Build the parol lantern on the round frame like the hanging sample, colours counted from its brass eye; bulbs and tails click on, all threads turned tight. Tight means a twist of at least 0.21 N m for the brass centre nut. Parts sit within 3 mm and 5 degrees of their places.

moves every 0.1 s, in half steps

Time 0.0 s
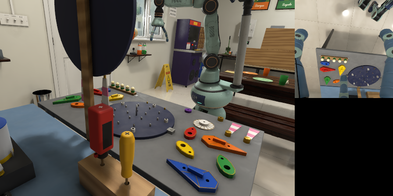C520 R515504590500600500551500414142t500418647i571541647m429541647e601444577

hold
B503501502
B510505508
B520511517
B531516525
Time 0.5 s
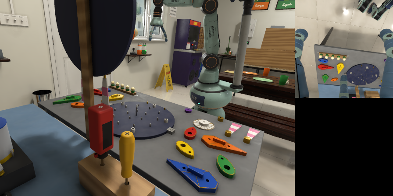C520 R512504581500600500554500416142t500418647i571541647m429541647e598444572

B539521531
B546525537
B551528542
B554529544
B556531546
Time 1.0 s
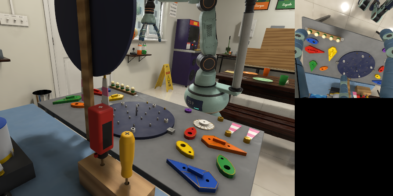C520 R498504542500600500565500424142t500418647i571541647m429541647e585444544

B556531547
B555530545
B551528542
B545525538
B539521532
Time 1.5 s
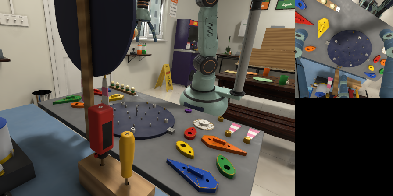C520 R490504494500600501577500436142t500418647i571541647m429541647e576444511

B531516525
B522512518
B512506510
hold
hold
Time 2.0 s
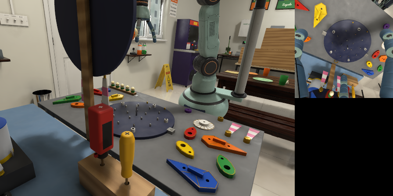C520 R490504476500600501580500441142t500418647i571541647m429541647e574444498

hold
hold
hold
hold
hold
R490508510500508500500t500511500i491495500m509495500
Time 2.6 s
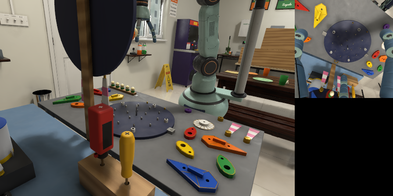C520 R490504477500600500580500441142t500418647i571541647m429541647e574444499

R479518519500518500500t500512500i490494500m510494500
R465532530500528500500t500511500i490495500m510495500
R453544540500538500500t500507499i491495499m509495499
R439556552500550500500t500506500i491495500m509495500
R429566562500558500500t500505500i491494500m509494500
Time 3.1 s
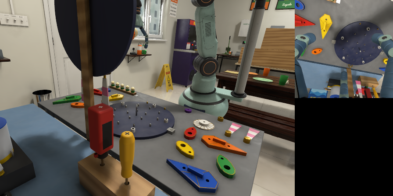C520 R479514487501600500558499418114t500434647i556532647m444532647e564447498

R428572566501560501500t500506500i490494500m510494500
R426574568501560501500t500507500i490494500m510494500
R425574566500562503500t500508500i490494500m510495500
R426572565500562503500t500508500i496498500m504498500
R426574565501562501500t500508500i496498500m504498500
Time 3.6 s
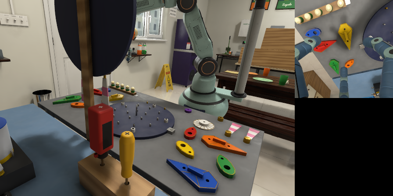C520 R459534505501600499503499400087t500444647i543524647m457525647e544455502

R426574565501560501500t500508500
R426574565501560501500t500499500i495497499m505497499
R429574565501560501500t500511499i482489496m519489496
R429576565501560501500t500504499i495497499m505497499
R430578561500556503500t500515498i489493498m511493498
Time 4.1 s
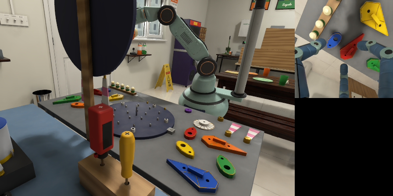C520 R439555523501600500448501415061t500455646i531517645m470518645e522472511

R447590546500542503500t500498500i510506502m490506502
R468600527501526501500
R485594513501514501500
R494576503
R499556499m498501500
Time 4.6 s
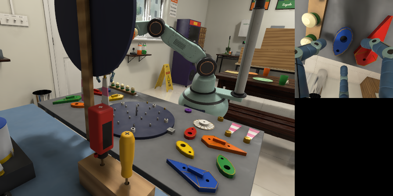C520 R431579531501600500429501429077t500453646i540523647m460523647e511487516

R500536497
R500518500
R500504500
hold
hold
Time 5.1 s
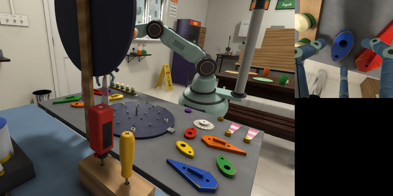C520 R431584531500600500429500429078t500453646i540523647m460524647e510488516

R499514499501492501500t500512500i490494500m510494500
R500530497501484501500
R500530497500488500500t500512500i489494500m510494500
R500524500t500501500i497499499m503498499
Rt500504499i494496498m506496498
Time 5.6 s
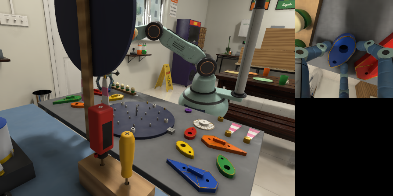C520 R431590530500600500435500424056t500464647i531518647m469518647e508491515

R500506500t500505499
Rt500506499
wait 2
R500498500
R501486499
R503472494
R511464474500506500500
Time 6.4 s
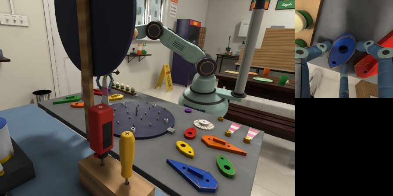C520 R431587530500600500435500424054t500465646i530517646m470518646e509489515

R522464449500510500500
R536468423500514500500
R545470405500518500500i497496499m503496499
R548476399499520499500
R548480396499520499500
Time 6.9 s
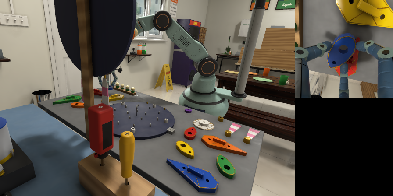C520 R441579508499600500425500434054t500464646i530517646m470517646e518477504

R548484396499520499500
R549486395499520499500
R548488396499520499500
R546490397499520499500
R548490393499520499500
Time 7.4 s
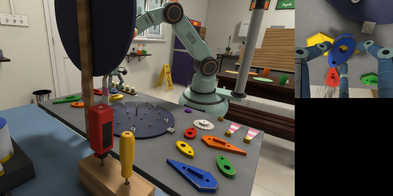C520 R454575479500600500413500450054t500464647i530517646m470517646e529469491

R548492396499520499500
R549494395499520499500
R548496396499520499500
R548496393500520500500
R549498395500520500500i498495500m502496500
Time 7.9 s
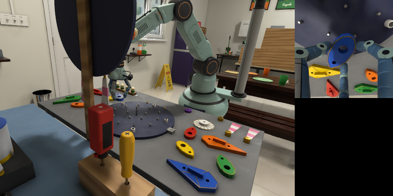C520 R467574450500600501405500468054t500464647i530517646m470517646e536467480

R551500393499520499500
R549502395499520499500
R548504396499520499500
R549506395499522499500
R549510395497520500500
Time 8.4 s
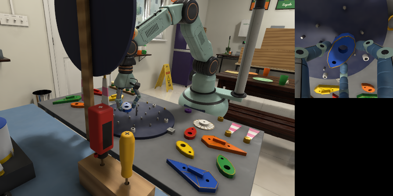C520 R479574424500600501401500485054t500464647i530516647m470517647e541471468

R546516397497520500500
R540520413499516499500
R529522436499512499500
R516524463
R507524484499502501500
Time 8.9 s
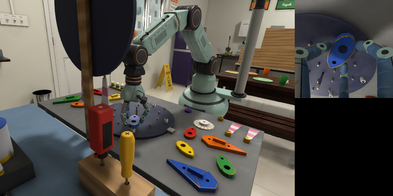C520 R490579401500600501400500500054t500464647i530516647m470517647e542478458

R503514497
hold
hold
hold
hold
R494502500
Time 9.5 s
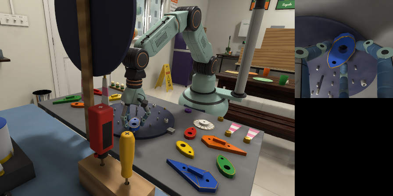C520 R490582400500600500400500501054t500464647i530516647m470517647e542479457

R493502502
R496506501
R500510500
R500512500
R500512500
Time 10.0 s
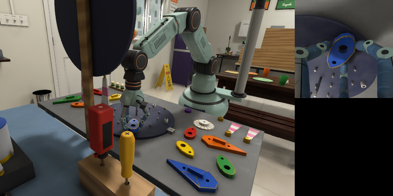C520 R489584400500600500400500501054t500464647i530516647m470517647e541480457

R500516500
R500522500
R500516500
hold
hold
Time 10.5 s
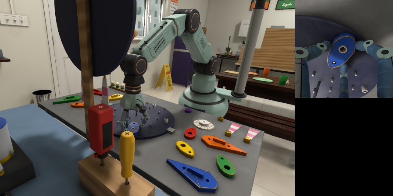C520 R489587400500600500400500501055t500464647i530517647m470517647e541481456

Rt500505499i498497499
R500500500t500502500i499499500m501499500
Rt500499500i501501500m499501500
R500498500t500497500i503502500m497502500
R500484500t500495500i505502500m495502500
R501468499t500488500i511506500m489506500
R507450496t500492500i509505500m491505500
R521442490i506504500
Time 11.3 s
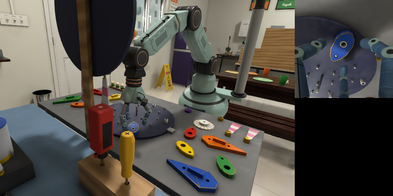C520 R490581400500600500400500501074t500454647i539521647m462522647e542478457

R553456471
R587474451
R601486442
R604492442
R602498443
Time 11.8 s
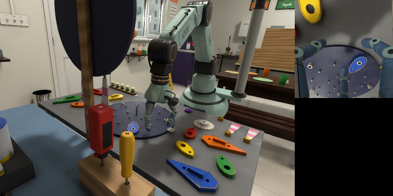C520 R515573386499600500400499501078t500453647i541523647m459524647e553473454

R601502445
R604504442
R601506442
R602510443
R601512445500502497500
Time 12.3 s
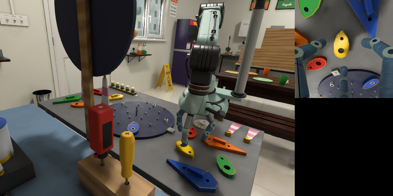C520 R543575370499600501400499501078t500453647i541523647m459524647e565476446

R602516443
R598520445
R581524456
R563526466
R534526480
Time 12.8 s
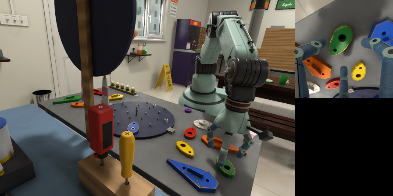C520 R564581358500600501400500501078t500453647i541523647m459524647e574484437

R511526491
R503516497
hold
hold
hold
R497516500t500506500i495497500m505497500
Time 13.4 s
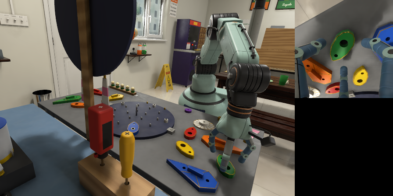C520 R566584357500600500400500501078t500453647i541523647m459524647e575486436

R497530500500502500500t500512500i489494500m510494500
R497530500t500512500m510494500
R499524501t500511500i490495500m510494500
R500514500t500504499i495498499m504498499
Rt500505498i494496498m506496498
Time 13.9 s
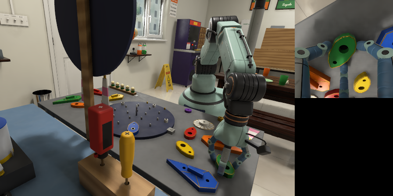C520 R566590357500600500400500502055t500465647i530518647m469518647e574489434

Rt500505498
hold
Rm504496499
R500498500
R499484501
R493470504500502500500
R472466517500510500500
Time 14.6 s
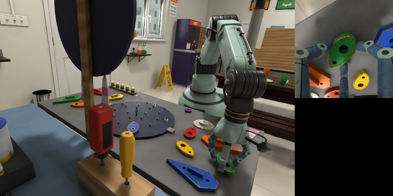C520 R565587357500600500400500503054t500465646i530518646m469518646e574487435

R445472536500518500500i496495499
R419474552500526500500
R405476561500532500500
R396480567500534500500
R395484565501534501500
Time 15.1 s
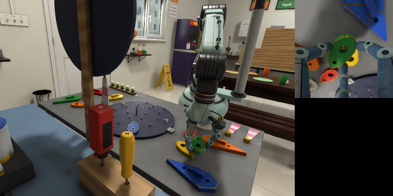C520 R543580372501600499404501528054t500465646i530517647m470518646e565477446

R395486565501534501500
R396488567501534501500
R396490567501534501500
R394490567500536500500
R396494567501534499500
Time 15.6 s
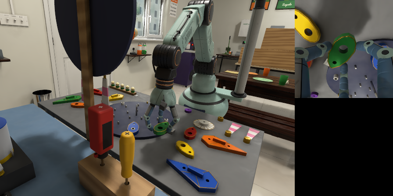C520 R514577390500600499419501558054t500465646i530517647m470518646e554472456

R396496567503534500500
R398496565501534501500
R395496565500534503500i497495499m503496499
R394500567501534501500
R396502567500534500500
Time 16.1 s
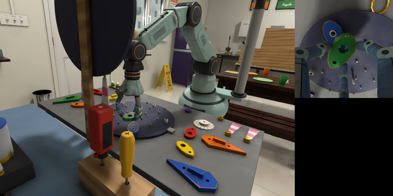C520 R485576409501600500442500581054t500465647i530517647m470518646e541475462

R396506567500536500500
R398506565501534501500
R413512555501528501500
R434516542500522503500
R462520525500512503500
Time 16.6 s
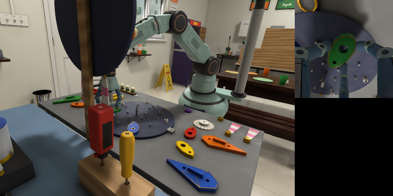C520 R460579425501600500468500595054t500465647i530517647m470518646e528483468

R483520512501506501500
R494514503
hold
R500500500
hold
hold
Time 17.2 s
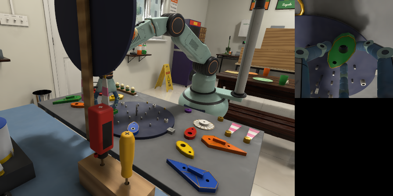C520 R458582426500600500470500595054t500465647i530517647m470518646e526485468

R500504500
R501506499m502495499
R503506500
R501508501
R500508500
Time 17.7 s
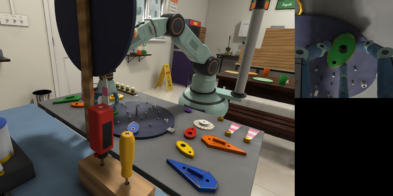C520 R458584426500600501470500595054t500464647i530517647m469517646e526485468

R499510499
R500516500
R500522500
R500516500
hold
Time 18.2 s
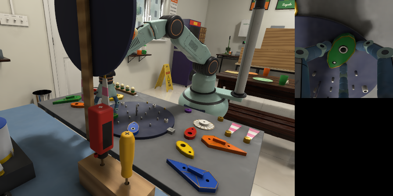C520 R458587426500600500470500595054t500464647i530517647m469517646e525487467

hold
Rt500503499i499498499m501498499
R500500500t500501500i499500500m500500501
Rt500498500i502501500m498501500
R500496500t500496500i504502500m496502500
R500484500t500489500i511506500m491505500
R501468499t500490500m491506500
R507452498t500493500m494504500
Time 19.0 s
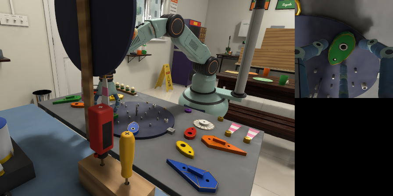C520 R458585426500600500470500595068t500457647i536520647m463520646e526486468

R521440495500502500500t500498500i503502500
R556444485500506500500
R592458477500508500500
R607472473499508499500
R610482473499508499500
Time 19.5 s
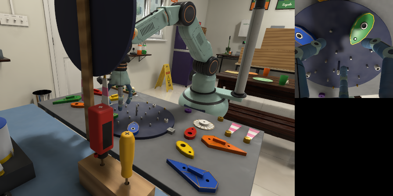C520 R473572423499600500474500597078t500453647i541523647m459523646e539471469

R613490473501508499500
R611494471501508499500
R613498470500510497500
R613502473500510497500
R613506473501508499500
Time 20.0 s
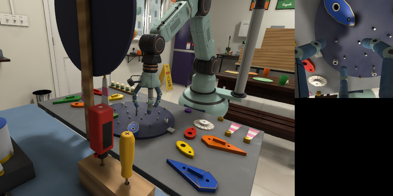C520 R507570414500600500483500599078t500453647i541523647m459523646e555460470

R610508473501508499500
R608512471499508499500
R611518471499508499500
R610524473500510497500
R604530473500508497500
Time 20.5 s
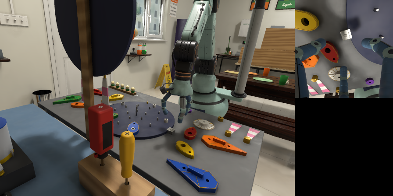C520 R535573407499600500490500600078t500453647i541523647m459523646e566457468

R585536479499506499500
R559538485499506499500
R532536492
R511530497
R501516499
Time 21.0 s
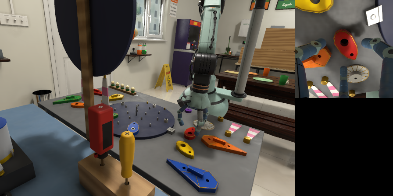C520 R552583402500600500495500600078t500453647i541523647m459523646e569460463

hold
hold
hold
R499516501t500512500i490494500m510494500
R499530501500502500500m511494500
R500530500t500512500i489494500m511494500
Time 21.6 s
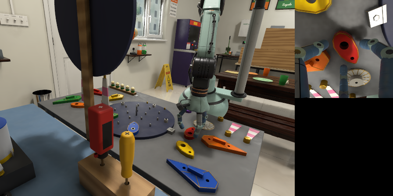C520 R552587403500600500496500600063t500461647i535520647m466519647e568462461

R501522501t500502499i497499499m503499499
R501512501t500506498i493496498m506497498
Ri493496498
R500502500
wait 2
R500498500
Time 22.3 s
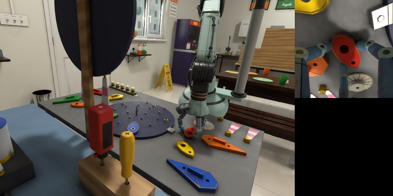C520 R552590403500600500496500600054t500466646i531518646m470517646e568463459

R500486500
R497472503500496500500
R489468514500478500500
R481472529500460500500
R472476540500444500500
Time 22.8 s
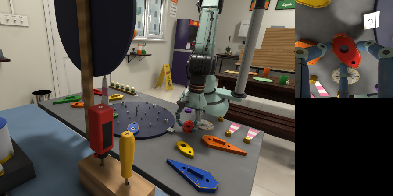C520 R549584407500600499475501597054t500466646i531518646m470517646e568459464

R468478547501434501500
R467482549501430501500
R467486549500430500500
R467488549500430500500
R467488549501430501500
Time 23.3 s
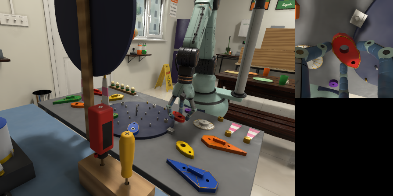C520 R540579421500600499420501560054t500466646i531518646m470517646e567454474

R465490550501430501500t500504500i494495499m505499500
R467492549501432501500
R467494546501432501500
R467494546501432501500
R468494547501432501500
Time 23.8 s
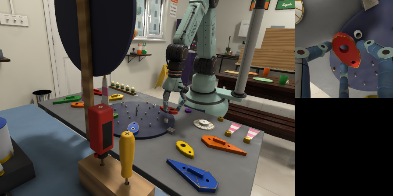C520 R531577434500600500400500499054t500466647i532518647m471517646e567451481

R467496549501432501500
R467496549501432501500
R468498547503432500500
R468498547503432500500
R467498546500432500500
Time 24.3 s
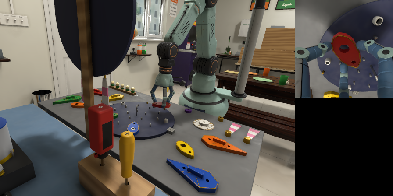C520 R522576447500600500421500439054t500466647i532518647m471517646e566449486

R467500546500432500500
R467504546501434501500
R467506546501434501500
R468508544501436501500i493496498
R474510539501444501500
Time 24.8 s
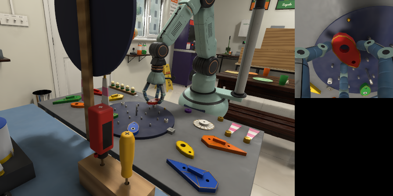C520 R513578460500600500471500404054t500466647i532518647m471517646e563449488

R481514531501456501500
R489518520501472501500
R494520509500486500500
R499514501
hold
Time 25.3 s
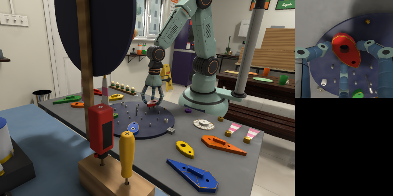C520 R511582463500600500489500401054t500466647i531518647m471517646e559451488

R501500501
hold
hold
hold
R501502501501502501500
R503506500501504501500
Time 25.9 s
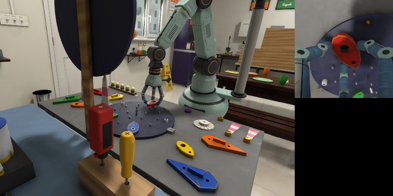C520 R511582464500600500488500401054t500466647i531518647m471517646e560451488

R503506500
R501506501
R500506500
R500510500
R500518500
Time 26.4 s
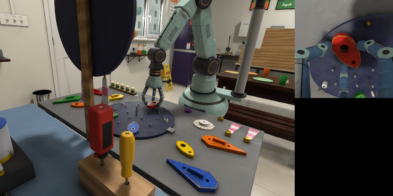C520 R512584464500600501487501401054t500466647i531518647m471517646e558452487

R500522500
R500514500
R500504500
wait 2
Rt500502499i497498499m502499499
R500500500t500499500i500499500m500500501
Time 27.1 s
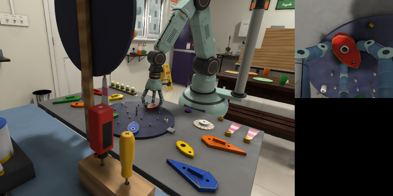C520 R512587464500600501487501401055t500466646i532518647m470517646e556453486

Rt500498500i502501500m498501500
R500496500t500496500i503502500m496502500
R500484500t500489500i509505500m491506500
R499468499t500488500i509506500m490506500
R501452490500496500500t500492500i506504500
R508444474500490500500m496502500
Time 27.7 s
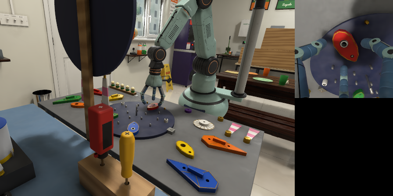C520 R512580463499600500488500401077t500453647i541523647m461523647e561450488

R520456436500476500500
R531476402500464500500
R535488386500460500500
R535494383499458499500
R536500385499458499500
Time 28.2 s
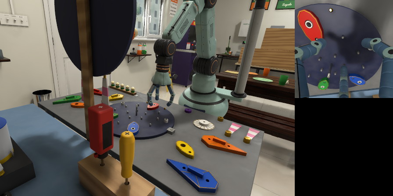C520 R519573438499600501520501402078t500453647i541524647m459523647e564451483

R536502382499458499500
R536506382499458499500
R536508382499456499500
R536510385499458499500
R536514385499458499500
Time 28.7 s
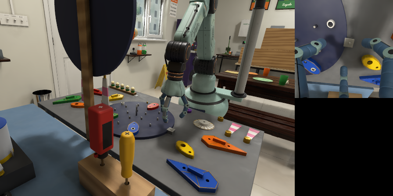C520 R528574409499600501554501416078t500453647i541524647m459523647e562460466

R535518383499458499500
R534522388497460500500
R528524408497466500500
R520526430497474500500
R511528460497486500500
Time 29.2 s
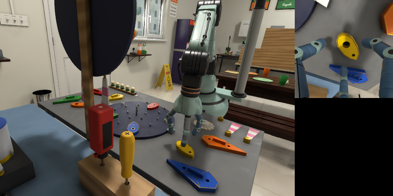C520 R537580378499600501581501442078t500453647i541524647m459523647e563474449

R504526484
R501516496499498499500
R500506500
hold
hold
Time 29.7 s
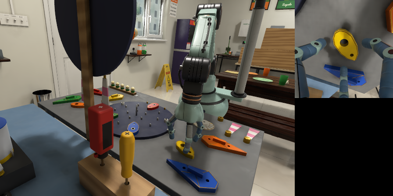C520 R538584376500600500583500444078t500453647i541524647m459523647e562476447

R499516501t500506500i495497500m505497500
R499532501t500512500i490494500m510494500
R499532501500502500500t500512500i490494500m510494500
R500522500t500511500i490494500m510494500
R500512500t500503499i495497499m505497499
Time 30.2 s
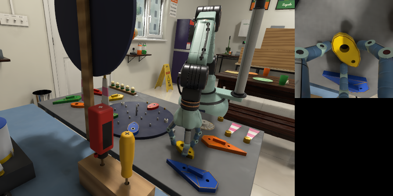C520 R538590377500600500582500443056t500465647i532518647m469518647e562479445

Rt500505499i493496498m507496498
Rm506498498
R500502500
Rt500504499
R500500500
R499488501
R496472504
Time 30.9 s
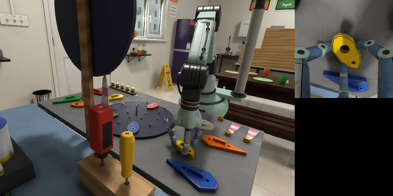C520 R538589377500600500582500443053t500467646i531518647m470517646e562479445

R483460520500498500500
R470454540
R453454560500496500500
R440458576500494500500
R433464586
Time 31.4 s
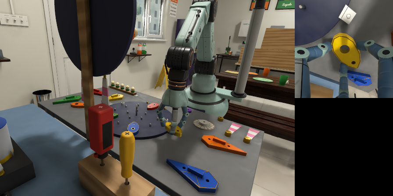C520 R526577392500600499584500446053t500467646i531518647m470517646e560468456

R432468587501496501500
R431474586501494501500
R429478587501494501500
R431480586501494499500
R432484587501496499500
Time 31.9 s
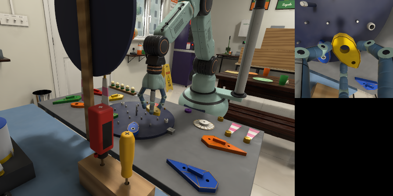C520 R507570416501600499587499450053t500467646i531518647m470517646e555460470

R431488589501496501500
R429492587501494501500
R429494590501494501500i494495498m506500499
R431498589501496501500
R431502589501496501500
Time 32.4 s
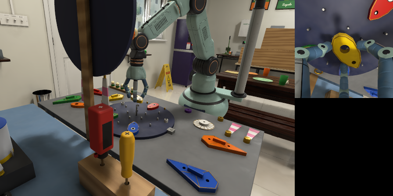C520 R489569439500600499589499454053t500467646i532518647m471517646e550458479

R431508586501494501500
R429518587501494501500
R435526582501496501500
R451538562501496501500i493496498m504498499
R472546537
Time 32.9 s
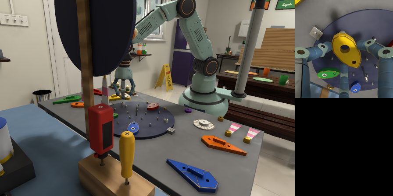C520 R472576461500600499591499459053t500467646i532517647m471517646e540462485

R488542516
R497530503
R500516500
hold
R501500499
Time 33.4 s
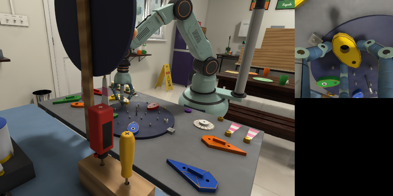C520 R471582463500600500591500459053t500467646i532517646m471517646e536465484

hold
hold
R499502499501502499500
R499506499501504499500
R501508499
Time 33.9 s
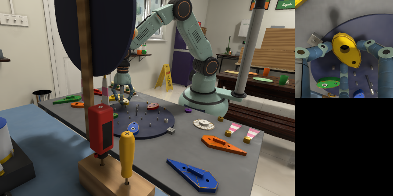C520 R471582462500600500590500457053t500467646i532517646m471517646e536466484

R501508499i493497498m504498499
R500510500
R500510500
R500518500
R500522500
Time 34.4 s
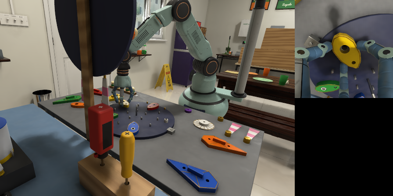C520 R471586462500600500590500457053t500467646i531518646m470517646e534467483

R500516500
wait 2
Rt500502499i495497499m503499499
R500500500t500501500i498499500m501500500
R500498500t500499500i501501500m499501500
R500496500t500497500i503502500m497502500
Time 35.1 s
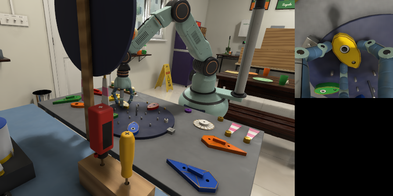C520 R471587462500600500590500457056t500466646i533519647m470517647e534468483

R500484500t500495500i504502500m496503500
R500468500i503502500
R504452493500498500500t500496500i501500500m497502500
R512442481500494500500
R530446451500482500500
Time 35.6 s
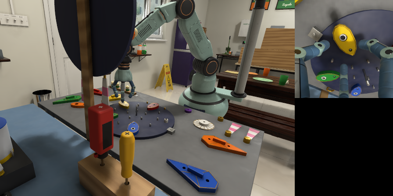C520 R473576459500600500592500461065t500460646i535520646m465520647e539463484

R548456421500472500500
R558470406500468500500
R561480403501468499500
R561484400500466500500
R561488400499466499500
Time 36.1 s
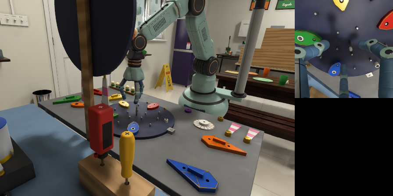C520 R489569433499600501600501491065t500460646i535520646m465520647e548460477

R561492403499468499500
R559494404499466499500
R559494401499466499500
R559498401499468499500
R561500403499466499500
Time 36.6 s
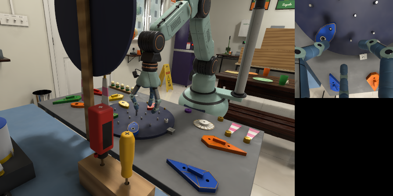C520 R505567405500600501597500523065t500460646i535520646m465520646e553464467

R562500401499466499500
R561504403499468499500
R559506401497466500500
R558508403497466500500
R559510404499468499500
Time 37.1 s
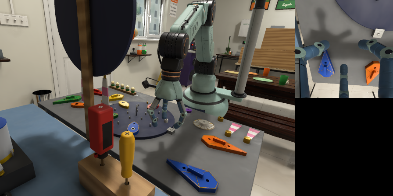C520 R522569378500600500585500553065t500460646i535520646m465520646e557473453

R562512401499466499500
R559516404497466500500
R559520404499468501500
R557526407500470500500
R545532424499474499500
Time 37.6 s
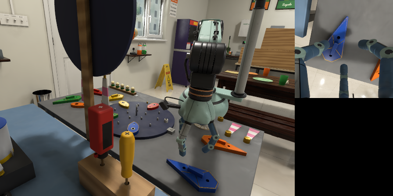C520 R538574352500600501565499576065t500460646i535520646m465520646e563493435

R534534444497480500500
R518532470497490500500
R505528489
R500516497
hold
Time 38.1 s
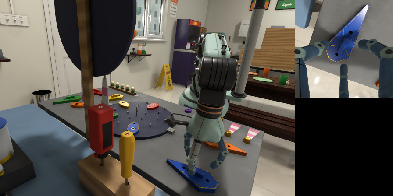C520 R541581346500600500560500580065t500460646i535520646m465520646e565505429

hold
hold
R500516500t500505500i495498500m505497500
R500532497t500511500i490494500m510494500
R500534497t500511500i490494500m510494500
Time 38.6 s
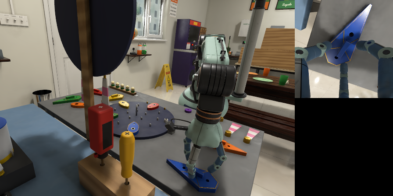C520 R541584346500600500560500580056t500464646i532518647m469518647e565506429

R500524500t500511500i490494500m510494500
R501514501t500511500i489494500m510494500
R500504500t500511500i489494500m510494500
Rt500511500i489494500m511494500
Rt500503499i496498498m504498498
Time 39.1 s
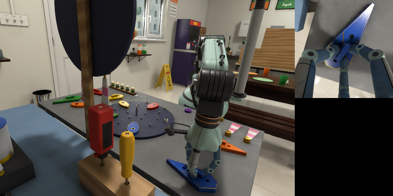C520 R541587346500600500560500580020t500483647i515509647m485509647e564507428

Rt500510495i487492492m514492492
Rt500519488i475485481m525485481
Rt500527482i469482474m530482474
Ri478484481m522484481
Rt500527483i476483478m524483478
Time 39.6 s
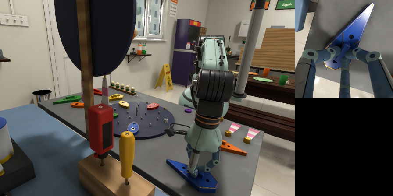C520 R541588346500600500560500580006t500485644i506507641m495507641e564507428

Rt500526484
hold
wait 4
R500496500
R500484500
R499472504
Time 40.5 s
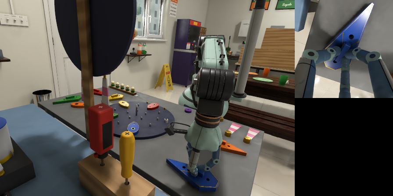C520 R541586346500600500560500580006t500485644i506507641m495507641e564506429

R489464526500506500500
R477460550500512500500
R466460573500518500500
R459464591501522499500
R455468601501524499500
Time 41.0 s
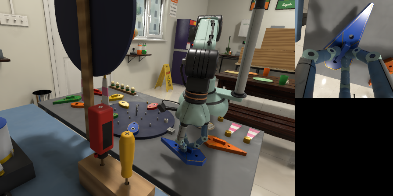C520 R534576362500600499570500572006t500485644i506507641m495507641e561485440

R455472601500526500500
R454474603501526501500
R454476603503526500500
R454480605503526500500
R455482604501526499500
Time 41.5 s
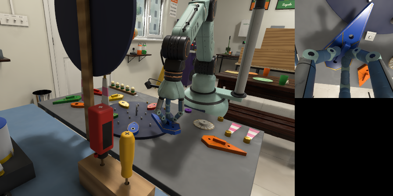C520 R522570390500600499585501552006t500485644i506507641m495507641e559466459

R454482603501524499500
R452484601503524500500
R454488603503526500500
R454490603501526501500
R452492604501526501500
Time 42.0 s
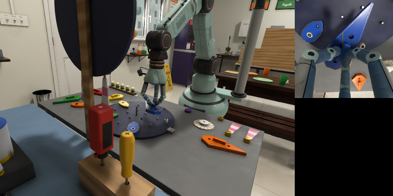C520 R509566419500600499595500530006t500485644i506507641m495507641e558456475

R451492605503526500500
R452496604503524500500
R452502604503526500500
R454512603501526499500
R455524593501522501500
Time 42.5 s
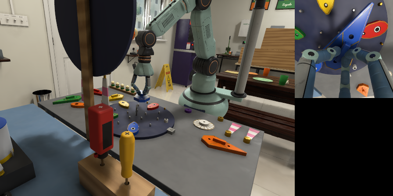C520 R497566448501600499600499505006t500485644i506507641m495507641e557453485

R474544556501514501500
R490558519
R497552500
R500534497
R501516499
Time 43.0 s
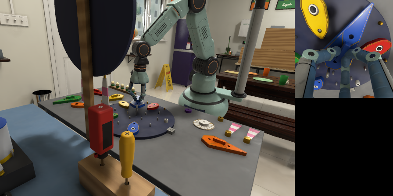C520 R493578455500600500600500499006t500485644i506507641m495507641e550456484

hold
R500500500
hold
hold
R501504501503502500500
R501506501
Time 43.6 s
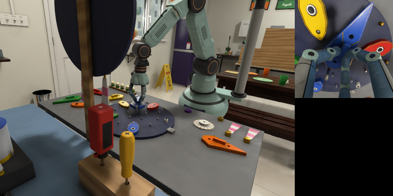C520 R493579456500600501600500498006t500485644i506507641m495507641e550457483

R501512501501502501500
R501516501
R500522500
R499526499
R500518500
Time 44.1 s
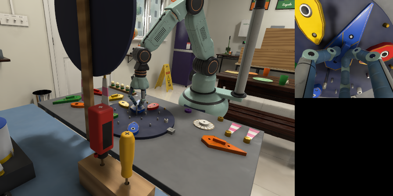C520 R493585456500600501600500498006t500485644i505507641m495507641e548458482

R500506500
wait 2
Rt500514493i487490490m513490490
R500498500t500500499i499500500m501500500
Rt500498500i502501500m498501500
R500496500t500496500i503502500m497502500
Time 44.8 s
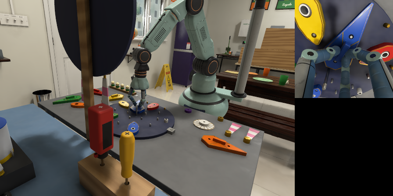C520 R493585456499600501600501498010t500483645i507508642m494508642e548459482

R500484500t500492500i509504501m490504501
R500466500t500489501i512504503m488504503
R504446499t500493502i513504504m487504504
R513434490501496499500m491503503
R545448463501484499500i506502502m494502502
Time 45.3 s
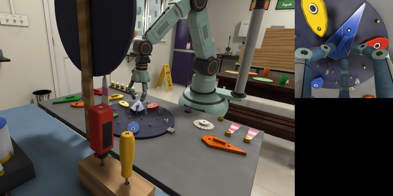C520 R495573455499600501600501499034t500473646i520513645m480513645e554454485

R578472437500472500500
R594486424500466500500m498500501
R596492421499466499500
R596498421499466499500t500499500
R595502422500466497500
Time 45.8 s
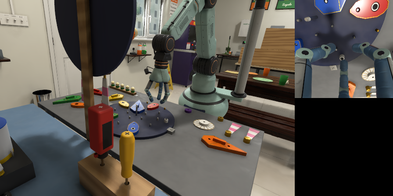C520 R519569435498600501596501529038t500473647i523514646m477514647e565450483

R598504419499466496500i501500500
R596506421497466497500
R596508421499466499500
R596510421499466499500
R596514421497466497500
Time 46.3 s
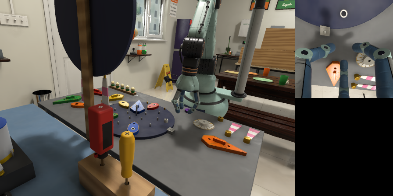C520 R545570413499600501582501558039t500472647i524514646m477514647e570452475

R596516421497466497500
R594518421500466497500
R591522424500468497500
R580526435499472499500
R561526451499478499500
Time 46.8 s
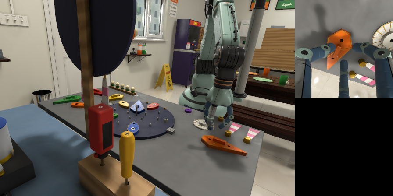C520 R570576392499600501560500580039t500472647i524514646m477514647e576460461

R533526471497488497500
R513526487
R504516496499498499500
R501506499
hold
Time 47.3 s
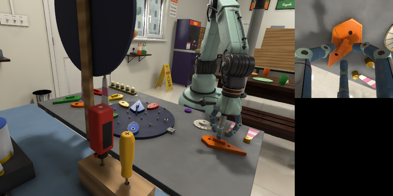C520 R574581388500600500555500583039t500472647i524514646m477514647e577463456

hold
hold
R500516500t500506500i495497500m505497500
R500532500500498500500t500512500i490494500m511494500
R500534500t500512500i490494500m511494500
R500524500t500511500i490494500m509494500
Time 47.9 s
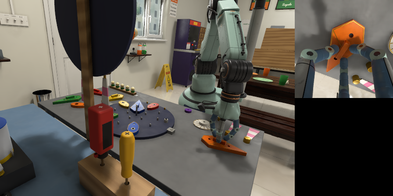C520 R574586388500600500554500584022t500482647i517510647m484509647e577465453

R500514500t500508497i490494496m510494495
Rt500518489i479487485m522487484
Rt500526482i471482474m530481473
Rt500523485i478484481m522483481
Rt500525484i477483479m523482478
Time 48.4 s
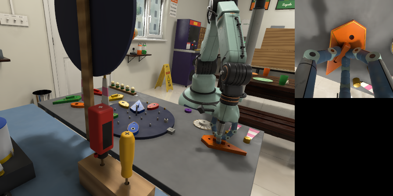C520 R574588388500600500555500584007t500486645i506508642m495508643e577466452

Rt500526483i476482478m524481477
Ri476481477m525481476
R500496500i475481476
R499484501t500526482
R494468503500504500500
R473460513500522500500
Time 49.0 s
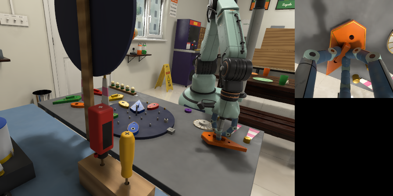C520 R573583389500600500557500582006t500486645i506508642m495508642e577464454

R449460526500542500500t500526483
R424462538500560500500
R412464545500570500500
R405468550500576500500
R403472548503578500500
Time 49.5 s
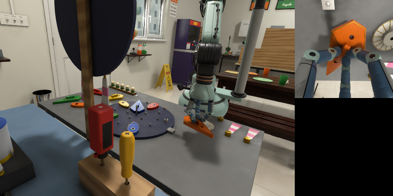C520 R551573401500600499594500533006t500486645i506508642m495508642e571457466

R403476548503578500500
R403478548501578501500
R405480550501576501500
R405482550500578500500
R405486547500578500500
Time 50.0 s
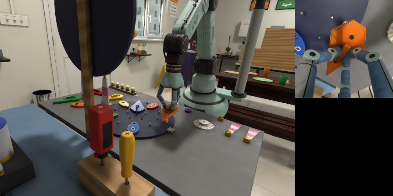C520 R525568414501600499591499460006t500486645i506508642m495508642e564455474

R405486547501576501500
R403488548501576501500
R405490550501576501500
R405494550501578501500
R403494548501578501500
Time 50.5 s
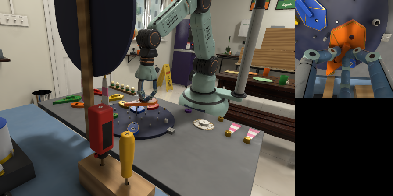C520 R498565428500600500540500408006t500486645i506508642m495508642e556457477

R403496548500578500500
R406502548500576500500
R406512548501576501500
R412524545501572501500
R441544529501546501500
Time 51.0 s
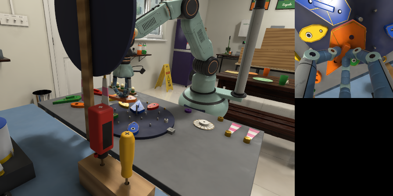C520 R473569440501600500472500404006t500486645i506508642m495508642e542464478

R478560512500518503500
R497554500500504503500
R501536499
R500518500
hold
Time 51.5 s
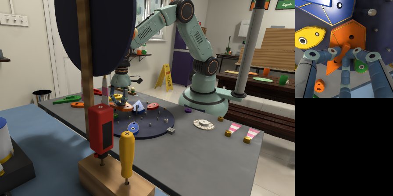C520 R472579441500600500468500405006t500486645i506508642m495508642e537469476

hold
hold
R501502499501502499500
R503506500501504499500
R501512501
R500516500
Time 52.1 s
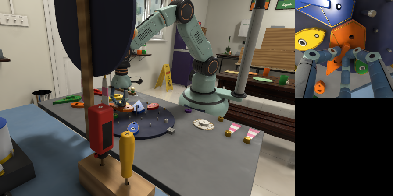C520 R472580441500600501467501406006t500486645i506508642m495508642e536470475

R500522500
R500524500
R500516500
hold
hold
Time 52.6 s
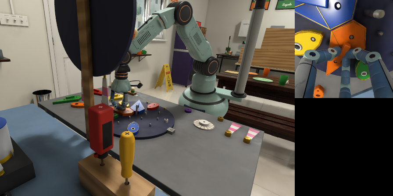C520 R472585441500600501467501406006t500486645i506508642m495508642e535472474

R500500500t500520488i480485483m520485483
Rt500507496i493494495m507494495
R500498500t500499500i501500500m499500500
R500496500t500497500i503502500m497502500
R500484500t500496500i504502500m496502500
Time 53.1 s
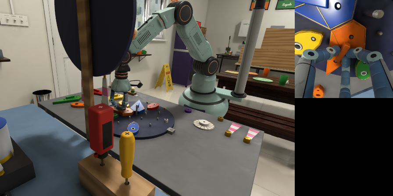C520 R472584441500600501467501406012t500483645i508509643m493509643e535471474

R500468500500502500500t500489500i511504502m488505502
R500446503t500489501i513504503m486504503
R497434509500508500500t500493501i512503503m487503503
R489450534500536500500
R478474560501562499500i504501501m496501501
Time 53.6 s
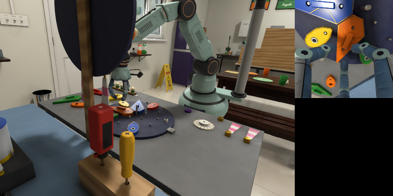C520 R471571446500600501449501414036t500473646i522513646m478513646e539466478

R473488571500574500500m498501501
R471498573500576500500m498500501
R474502570500574500500
R474504573500574500500m499500500
R474506573500574500500
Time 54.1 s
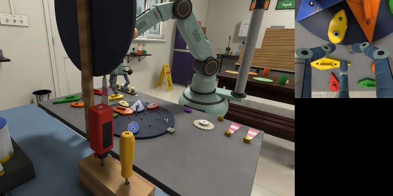C520 R463571466501600500405501468038t500473646i523514646m476514647e536464486

R474508570500572500500
R473510571500574500500
R473512571501574501500
R476516571501574501500
R476518568500572500500
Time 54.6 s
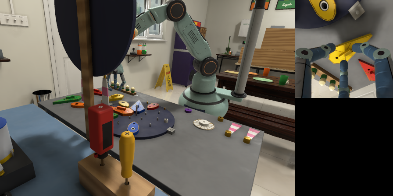C520 R457574484500600500405500531039t500473646i523514646m476514647e531466493

R478520560500562500500
R484522546501548501500
R491526527501528501500
R496524510500512500500
R499516504
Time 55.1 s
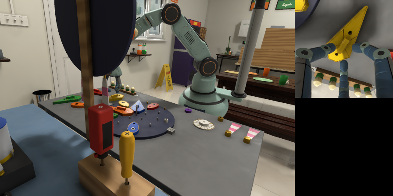C520 R453580494501600500424501565039t500473646i523514646m476514647e526470497

hold
hold
R501500499
R501504499t500505500i496497500m505497500
R500516500t500511500i491494500m510494500
R500530500t500511500i490494500m510494500
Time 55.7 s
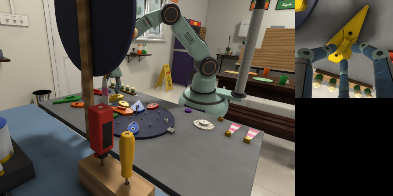C520 R453581494500600500424500565035t500475646i522513646m478513647e525470497

R500532500500498500500t500511500i490494500m510494500
R500526500t500507497i491495496m510494495
Rt500512494i485491491m516491490
R500506500t500513492m514490490
Rt500516493i487489492m513489492
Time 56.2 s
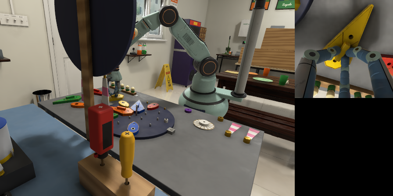C520 R453587494500600500423500564010t500485646i509508644m492508644e523473496

Rt500516493i490489493m510489494
Rt500517492i490488492m510488493
Rt500518491i489487491m511487492
Rt500519490i488486490m511486490
R500500500t500520489i487485489m512485490
R501488499t500521489i487484489m512484489
R506474494501498501500t500522488i486483488m513483489
R517462477501488501500t500523487m513483488
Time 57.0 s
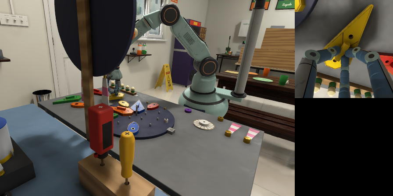C520 R454583493500600500422500563007t500485646i507507644m493507644e525471496

R529456456500478500500i486483487m514483487
R541454434500468500500t500524486i485482486m515482486
R551456421500462500500i486482486m514482487
R558460411500456500500t500523487i487482487m513483488
R559464407500454497500t500522488i481487485m519486485
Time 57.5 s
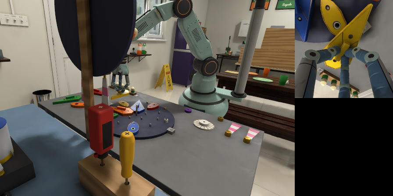C520 R467572473499600500405499532007t500484646i507506644m494506644e537462490

R561470406500454497500t500521488i482487485
R561474409499454499500
R559476407499454499500t500521489i483487486m517486486
R561480406500454500500
R561486406500454500500
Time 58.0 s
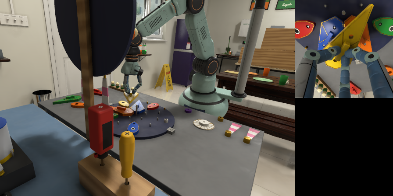C520 R482566450499600501400499493006t500485646i506507644m494507644e549457483

R564488406499454499500t500520489i484487487m517487486
R562492404499454499500
R559500407499454499500m516487487
R558516411499454499500
R551532421499460499500
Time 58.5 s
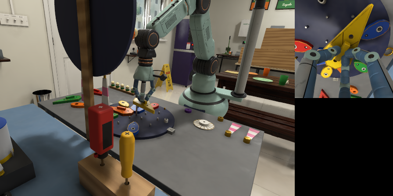C520 R501566422500600501415500447006t500485646i506507644m495507644e554458475

R532552450499476499500
R510560481t500519490i485488488
R500550500
R500534503
R500518500
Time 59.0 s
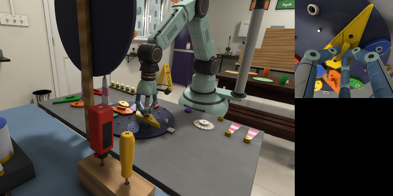C520 R503579418500600500419500442006t500485646i506507644m495507644e551464468

hold
hold
hold
hold
R500502500503500497500
R500506500506500491500
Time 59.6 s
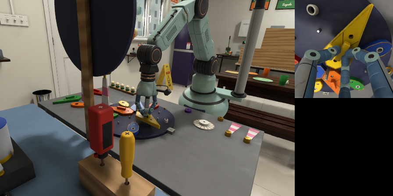C520 R503579417502600501419502442006t500485646i506507644m495507644e551464468

R500512500
R499516499
R500518500
R500516500
R500510500
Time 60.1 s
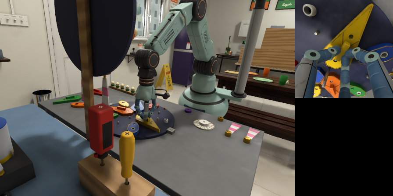C520 R503584417504600502419505442006t500485646i506507644m495507644e548467465

hold
hold
R500498500t500514493i489491491m512490491
Rt500505498i496497498m504496498
R500498500t500499500i501500500m499500500
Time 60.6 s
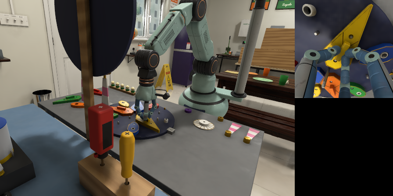C520 R503584417504600502419504442008t500484647i507508644m494507644e548467465

R500496500t500497500i502501500m497502500
R500484500t500495500i504502500m496502500
R503468500t500484499i517508501m481509501
R511452500500496500500t500486500i519508502m482508502
R525444497500490500500t500491500i515506502m485506502
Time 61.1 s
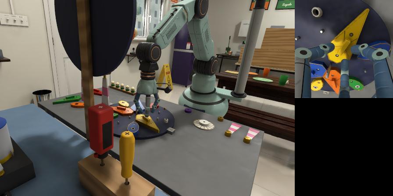C520 R504577417504600502419504441035t500470647i519513645m481514645e551464468

R564456492500474500500t500498500
R600476489500458500500i503501501m497500501
R617490485499452501500m498500500
R616498487499452501500
R617502488500452500500i501500500
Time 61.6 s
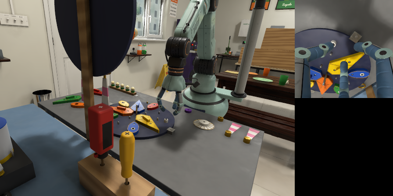C520 R530571414501600502446502416047t500468647i526516647m473516647e564455472

R620504485500452500500
R620508485499450499500
R619510487499450499500
R619512487499452499500
R619516487499452499500
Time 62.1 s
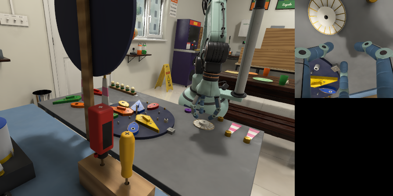C520 R562573410499600502490502401047t500468647i527516647m473516646e575452473

R617520485499452499500
R613524487497452497500
R593526490499462496500
R569528492500472497500
R541528492499484499500
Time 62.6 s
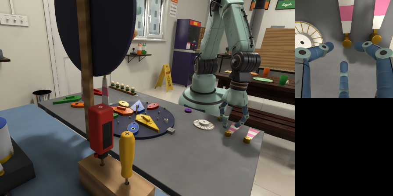C520 R591580407499600500530501405047t500468647i527516647m473516646e582454467

R515526496499494499500
R503516500
hold
hold
hold
R497516497500498500500t500512500i490494500m510494500
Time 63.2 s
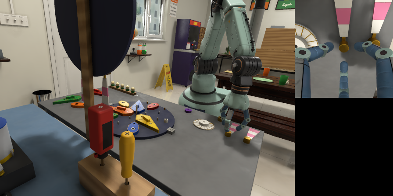C520 R592583407500600500531500405047t500468647i527516647m473516646e583456465

R497532497
R497532497500498500500t500512500i489494500m510494500
R499524499t500503498i496497498m504497498
R500512500t500513495i484490492m516491492
Rt500504499i495497498m504497498
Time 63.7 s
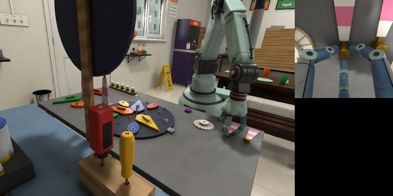C520 R591589406500600500533500406020t500482645i516509645m485509645e583459460

Rt500512496i486492493m513493494
Rt500519490i477486486m521488487
Rt500521488i475485483m524486484
Rt500519489i477485484m522487485
Rt500518490i478486485m521487486
R500498500t500517491i478486486
R499484501
R494470506
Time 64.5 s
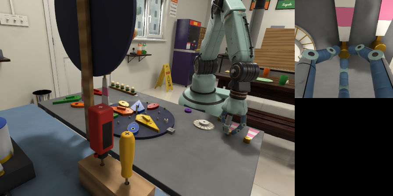C520 R591587407500600500533500406017t500484645i514509646m486508645e583458461

R473466522i479486486m520488487
R448470542
R425472558500498500500
R408476567t500518490i478485485m521487485
R395482557501498501500
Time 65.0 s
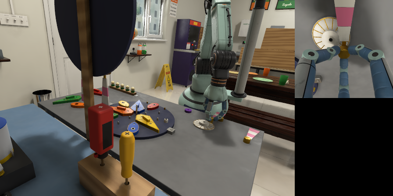C520 R575580419500600499534499406017t500484645i515509646m487508645e578451475

R386484543501496501500t500520489i475484482m524485483
R382486539t500523486i472482479m526484480
R382490547501498501500t500525485i470481477m528483478
R385492556501498501500
R389494563503498503500
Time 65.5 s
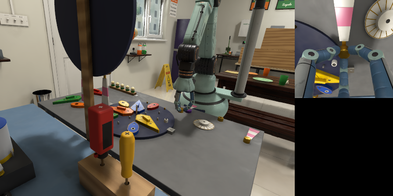C520 R541576434501600499536499407016t500484645i515509645m487507644e571449483

R394496572503498503500
R398496579501498501500
R405498586500496503500t500524486i471482478m527484479
R414502592
R421504599503498503500
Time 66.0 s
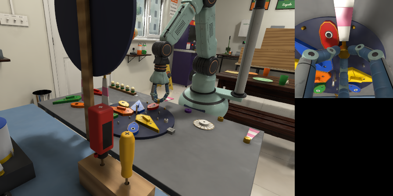C520 R516576457500600499539499408017t500484645i515509645m487507644e565449488

R427508602
R445512591501498501500
R464516571
R481520546
R492524523
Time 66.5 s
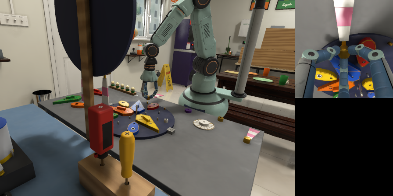C520 R505579476500600499540499408017t500484645i515509645m487507644e559450492

Rt500521488i474483481m525485482
R500506500t500516492i480486487m519489488
hold
R500500500t500517491
hold
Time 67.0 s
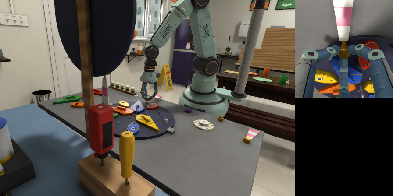C520 R505581476500600500540500408017t500483646i515508646m487508644e557451491

R500502500503500500500
R500506500504500499500
R500512500
R500516500
R500516500
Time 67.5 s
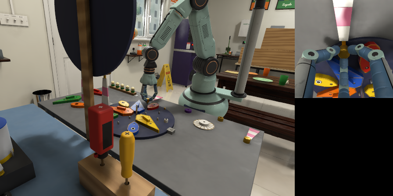C520 R505584477500600501540501408017t500483646i515508646m487508644e555452490

R500514500
R500510500t500517491i480487487m518488488
hold
hold
R501500501500502500500
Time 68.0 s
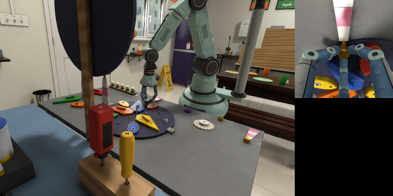C520 R505586476500600501540501408017t500483646i515508646m487507644e554453489

R500504500
R500514500500502500500
R501522501t500518490i479486486m520488487
R501520501t500521489i476485484m523486484
R501516501t500524486i470483478m527485480
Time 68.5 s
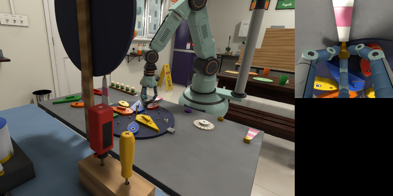C520 R505587476500600501538501408017t500483645i515508645m487507644e553453489

R501504501t500527483i467481474m530483476
R501494501m531483476
R501494501
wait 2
R500490500
R501486501t500526484i468481475m530483476
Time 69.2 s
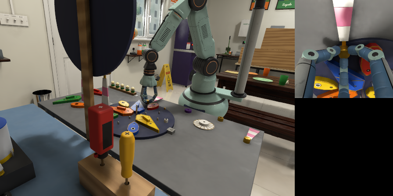C520 R505586476501600501538501408016t500484645i514509645m487508644e554453489

R501480501
R501474501
R500480500t500522487i471483479m526485481
R499490499t500517491i478487485m520489487
R499494499i478487486
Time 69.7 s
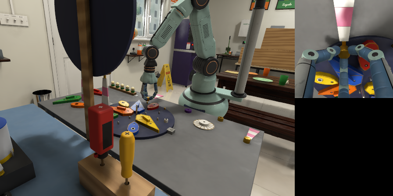C520 R505582476500600501538501408017t500484645i515509646m487508645e557451491

hold
Rm520489488
hold
hold
R500502500
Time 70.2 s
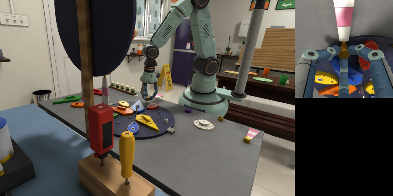C520 R505582476500600501538501408017t500484645i515509646m486508645e557451491

R499506501499498499500t500516492i479487486m519489488
R499512501
R500516500
R501516499
R500512500
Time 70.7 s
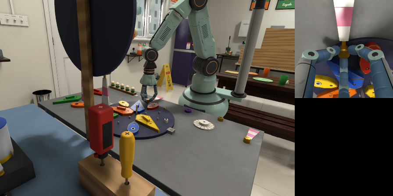C520 R505585476501600501539500408017t500483646i515509646m486508645e554452490

R500508500i480488487m518490489
hold
hold
hold
R500512500
R500524500
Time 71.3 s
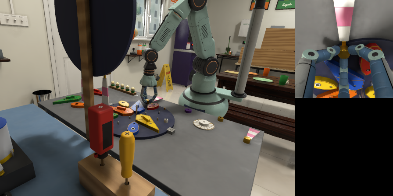C520 R505586476501600501539500408017t500483646i515509645m486508645e553453489

R500522500t500517491i479487487m519489488
R501516501500500500500t500520489i474484483m524487484
R501504501t500524485i470482477m528484478
R501492501t500526484i468481474m530483476
R501492501
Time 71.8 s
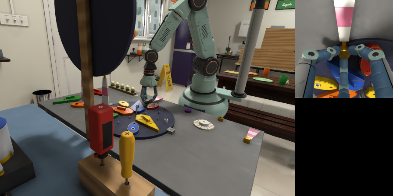C520 R505586476501600501539500408017t500484645i514509645m487508644e553453490

R500492500
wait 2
R500496500t500514493i482489489m517490490
R500498500t500500499i499500500m501500500
Rt500498500i502501500m498501500
R501496501t500496500i503502500m497502500
R501484501t500489500i509505500m491505500
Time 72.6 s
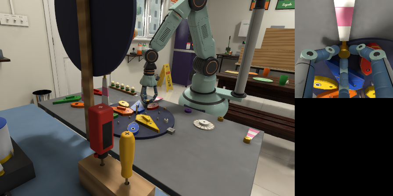C520 R505586476501600500539500408022t500481645i517511646m484509645e554453490

R499470501t500488501i510505501m488507501
R492454509t500491501i508504501m491505501
R485446521m495503501
R467454554500502500500
R452468587500504500500
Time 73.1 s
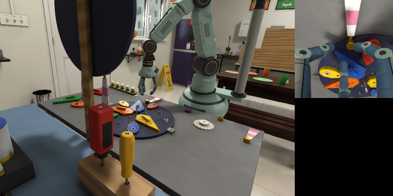C520 R501574483500600500539500408044t500470646i526515646m474515646e560449494

R445480600500506500500
R441488601
R439494603501504501500
R442502600501506501500
R450510586
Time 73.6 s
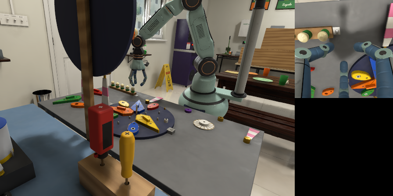C520 R487571507500600499535499406045t500470646i526515647m474515646e550452502

R461516563
R478522537501502501500
R492524514
R497516503
hold
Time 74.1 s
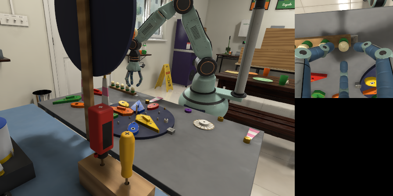C520 R480576519500600499533499406045t500470646i526515647m474515646e543455505

hold
hold
R500526500t500512500i490494500m509495500
R500548500
R500548500t500512500i490494500m510494500
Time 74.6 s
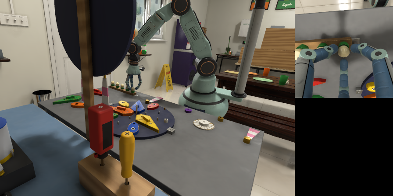C520 R480583519500600499533499406027t500480647i519511647m480511646e540457505

R500538500t500505500i495497500m504498500
R500520500501500501500t500503500i496497500m504498500
Rt500504498i494496497m505497498
Rt500512495i485491492m514492493
Rt500515493i482489489m517490490
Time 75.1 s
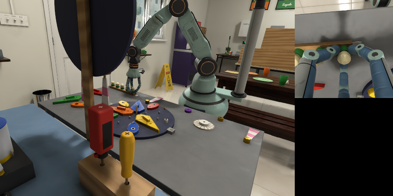C520 R480586519500600500533500406020t500483647i516509647m484509646e537459505

Rt500513494i484491491m515491492
Rt500511494i485491491m513492492
Rt500511495i486492492m513493493
R500498500t500510495m512493494
R500486500t500511495m513493493
R499468499i486491492
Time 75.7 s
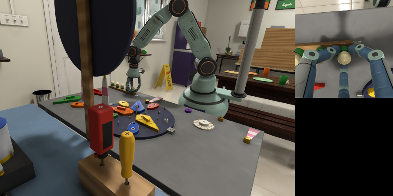C520 R480585519500600500533500406019t500483646i515509646m484509646e538458505

R500450494500502500500
R501438482500506500500
R505438446499516499500
R510448412499526499500t500513494i484490491m515492492
R512462392500532500500t500514493i482489489m517490490
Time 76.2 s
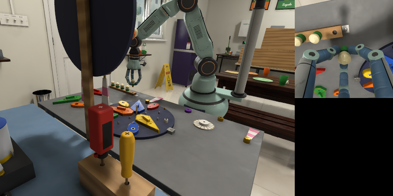C520 R480571511500600500524500403019t500483646i515509646m484509646e548453501

R512472387500534500500t500516492i480488488m519489489
R512480384499534499500
R511484382499534499500
R511488382499534499500
R512492384497534500500
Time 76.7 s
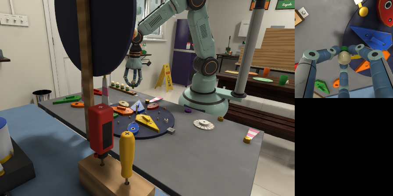C520 R484564477500600501489501401019t500484646i515509646m484509646e554452492

R511496382497536500500
R511498382499536499500
R511502382499536499500
R512506384497534500500
R511508382497534500500
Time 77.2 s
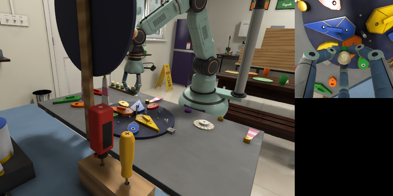C520 R486564448500600502460501408019t500484646i515509646m484509646e551456482

R511510382497534500500
R511514382497536500500
R510518387497534500500
R510526387497534500500
R511532391497532500500
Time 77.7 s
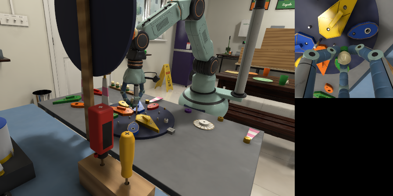C520 R489567416500600501432501426019t500484646i515509646m484509646e546468467

R509538414497526500500
R506540439497518500500t500515492i481488488m518490490
R504538465497510500500
R498528487
R500516497500502500500t500513493i483489489m516492491
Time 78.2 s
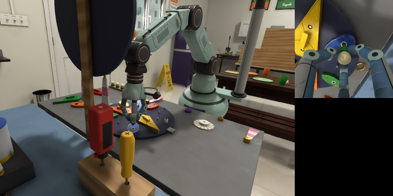C520 R491577398500600500420500440019t500484646i515509646m484509646e543478457

R500506500t500511495i486490492m513493493
hold
Ri485490491m514492492
Rt500512494
hold
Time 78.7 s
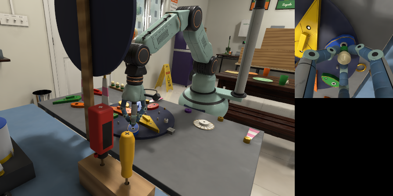C520 R491578398500600501419500441019t500483646i516509646m484509646e543478457

R501502501
R501504501
R501508501
R501514501
R500518500
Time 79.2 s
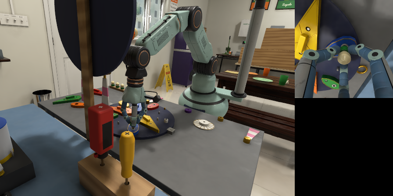C520 R491581398500600501420500441019t500483646i516509646m484509646e543479457

R499520499
R500522500
R500526500
R500520500
R500518500t500515493i481489489m517491491
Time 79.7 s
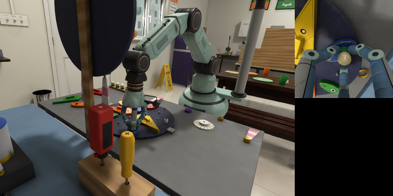C520 R491584398500600500420500441019t500484646i516509646m485509645e542481455

R500510500t500519490i476486484m522487487
R500498500t500523487i471484480m527485481
R500492500m527484481
R500492500t500520489i474485483m524486484
Rt500516492i478487487m520488488
Rt500518490i476486484m523487485
Rt500520489i474484482m525486484
R500496500t500511495i486492492m513492493
R500498500t500501500i499500500m501500500
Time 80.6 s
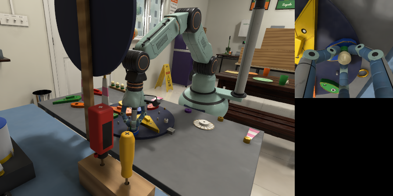C520 R491584398500600501420500441019t500484646i515509646m485509645e542480456

R500500500t500498500i502501500m498501500
Rt500496500i503502500m497502500
R500494500t500489500i509505500m491505500
R500480500t500487500i510506500m489506500
R500462500t500491500i508504500m493504500
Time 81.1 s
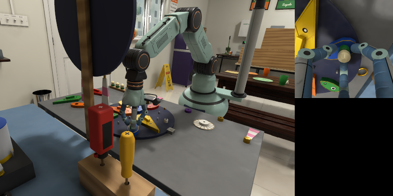C520 R491582398500600500420500441037t500473646i523513647m477513646e543479456

R501446501i503502500m497502501
R501436501
R501436501
R500444500
R500462500
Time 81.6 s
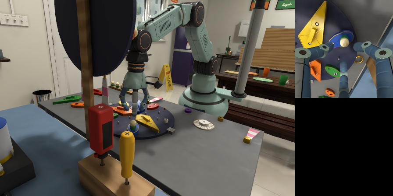C520 R491567398500600500420500441045t500470646i526515647m474515647e546474460

R500478500
hold
hold
hold
B499499500
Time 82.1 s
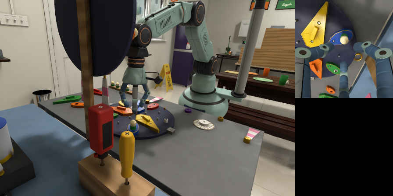C520 R491563398500600501420500441045t500470646i526515647m474515647e546473460

B499495500
B499490500
B498485500
B497480500
B496476500
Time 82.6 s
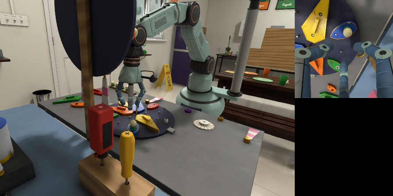C520 R486563403500600501420500441045t500470646i526515647m474515647e541473465

B496472500
B496470500
B495467500
B495465500
B495464501
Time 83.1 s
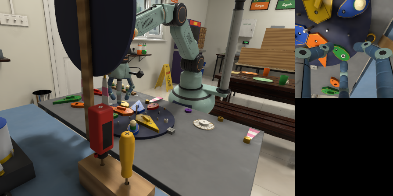C520 R473563417500600501420500441045t500470646i526515647m474515647e529473477

B494464501
B494464500
B495466500
B496467500
B496470500
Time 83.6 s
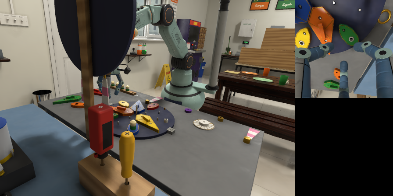C520 R461563429500600501420500441045t500470646i526515647m474515647e515473491

B496474500
B496477500
B497481500
R500500500 B498485500
B499490500
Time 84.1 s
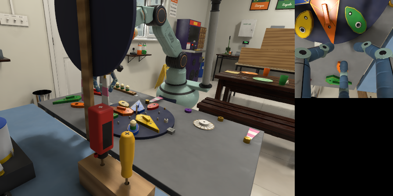C520 R452563438500600500420500441045t500470646i526515647m474515647e507473500

hold
hold
hold
hold
hold
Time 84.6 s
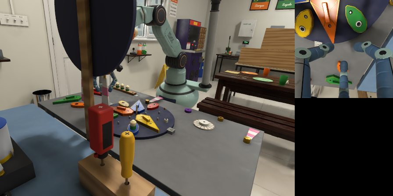C520 R452563438500600501420500441045t500470646i526515647m474515647e506473500

R497490503500504500500t500491500i508504500m492504500
R493482504500512500500t500483500i515508500m485508500
R483488509500528500500
R472500515500546500500t500491500i509505500
R461510520500562500500
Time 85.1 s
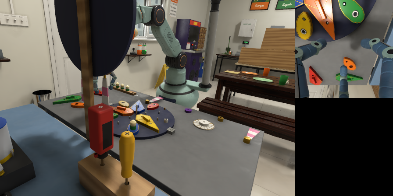C520 R447561441500600501407500464077t500453646i540523647m460523647e505473501

R455514523500570500500
R452520523500576500500
R452522523500576500500
R454522525500576500500
R454524525499576501500
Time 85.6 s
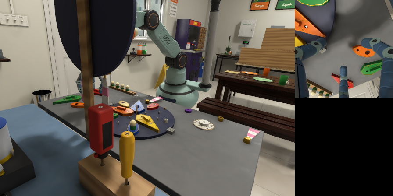C520 R434567448501600501407500536078t500453646i540523647m459523647e497479502

R451526525499578501500
R451526525500578500500
R454530525500578500500
R454530525500576500500
R452532523500576500500
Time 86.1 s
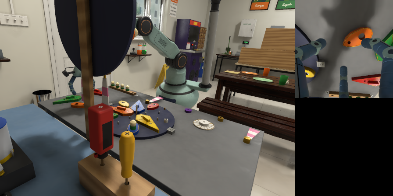C520 R422574454501600500449500586078t500453646i541523647m459523647e489487503

R452534523500574503500
R461532520500564503500
R471528516500548500500
R483528509500530500500
R492528503500514500500
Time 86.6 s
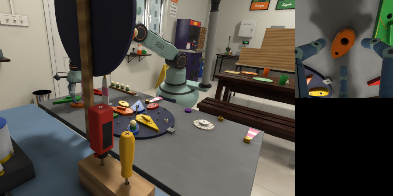C520 R412583459501600500501500600078t500453646i541523647m459523647e482495504

R497516500
hold
hold
hold
R500516503t500506500i495497500m505497500
R500530503500502500500t500512500i489494500m511494500
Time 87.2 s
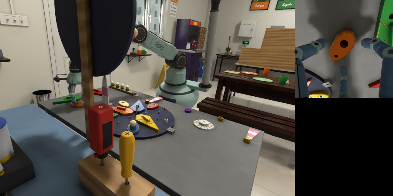C520 R412586459501600500501500600076t500454646i540523647m460523647e482497504

R499530501t500512500
R500522500
R500512500t500504499i495497498m506497498
Rt500505499i494496498m506496498
Rt500506499i493495498m506495498
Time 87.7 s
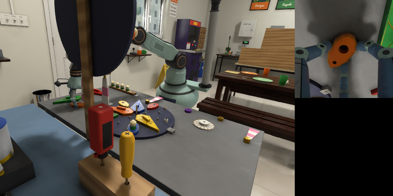C520 R412590459501600500502500600055t500465646i530518646m470518646e481499504

Ri494496499
hold
R500498500
R503486500500498500500
R508472497500494500500
R528460491500480500500
R552456484501462501500i496495499
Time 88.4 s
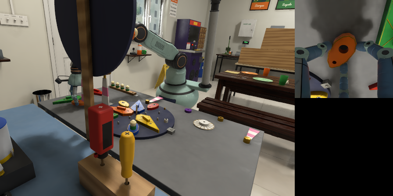C520 R415585458501600500495500600054t500465647i530518646m470517646e483494504

R576456473501444501500
R594460469500432500500
R601464467499428499500
R601470467501426499500
R603476466501426499500
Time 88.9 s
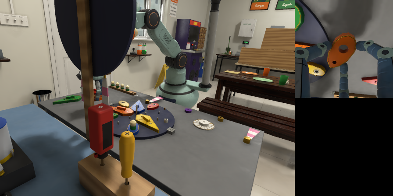C520 R440575450499600500437500577054t500465647i530517647m470517646e499476503

R600480466501428499500
R598482467501426499500
R598486467500428497500
R601488467500428497500t500506498m504495499
R600490469500428500500
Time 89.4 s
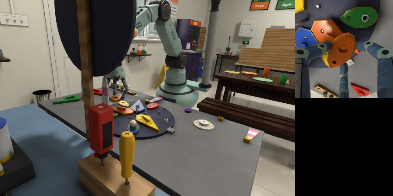C520 R468570441500600500402500518054t500465647i530517647m470517646e513466503

R601492467500428500500
R598494467500428497500
R600498466500426497500
R601500467500426500500
R601504467500426500500
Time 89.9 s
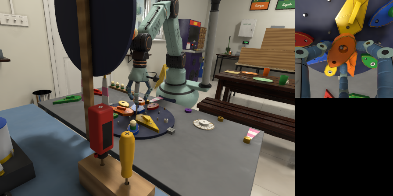C520 R495569432499600500414499450054t500464646i530517647m470517646e525462501

R601508467500426497500
R598516467501428499500
R597524469500430500500
R577536475499446499500
R549546484500464497500
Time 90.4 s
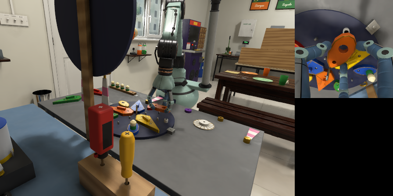C520 R521575423499600500461500408054t500464646i530517647m470517646e533464495

R521542493500484497500
R506532497500496500500
R500516500
hold
Ri497495498m503496499
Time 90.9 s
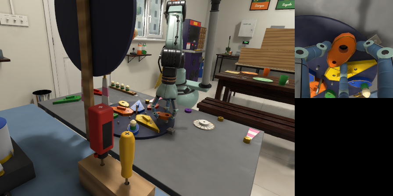C520 R524582422500600501469500405054t500464646i530517647m470517646e534467492

hold
hold
R499502499499498499500
R497506497
R497508497500498500500
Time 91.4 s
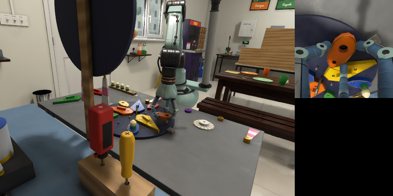C520 R524583422500600500469500405054t500464647i530517646m470517646e533468491

R499506499
R500506500
R500510500
R500518500
R500522500
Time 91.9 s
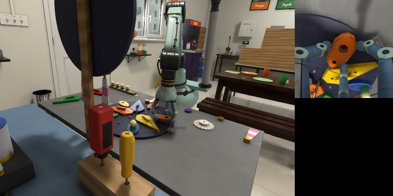C520 R524585422500600500470500405054t500464647i530517646m470517646e533469490

R500516500
hold
hold
R500500500t500505499i497497499m502497499
R500498500t500502500i499499500m501499500
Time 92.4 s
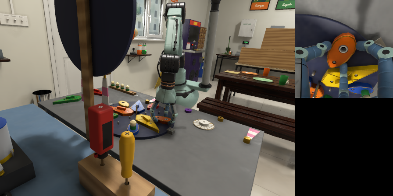C520 R524587422500600500470500405054t500464646i530517646m470517646e533470489

Rt500499500i501501500m499501500
R500498500t500497500i503501500m497502500
R500484500t500496500i504502500m496502500
R500466500m497501500
R499446501m497501500
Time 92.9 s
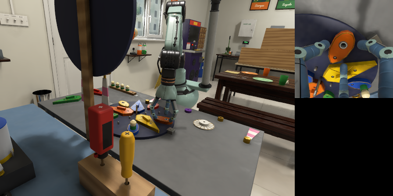C520 R524583422500600500470500405062t500460647i534519646m466519647e533468491

R493434507i501501500
R462442533501504499500m499501500
R430460561501506499500
R413474575500506500500
R411484578501506501500
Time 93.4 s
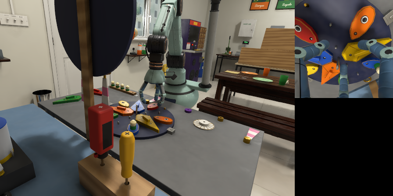C520 R508570436500600499466500406064t500460647i534519646m465520647e530459503

R411490578501506501500
R411494578501506501500
R409496579501508501500
R409498579501508501500
R408500578501506501500
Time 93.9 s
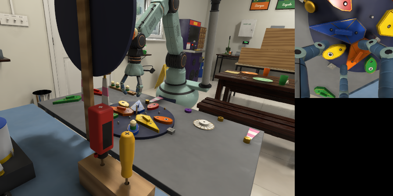C520 R483568458500600499460500408064t500460647i534519646m465520647e524454515

R409500576501506501500
R412502576501506501500
R411504578501506501500
R408506578501508501500
R409506576501508501500
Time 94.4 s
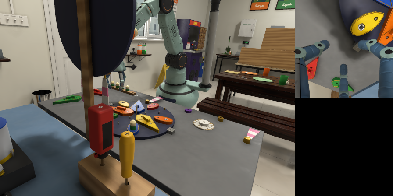C520 R459569479501600499454500411064t500460647i534519646m465520647e516455520

R411508578501506501500
R411510578501506501500
R409512576501506501500
R408516578501506501500
R412518576501508501500
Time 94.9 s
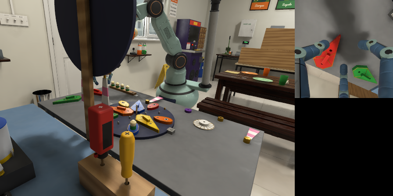C520 R434572501501600499449500414064t500460647i534519646m465520647e503460525

R413522575501508501500
R429526562
R446528548501504501500
R471528525
R489526509
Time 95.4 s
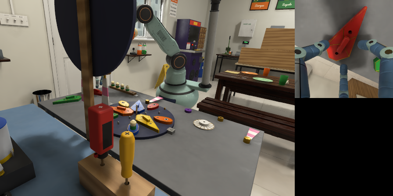C520 R419579514501600500445500416064t500460647i534519646m465520647e490468528

R497516500
hold
hold
hold
R500516500t500512500i490495500m510494500
R500530500
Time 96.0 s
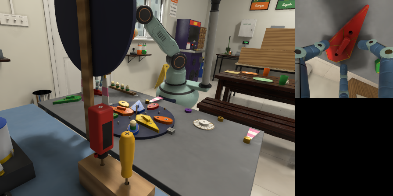C520 R419582514500600500445500416061t500462647i533519646m466519647e489470528

R500532500t500512500i490495501m511494500
R500524500t500513500i490494500m511494500
R500512500t500512500i490494500m511494500
Rt500513500i489494500m511494500
Rt500506500i490494500m510495500
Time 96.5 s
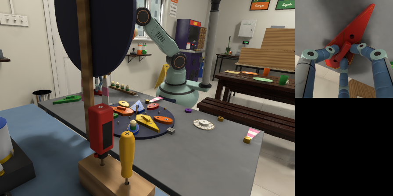C520 R419587514500600500445500416023t500482647i518510647m483510647e487472527

Rt500506500i495497500m505497500
Rt500502499m502499499
Rt500513494i487492492m513491492
Rt500522487i476485482m524485482
Rt500523487i476484482m524484482
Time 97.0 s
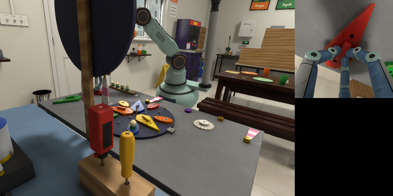C520 R419587514500600500445500416007t500486646i506508644m494508644e487472527

Rt500521488i485485488m516485487
Ri488485490m513485489
Rm513484489
Ri488484489
hold
Ri489484490m511483489
Ri490484490
R500498500m510483490
R501486499i491484491
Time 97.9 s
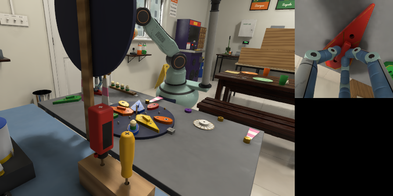C520 R419587513500600500445500416007t500485647i506507644m494507644e487472527

R504472493499504501500
R518464473500514500500i492484492m509483491
R535464447500526500500
R550470423500538500500
R559474407500546500500i494484492m507483491
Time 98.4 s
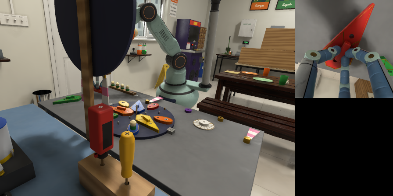C520 R428578500500600500427500431007t500485647i506507644m493507644e495466524

R563478397500550500500
R565480396499552499500i496484493m505483492
R568484396499552499500i496484494m505483493
R566488397499550499500i497484494m504483493
R563490397499550499500m504484493
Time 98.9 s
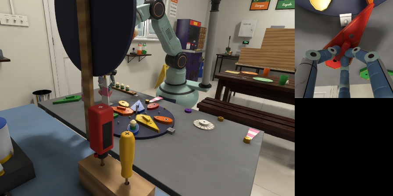C520 R446574471499600501404500473007t500484647i507506644m493506644e505464515

R565492396499552499500
R566494397499552499500
R566496397499552499500
R563498397499552499500
R563502397499552499500
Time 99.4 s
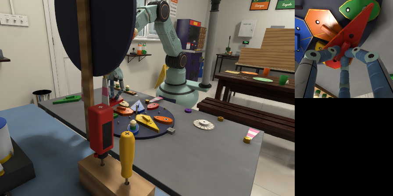C520 R462573446500600501401500517007t500484647i507506644m493506644e510467503

R566506394499552499500t500519490i486489489m514489489
R564510403497550500500
R554514416497542500500
R541518434499532499500
R523522461499520499500
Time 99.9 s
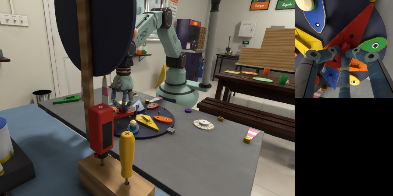C520 R477576421500600501417500556007t500485647i506507644m494507644e515477490

R510522484499510501500
R503514497
R501506499499500499500
R500500500
hold
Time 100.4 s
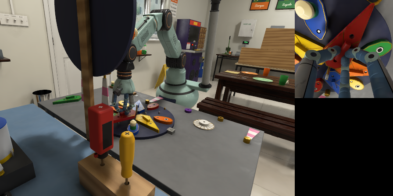C520 R479579419500600500420500559007t500485647i506507644m494507644e515479489

hold
R499502501497498497500
R497506503493498493500
R497512503
R499516501
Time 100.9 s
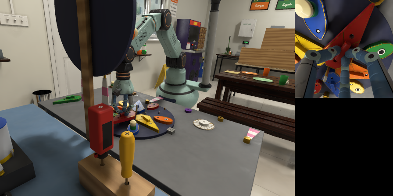C520 R478581419503600497419505559007t500485647i506507644m494507644e514479489

R501520499
R500522500
R499514499
R499504499
hold
hold
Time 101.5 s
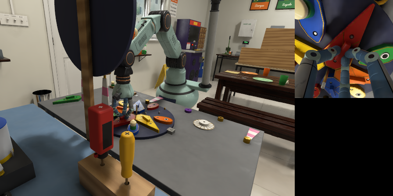C520 R478585419503600497419505559007t500485647i506507644m494507644e513480488

Rt500510495i493494495m507494495
R500498500t500501500i499500500m501500500
Rt500498500i502501500m498501500
R499496499t500496500i504502500m497502500
R500484500t500490499i511505500m489505500
R499468501t500487499i517506502m485506502
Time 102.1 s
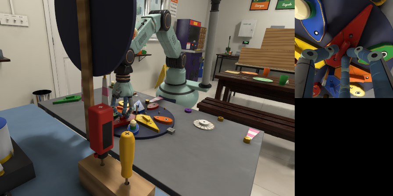C520 R478582419503600497419505559021t500477647i512511644m488511644e513480489

R494450506t500492499i514504502m487504502
R482442513t500497500i508502502
R448454533500502500500t500501500
R416474555501502501500i501500501m498500501
R402486564501502501500
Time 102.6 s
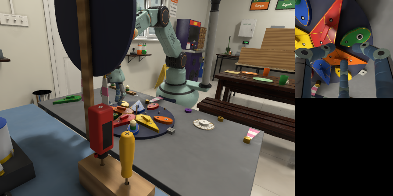C520 R464571428503600497420504560039t500472646i523514646m477514646e511475495

R402494567501504501500
R402498567
R401500565501502501500
R399502567503504503500
R401504565
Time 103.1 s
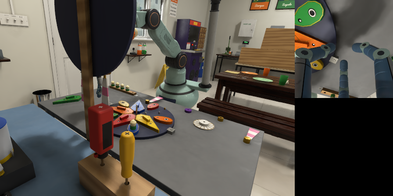C520 R437570447502600498422503562039t500472646i523514647m476514647e499478502

R401506565501502501500
R399508567501504501500
R401512565503504503500
R402514564
R401516565501504501500
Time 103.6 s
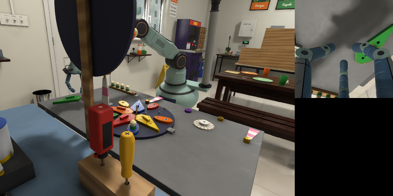C520 R410573465501600499423502564039t500472646i523514647m476514647e484489508

R403520565501504501500
R419524555
R438524541501502501500
R465526522
R486526509
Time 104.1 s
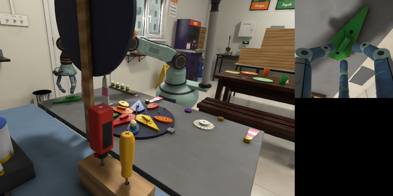C520 R393579476501600500425501566039t500472646i523514647m476514647e471509513

R496516501500500503500
hold
hold
hold
R500516500t500506500i495497500m506497500
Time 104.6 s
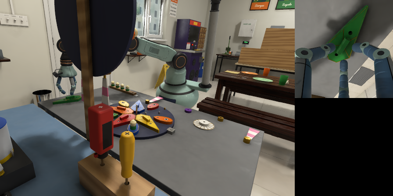C520 R393581476500600500425500566039t500472646i523514647m476514647e471509513

R500530500t500512500i490494500m511494500
R500532500t500512500i489494500m511494500
R500524500t500509500m505497499
R500512500t500508496i489494494m511493494
Rt500518490i478486485m523486484
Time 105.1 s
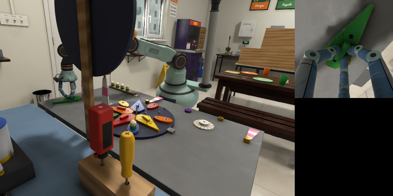C520 R393587476500600500425500566016t500484647i512509647m487508646e470511513

R500502500t500527482i470481473m532480473
Rt500527482i475481477m527481476
Rt500528481i478481479m523481479
Ri475482476m522480479
Rt500527482m526481475
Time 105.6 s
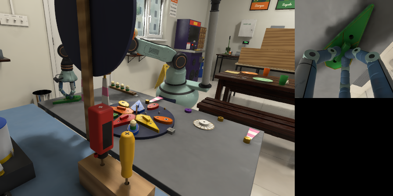C520 R393588476500600500425500566006t500486645i505507643m495507643e470511513

R500496500
R500484500
R506472497500496500500
R528464491500482500500
R555462484500466500500
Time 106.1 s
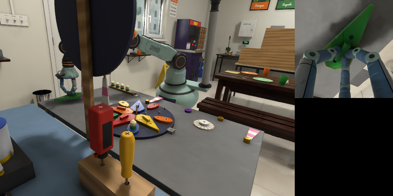C520 R397581475500600500419500559006t500486645i505507643m495507643e473505512

R582462476500450500500
R600464472500438500500
R608468469501434499500
R610474467501432499500
R610478467501430499500
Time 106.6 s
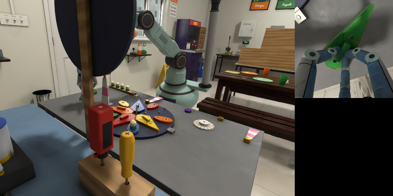C520 R425573467500600500400500502006t500486645i505507643m495507643e491478510

R611478466501430499500
R611480466501430499500
R610482467501430499500
R611484466501430499500
R611486466499432499500
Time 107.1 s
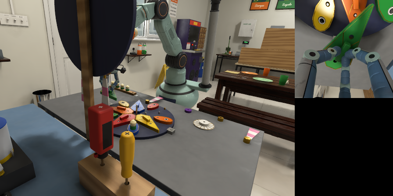C520 R456568457499600500421499439006t500486645i505507643m495507643e509464510

R611490466500432497500
R611490466501430499500
R611492466501430499500
R614494466500428497500
R614498466500430497500
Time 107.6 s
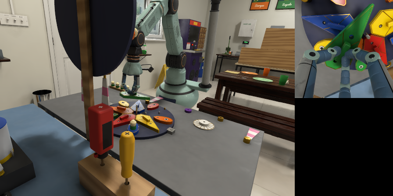C520 R487566448499600500477500403006t500486645i505507643m495507643e523457511

R611502466500432500500
R611508466500430500500
R603520469500434497500
R565540479500458497500
R530556490500482497500
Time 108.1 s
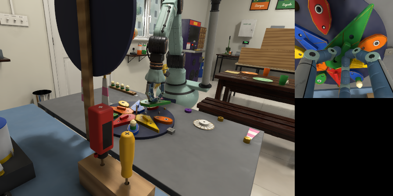C520 R511573440499600500530500405006t500486645i505507643m495507643e531456508

R506548497
R500534500500500500500
R499518501
hold
hold
hold
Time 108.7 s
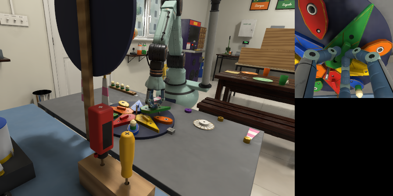C520 R512579440500600500530500405006t500486645i505507643m495507643e530459504

R501502499
R503506500501502499500
R501510501
R500516500
R500522500
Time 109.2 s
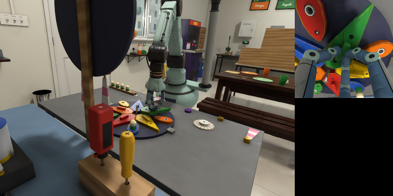C520 R512581440500600501529501404006t500486645i505507643m495507643e529460502

R500522500
R500514500
hold
hold
R500498500t500521488i480485483m520485483
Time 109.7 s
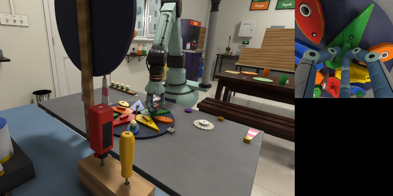C520 R512584440500600501529501404006t500486645i505508643m495508643e529462500

Rt500507496i493494495m508494495
R500498500t500499500i501500500m499500500
R500496500t500497500i503502500m497502500
R500484500t500496500i504502500m496502500
R503468500t500482500i517508502m482508502
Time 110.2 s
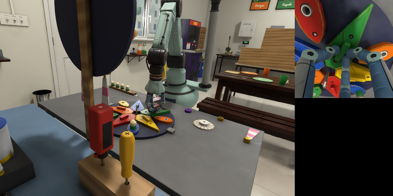C520 R512583440500600501529501404013t500482645i508509643m492509643e529461501

R507450498t500475500i524511503m474511503
R520442497t500481501i522509503
R559458488t500492501i514506502
R597478477i507502501
R613494476m497501500
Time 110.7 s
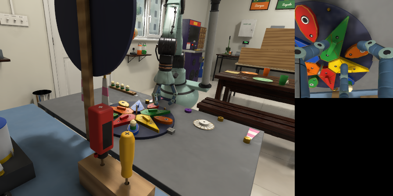C520 R524571438500600501529501404062t500460647i533520647m467520646e535456506

R613504476
R613510476499500499500
R617514474
R614520474
R610526476
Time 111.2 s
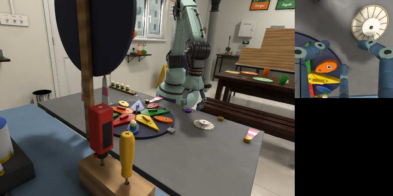C520 R553574431499600501529501404063t500460647i534520647m466520646e546459499

R592528480
R566528486
R538530492499500499500
R515528496
R501516499
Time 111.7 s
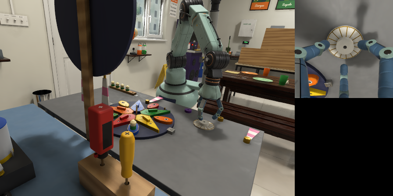C520 R572582427499600500529500404063t500460647i534520647m466520646e553465492

hold
hold
hold
R500516497t500512500i489494500m509494501
R500532494
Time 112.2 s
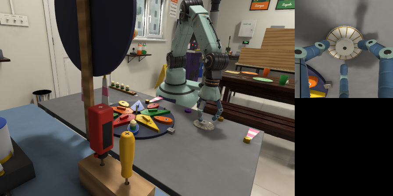C520 R571584427500600500529500404060t500462647i533519647m467520646e553466491

R501532496t500513500i489494500m510494501
R501524499t500506500i495497500m505497500
R499512501t500504500i496498500m506497500
Rt500503498i495497498m505498498
R500502500t500507497i490493495m510494496
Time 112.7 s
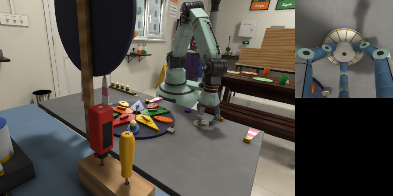C520 R571589427500600500529500404039t500474647i524514647m475514648e553468489

Rt500511495i485491492m514492493
Rt500508497i489494495m509494496
R500498500i490494496m509495496
R500484500
R494470500
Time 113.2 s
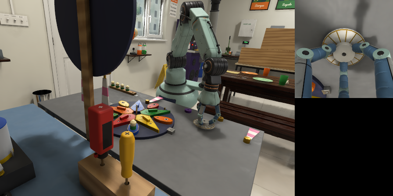C520 R571587426500600500530500404037t500474646i523513646m476514646e553468489

R472462503
R444460507
R417460508
R395460510
R386462512500498500500
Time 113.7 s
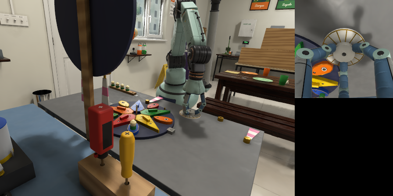C520 R550576429500600500530500405037t500474646i523513646m476514646e545461497

R386468512t500509497i489493495m511495496
R388472512t500508497m510495496
R386474512t500509497i488492495m512494496
R384478513t500510496i487491494m513493495
R383480512t500511496i486491494
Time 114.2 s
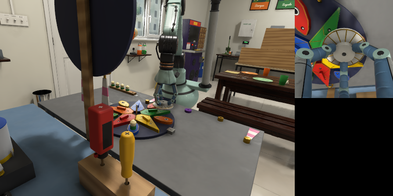C520 R519569432501600500530499405037t500474646i523513646m476514646e534458503

R383484512
R386488512500498503500
R404498510
R427506507
R458514504t500509497i488493495m511494496
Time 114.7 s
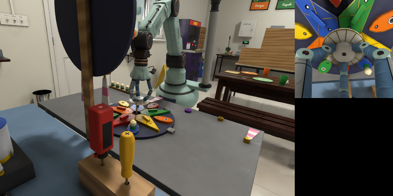C520 R493568435500600500531500405037t500474646i523513646m476514646e524461504

R480520500t500508498i489493496m510495497
R494514500i490494496m509496497
hold
hold
hold
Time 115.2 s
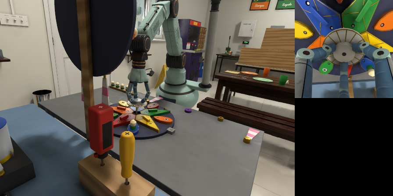C520 R492570435500600500531500405037t500474647i523513646m476514647e523462502

R500502500501500501500
R499506501
R500508500501500501500
R500508500
R500508500
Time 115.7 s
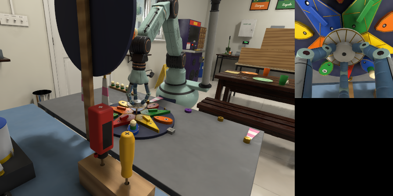C520 R492572435499600501531501405037t500474647i523513646m476514647e523463501

R500510500
R500522500
R500534500
R500538500
R500536500
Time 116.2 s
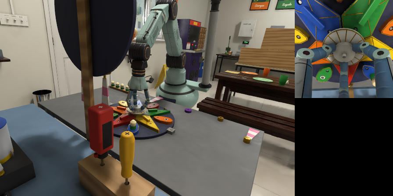C520 R492580435499600501531501405037t500474647i523513646m476514647e522465499

R500526500
R500516500
R500508500
hold
Rt500509496i488493495m510494496
Rt500510496i487492495m511493496
Rt500508497i489494496m509494497
Rt500502499i496498499m503498499
R500500500t500499500i501500500m499501500
Rt500497500i503502500m497502500
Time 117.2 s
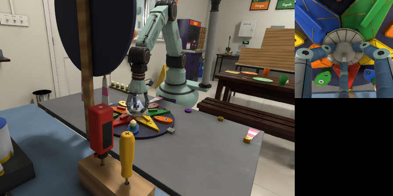C520 R492583435499600501531501405039t500473646i524514647m476514647e521467497

R500498500t500495500i504502500m496503500
R501484501t500488500i509505500m491505500
R501468501t500491500i507504500m494503500
R507450504
R521442510t500499500
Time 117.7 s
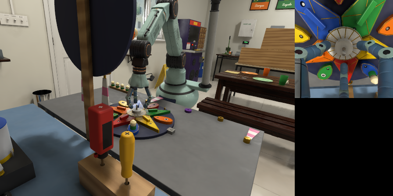C520 R492576435499600501531501405058t500463647i532519647m468519647e523464500

R558456523
R594478535
R610494542501500499500
R608502544
R608508544
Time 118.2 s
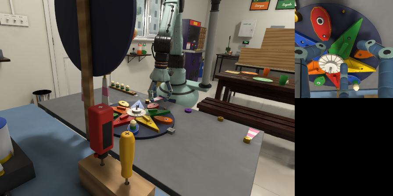C520 R519571446499600501531501405059t500463647i532519647m468519647e533454511

R608512544500500497500
R612516545
R611520543
R607524539
R604530537
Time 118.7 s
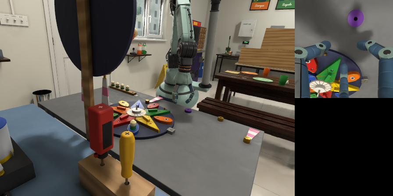C520 R546575457499600500531501405059t500463647i532519647m468519647e541450517

R588532533
R563532527
R534532516
R513528507
R503516500499500499500
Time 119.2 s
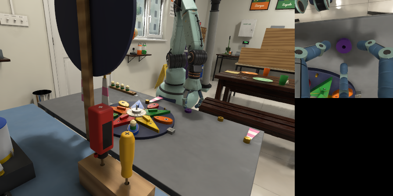C520 R561584463499600500531501405059t500463647i532519647m468519647e546451513

R500506500
hold
hold
R500514500t500506500i495497500m505497500
R500528500t500512500i490494500m511494500
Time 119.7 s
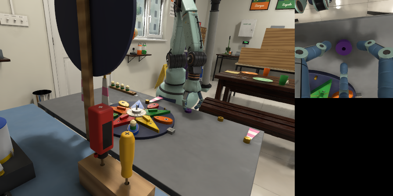C520 R561586463500600500531500405054t500465647i531518647m470518647e546452511

R500528500t500512500i490494500m511494500
R500522500t500511500i490494500m510494500
R500512500t500503499i496497498m504497498
Rt500501500i496498500m501499500
Rt500503499i496498499m504497498
Rt500507498i492496498m509495497
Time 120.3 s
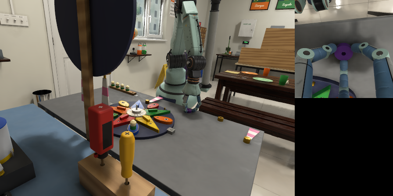C520 R561590463500600500531500405034t500475647i522513647m478512647e546454507

Rt500509497i491494496m511494496
R500498500
R497488500
R491474494i491495496m509494496
R473466485
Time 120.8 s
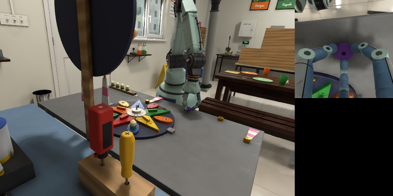C520 R560586462500600500531500405032t500476647i521512646m480512646e546453510

R452464478
R427462471
R410462469
R403464465
R402466461
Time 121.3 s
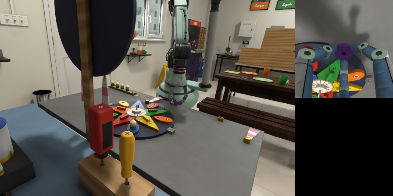C520 R537576453501600500531500405032t500476647i521512646m480512646e539451514

R400470459
R400474459
R399476458
R399480461
R399486461
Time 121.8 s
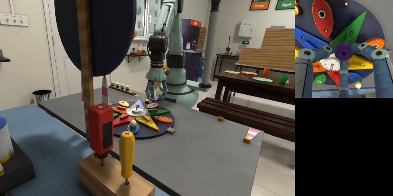C520 R509569442501600500531500405032t500476647i521512646m480512646e531455510

R403490459
R417496465m508493496
R437504476
R463514486
R483520492
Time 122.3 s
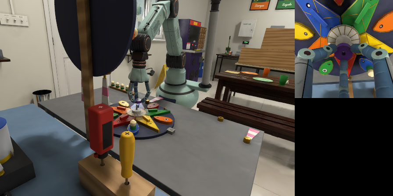C520 R492571435500600500531500405032t500476647i521512646m480511646e523462503

R494514497
hold
hold
hold
R501502499
R501506499
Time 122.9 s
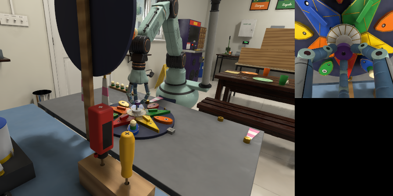C520 R492572435500600500531500405032t500476647i521512646m480511646e523463502

R501508499i492494496
R500506500
R499506499
R499510499
R500522500
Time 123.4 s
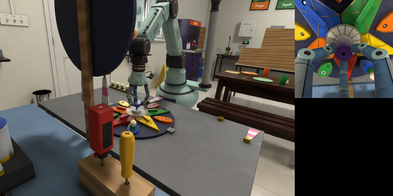C520 R492574435500600500531500405032t500476647i521512646m480511646e522464501

R500530500
R500526500
R500516500
R501508501
hold
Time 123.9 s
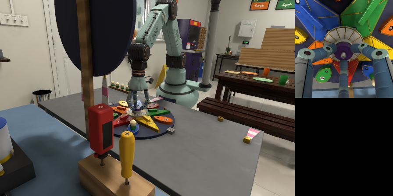C520 R492579435500600500531500405032t500476647i521512646m480511646e521466499

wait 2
R500502500t500504498i496497498m504497498
R500500500t500501500i499500500m501500500
Rt500498500i502501500m498501500
R500498500t500496500i504502500m496502500
R500484500t500491500i508504500m492505500
R503468500t500491500i507504500m492504500
R517458503t500495500m495503500
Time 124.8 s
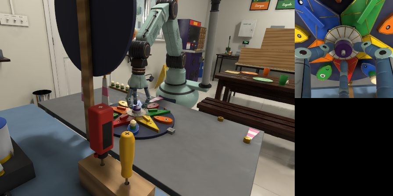C520 R492576435500600500531500405048t500468647i527515646m473515647e522464500

R538454504500498500500i502501500
R574466504500494500500
R605484507501492499500
R620496508501490499500
R623500508500490500500
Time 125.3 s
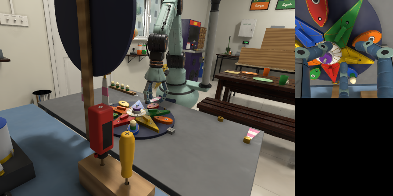C520 R511569436500600500535500406051t500466647i529516646m471516647e532457506

R620504508500490500500
R620506508501490499500
R623508508500492497500
R620510508500492497500
R620514508501490499500
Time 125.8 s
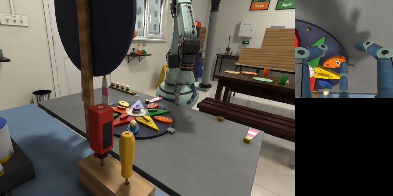C520 R547570438499600500544500410051t500466647i529516646m471517647e542454507

R622516507501490499500
R620516508500492497500
R619518509500490497500
R619522509500490497500
R616526507500492497500
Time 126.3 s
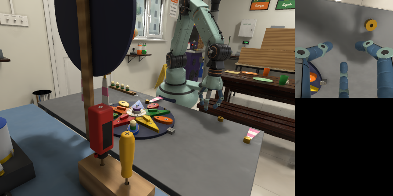C520 R581575441499600500553501415051t500466647i529516646m471517647e555457502

R596528504500494497500
R574528504500494497500
R540528502499496499500
R516526501
R504516501
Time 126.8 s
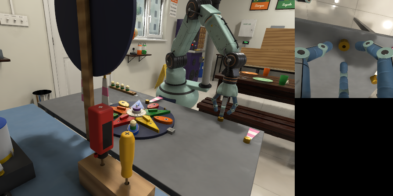C520 R597583442499600500556500417051t500466647i529516646m471517647e563462497

hold
hold
hold
R499516499t500512500i490495500m510494500
R497532497
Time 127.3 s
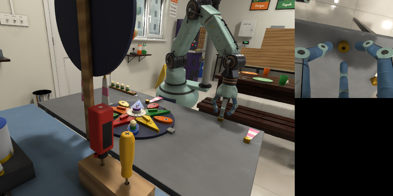C520 R597585442500600500556500417048t500468647i528516647m472516647e564463496

R499532499t500512500i490494500m511494500
R500524500t500503499i496498499m504498499
Rt500513494i484491492m516491492
R500504500t500504500i496498500m504498500
Rt500500501i499500500m501500500
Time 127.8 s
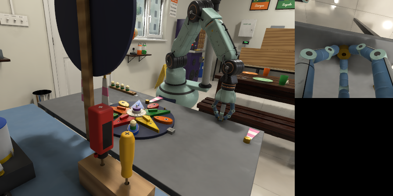C520 R597590442500600500556500417023t500481645i517510645m483509645e565465493

Rt500511495i486491493m515491492
Rt500522486i472484480m528484479
Rt500524486i471483479m529483478
Rt500521488i473484481m527485481
R500496500t500521488i472483480m527484481
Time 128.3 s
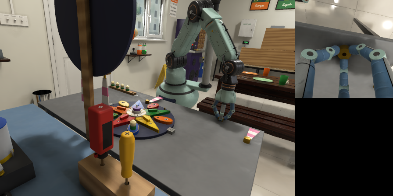C520 R597590442500600500556500417020t500482645i516510645m485509645e565465493

R499484499t500522487i471483479m528484480
R493470499500496500500
R470462499500484500500
R442460497500472500500
R414458494501458501500
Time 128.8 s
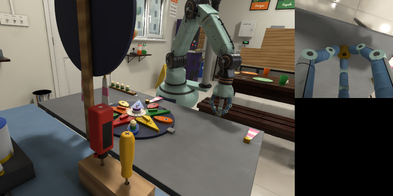C520 R593584441500600499563499422020t500482645i516510645m485509645e560461498

R395460493501448501500
R388462492500444500500
R387464493501444501500
R384466493500442503500
R385468492499442501500
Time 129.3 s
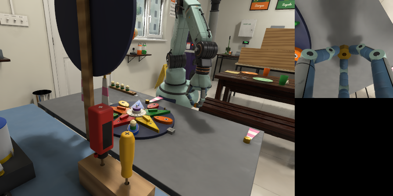C520 R563573439501600500593500462020t500482645i516510645m485509645e546455506

R388472492500444503500
R388472492500444503500
R387474493500444503500i471482478
R384474493500442503500
R385478492500442503500
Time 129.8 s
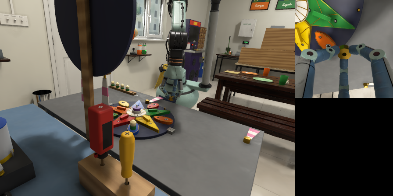C520 R529564437501600500598500521020t500482645i517509645m485509645e537454510

R385480492500442503500
R381482491501442501500
R385486492501444501500
R402494494499450501500
R424502496499460501500
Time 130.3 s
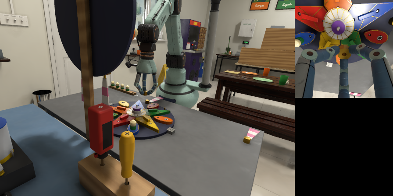C520 R498560435501600500574499567020t500482645i517509645m485509645e527458507

R453510496500476503500
R477518498500488503500
R493514499
hold
hold
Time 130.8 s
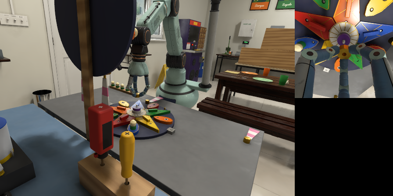C520 R492563435500600500565500576020t500482645i517509645m485509645e524460505

hold
R501502499501500501500
R503506497503500503500
R503520497
R501532499
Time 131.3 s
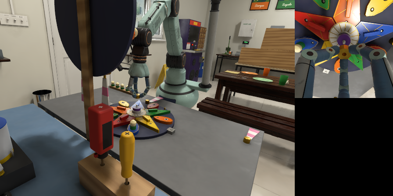C520 R492565435499600501565500576020t500482645i517509645m485509645e524461503

R500536500
R500534500
R500526500i470483477m528485481
R500514500
R500508500
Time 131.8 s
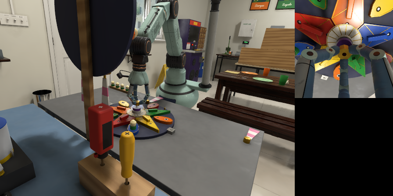C520 R492573434499600501565500576020t500482645i516509645m485509645e523463501

R500508500
R500510500
R500512500
R500508500
hold
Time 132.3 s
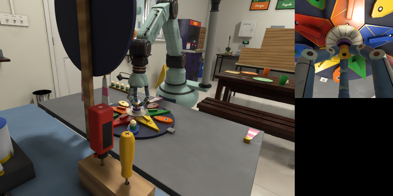C520 R492575435499600501565500576020t500483645i516510645m485509645e522464500

hold
R500504500500542500500
R500504500500586500500
R500502500501602499500
R500502500501602499500
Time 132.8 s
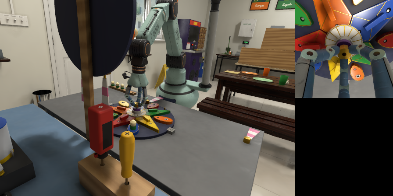C520 R492575434500600502597499526020t500482645i517509645m485509645e522465499

R500504500500602500500
R501502501500602500500
R501502501500604500500
R501502501501602499500
R503502503500600497500
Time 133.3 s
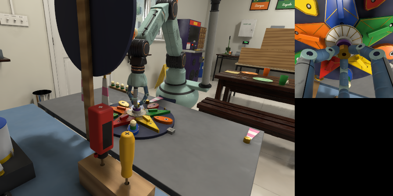C520 R492575435501600501577500436020t500482645i516509645m485509645e522465500

R503502503499600499500
R504502501500604500500
R504502501501602499500
R504502501500600497500
R506502500499602499500
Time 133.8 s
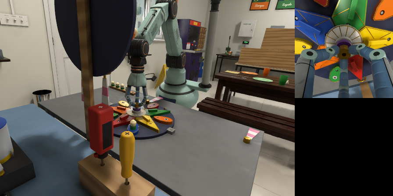C520 R491575435502600499501499400020t500482645i516509645m485509645e522464501

R506502500500602500500
R506502500501602499500
R506502497500602497500
R506502497499602499500
R506502497500602500500
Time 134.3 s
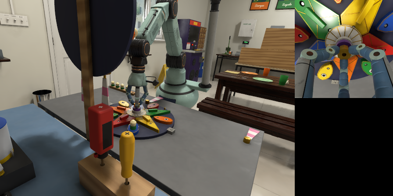C520 R492575435500600498413499450020t500482645i516509645m485509645e522463501

R506502497500600500500
R504502496499602499500
R504502496499600499500t501522487i470482477m529484479
R504502496499600499500
R503502494499600499500
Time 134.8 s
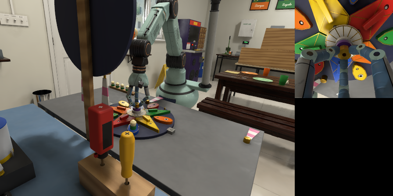C520 R492576435499600499409499542020t500483644i516510645m485509645e523463501

R503502494500602500500
R501502496500602500500
R501502496499600499500
R501500496499602499500
R501500496500602500500
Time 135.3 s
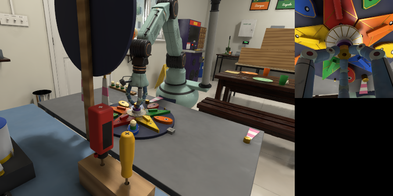C520 R492576435498600500483499598020t500483644i516510645m485509645e523464500

R500502497500596500500
R500500497500560500500
R500500497500520500500t501523487i469482476
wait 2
Rt500512494i482490490m516492491
Rt500499500i499500500m501500500
Rt500498500i502501500m498501500
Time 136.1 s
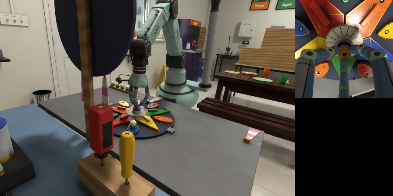C520 R492575435499600501518499598022t500482645i517510645m485510645e523464500

Rt500496500i503502500m496501500
Rt500494500i504502500m494503500
R500502500t500493501i505503501m492504501
Rm494503501
Rt500497501
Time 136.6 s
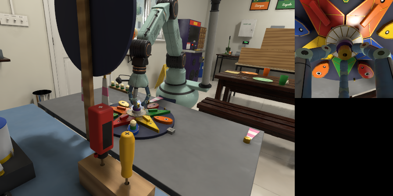C520 R492576434498600501518499598037t500474645i523513646m477513646e523464500

Rt500498501
hold
R500500500500478500500
R500500500500436500500
R500500500499408501500
R501500501499398501500
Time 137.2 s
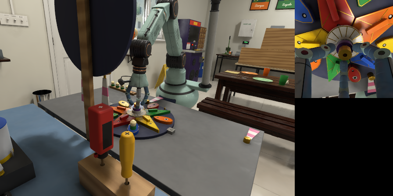C520 R492576434498600500477500597040t500472646i524514646m476514646e523464500

R501500501500398500500
R500500500500396500500
R500500500500398500500
R500500500500398500500
R499500501500396500500
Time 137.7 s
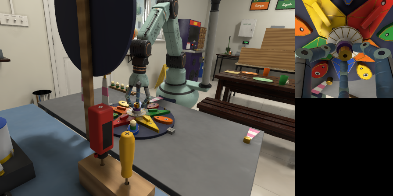C520 R492576435499600498407500536040t500472646i524514646m476514646e523463501

R499500501500398500500
R500500500500398500500
R500500500500398500500
R500500500499398501500
R500500500499396501500
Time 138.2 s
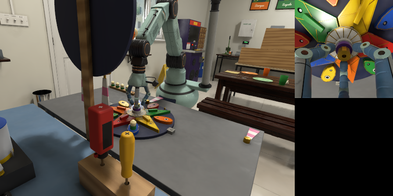C520 R492576435501600498418499442040t500472646i524514646m476514646e522463501

R500500500501398501500
R500500500501400501500
R500500500500398500500
R500500500500398500500
R500500500500400500500
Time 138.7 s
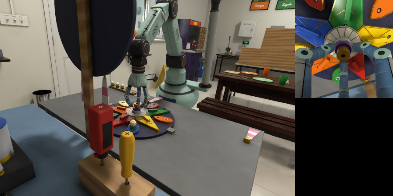C520 R492576435502600499502499400040t500472646i524514646m476514646e522464500

R500500500500398500500
R499500499501400501500
R499500499501398501500
R500500500500398500500
R500500500500400500500
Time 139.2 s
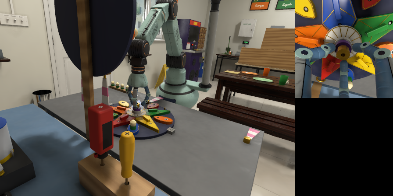C520 R492576435502600502584499446040t500472646i524514646m476514646e522465499

R500500500500400500500
R500500500500398500500
R500500500499396501500
R500500500499396501500
R500500500500400500500
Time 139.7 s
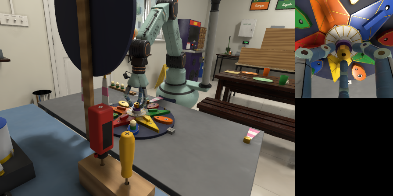C520 R492576435500600502592500539040t500472646i524514646m476514646e522465499

R501500499500398500500
R501500499500422500500
R500500500500464500500
hold
hold
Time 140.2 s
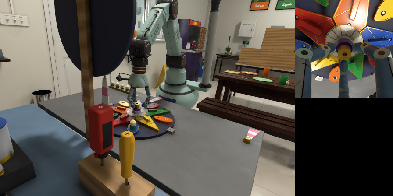C520 R492576435499600502557499582040t500472646i524514646m476514646e522465499

hold
R500498500t500510500i491495500m509495500
R500496500t500507498i491495497m508495497
Rt500503500i497498500m503499500
Rt500504500m503498500
Rt500498501m501500502
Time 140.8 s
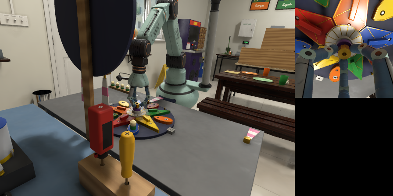C520 R492575435499600502558499582027t500479646i520512646m482510646e522464500

R500500500500506500500m502499501
R500500500500542500500t500504498i495497498m504498498
R500500500500582500500t500514494i484491492m514492492
R500500500500598500500t500523489i474485484m524486484
R499500501500602500500t500527484i468482476m531481475
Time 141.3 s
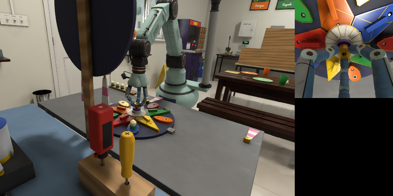C520 R492575434500600502594500534021t500482645i517510645m486510645e522465500

R499500501500602500500t500527484i468482476m530481475
R501500501500604500500t500526485i470482478m528481477
R501498501501602499500t500525486i472483479m527482478
R501498501500604497500t500524486i473483480m526482479
R503500503499602499500
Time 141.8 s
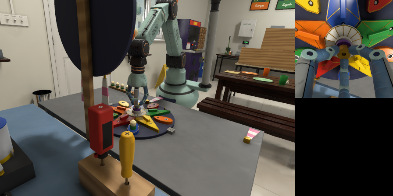C520 R492575434502600501580499440020t500482645i516510645m486509645e522465500

R503500503500602500500i474484481m526483480
R503500503501600499500t500524487
R504500501500604497500t500523487
R504500501499604499500i475483482m526483481
R504500501500602500500
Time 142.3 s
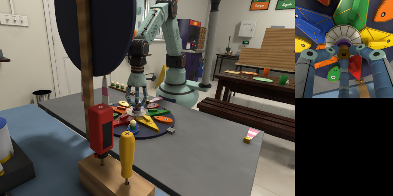C520 R491576435502600499496499400020t500482645i515510645m486509645e522464500

R506500500501602499500
R506500500499602499500
R506500500499602499500
R507500498500602500500
R507500498500602500500
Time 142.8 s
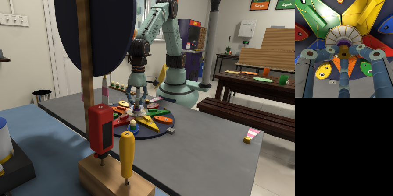C520 R492576435500600499415499448020t500482645i515510645m486510645e522464501

R506500497499602499500
R506500497499602499500i476483482m525482480
R506500497500602500500
R504500496500602500500
R504500496499600499500
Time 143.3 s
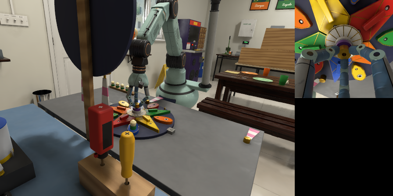C520 R492576435499600499409499541020t500482645i516510645m486510645e523463501

R504500496499604499500
R503500494500602500500
R503500494500602500500
R501500496499602501500
R501500496499602501500
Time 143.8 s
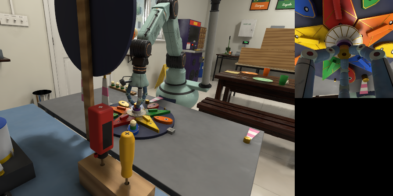C520 R492576435498600500474499596020t500482645i516510645m486510645e523464500

R501500496500594500500
R500500497500558500500
R500500497500520500500i475482481m524481481
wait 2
Rt500518491i480486487m519486487
Rt500506497i493495496m507495496
Rt500499500i501500500m499500500
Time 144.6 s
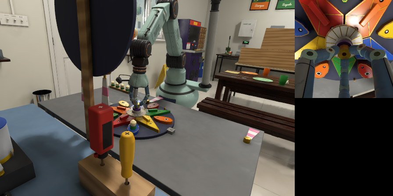C520 R492576435498600501519499598022t500482645i517511645m486510645e523464500

Rt500497500i502501500m497501500
Rt500495500i504502500m496502500
Rt500492501i506503501m492503501
Ri507503501m492503501
Ri504501501m494502501
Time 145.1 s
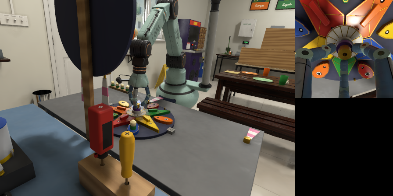C520 R492576434498600501519499598036t500474646i523514646m479513646e523464500

hold
hold
R500500500500494500500
R500500500500456500500
R500500500500418500500
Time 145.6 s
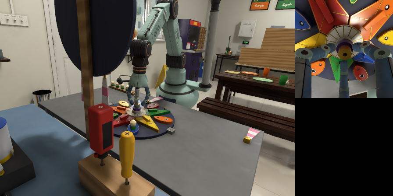C520 R492576434498600501504499600040t500472646i525514646m476514646e523464500

R500500500500402500500
R500500500500400500500
R501500501500400500500
R501500501500396500500
R500500500500398500500
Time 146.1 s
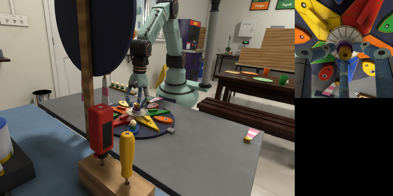C520 R492576435499600499415499552040t500472646i525514646m476514646e523464501

R500500500500398500500
R499500501500398500500
R499500501500396500500
R500500500500398500500
R500500500500398500500
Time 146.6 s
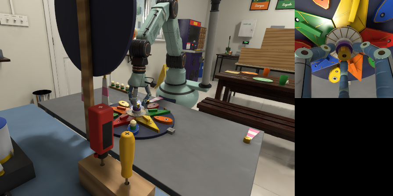C520 R492576435500600498409499459040t500472646i525514646m476514646e522463501

R500500500500400500500
R500500500500398500500
R500500500500398500500
R500500500500396500500
R500500500500396500500
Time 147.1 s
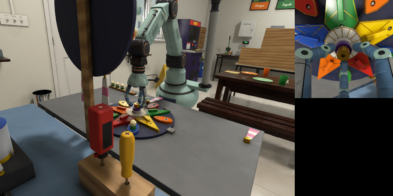C520 R492576435502600499483499401040t500472646i525514646m476514646e522464501

R500500500500398500500
R499500499500398500500
R499500499500398500500
R500500500499398501500
R500500500499398501500
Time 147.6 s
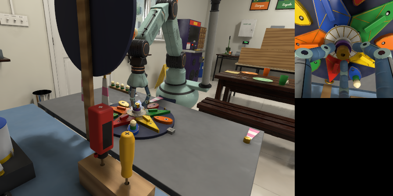C520 R492576435502600501573499431040t500472646i525514646m476514646e522465500

R500500500501400501500
R500500500501398501500
R500500500500396500500
R500500500500398500500
R500500500500398500500
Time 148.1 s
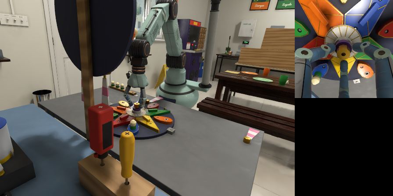C520 R492576435500600502598499522040t500472646i525514646m476514646e522465499

R500500500500398500500
R500500500499398501500
R501500499499404501500
R501498499500442500500
hold
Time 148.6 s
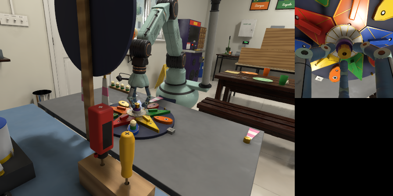C520 R492576434499600502556499583040t500472646i525514646m476514646e523464500

hold
hold
Rt500510500i491495500m509495500
Rt500507498i491495497m509495497
Rt500503500i497498500m503498500
Rt500504500m503498500
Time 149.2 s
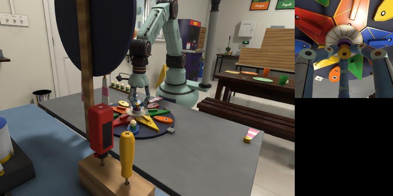C520 R492576435499600502557499582027t500478646i520511646m483510645e522464500

R500500500t500498501i501501501m501499502
hold
Rt500507497i489494496m509495496
Rt500521490i475486485m522487485
Rt500530484i465480474m532482474
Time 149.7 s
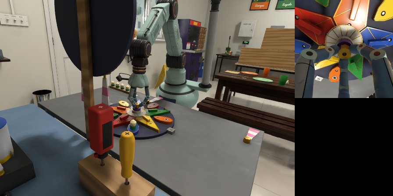C520 R492576435499600502557499582021t500481645i518510646m486508645e522464500

R500500500t500526485i468482476m530483476
Rt500524487i470482478m528484479
Rt500518491i476485485m522489486
Rt500514493i481487489m518492490
hold
R500500500500522500500t500513493i482488489m517492490
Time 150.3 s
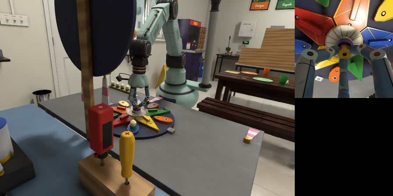C520 R492576434499600502559499581021t500482645i517511646m486508645e522464500

R500500500500564500500m517493490
R499500501500594500500t500513494
R500500503500602500500t500515493i480488488m518492489
R501500501500602500500t500518491i477486486m522490487
R501500501500604497500t500520489i475485483m524489484
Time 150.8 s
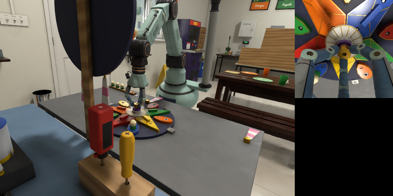C520 R492576434500600502600500506021t500481646i517510646m486507645e522465499

R501500501500604497500t500521488i474484482m525489483
R503500503500600500500
R503500503500602500500t500521489
R504500501501602499500
R506500503500602497500t500522488i473483481m526489482
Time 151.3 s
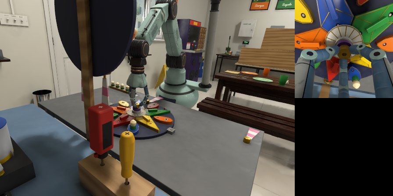C520 R491576435502600501561500421020t500482645i517510645m486507645e522465499

R506500503499604499500
R507500501500604500500
R506500500501602499500
R507500498499602499500
R507500498499604499500i475483482m527490482
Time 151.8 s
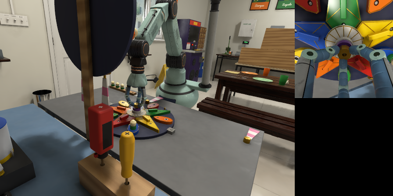C520 R491576435501600499468499405020t500482645i516511645m485507645e522464500

R507500498499602499500
R506500497500602500500
R506500497500602500500
R504500496499600499500t500520489i475481482m528490482
R504500496499600499500
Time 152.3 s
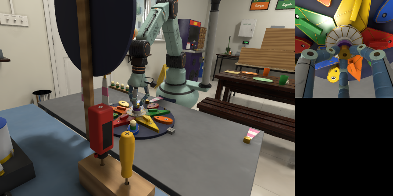C520 R492576435500600498403500474020t500483645i516511645m485508645e522463501

R503500494500604500500i476481482m527491483
R503500494500602500500
R503500494499600499500
R501500496497602500500
R500500494500604500500
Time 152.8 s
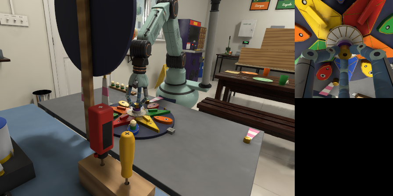C520 R492576435498600499424500565020t500483645i517511646m486509645e523463501

R500500494500602500500
R499500496500602500500
R500500497500602500500i474483483m526489484
R499500499500604500500
R499500499500580500500
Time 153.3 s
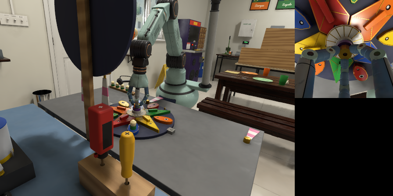C520 R492576434498600501510499599020t500483645i518510646m487510645e523464500

R499500499500536500500
hold
R499500501i473484482m524489484
Rt500519490m524489485
Rt500510496i485492493m513494494
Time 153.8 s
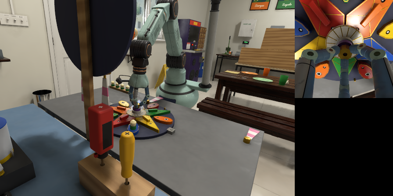C520 R492576434498600501519499598020t500483645i518510646m487510645e523464500

Rt500501500i500499500m501500500
Rt500498500i502501500m499501500
Rt500496500i504502500m497502500
Rt500493500i505503500m493504500
R500500500t500492500i506503500m491505500
Ri503502500m493503500
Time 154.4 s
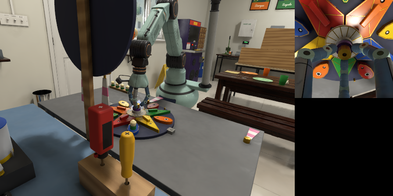C520 R492576435498600501519499598035t500475646i523513646m480513646e523464500

Rt500497501m496501501
hold
hold
R500500500500476500500
R500500500500436500500
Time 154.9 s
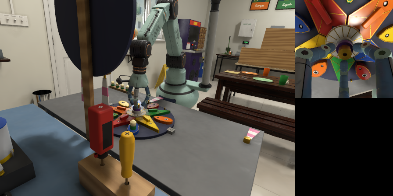C520 R492576435498600501511499599041t500472647i525514646m476514647e523464500

R500500500500408500500
R500500500500400500500
R500500500499400501500
R501500501499398501500
R501500501500396500500
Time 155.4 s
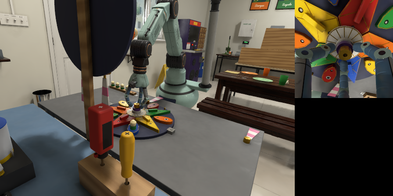C520 R492576435498600499420499560041t500472647i525514646m476514647e523463501

R500500500500398500500
R499500501500400500500
R499500501500396500500
R500500500500398500500
R500500500500398500500
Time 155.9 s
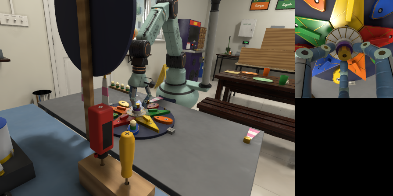C520 R492576435500600498405500468041t500472647i525514646m476514647e522463501

R500500500500398500500
R500500500500398500500
R500500500501396501500
R500502500501396501500
R500502500500400500500
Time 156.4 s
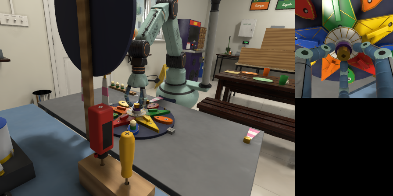C520 R492576435502600499465500406041t500472647i525514646m476514647e522464500

R499500499500400500500
R499500499500398500500
R500500500500398500500
R500500500499398501500
R500498500499396501500
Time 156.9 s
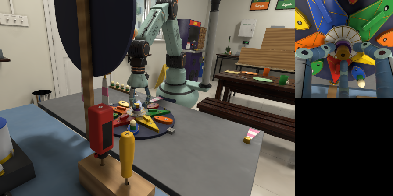C520 R492576435502600501565499424041t500472647i525514646m476514647e522465500

R500498500500398500500
R499500499500398500500
R500502500500396500500
R500500500501396501500
R500500500501398501500
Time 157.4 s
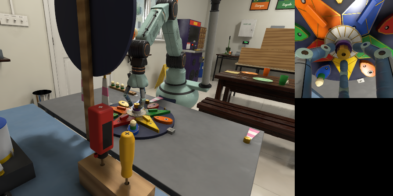C520 R492576435500600502599499512041t500472647i525514646m476514647e522465499

R500500500500398500500
R500500500500398500500
R500500500499400501500
R501500499499422501500
R500500500500462500500
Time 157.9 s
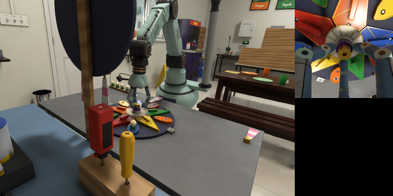C520 R492576434498600502560500580041t500472647i525514646m476514647e522465499

R500500500
hold
hold
R500498500t500506500i490494500m509495500
hold
R500498500t500506500i492495500m505497500
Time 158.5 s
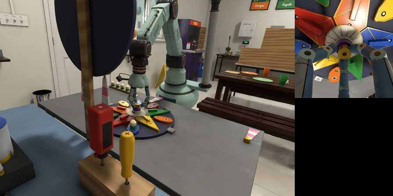C520 R492576435499600502556499583027t500477647i518511647m482510647e522465499

R500498500t500506500i500499500m504498500
Rt500503499i496497498m504498498
R500500500500508500500t500508496i488493494m512493494
R500500500500544500500t500508496i485492493m513492493
R500500500500582500500t500508496
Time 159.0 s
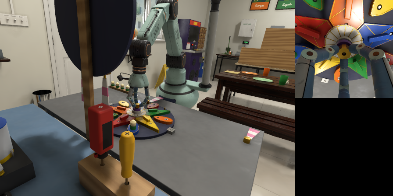C520 R492576435499600502574499568022t500481646i517509647m485509646e522465499

R500500500500598500500t500511495i483491491m515491492
R500500500500602500500t500513494i481490489m517490490
R499500501500602500500t500515492i479489487m519489488
R499500501499602499500i478489487m519489488
R500498503499602499500
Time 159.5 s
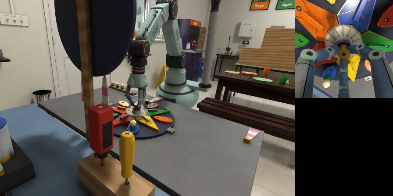C520 R492576434501600502599500487021t500481646i517509646m485509646e522465499

R501498501501604499500t500516492i477488486m521488486
R501500501501602499500t500517491i477487485m523487485
R503498503500602500500
R503498503500602500500
R503498503500604500500t500518491i477486485
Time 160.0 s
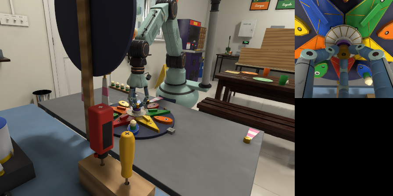C520 R492576435502600500536500407021t500481645i516509646m485508646e522465500

R504498501500604497500
R504498501500604497500m524486484
R504498501500602500500
R507498501500602500500
R506498500500604500500
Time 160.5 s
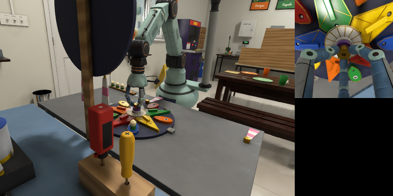C520 R491576435501600498442499419021t500481645i516509646m484509646e522464501

R507498498499602499500
R507498498499602499500
R507498498500602497500
R506498497500602500500
R506500497500602500500t500516492i478485485m523486485
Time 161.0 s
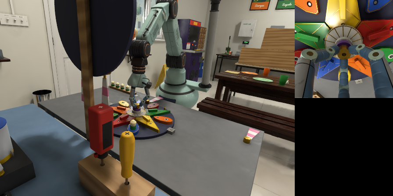C520 R492576435499600498400499493021t500482645i516510646m485509646e522464501

R504498496499604499500
R504498496499602499500
R504500496500604500500
R503500494500602500500
R503498494500602500500
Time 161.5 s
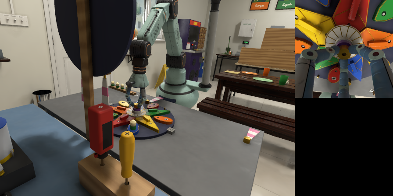C520 R492576435498600500438499579021t500482645i516510646m485509646e523464500

R501498496500602500500
R501500496499602501500
R501500496499596501500
R500498497500558500500
R500498497500520500500
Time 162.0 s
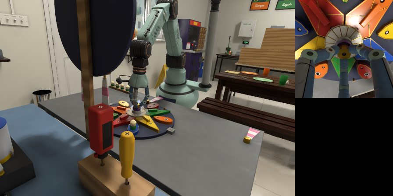C520 R492576435498600502519499598021t500482645i517509646m485509646e523464500

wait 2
Rt500512494i482489490m517490490
Rt500504498i494496497m506496497
Rt500499500i501500500m499500500
Rt500497500i502501500m497501500
Rt500495500i504502500m496502500
Rt500491501i506504500m492504500
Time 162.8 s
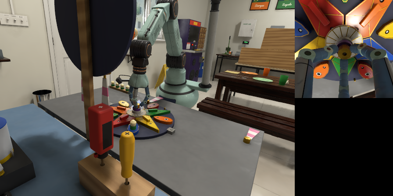C520 R492576435498600501519499598029t500477646i520511647m482511646e523464500

Rt500494501i506504500
Ri503502500
hold
hold
R500500500500492500500
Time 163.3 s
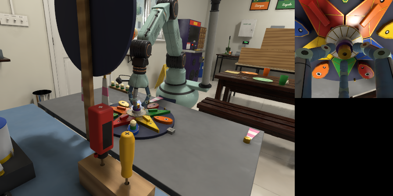C520 R492576435498600501518499598040t500472646i524514647m476514646e523464500

R500500500500458500500
R500500500500422500500
R500500500500406500500
R500500500500404500500
R500502500500402500500
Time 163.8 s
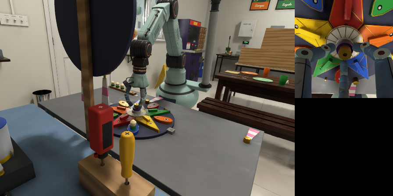C520 R492576434498600500444499583040t500472646i524514647m475514646e523464500

R501502501500404500500
R501500501500404500500
R500498500500404500500
R500500500500402500500
R499500501500404500500
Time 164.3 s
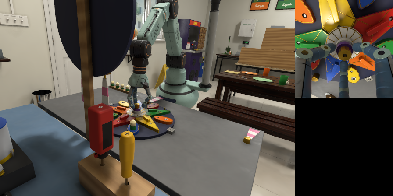C520 R492576435499600498400499505040t500472646i524514647m475514646e523464501

R499500501500402500500
R500500500500404500500
R500500500500404500500
R500500500500402500500
R500500500500404500500
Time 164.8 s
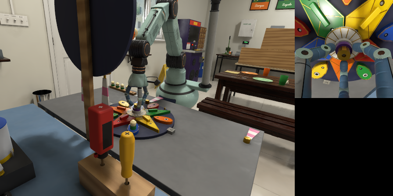C520 R492576435501600498436499423040t500472646i524514647m475514646e522464501

R500500500500404500500
R500500500500402500500
R500500500500402500500
R499500499501402501500
R499500499501402501500
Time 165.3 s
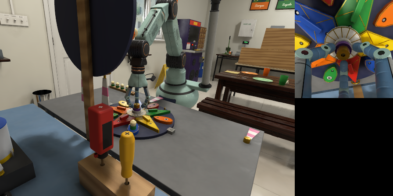C520 R492576435502600500523500403040t500472646i524514647m475514646e522464500

R500500500500402500500
R500500500500404500500
R500500500499404501500
R500500500499408501500
R500500500500444500500
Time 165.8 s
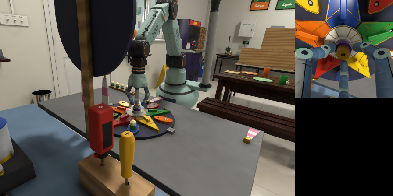C520 R492576435501600501589499455040t500472646i524514647m475514646e522465500

R500500500500482500500
hold
hold
Rt500505500i495497500m504498500
hold
Rt500505500
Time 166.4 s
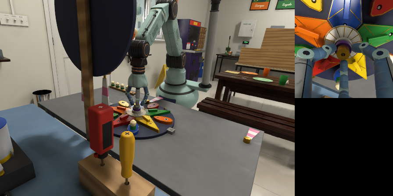C520 R492576435501600501591499458034t500476647i521512647m478513646e522465500

Rt500505500i495497500m504498500
Rt500505500i495497500m504498500
Rt500499500m504498500
Rt500499500i495497500m504498501
R501500499i499500499m504498500
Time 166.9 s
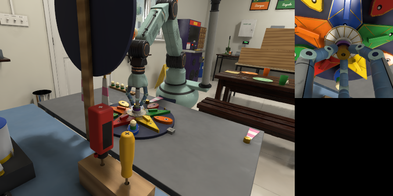C520 R492576435501600501591499458026t500478647i517509647m482511646e522465500

Rt500506498i494497497m505497498
Rt500517492i481490488m517490489
Rt500524487i472484480m526485481
Rt500523488i472484481
Rm525486483
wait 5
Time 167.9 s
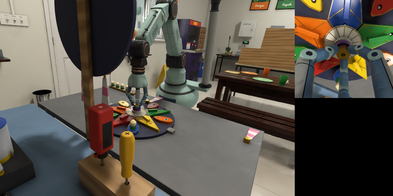C520 R492576435501600501591499458021t500480646i515508646m485509646e522465499

R500498500500522500500
R500498500500562500500
R500498500500588500500
R500498500500598500500t500523488i471485480m526485482
R501498501499598499500t500526486i467484476m529482478
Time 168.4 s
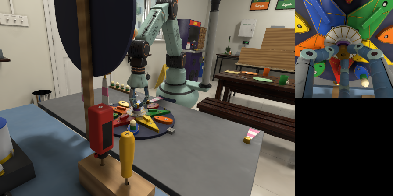C520 R492576435502600500543500410020t500480646i516507646m485510646e522465500

R501498501499598499500t500528483i464483472m531480474
R501498501501600499500t500529482i463483470m533479472
R503498500501596499500
R503498500500598500500t500528483m533478472
R503498500500600500500
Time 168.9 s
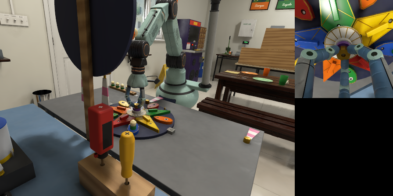C520 R492576435501600499452500412020t500482645i515507646m485511646e522464500

R503498500500598500500
R503498500499598499500
R504498501499576499500
R504498501500536500500
Ri462484470m532477472
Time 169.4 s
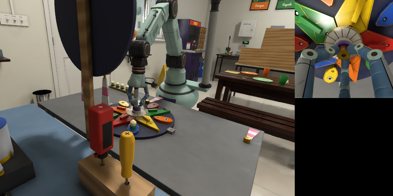C520 R492577435500600498410499457020t500482645i515507646m486512646e522464501

hold
hold
R503498500501526499500
R503498500501552499500
R503498500500558500500i462485470m531475472
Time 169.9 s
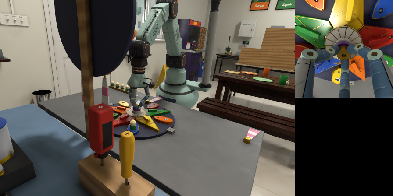C520 R492577435500600498403499476020t500482645i515507646m486512646e522464501

R503498500500560500500
R503498500499560499500
R503498500499560499500
R503498500500562500500i461486470
R504498499500562500500m531474471
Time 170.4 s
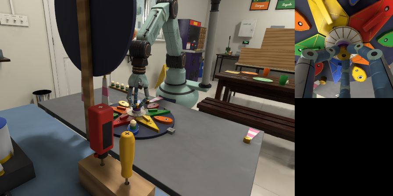C520 R492577435499600498406499533019t500483645i516506646m486513645e522464501

R504498499500562500500
R503498500500562500500t501525484i460489470m529471471
R503498500500562500500
R503498500500558500500t501524485i458492470m528468471
R503498500501536499500
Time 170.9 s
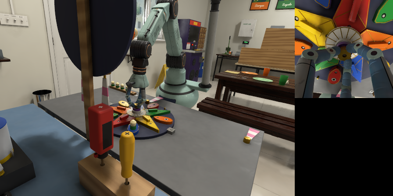C520 R492577434498600499441499580019t500484644i517504646m489516645e523464500

R503498500501514499500t501524485i457494469m526466470
hold
Rt501524486i456495469m525465471
R503498503499504499500t501524486m524464471
R503498503499520499500t501524486i456496469
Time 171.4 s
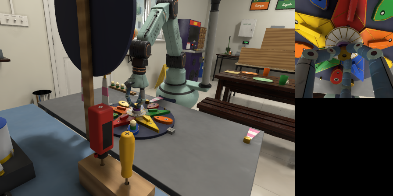C520 R492577434498600499445500583019t500484645i517504646m489516645e523464500

R504498501500536500500t502524485i455496468m524463470
R504498501500528500500t502524485i455497468
Rt502524485m523462470
Rt502524486i454498468
Rt502524486i454499468m523461470
Rt502519490i460493473m521468477
Rt500507497i485498494m509490495
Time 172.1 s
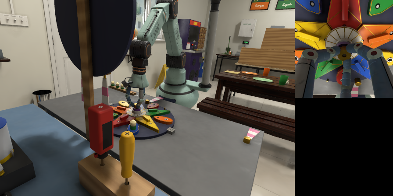C520 R492577434498600499457500590020t500484645i517504646m489516645e523464500

Rt500499500i501500500m499501500
Rt500497500i502502500m497501500
R503498500t500495500i503503500m495501500
Rt500486501i509510500m487503501
Rt500489501i510511499m485500501
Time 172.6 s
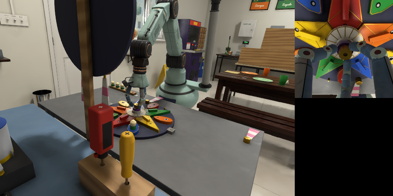C520 R492576434498600499458500591037t500474646i524509647m481519646e523464500

Rt500492501i508511500m489499501
Ri502505500m495498500
Ri499501500m499498500
Ri498499500m499499500
Rt500499500
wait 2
R500496500
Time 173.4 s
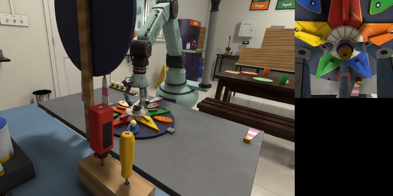C520 R492576434498600499458500591047t500469646i528516646m473516646e523464500

R500484500
R503468500
R511452497500492500500
R528446491500480500500
R566462478500458500500
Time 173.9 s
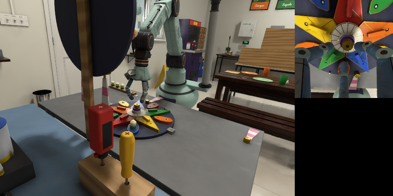C520 R494568434498600499454500589047t500468646i528516646m473516646e526460504

R600484466503436500500
R615498461503424500500
R617504460501422499500
R615506461500424497500
R615508461500426497500
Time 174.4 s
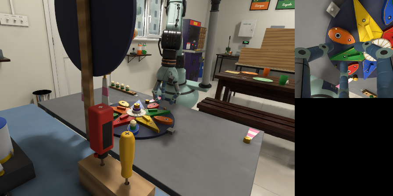C520 R525565423499600499407499537047t500468646i528516646m473516646e536461499

R615512461499426499500
R615514461499424499500
R615514461501424499500
R615516461501424499500
R617518460500424497500
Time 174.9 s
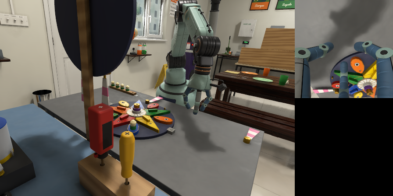C520 R558569412499600500406499465047t500468646i528516646m473516646e548467490

R615518461499426499500
R614520463499426499500
R615522461500424500500
R615526461500424500500
R613528464500426500500
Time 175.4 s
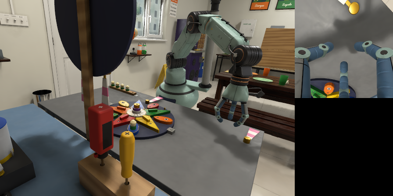C520 R590575402499600500454500411047t500468646i528516646m473516646e564481479

R593528470499440499500
R570528476499454499500
R539528485499474499500
R515526493499490499500
R504516499
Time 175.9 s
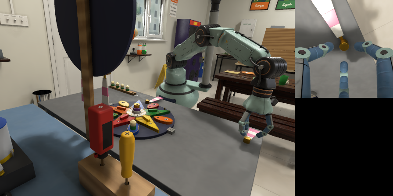C520 R606582396500600500489500401047t500468646i528516646m473516646e574494473

hold
R500500500500500500500
hold
hold
R497516500500498500500t500505500i495498500m505497500
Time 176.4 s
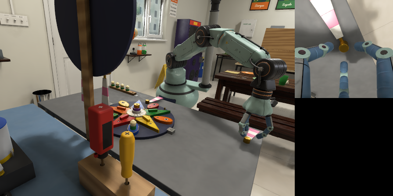C520 R606583396500600500489500401047t500468646i527516646m473516646e574494473

R496530499500496500500t500511500i490495500m510494500
R497530500t500511500i490495500m510494500
R500524500t500511500i490494500m510494500
R500514500t500503499i496497498m505497498
Rt500513494i484490491m517490491
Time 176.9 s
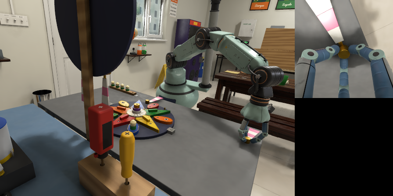C520 R606590396500600500491500400021t500481646i516510646m485509646e574497471

Rt500522488i473484481m527484481
Rt500527484i468482476m531482476
Rt500521489i474485483m525486483
Rt500519490i476486485m523487485
hold
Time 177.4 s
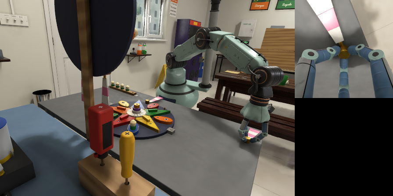C520 R606590396500600500491500400017t500484645i515509645m486508645e574497472

R500498500i476486484
R499484501
R493470504
R473466522
R450470540500498500500t500518490i477486485m522488485
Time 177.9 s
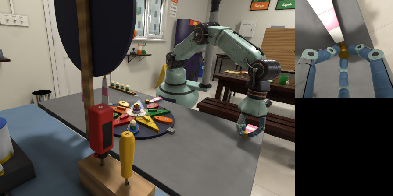C520 R602584399500600500491500400017t500484645i515509645m486508645e572491474

R426472556t500519489i476485483m524487484
R412476568500498500500t500522487i473484480m526485481
R408480575501496501500t500525485i470482477m529483478
R405484578503496500500t500526484i469481475m530483476
R404488576503498500500
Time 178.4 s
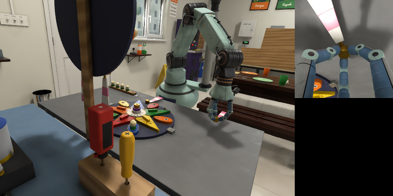C520 R577578419500600500494500400016t500484645i515509645m487508645e557469487

R401490577501498501500
R402490578501496501500
R405492575
R405496575501496501500
R404500576
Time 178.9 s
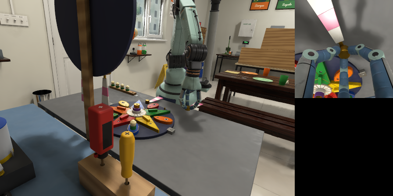C520 R550576441500600499497499400016t500484645i515508645m487508645e544456504

R404502576501496501500
R406506574
R419510564501498501500
R439514546
R464520526
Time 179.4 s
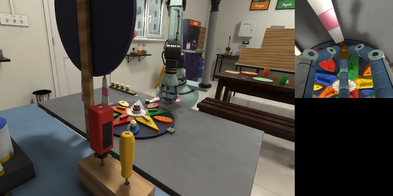C520 R530578457500600499499499400016t500484645i515508645m487508645e537451515

R483522512t500525485i469482476m529483477
R493514504501498501500t500523486i472483479m527485480
Rt500517491i478486486m521489487
hold
hold
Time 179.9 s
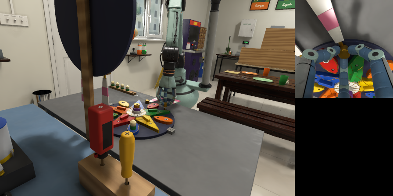C520 R528581459500600500500500400017t500484645i515508645m487508645e536452514

R501504499500498500500i477486485m521488487
R501508499500494500500
R500512500
R500516500
R499516499
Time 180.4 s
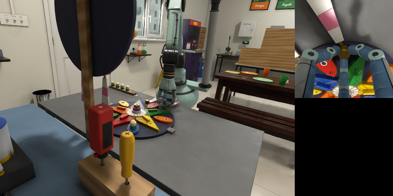C520 R528585459500600500502500400017t500484645i515508645m487508645e535453512

R499514499i478487486m520489487
R500508500
hold
hold
R500502500500502500500
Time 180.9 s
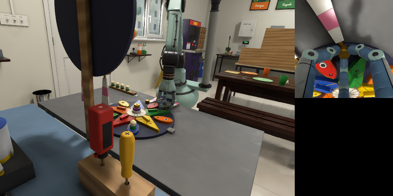C520 R528586459500600500502500400017t500484645i515509645m487508645e535454511

R500504500
R500512500
R500520500t500520489i475485483m523487485
R500520500t500522487i472483480m526485482
R500514500t500525485i469482476m530482476
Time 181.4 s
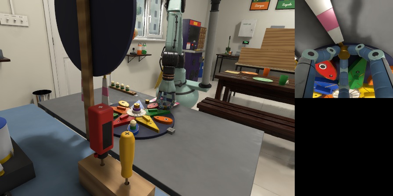C520 R528587459500600500502500400017t500484645i515509645m486508645e535454510

R500504500t500525484i469482475m531482475
R500494500i468482475
R500492500
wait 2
R500498500t500513493i482490489m517490489
R500500500t500501500i499500500m501500500
R500500500t500498500i502501500m498501500
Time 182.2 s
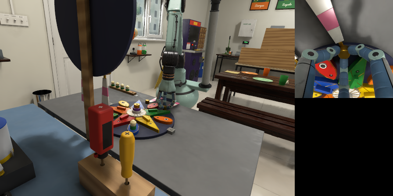C520 R528586459500600500502500400017t500484645i515509645m486508645e535454510

R500498500t500496500i503502500m497502500
R500486500t500489500i509505500m490506500
R500470500t500488501i511506501m488506501
R500450503t500491501i508504501m491505501
R493438507
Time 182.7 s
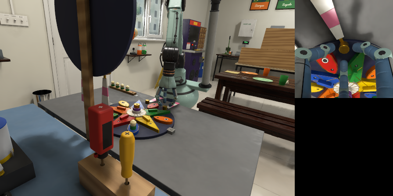C520 R528580459500600500501500400043t500471646i525515646m475514646e536451515

R461444526501504499500
R426462545501506499500
R407476550500506500500
R400484551501506501500
R402492558501506501500
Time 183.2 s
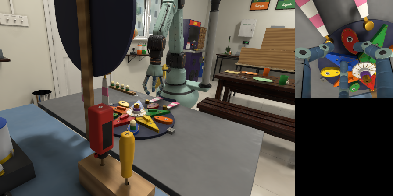C520 R509570470501600500497500400045t500470646i526515646m474515646e534447527

R409494565501506501500
R412496576501506501500
R422500580501506501500
R425502586503506503500
R429502590503504503500
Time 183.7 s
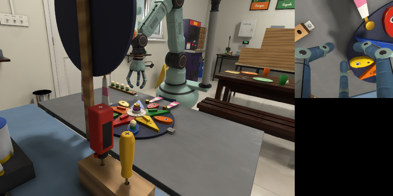C520 R486569490501600500491500400045t500470646i526515646m474515646e533446533

R436504594501504501500
R444506601501506501500
R452510604503506503500
R461514601503506503500
R470520591501506501500
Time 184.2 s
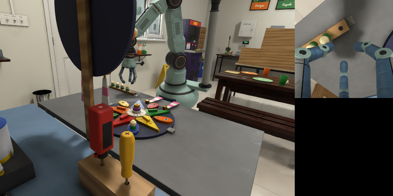C520 R472570518500600499486499401045t500470646i526515646m474515646e530446536

R480522567
R491526538
R497526517504502501500
R499516504
hold
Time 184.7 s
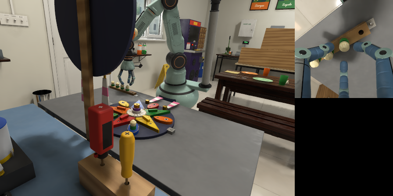C520 R469576527500600500484500401045t500470646i526515646m474515646e525447536

R500500500500500500500
hold
R500500500
R500504500t500505500i495498500m504498500
R501524499t500511500i490495500m510495500
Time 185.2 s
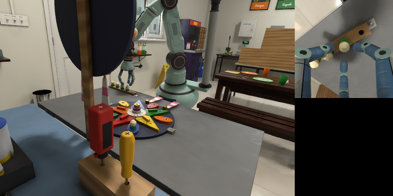C520 R469577527500600500484500401041t500472646i524514646m475514646e524447536

R503544500t500511500i490494500m510494500
R501546499t500510500i491495500m509494500
R501536499t500507497i491494496m509494496
R500518500t500517491i478487486m521488486
Rt500526484i469482475m531482475
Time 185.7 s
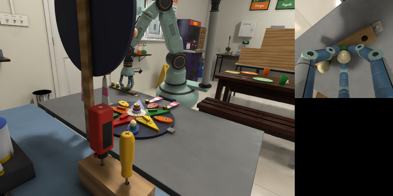C520 R469586527500600500484500401019t500483645i515509645m485509645e517450534

Rt500525485m530483477
Rt500526484i468481474m531482475
Ri468481474m532481475
Rt500526484
hold
R500502500t500525485i469481475m530482476
R500490500t500521488i473483480m526484481
R501472499t500517491i477486485m522487486
R500450492t500514493i482489489m517490490
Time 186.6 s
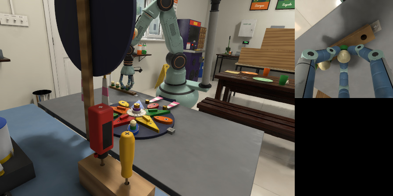C520 R470583527500600500484500401017t500484645i514508645m486508645e520449534

R500440475t500510496i487492493m513492494
R503452433500502500500t500506498i492494496m508495496
R507472395500504500500t500503499i496497498m504498498
R522484379499504499500m504498498
R538488383499504499500
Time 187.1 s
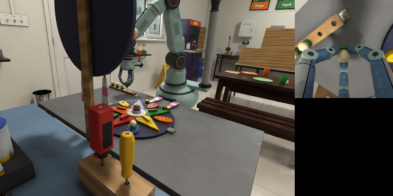C520 R472572506500600501482501402020t500482646i515509646m485509645e527447533

R558492394499504499500
R575496403499504499500
R589496408497504500500
R592498414499504499500m504497498
R586500411497504497500
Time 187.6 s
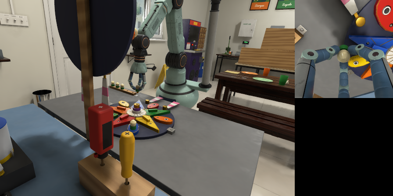C520 R489570482499600501478501402020t500482646i515509646m485509645e531447528

R578500403497506497500
R569502397
R565506393499504499500
R563508389499506499500
R562510390
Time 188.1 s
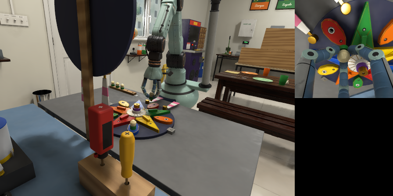C520 R511571451499600501473501404020t500482646i515509646m484508645e532452514

R562512390497504497500
R559514393497504497500
R551518407499504499500
R537522433
R523524459497502500500
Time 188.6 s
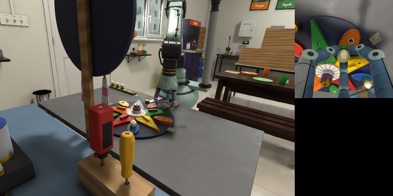C520 R525575425500600501470501405020t500482646i515509646m484508645e535463496

R511522480
R504514493
hold
hold
Ri496496498
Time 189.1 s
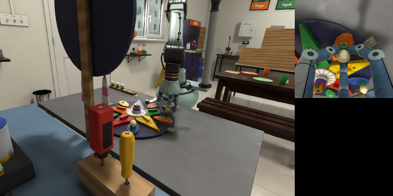C520 R527578423500600500470500405020t500482646i515509646m484508645e535465494

hold
R499504499
R499508499
R500512500501500499500
R500514500
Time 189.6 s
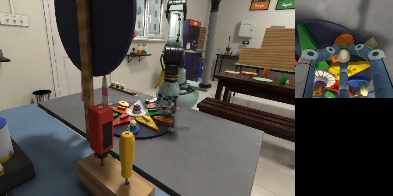C520 R527580423500600501470501405020t500482646i516508646m485508645e535466493

R500514500
R500512500
R500518500
R500522500
R500520500t500506498
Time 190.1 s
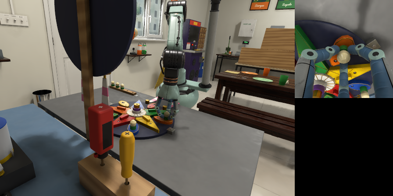C520 R526583423500600500470500405020t500482646i516508645m485508645e534468491

R500516500t500507497i494496497m505496498
R500496500i493495497m506495498
R500484500t500509496i491495496m507495497
R500486500i491494496m509494496
Rt500510496i490493495m510493495
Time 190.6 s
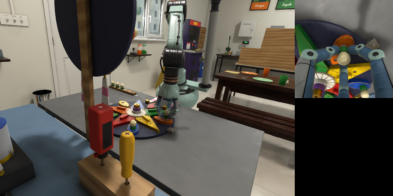C520 R526582423500600501470501405020t500482646i515509646m484509646e534467492

Rt500511495i489492494m511492494
Rt500512494i488492493m512492493
R500498500i487492493m513491493
R500496500t500513494i486491492m514491492
R500492500t500514493i485490491m515490491
R500490500t500515493i484490491m516490491
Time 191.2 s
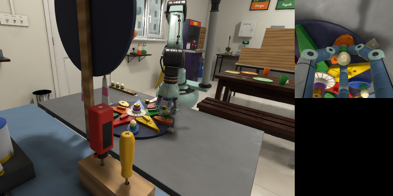C520 R526581423500600501470501405019t500482645i515508645m484508645e534467492

R500490500t500515492i483489490m517489490
R500490500t500516492i482489489m518489489
R500490500t500517491i481488488m519488488
hold
Rt500518490i479487487m521487487
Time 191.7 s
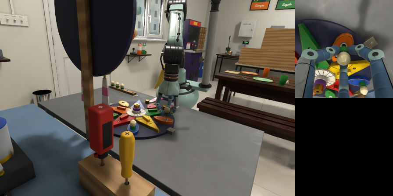C520 R526579423500600501470501405019t500483645i515508645m485508645e535466493

Rt500519490i478487486m522486486
Rt500520489i478486485m522486485
Ri477486484m523485484
R500502500t500521488i476485483m524485483
R500506500499500501500
R500512500t500523487i474484482m526484482
R500516500t500523486i474484481m527484481
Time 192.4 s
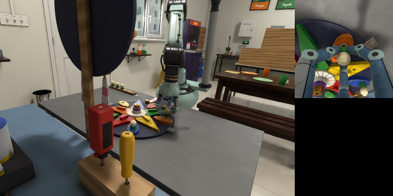C520 R526581423500600500470500405018t500483645i515508645m485508645e535466493

R500520500t500524486i473483480m527483480
R500520500t500525485i472483479m528483479
R500514500i471483478m529482478
R500506500t500526484i470482477m530482477
R500502500
hold
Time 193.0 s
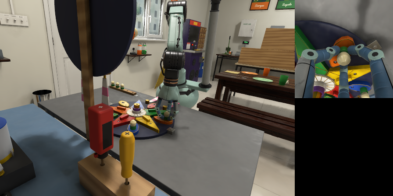C520 R527584423500600500470500405018t500483645i515508645m485508645e534468491

hold
Rt500514493i484490490m516490490
Rt500500501i499500500m501500500
Rt500498500i502501500m498501500
Rt500496500i503502500m497502500
Ri503502500m497502500
Ri502501500m498501500
Rt500498500i503501500m498501500
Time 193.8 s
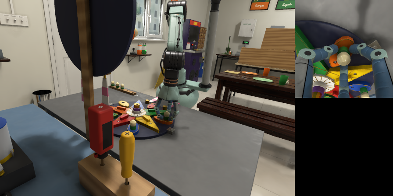C520 R527584423500600500470500405027t500479646i518511646m481511646e534468491

Rt500497501i503501501m498501501
R500498500i503502501m498502501
R500496500t500498501m498502501
R500496500
Rt500499500
R500498500m499500500
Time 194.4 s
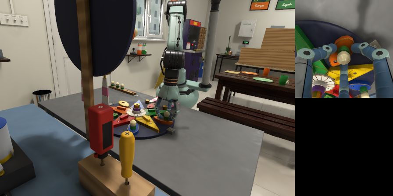C520 R527584423500600500470500405034t500475647i521512646m479513647e534468491

hold
R500500500
Rt500505500i496498500m504498500
hold
Ri496498500m504498500
Rt500505500i496497500m504497500
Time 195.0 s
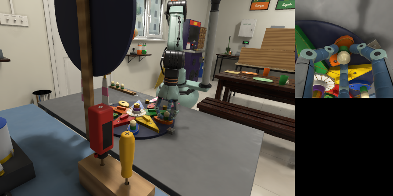C520 R527583423500600500470500405026t500480646i518511647m482511647e534468491

Rt500505500i496497500m504497500
Rt500501500i499499500m501499500
Rt500509495i487493493m513493493
Rt500518489i477487484m523487484
Rt500520489i475486483m525486483
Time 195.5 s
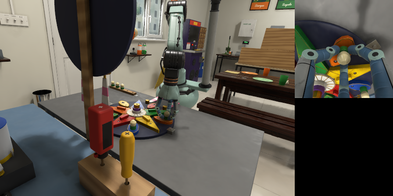C520 R527583423500600500470500405019t500483645i515509645m485509645e534468491

Rt500520489i475486483m524486483
Rt500523487i473484480m527484480
Rt500523486i472483479m528483479
R500506500
R500518500
R500520500t500524486i471483478m529483478
R500518500t500525485i470482477m530482477
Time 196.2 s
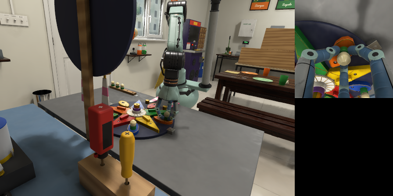C520 R527585423500600500470500405018t500483645i514509645m486509645e534468491

R500508500t500526484i468481474m532481474
R500494500t500527483i468481473m532481473
R500488500
hold
hold
R499492499t500521488i474485481m526485481
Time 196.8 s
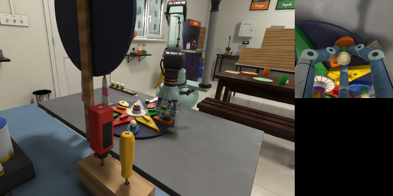C520 R527584423500600500470500405018t500483645i514509645m486509645e534468491

R499496499t500507497i490494495m510494495
Rt500499500i501501500m499501500
R500494500t500497500i502502500m497502500
R500482500t500496500i504503500m496503500
R501466501t500490500i510506500m490506500
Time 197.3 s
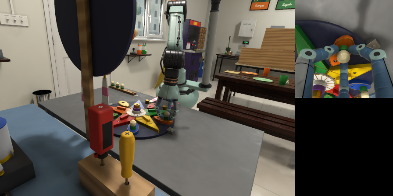C520 R526582423500600500470500405024t500479646i517510645m483510645e535467492

R500446503t500490501i510505501m491505501
R493432510500506500500t500493501i507504501
R472444546500526500500
R449464584501546499500
R435480604501556499500
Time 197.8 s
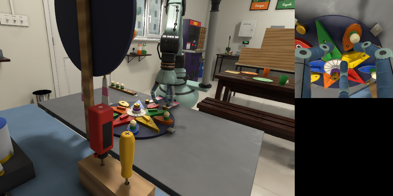C520 R521568432500600500452500412044t500470647i526515646m474515646e534458504

R434490606503558500500
R437494606503558500500
R435496607501560501500
R434498609501560501500
R432500607503560500500
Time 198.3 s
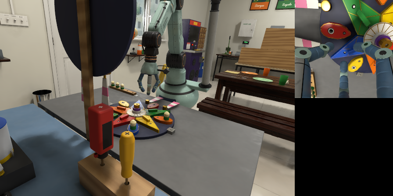C520 R503566462500600500413500451044t500470647i526515646m474515646e532449523

R432502601503558500500
R429504599501560501500
R421504596501560501500
R415504590501558501500
R415506590501556501500
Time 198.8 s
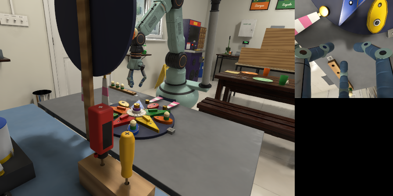C520 R482567489501600499400501506044t500470647i526515646m474515646e531446532

R419508595503556500500
R427510602503556500500
R435512607501556501500
R445514611503556503500
R452516612503554503500
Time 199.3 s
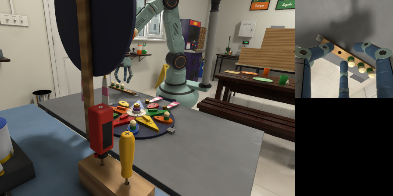C520 R464569517501600499417501556044t500470647i526515646m474515646e525447535

R466520595501546501500
R481522574503536500500
R492524543503520500500
R497526517501508501500
R500516506
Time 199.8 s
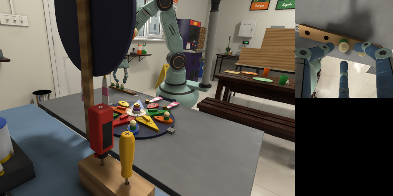C520 R459575534501600499436501577044t500470647i526515646m474515646e518449537

hold
R500500500
hold
R499504499t500506500i496497500m504497500
R500526500t500512500i490494500m509494500
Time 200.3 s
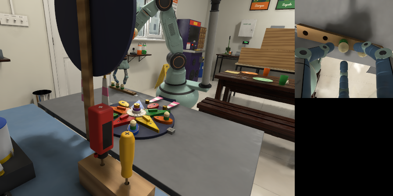C520 R459576534500600500436500577043t500471647i525515646m475515646e518449537

R500546500t500512500m510494500
R500546500t500505500m507496500
R500538500t500508497i490494496m510495496
R500520500t500517491i479488487m521488487
Rt500519490i479487486m522488486
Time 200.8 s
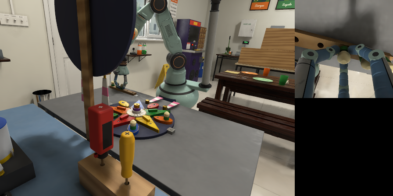C520 R459586534500600500436500577020t500482646i515509645m484509645e510453535

Rt500521489i476486484m525486484
R500502500t500524487i472484480m529484480
Rt500527484i468482475m532482475
R500500500m532482476
R500488500t500526484i469482476m531482476
R500470500t500523487i472483480m529483480
R499450496t500517491i478487486m522487486
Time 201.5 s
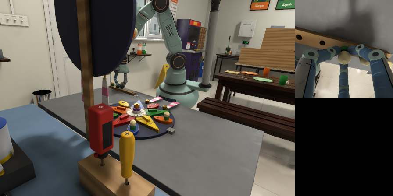C520 R459582534500600500436500577018t500484645i515509645m485509645e513451536

R497442483500502500500
R498450445500506500500m522487486
R500468405501508499500t500520490i476485484m525486484
R501482390501510499500t500522488i473484481m528484481
R498488384499510499500t500524486i471483478m530483478
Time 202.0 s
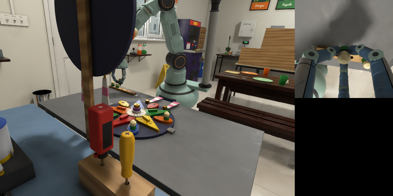C520 R459572516500600501441499581018t500484646i515509645m485509645e520449533

R497492385497510500500i471483479m529483479
R497494385497510500500i472484480m528484480
R498496384499510499500t500523487
R497498383499512499500
R498502384497512500500
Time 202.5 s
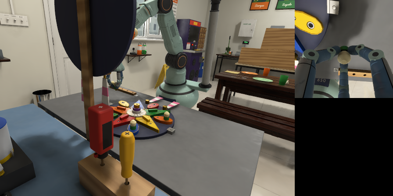C520 R458570482500600501450499587018t500484646i515509645m485509645e515454522

R498502384497510500500
R498502384497510500500t500522487i473484481m527485481
R497506385497510500500
R495508387499510499500
R497508385500510500500
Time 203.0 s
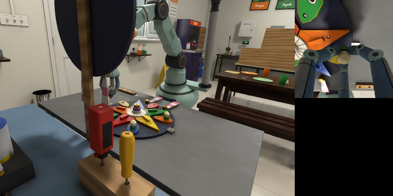C520 R457571450501600501459499591018t500484646i515509645m485509645e509465507

R498512384499510501500
R498516393497510500500
R497518408497508500500
R499520429499506501500
R498522459499504501500
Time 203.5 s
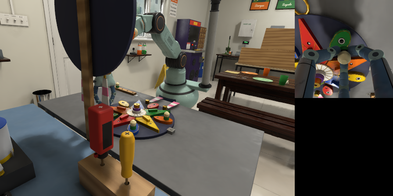C520 R456576425500600501466499594018t500484646i515509645m485509645e505483491

R498522482t500520489i475486484m525486484
R499514496t500518491i478488486m522487486
R500504500t500516492i480489488m520489488
hold
Rt500516492
hold
R500502500
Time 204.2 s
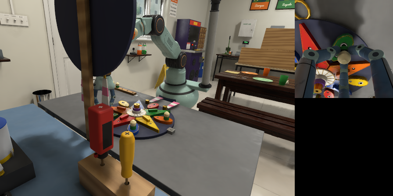C520 R456579424500600500466500594019t500484646i515509645m485509645e504485490

R501506499
R501512499499500499500
R500516500i481489489m519489489
R499516501
R500518500
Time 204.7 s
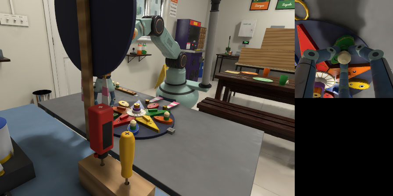C520 R456582424500600500467501594019t500484646i515509645m485509645e504487489

R500522500t500515492
R500524500i481490489
R500520500t500516492i480489488m521489488
R500518500t500519490i476487485m524487485
R500504500t500522487i474484481m527484481
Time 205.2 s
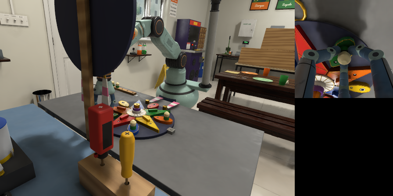C520 R456584424500600499466501594018t500484645i515509645m485509645e503488489

R500494500t500523487i472483480m528483480
R500492500
Rt500521489i475485483m526485483
Rt500522487i474484481m527485481
Rt500523487i472484480m528484480
Rt500517490i479487486m521488486
R500498500t500506497i492495496m508495496
R500500500t500499500i501500500m499500500
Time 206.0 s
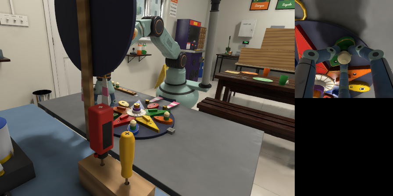C520 R456584424500600500466501594020t500483646i515509645m484509646e504487489

Rt500497500i503501500m498501500
R500498500t500495500i504502500m496502500
R500484500t500487500i511506500m490506500
R500468500i509505501m490506501
R500446500t500492501m493504501
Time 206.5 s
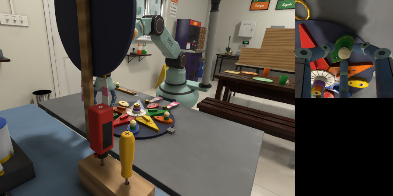C520 R456578424500600500466501594043t500470646i525515646m475515646e504486490

R500434508500496500500
R498444548501470501500
R494462589501444501500
R492478606500432500500
R492488609501428499500
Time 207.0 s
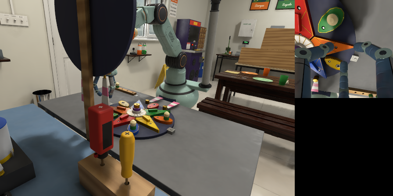C520 R455567443500600499431501572046t500469647i526515646m473515647e508471501

R493494608503430500500
R493496608503432500500
R493498608501432499500
R493500602501432499500
R492502603501432501500
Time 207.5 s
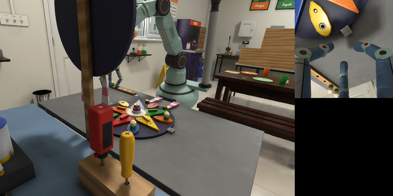C520 R454566469500600499402501521046t500469647i526515646m473515647e512459516

R493502602501434501500
R493502599503436500500
R493502596503436500500
R493504596503436500500
R493506596501438501500
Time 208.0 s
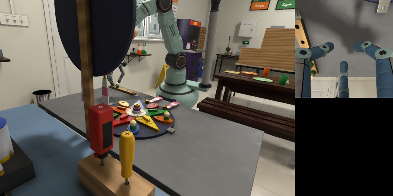C520 R452567497500600500408500460046t500469647i526515646m473515647e515453527

R494506595501438501500
R494508595503438500500
R493510593503440500500
R493510593503438500500
R493512591501440501500
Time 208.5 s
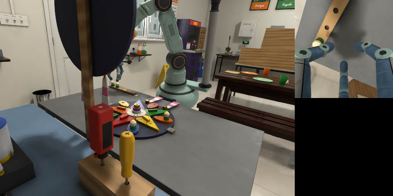C520 R451569523500600500446500416046t500469647i526515646m473515647e516450534

R493516591501442501500
R494518578503450500500
R497518558503462500500
R496522535503476500500
R497524514503490500500
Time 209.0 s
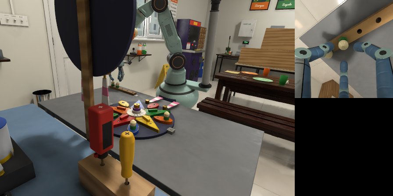C520 R449574542500600500484500401046t500469647i526515646m473515647e512451539

R500516503
R500506500500500500500
R500500500
hold
R501504499t500507500i495497500m505497500
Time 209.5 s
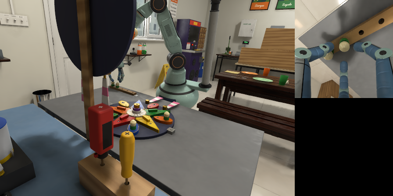C520 R449576542500600500485500401045t500469647i526515646m473515647e511452539

R501524499t500513500i490494500m511494500
R500544500t500513500i490494500m511494500
R500546500t500502499i497498499m503498499
R500538500t500510496i488493495m512493495
R500518500t500518491i478487487m522487487
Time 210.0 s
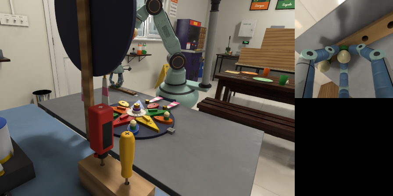C520 R450586542500600500485500401020t500482646i516509645m484509645e504455538

Rt500526486i470483479m530483479
R500502500t500529482i467481474m533481473
Rt500528483i468481475m532481474
Rt500527484i469481476m531481475
R500498500t500526484i470482477m531481476
R500486500t500525485m530482477
R500468500i471482478
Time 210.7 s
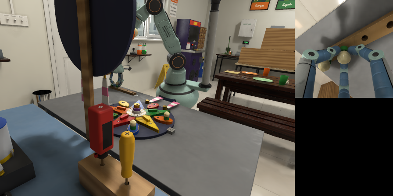C520 R450584542500600500485500401018t500484645i514509645m485509645e505455538

R506450494
R514440483
R537450453t500525486i471482479m529482478
R561468423
R561480400
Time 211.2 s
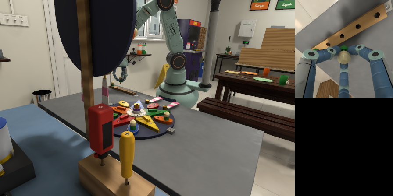C520 R459572529499600501485501401018t500484646i514509645m485509645e520449537

R548488390t500524486i472482479m529483479
R546494389m528483479
R552496392t500523486i473483480m528483480
R561496394
R566500397t500523487i473484481m527484481
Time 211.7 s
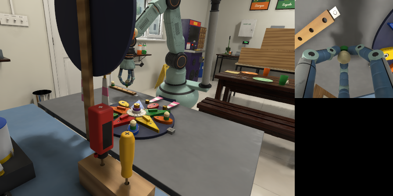C520 R472570503499600501485501401018t500484646i514509645m485509645e527447532

R575502403
R579502410
R585504415
R592508419
R596512429
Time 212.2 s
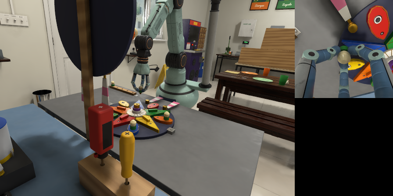C520 R497571476499600501485501401018t500484646i514509645m485509645e532447528

R598516436
R583518446
R564522457
R536524471
R517524486i474483481
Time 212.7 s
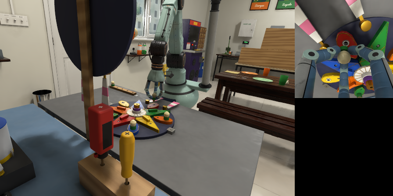C520 R514577465499600501485501401018t500484646i514509645m485509645e533449521

R506514494
R501506499
R500502500499500499500
R500500500
hold
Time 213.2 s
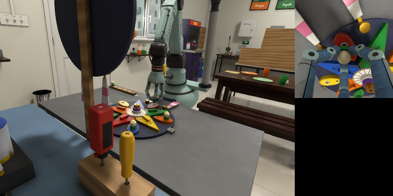C520 R514578465500600500485500401018t500484646i515509645m485509645e533450519

hold
R500502500
R500506500
R500512500501500499500
R500516500
R501518499
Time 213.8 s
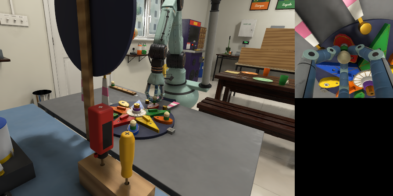C520 R514580465501600501485501401018t500484646i515509645m485509645e532451517

R500520500
R500522500
R500524500
R500520500
R500516500
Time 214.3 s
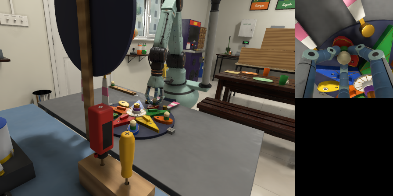C520 R514584465501600500485500401018t500484645i514509645m485509645e531452515

R500504500t500524486i472483480m528483480
R500494500
R500494500
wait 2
Rt500512494i485491491m515491491
R500498500t500501500i499500500m501500500
Rt500498500i502501500m498501500
R500496500t500496500i503502500m497502500
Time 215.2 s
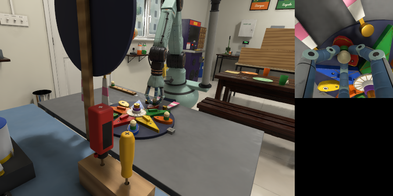C520 R514583465501600501485501401022t500482646i516510646m484510646e531452516

R500484500t500489500i509505500m491505500
R500468500t500487500i510505500m490505500
R500446503t500491500i508504501m492504501
R493434507
R458446529500498500500
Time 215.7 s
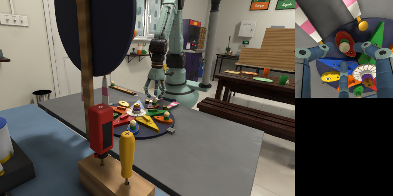C520 R513572465500600500485500401045t500469646i526515646m474515646e534448524

R420464554500496500500
R401480565500496500500
R401490568501496501500
R404496574501494501500
R408498581
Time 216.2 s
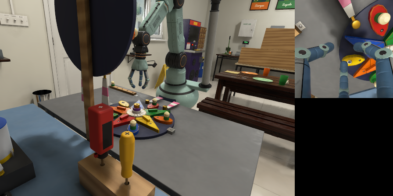C520 R491566480501600500489500401045t500469646i526515646m474515647e533446531

R415500588503496503500
R421502593503496503500
R425504600501496501500
R432506604501496501500
R441506607503494503500
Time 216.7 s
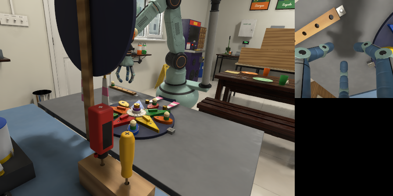C520 R468566508501600499493499400045t500469646i526515646m474515647e528446534

R447508610503494503500
R442510606501496501500
R432514601501496501500
R425516595503496503500
R424520590504496501500
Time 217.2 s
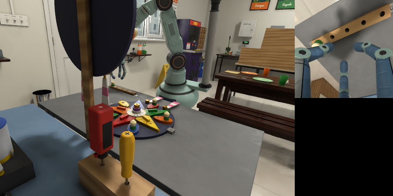C520 R451569537500600499498499400045t500469646i526515646m474515647e517449538

R436522575503496500500
R449524559501496501500
R469526534
R487526513
R497518503
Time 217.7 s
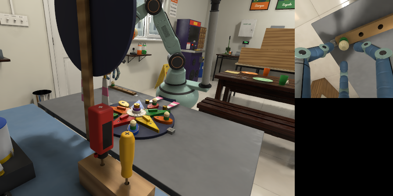C520 R439575550500600500500500400045t500469646i526515646m474515647e504455542

hold
hold
hold
R500524500t500511500i490494500m510494500
R503548500
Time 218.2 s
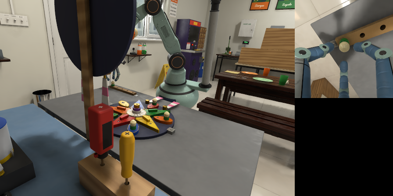C520 R439578550500600500500500400042t500471646i525515647m475515647e503456542

R503550500t500511500i490494500m511494500
R500538500t500503499i495497498m505497498
R500520500t500512495i484490491m516490491
Rt500504499i494496498m506496498
Rt500514494i482490490m518490490
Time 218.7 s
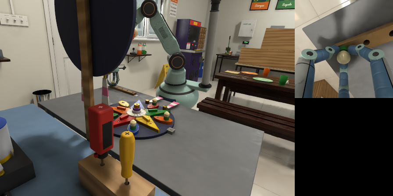C520 R440586550500600500501500400020t500481646i515509646m485508646e498459541

Rt500524487i470483479m530483479
Rt500528482i466481472m534481472
Rt500526484i468482475m532482475
Rt500524486i470482477m530483477
R500498500i471482478m530484478
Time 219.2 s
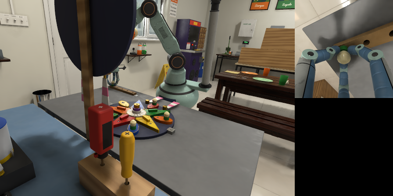C520 R440586550500600500500500400018t500483645i515509646m485508646e498459542

R500486500t500523487
R500468497i471483478m529484478
R503450491500498500500
R507440482500494500500
R520450445500480500500
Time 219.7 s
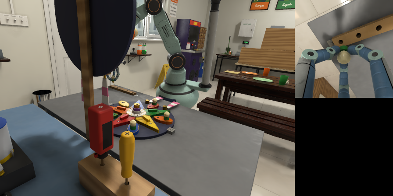C520 R440576548500600500502500400018t500483645i515509646m486508646e505455541

R534466408500468500500t500522487i472483479m529484479
R541480389500464500500
R542488388500464500500
R541494389499462499500
R541496389499462499500
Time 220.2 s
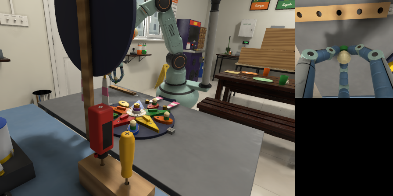C520 R452570516499600501539501408018t500483645i515509646m486508646e516451533

R542498388499462499500
R542502388499462499500
R543506386499462499500
R541508386499464499500
R541510386499464499500
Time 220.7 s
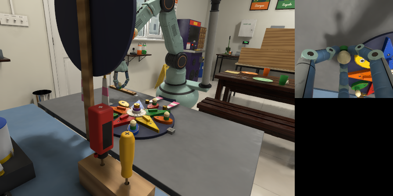C520 R463571485499600501568501427018t500483645i515509646m486508646e518452524

R539516390499464499500
R534520408497468500500
R526522430497476500500
R516524457499486499500
R508524480499494499500
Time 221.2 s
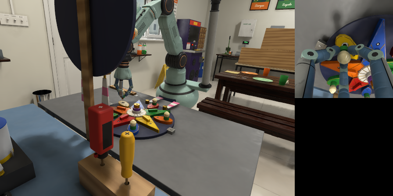C520 R470577466500600501583501444018t500483645i515509646m486508646e517458514

R501516493
hold
hold
hold
R500502500
R501506499499500499500
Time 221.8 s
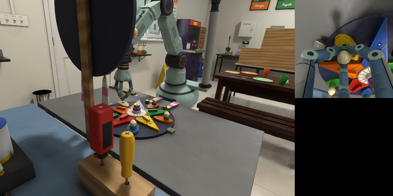C520 R470578465500600500583500444018t500483645i515509646m486508646e516459513

R501512499
R500516500
R500518500
R500518500
R500522500
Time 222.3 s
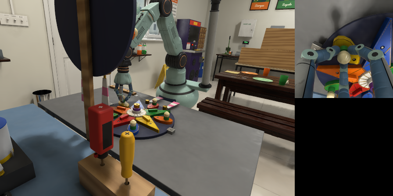C520 R471583465500600500583499444018t500483645i515509646m486508646e514460512

R500526500i472482479m529485479
R500520500
R500516500t500523487i470482478m530483478
R500504500t500524486i469482476m531482476
R500494500t500525485i468482475m532482475
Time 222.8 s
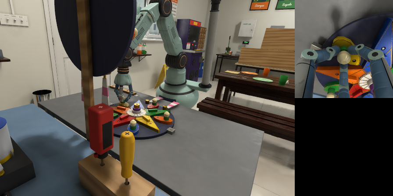C520 R471584465500600500583499444018t500483645i515509645m486508645e514461511

R500494500
R500494500
hold
Rt500524486i469482476m531482476
Rt500519490i476486484m525486483
R500496500t500507497i491495496m509495496
R500498500t500499500i501500500m499501500
R500500500t500497500i502502500m498502500
R500498500t500495500i504502500m496502500
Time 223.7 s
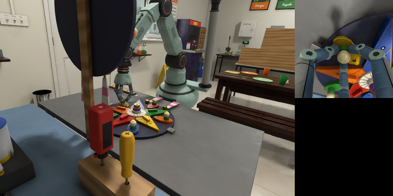C520 R471583465500600499583499444023t500480646i517510646m484509646e514460511

R500484500t500488500i510506500m489506500
R500468500t500490501i510506500m490506500
R501448501i507504500
R504430504m497502500
R523422528
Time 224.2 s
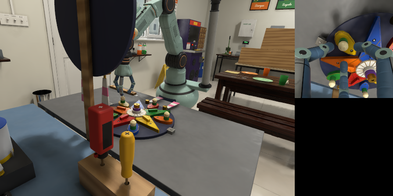C520 R472570466500600499583500444045t500470646i526515646m474515646e518456516

R546418553
R560422567
R563430570
R555444561
R546460550503500500500
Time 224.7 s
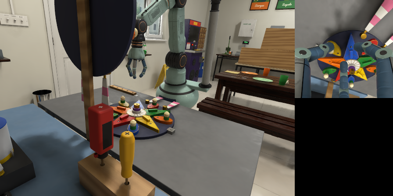C520 R487551483499600499583500444045t500469647i526515646m474515646e537444536

R532478536
R522490524
R509498511
R503500503
hold
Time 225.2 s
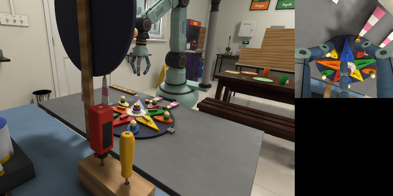C520 R491549487500600500583500444045t500469647i526515646m474515646e543442542

hold
hold
hold
hold
hold
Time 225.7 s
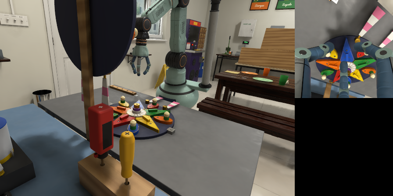C520 R491549487500600500583500444045t500469647i526515646m474515646e542443542

hold
hold
hold
hold
hold
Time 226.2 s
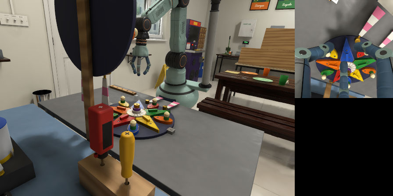C520 R491549487500600500583500444045t500469647i526515646m474515646e542443542

done
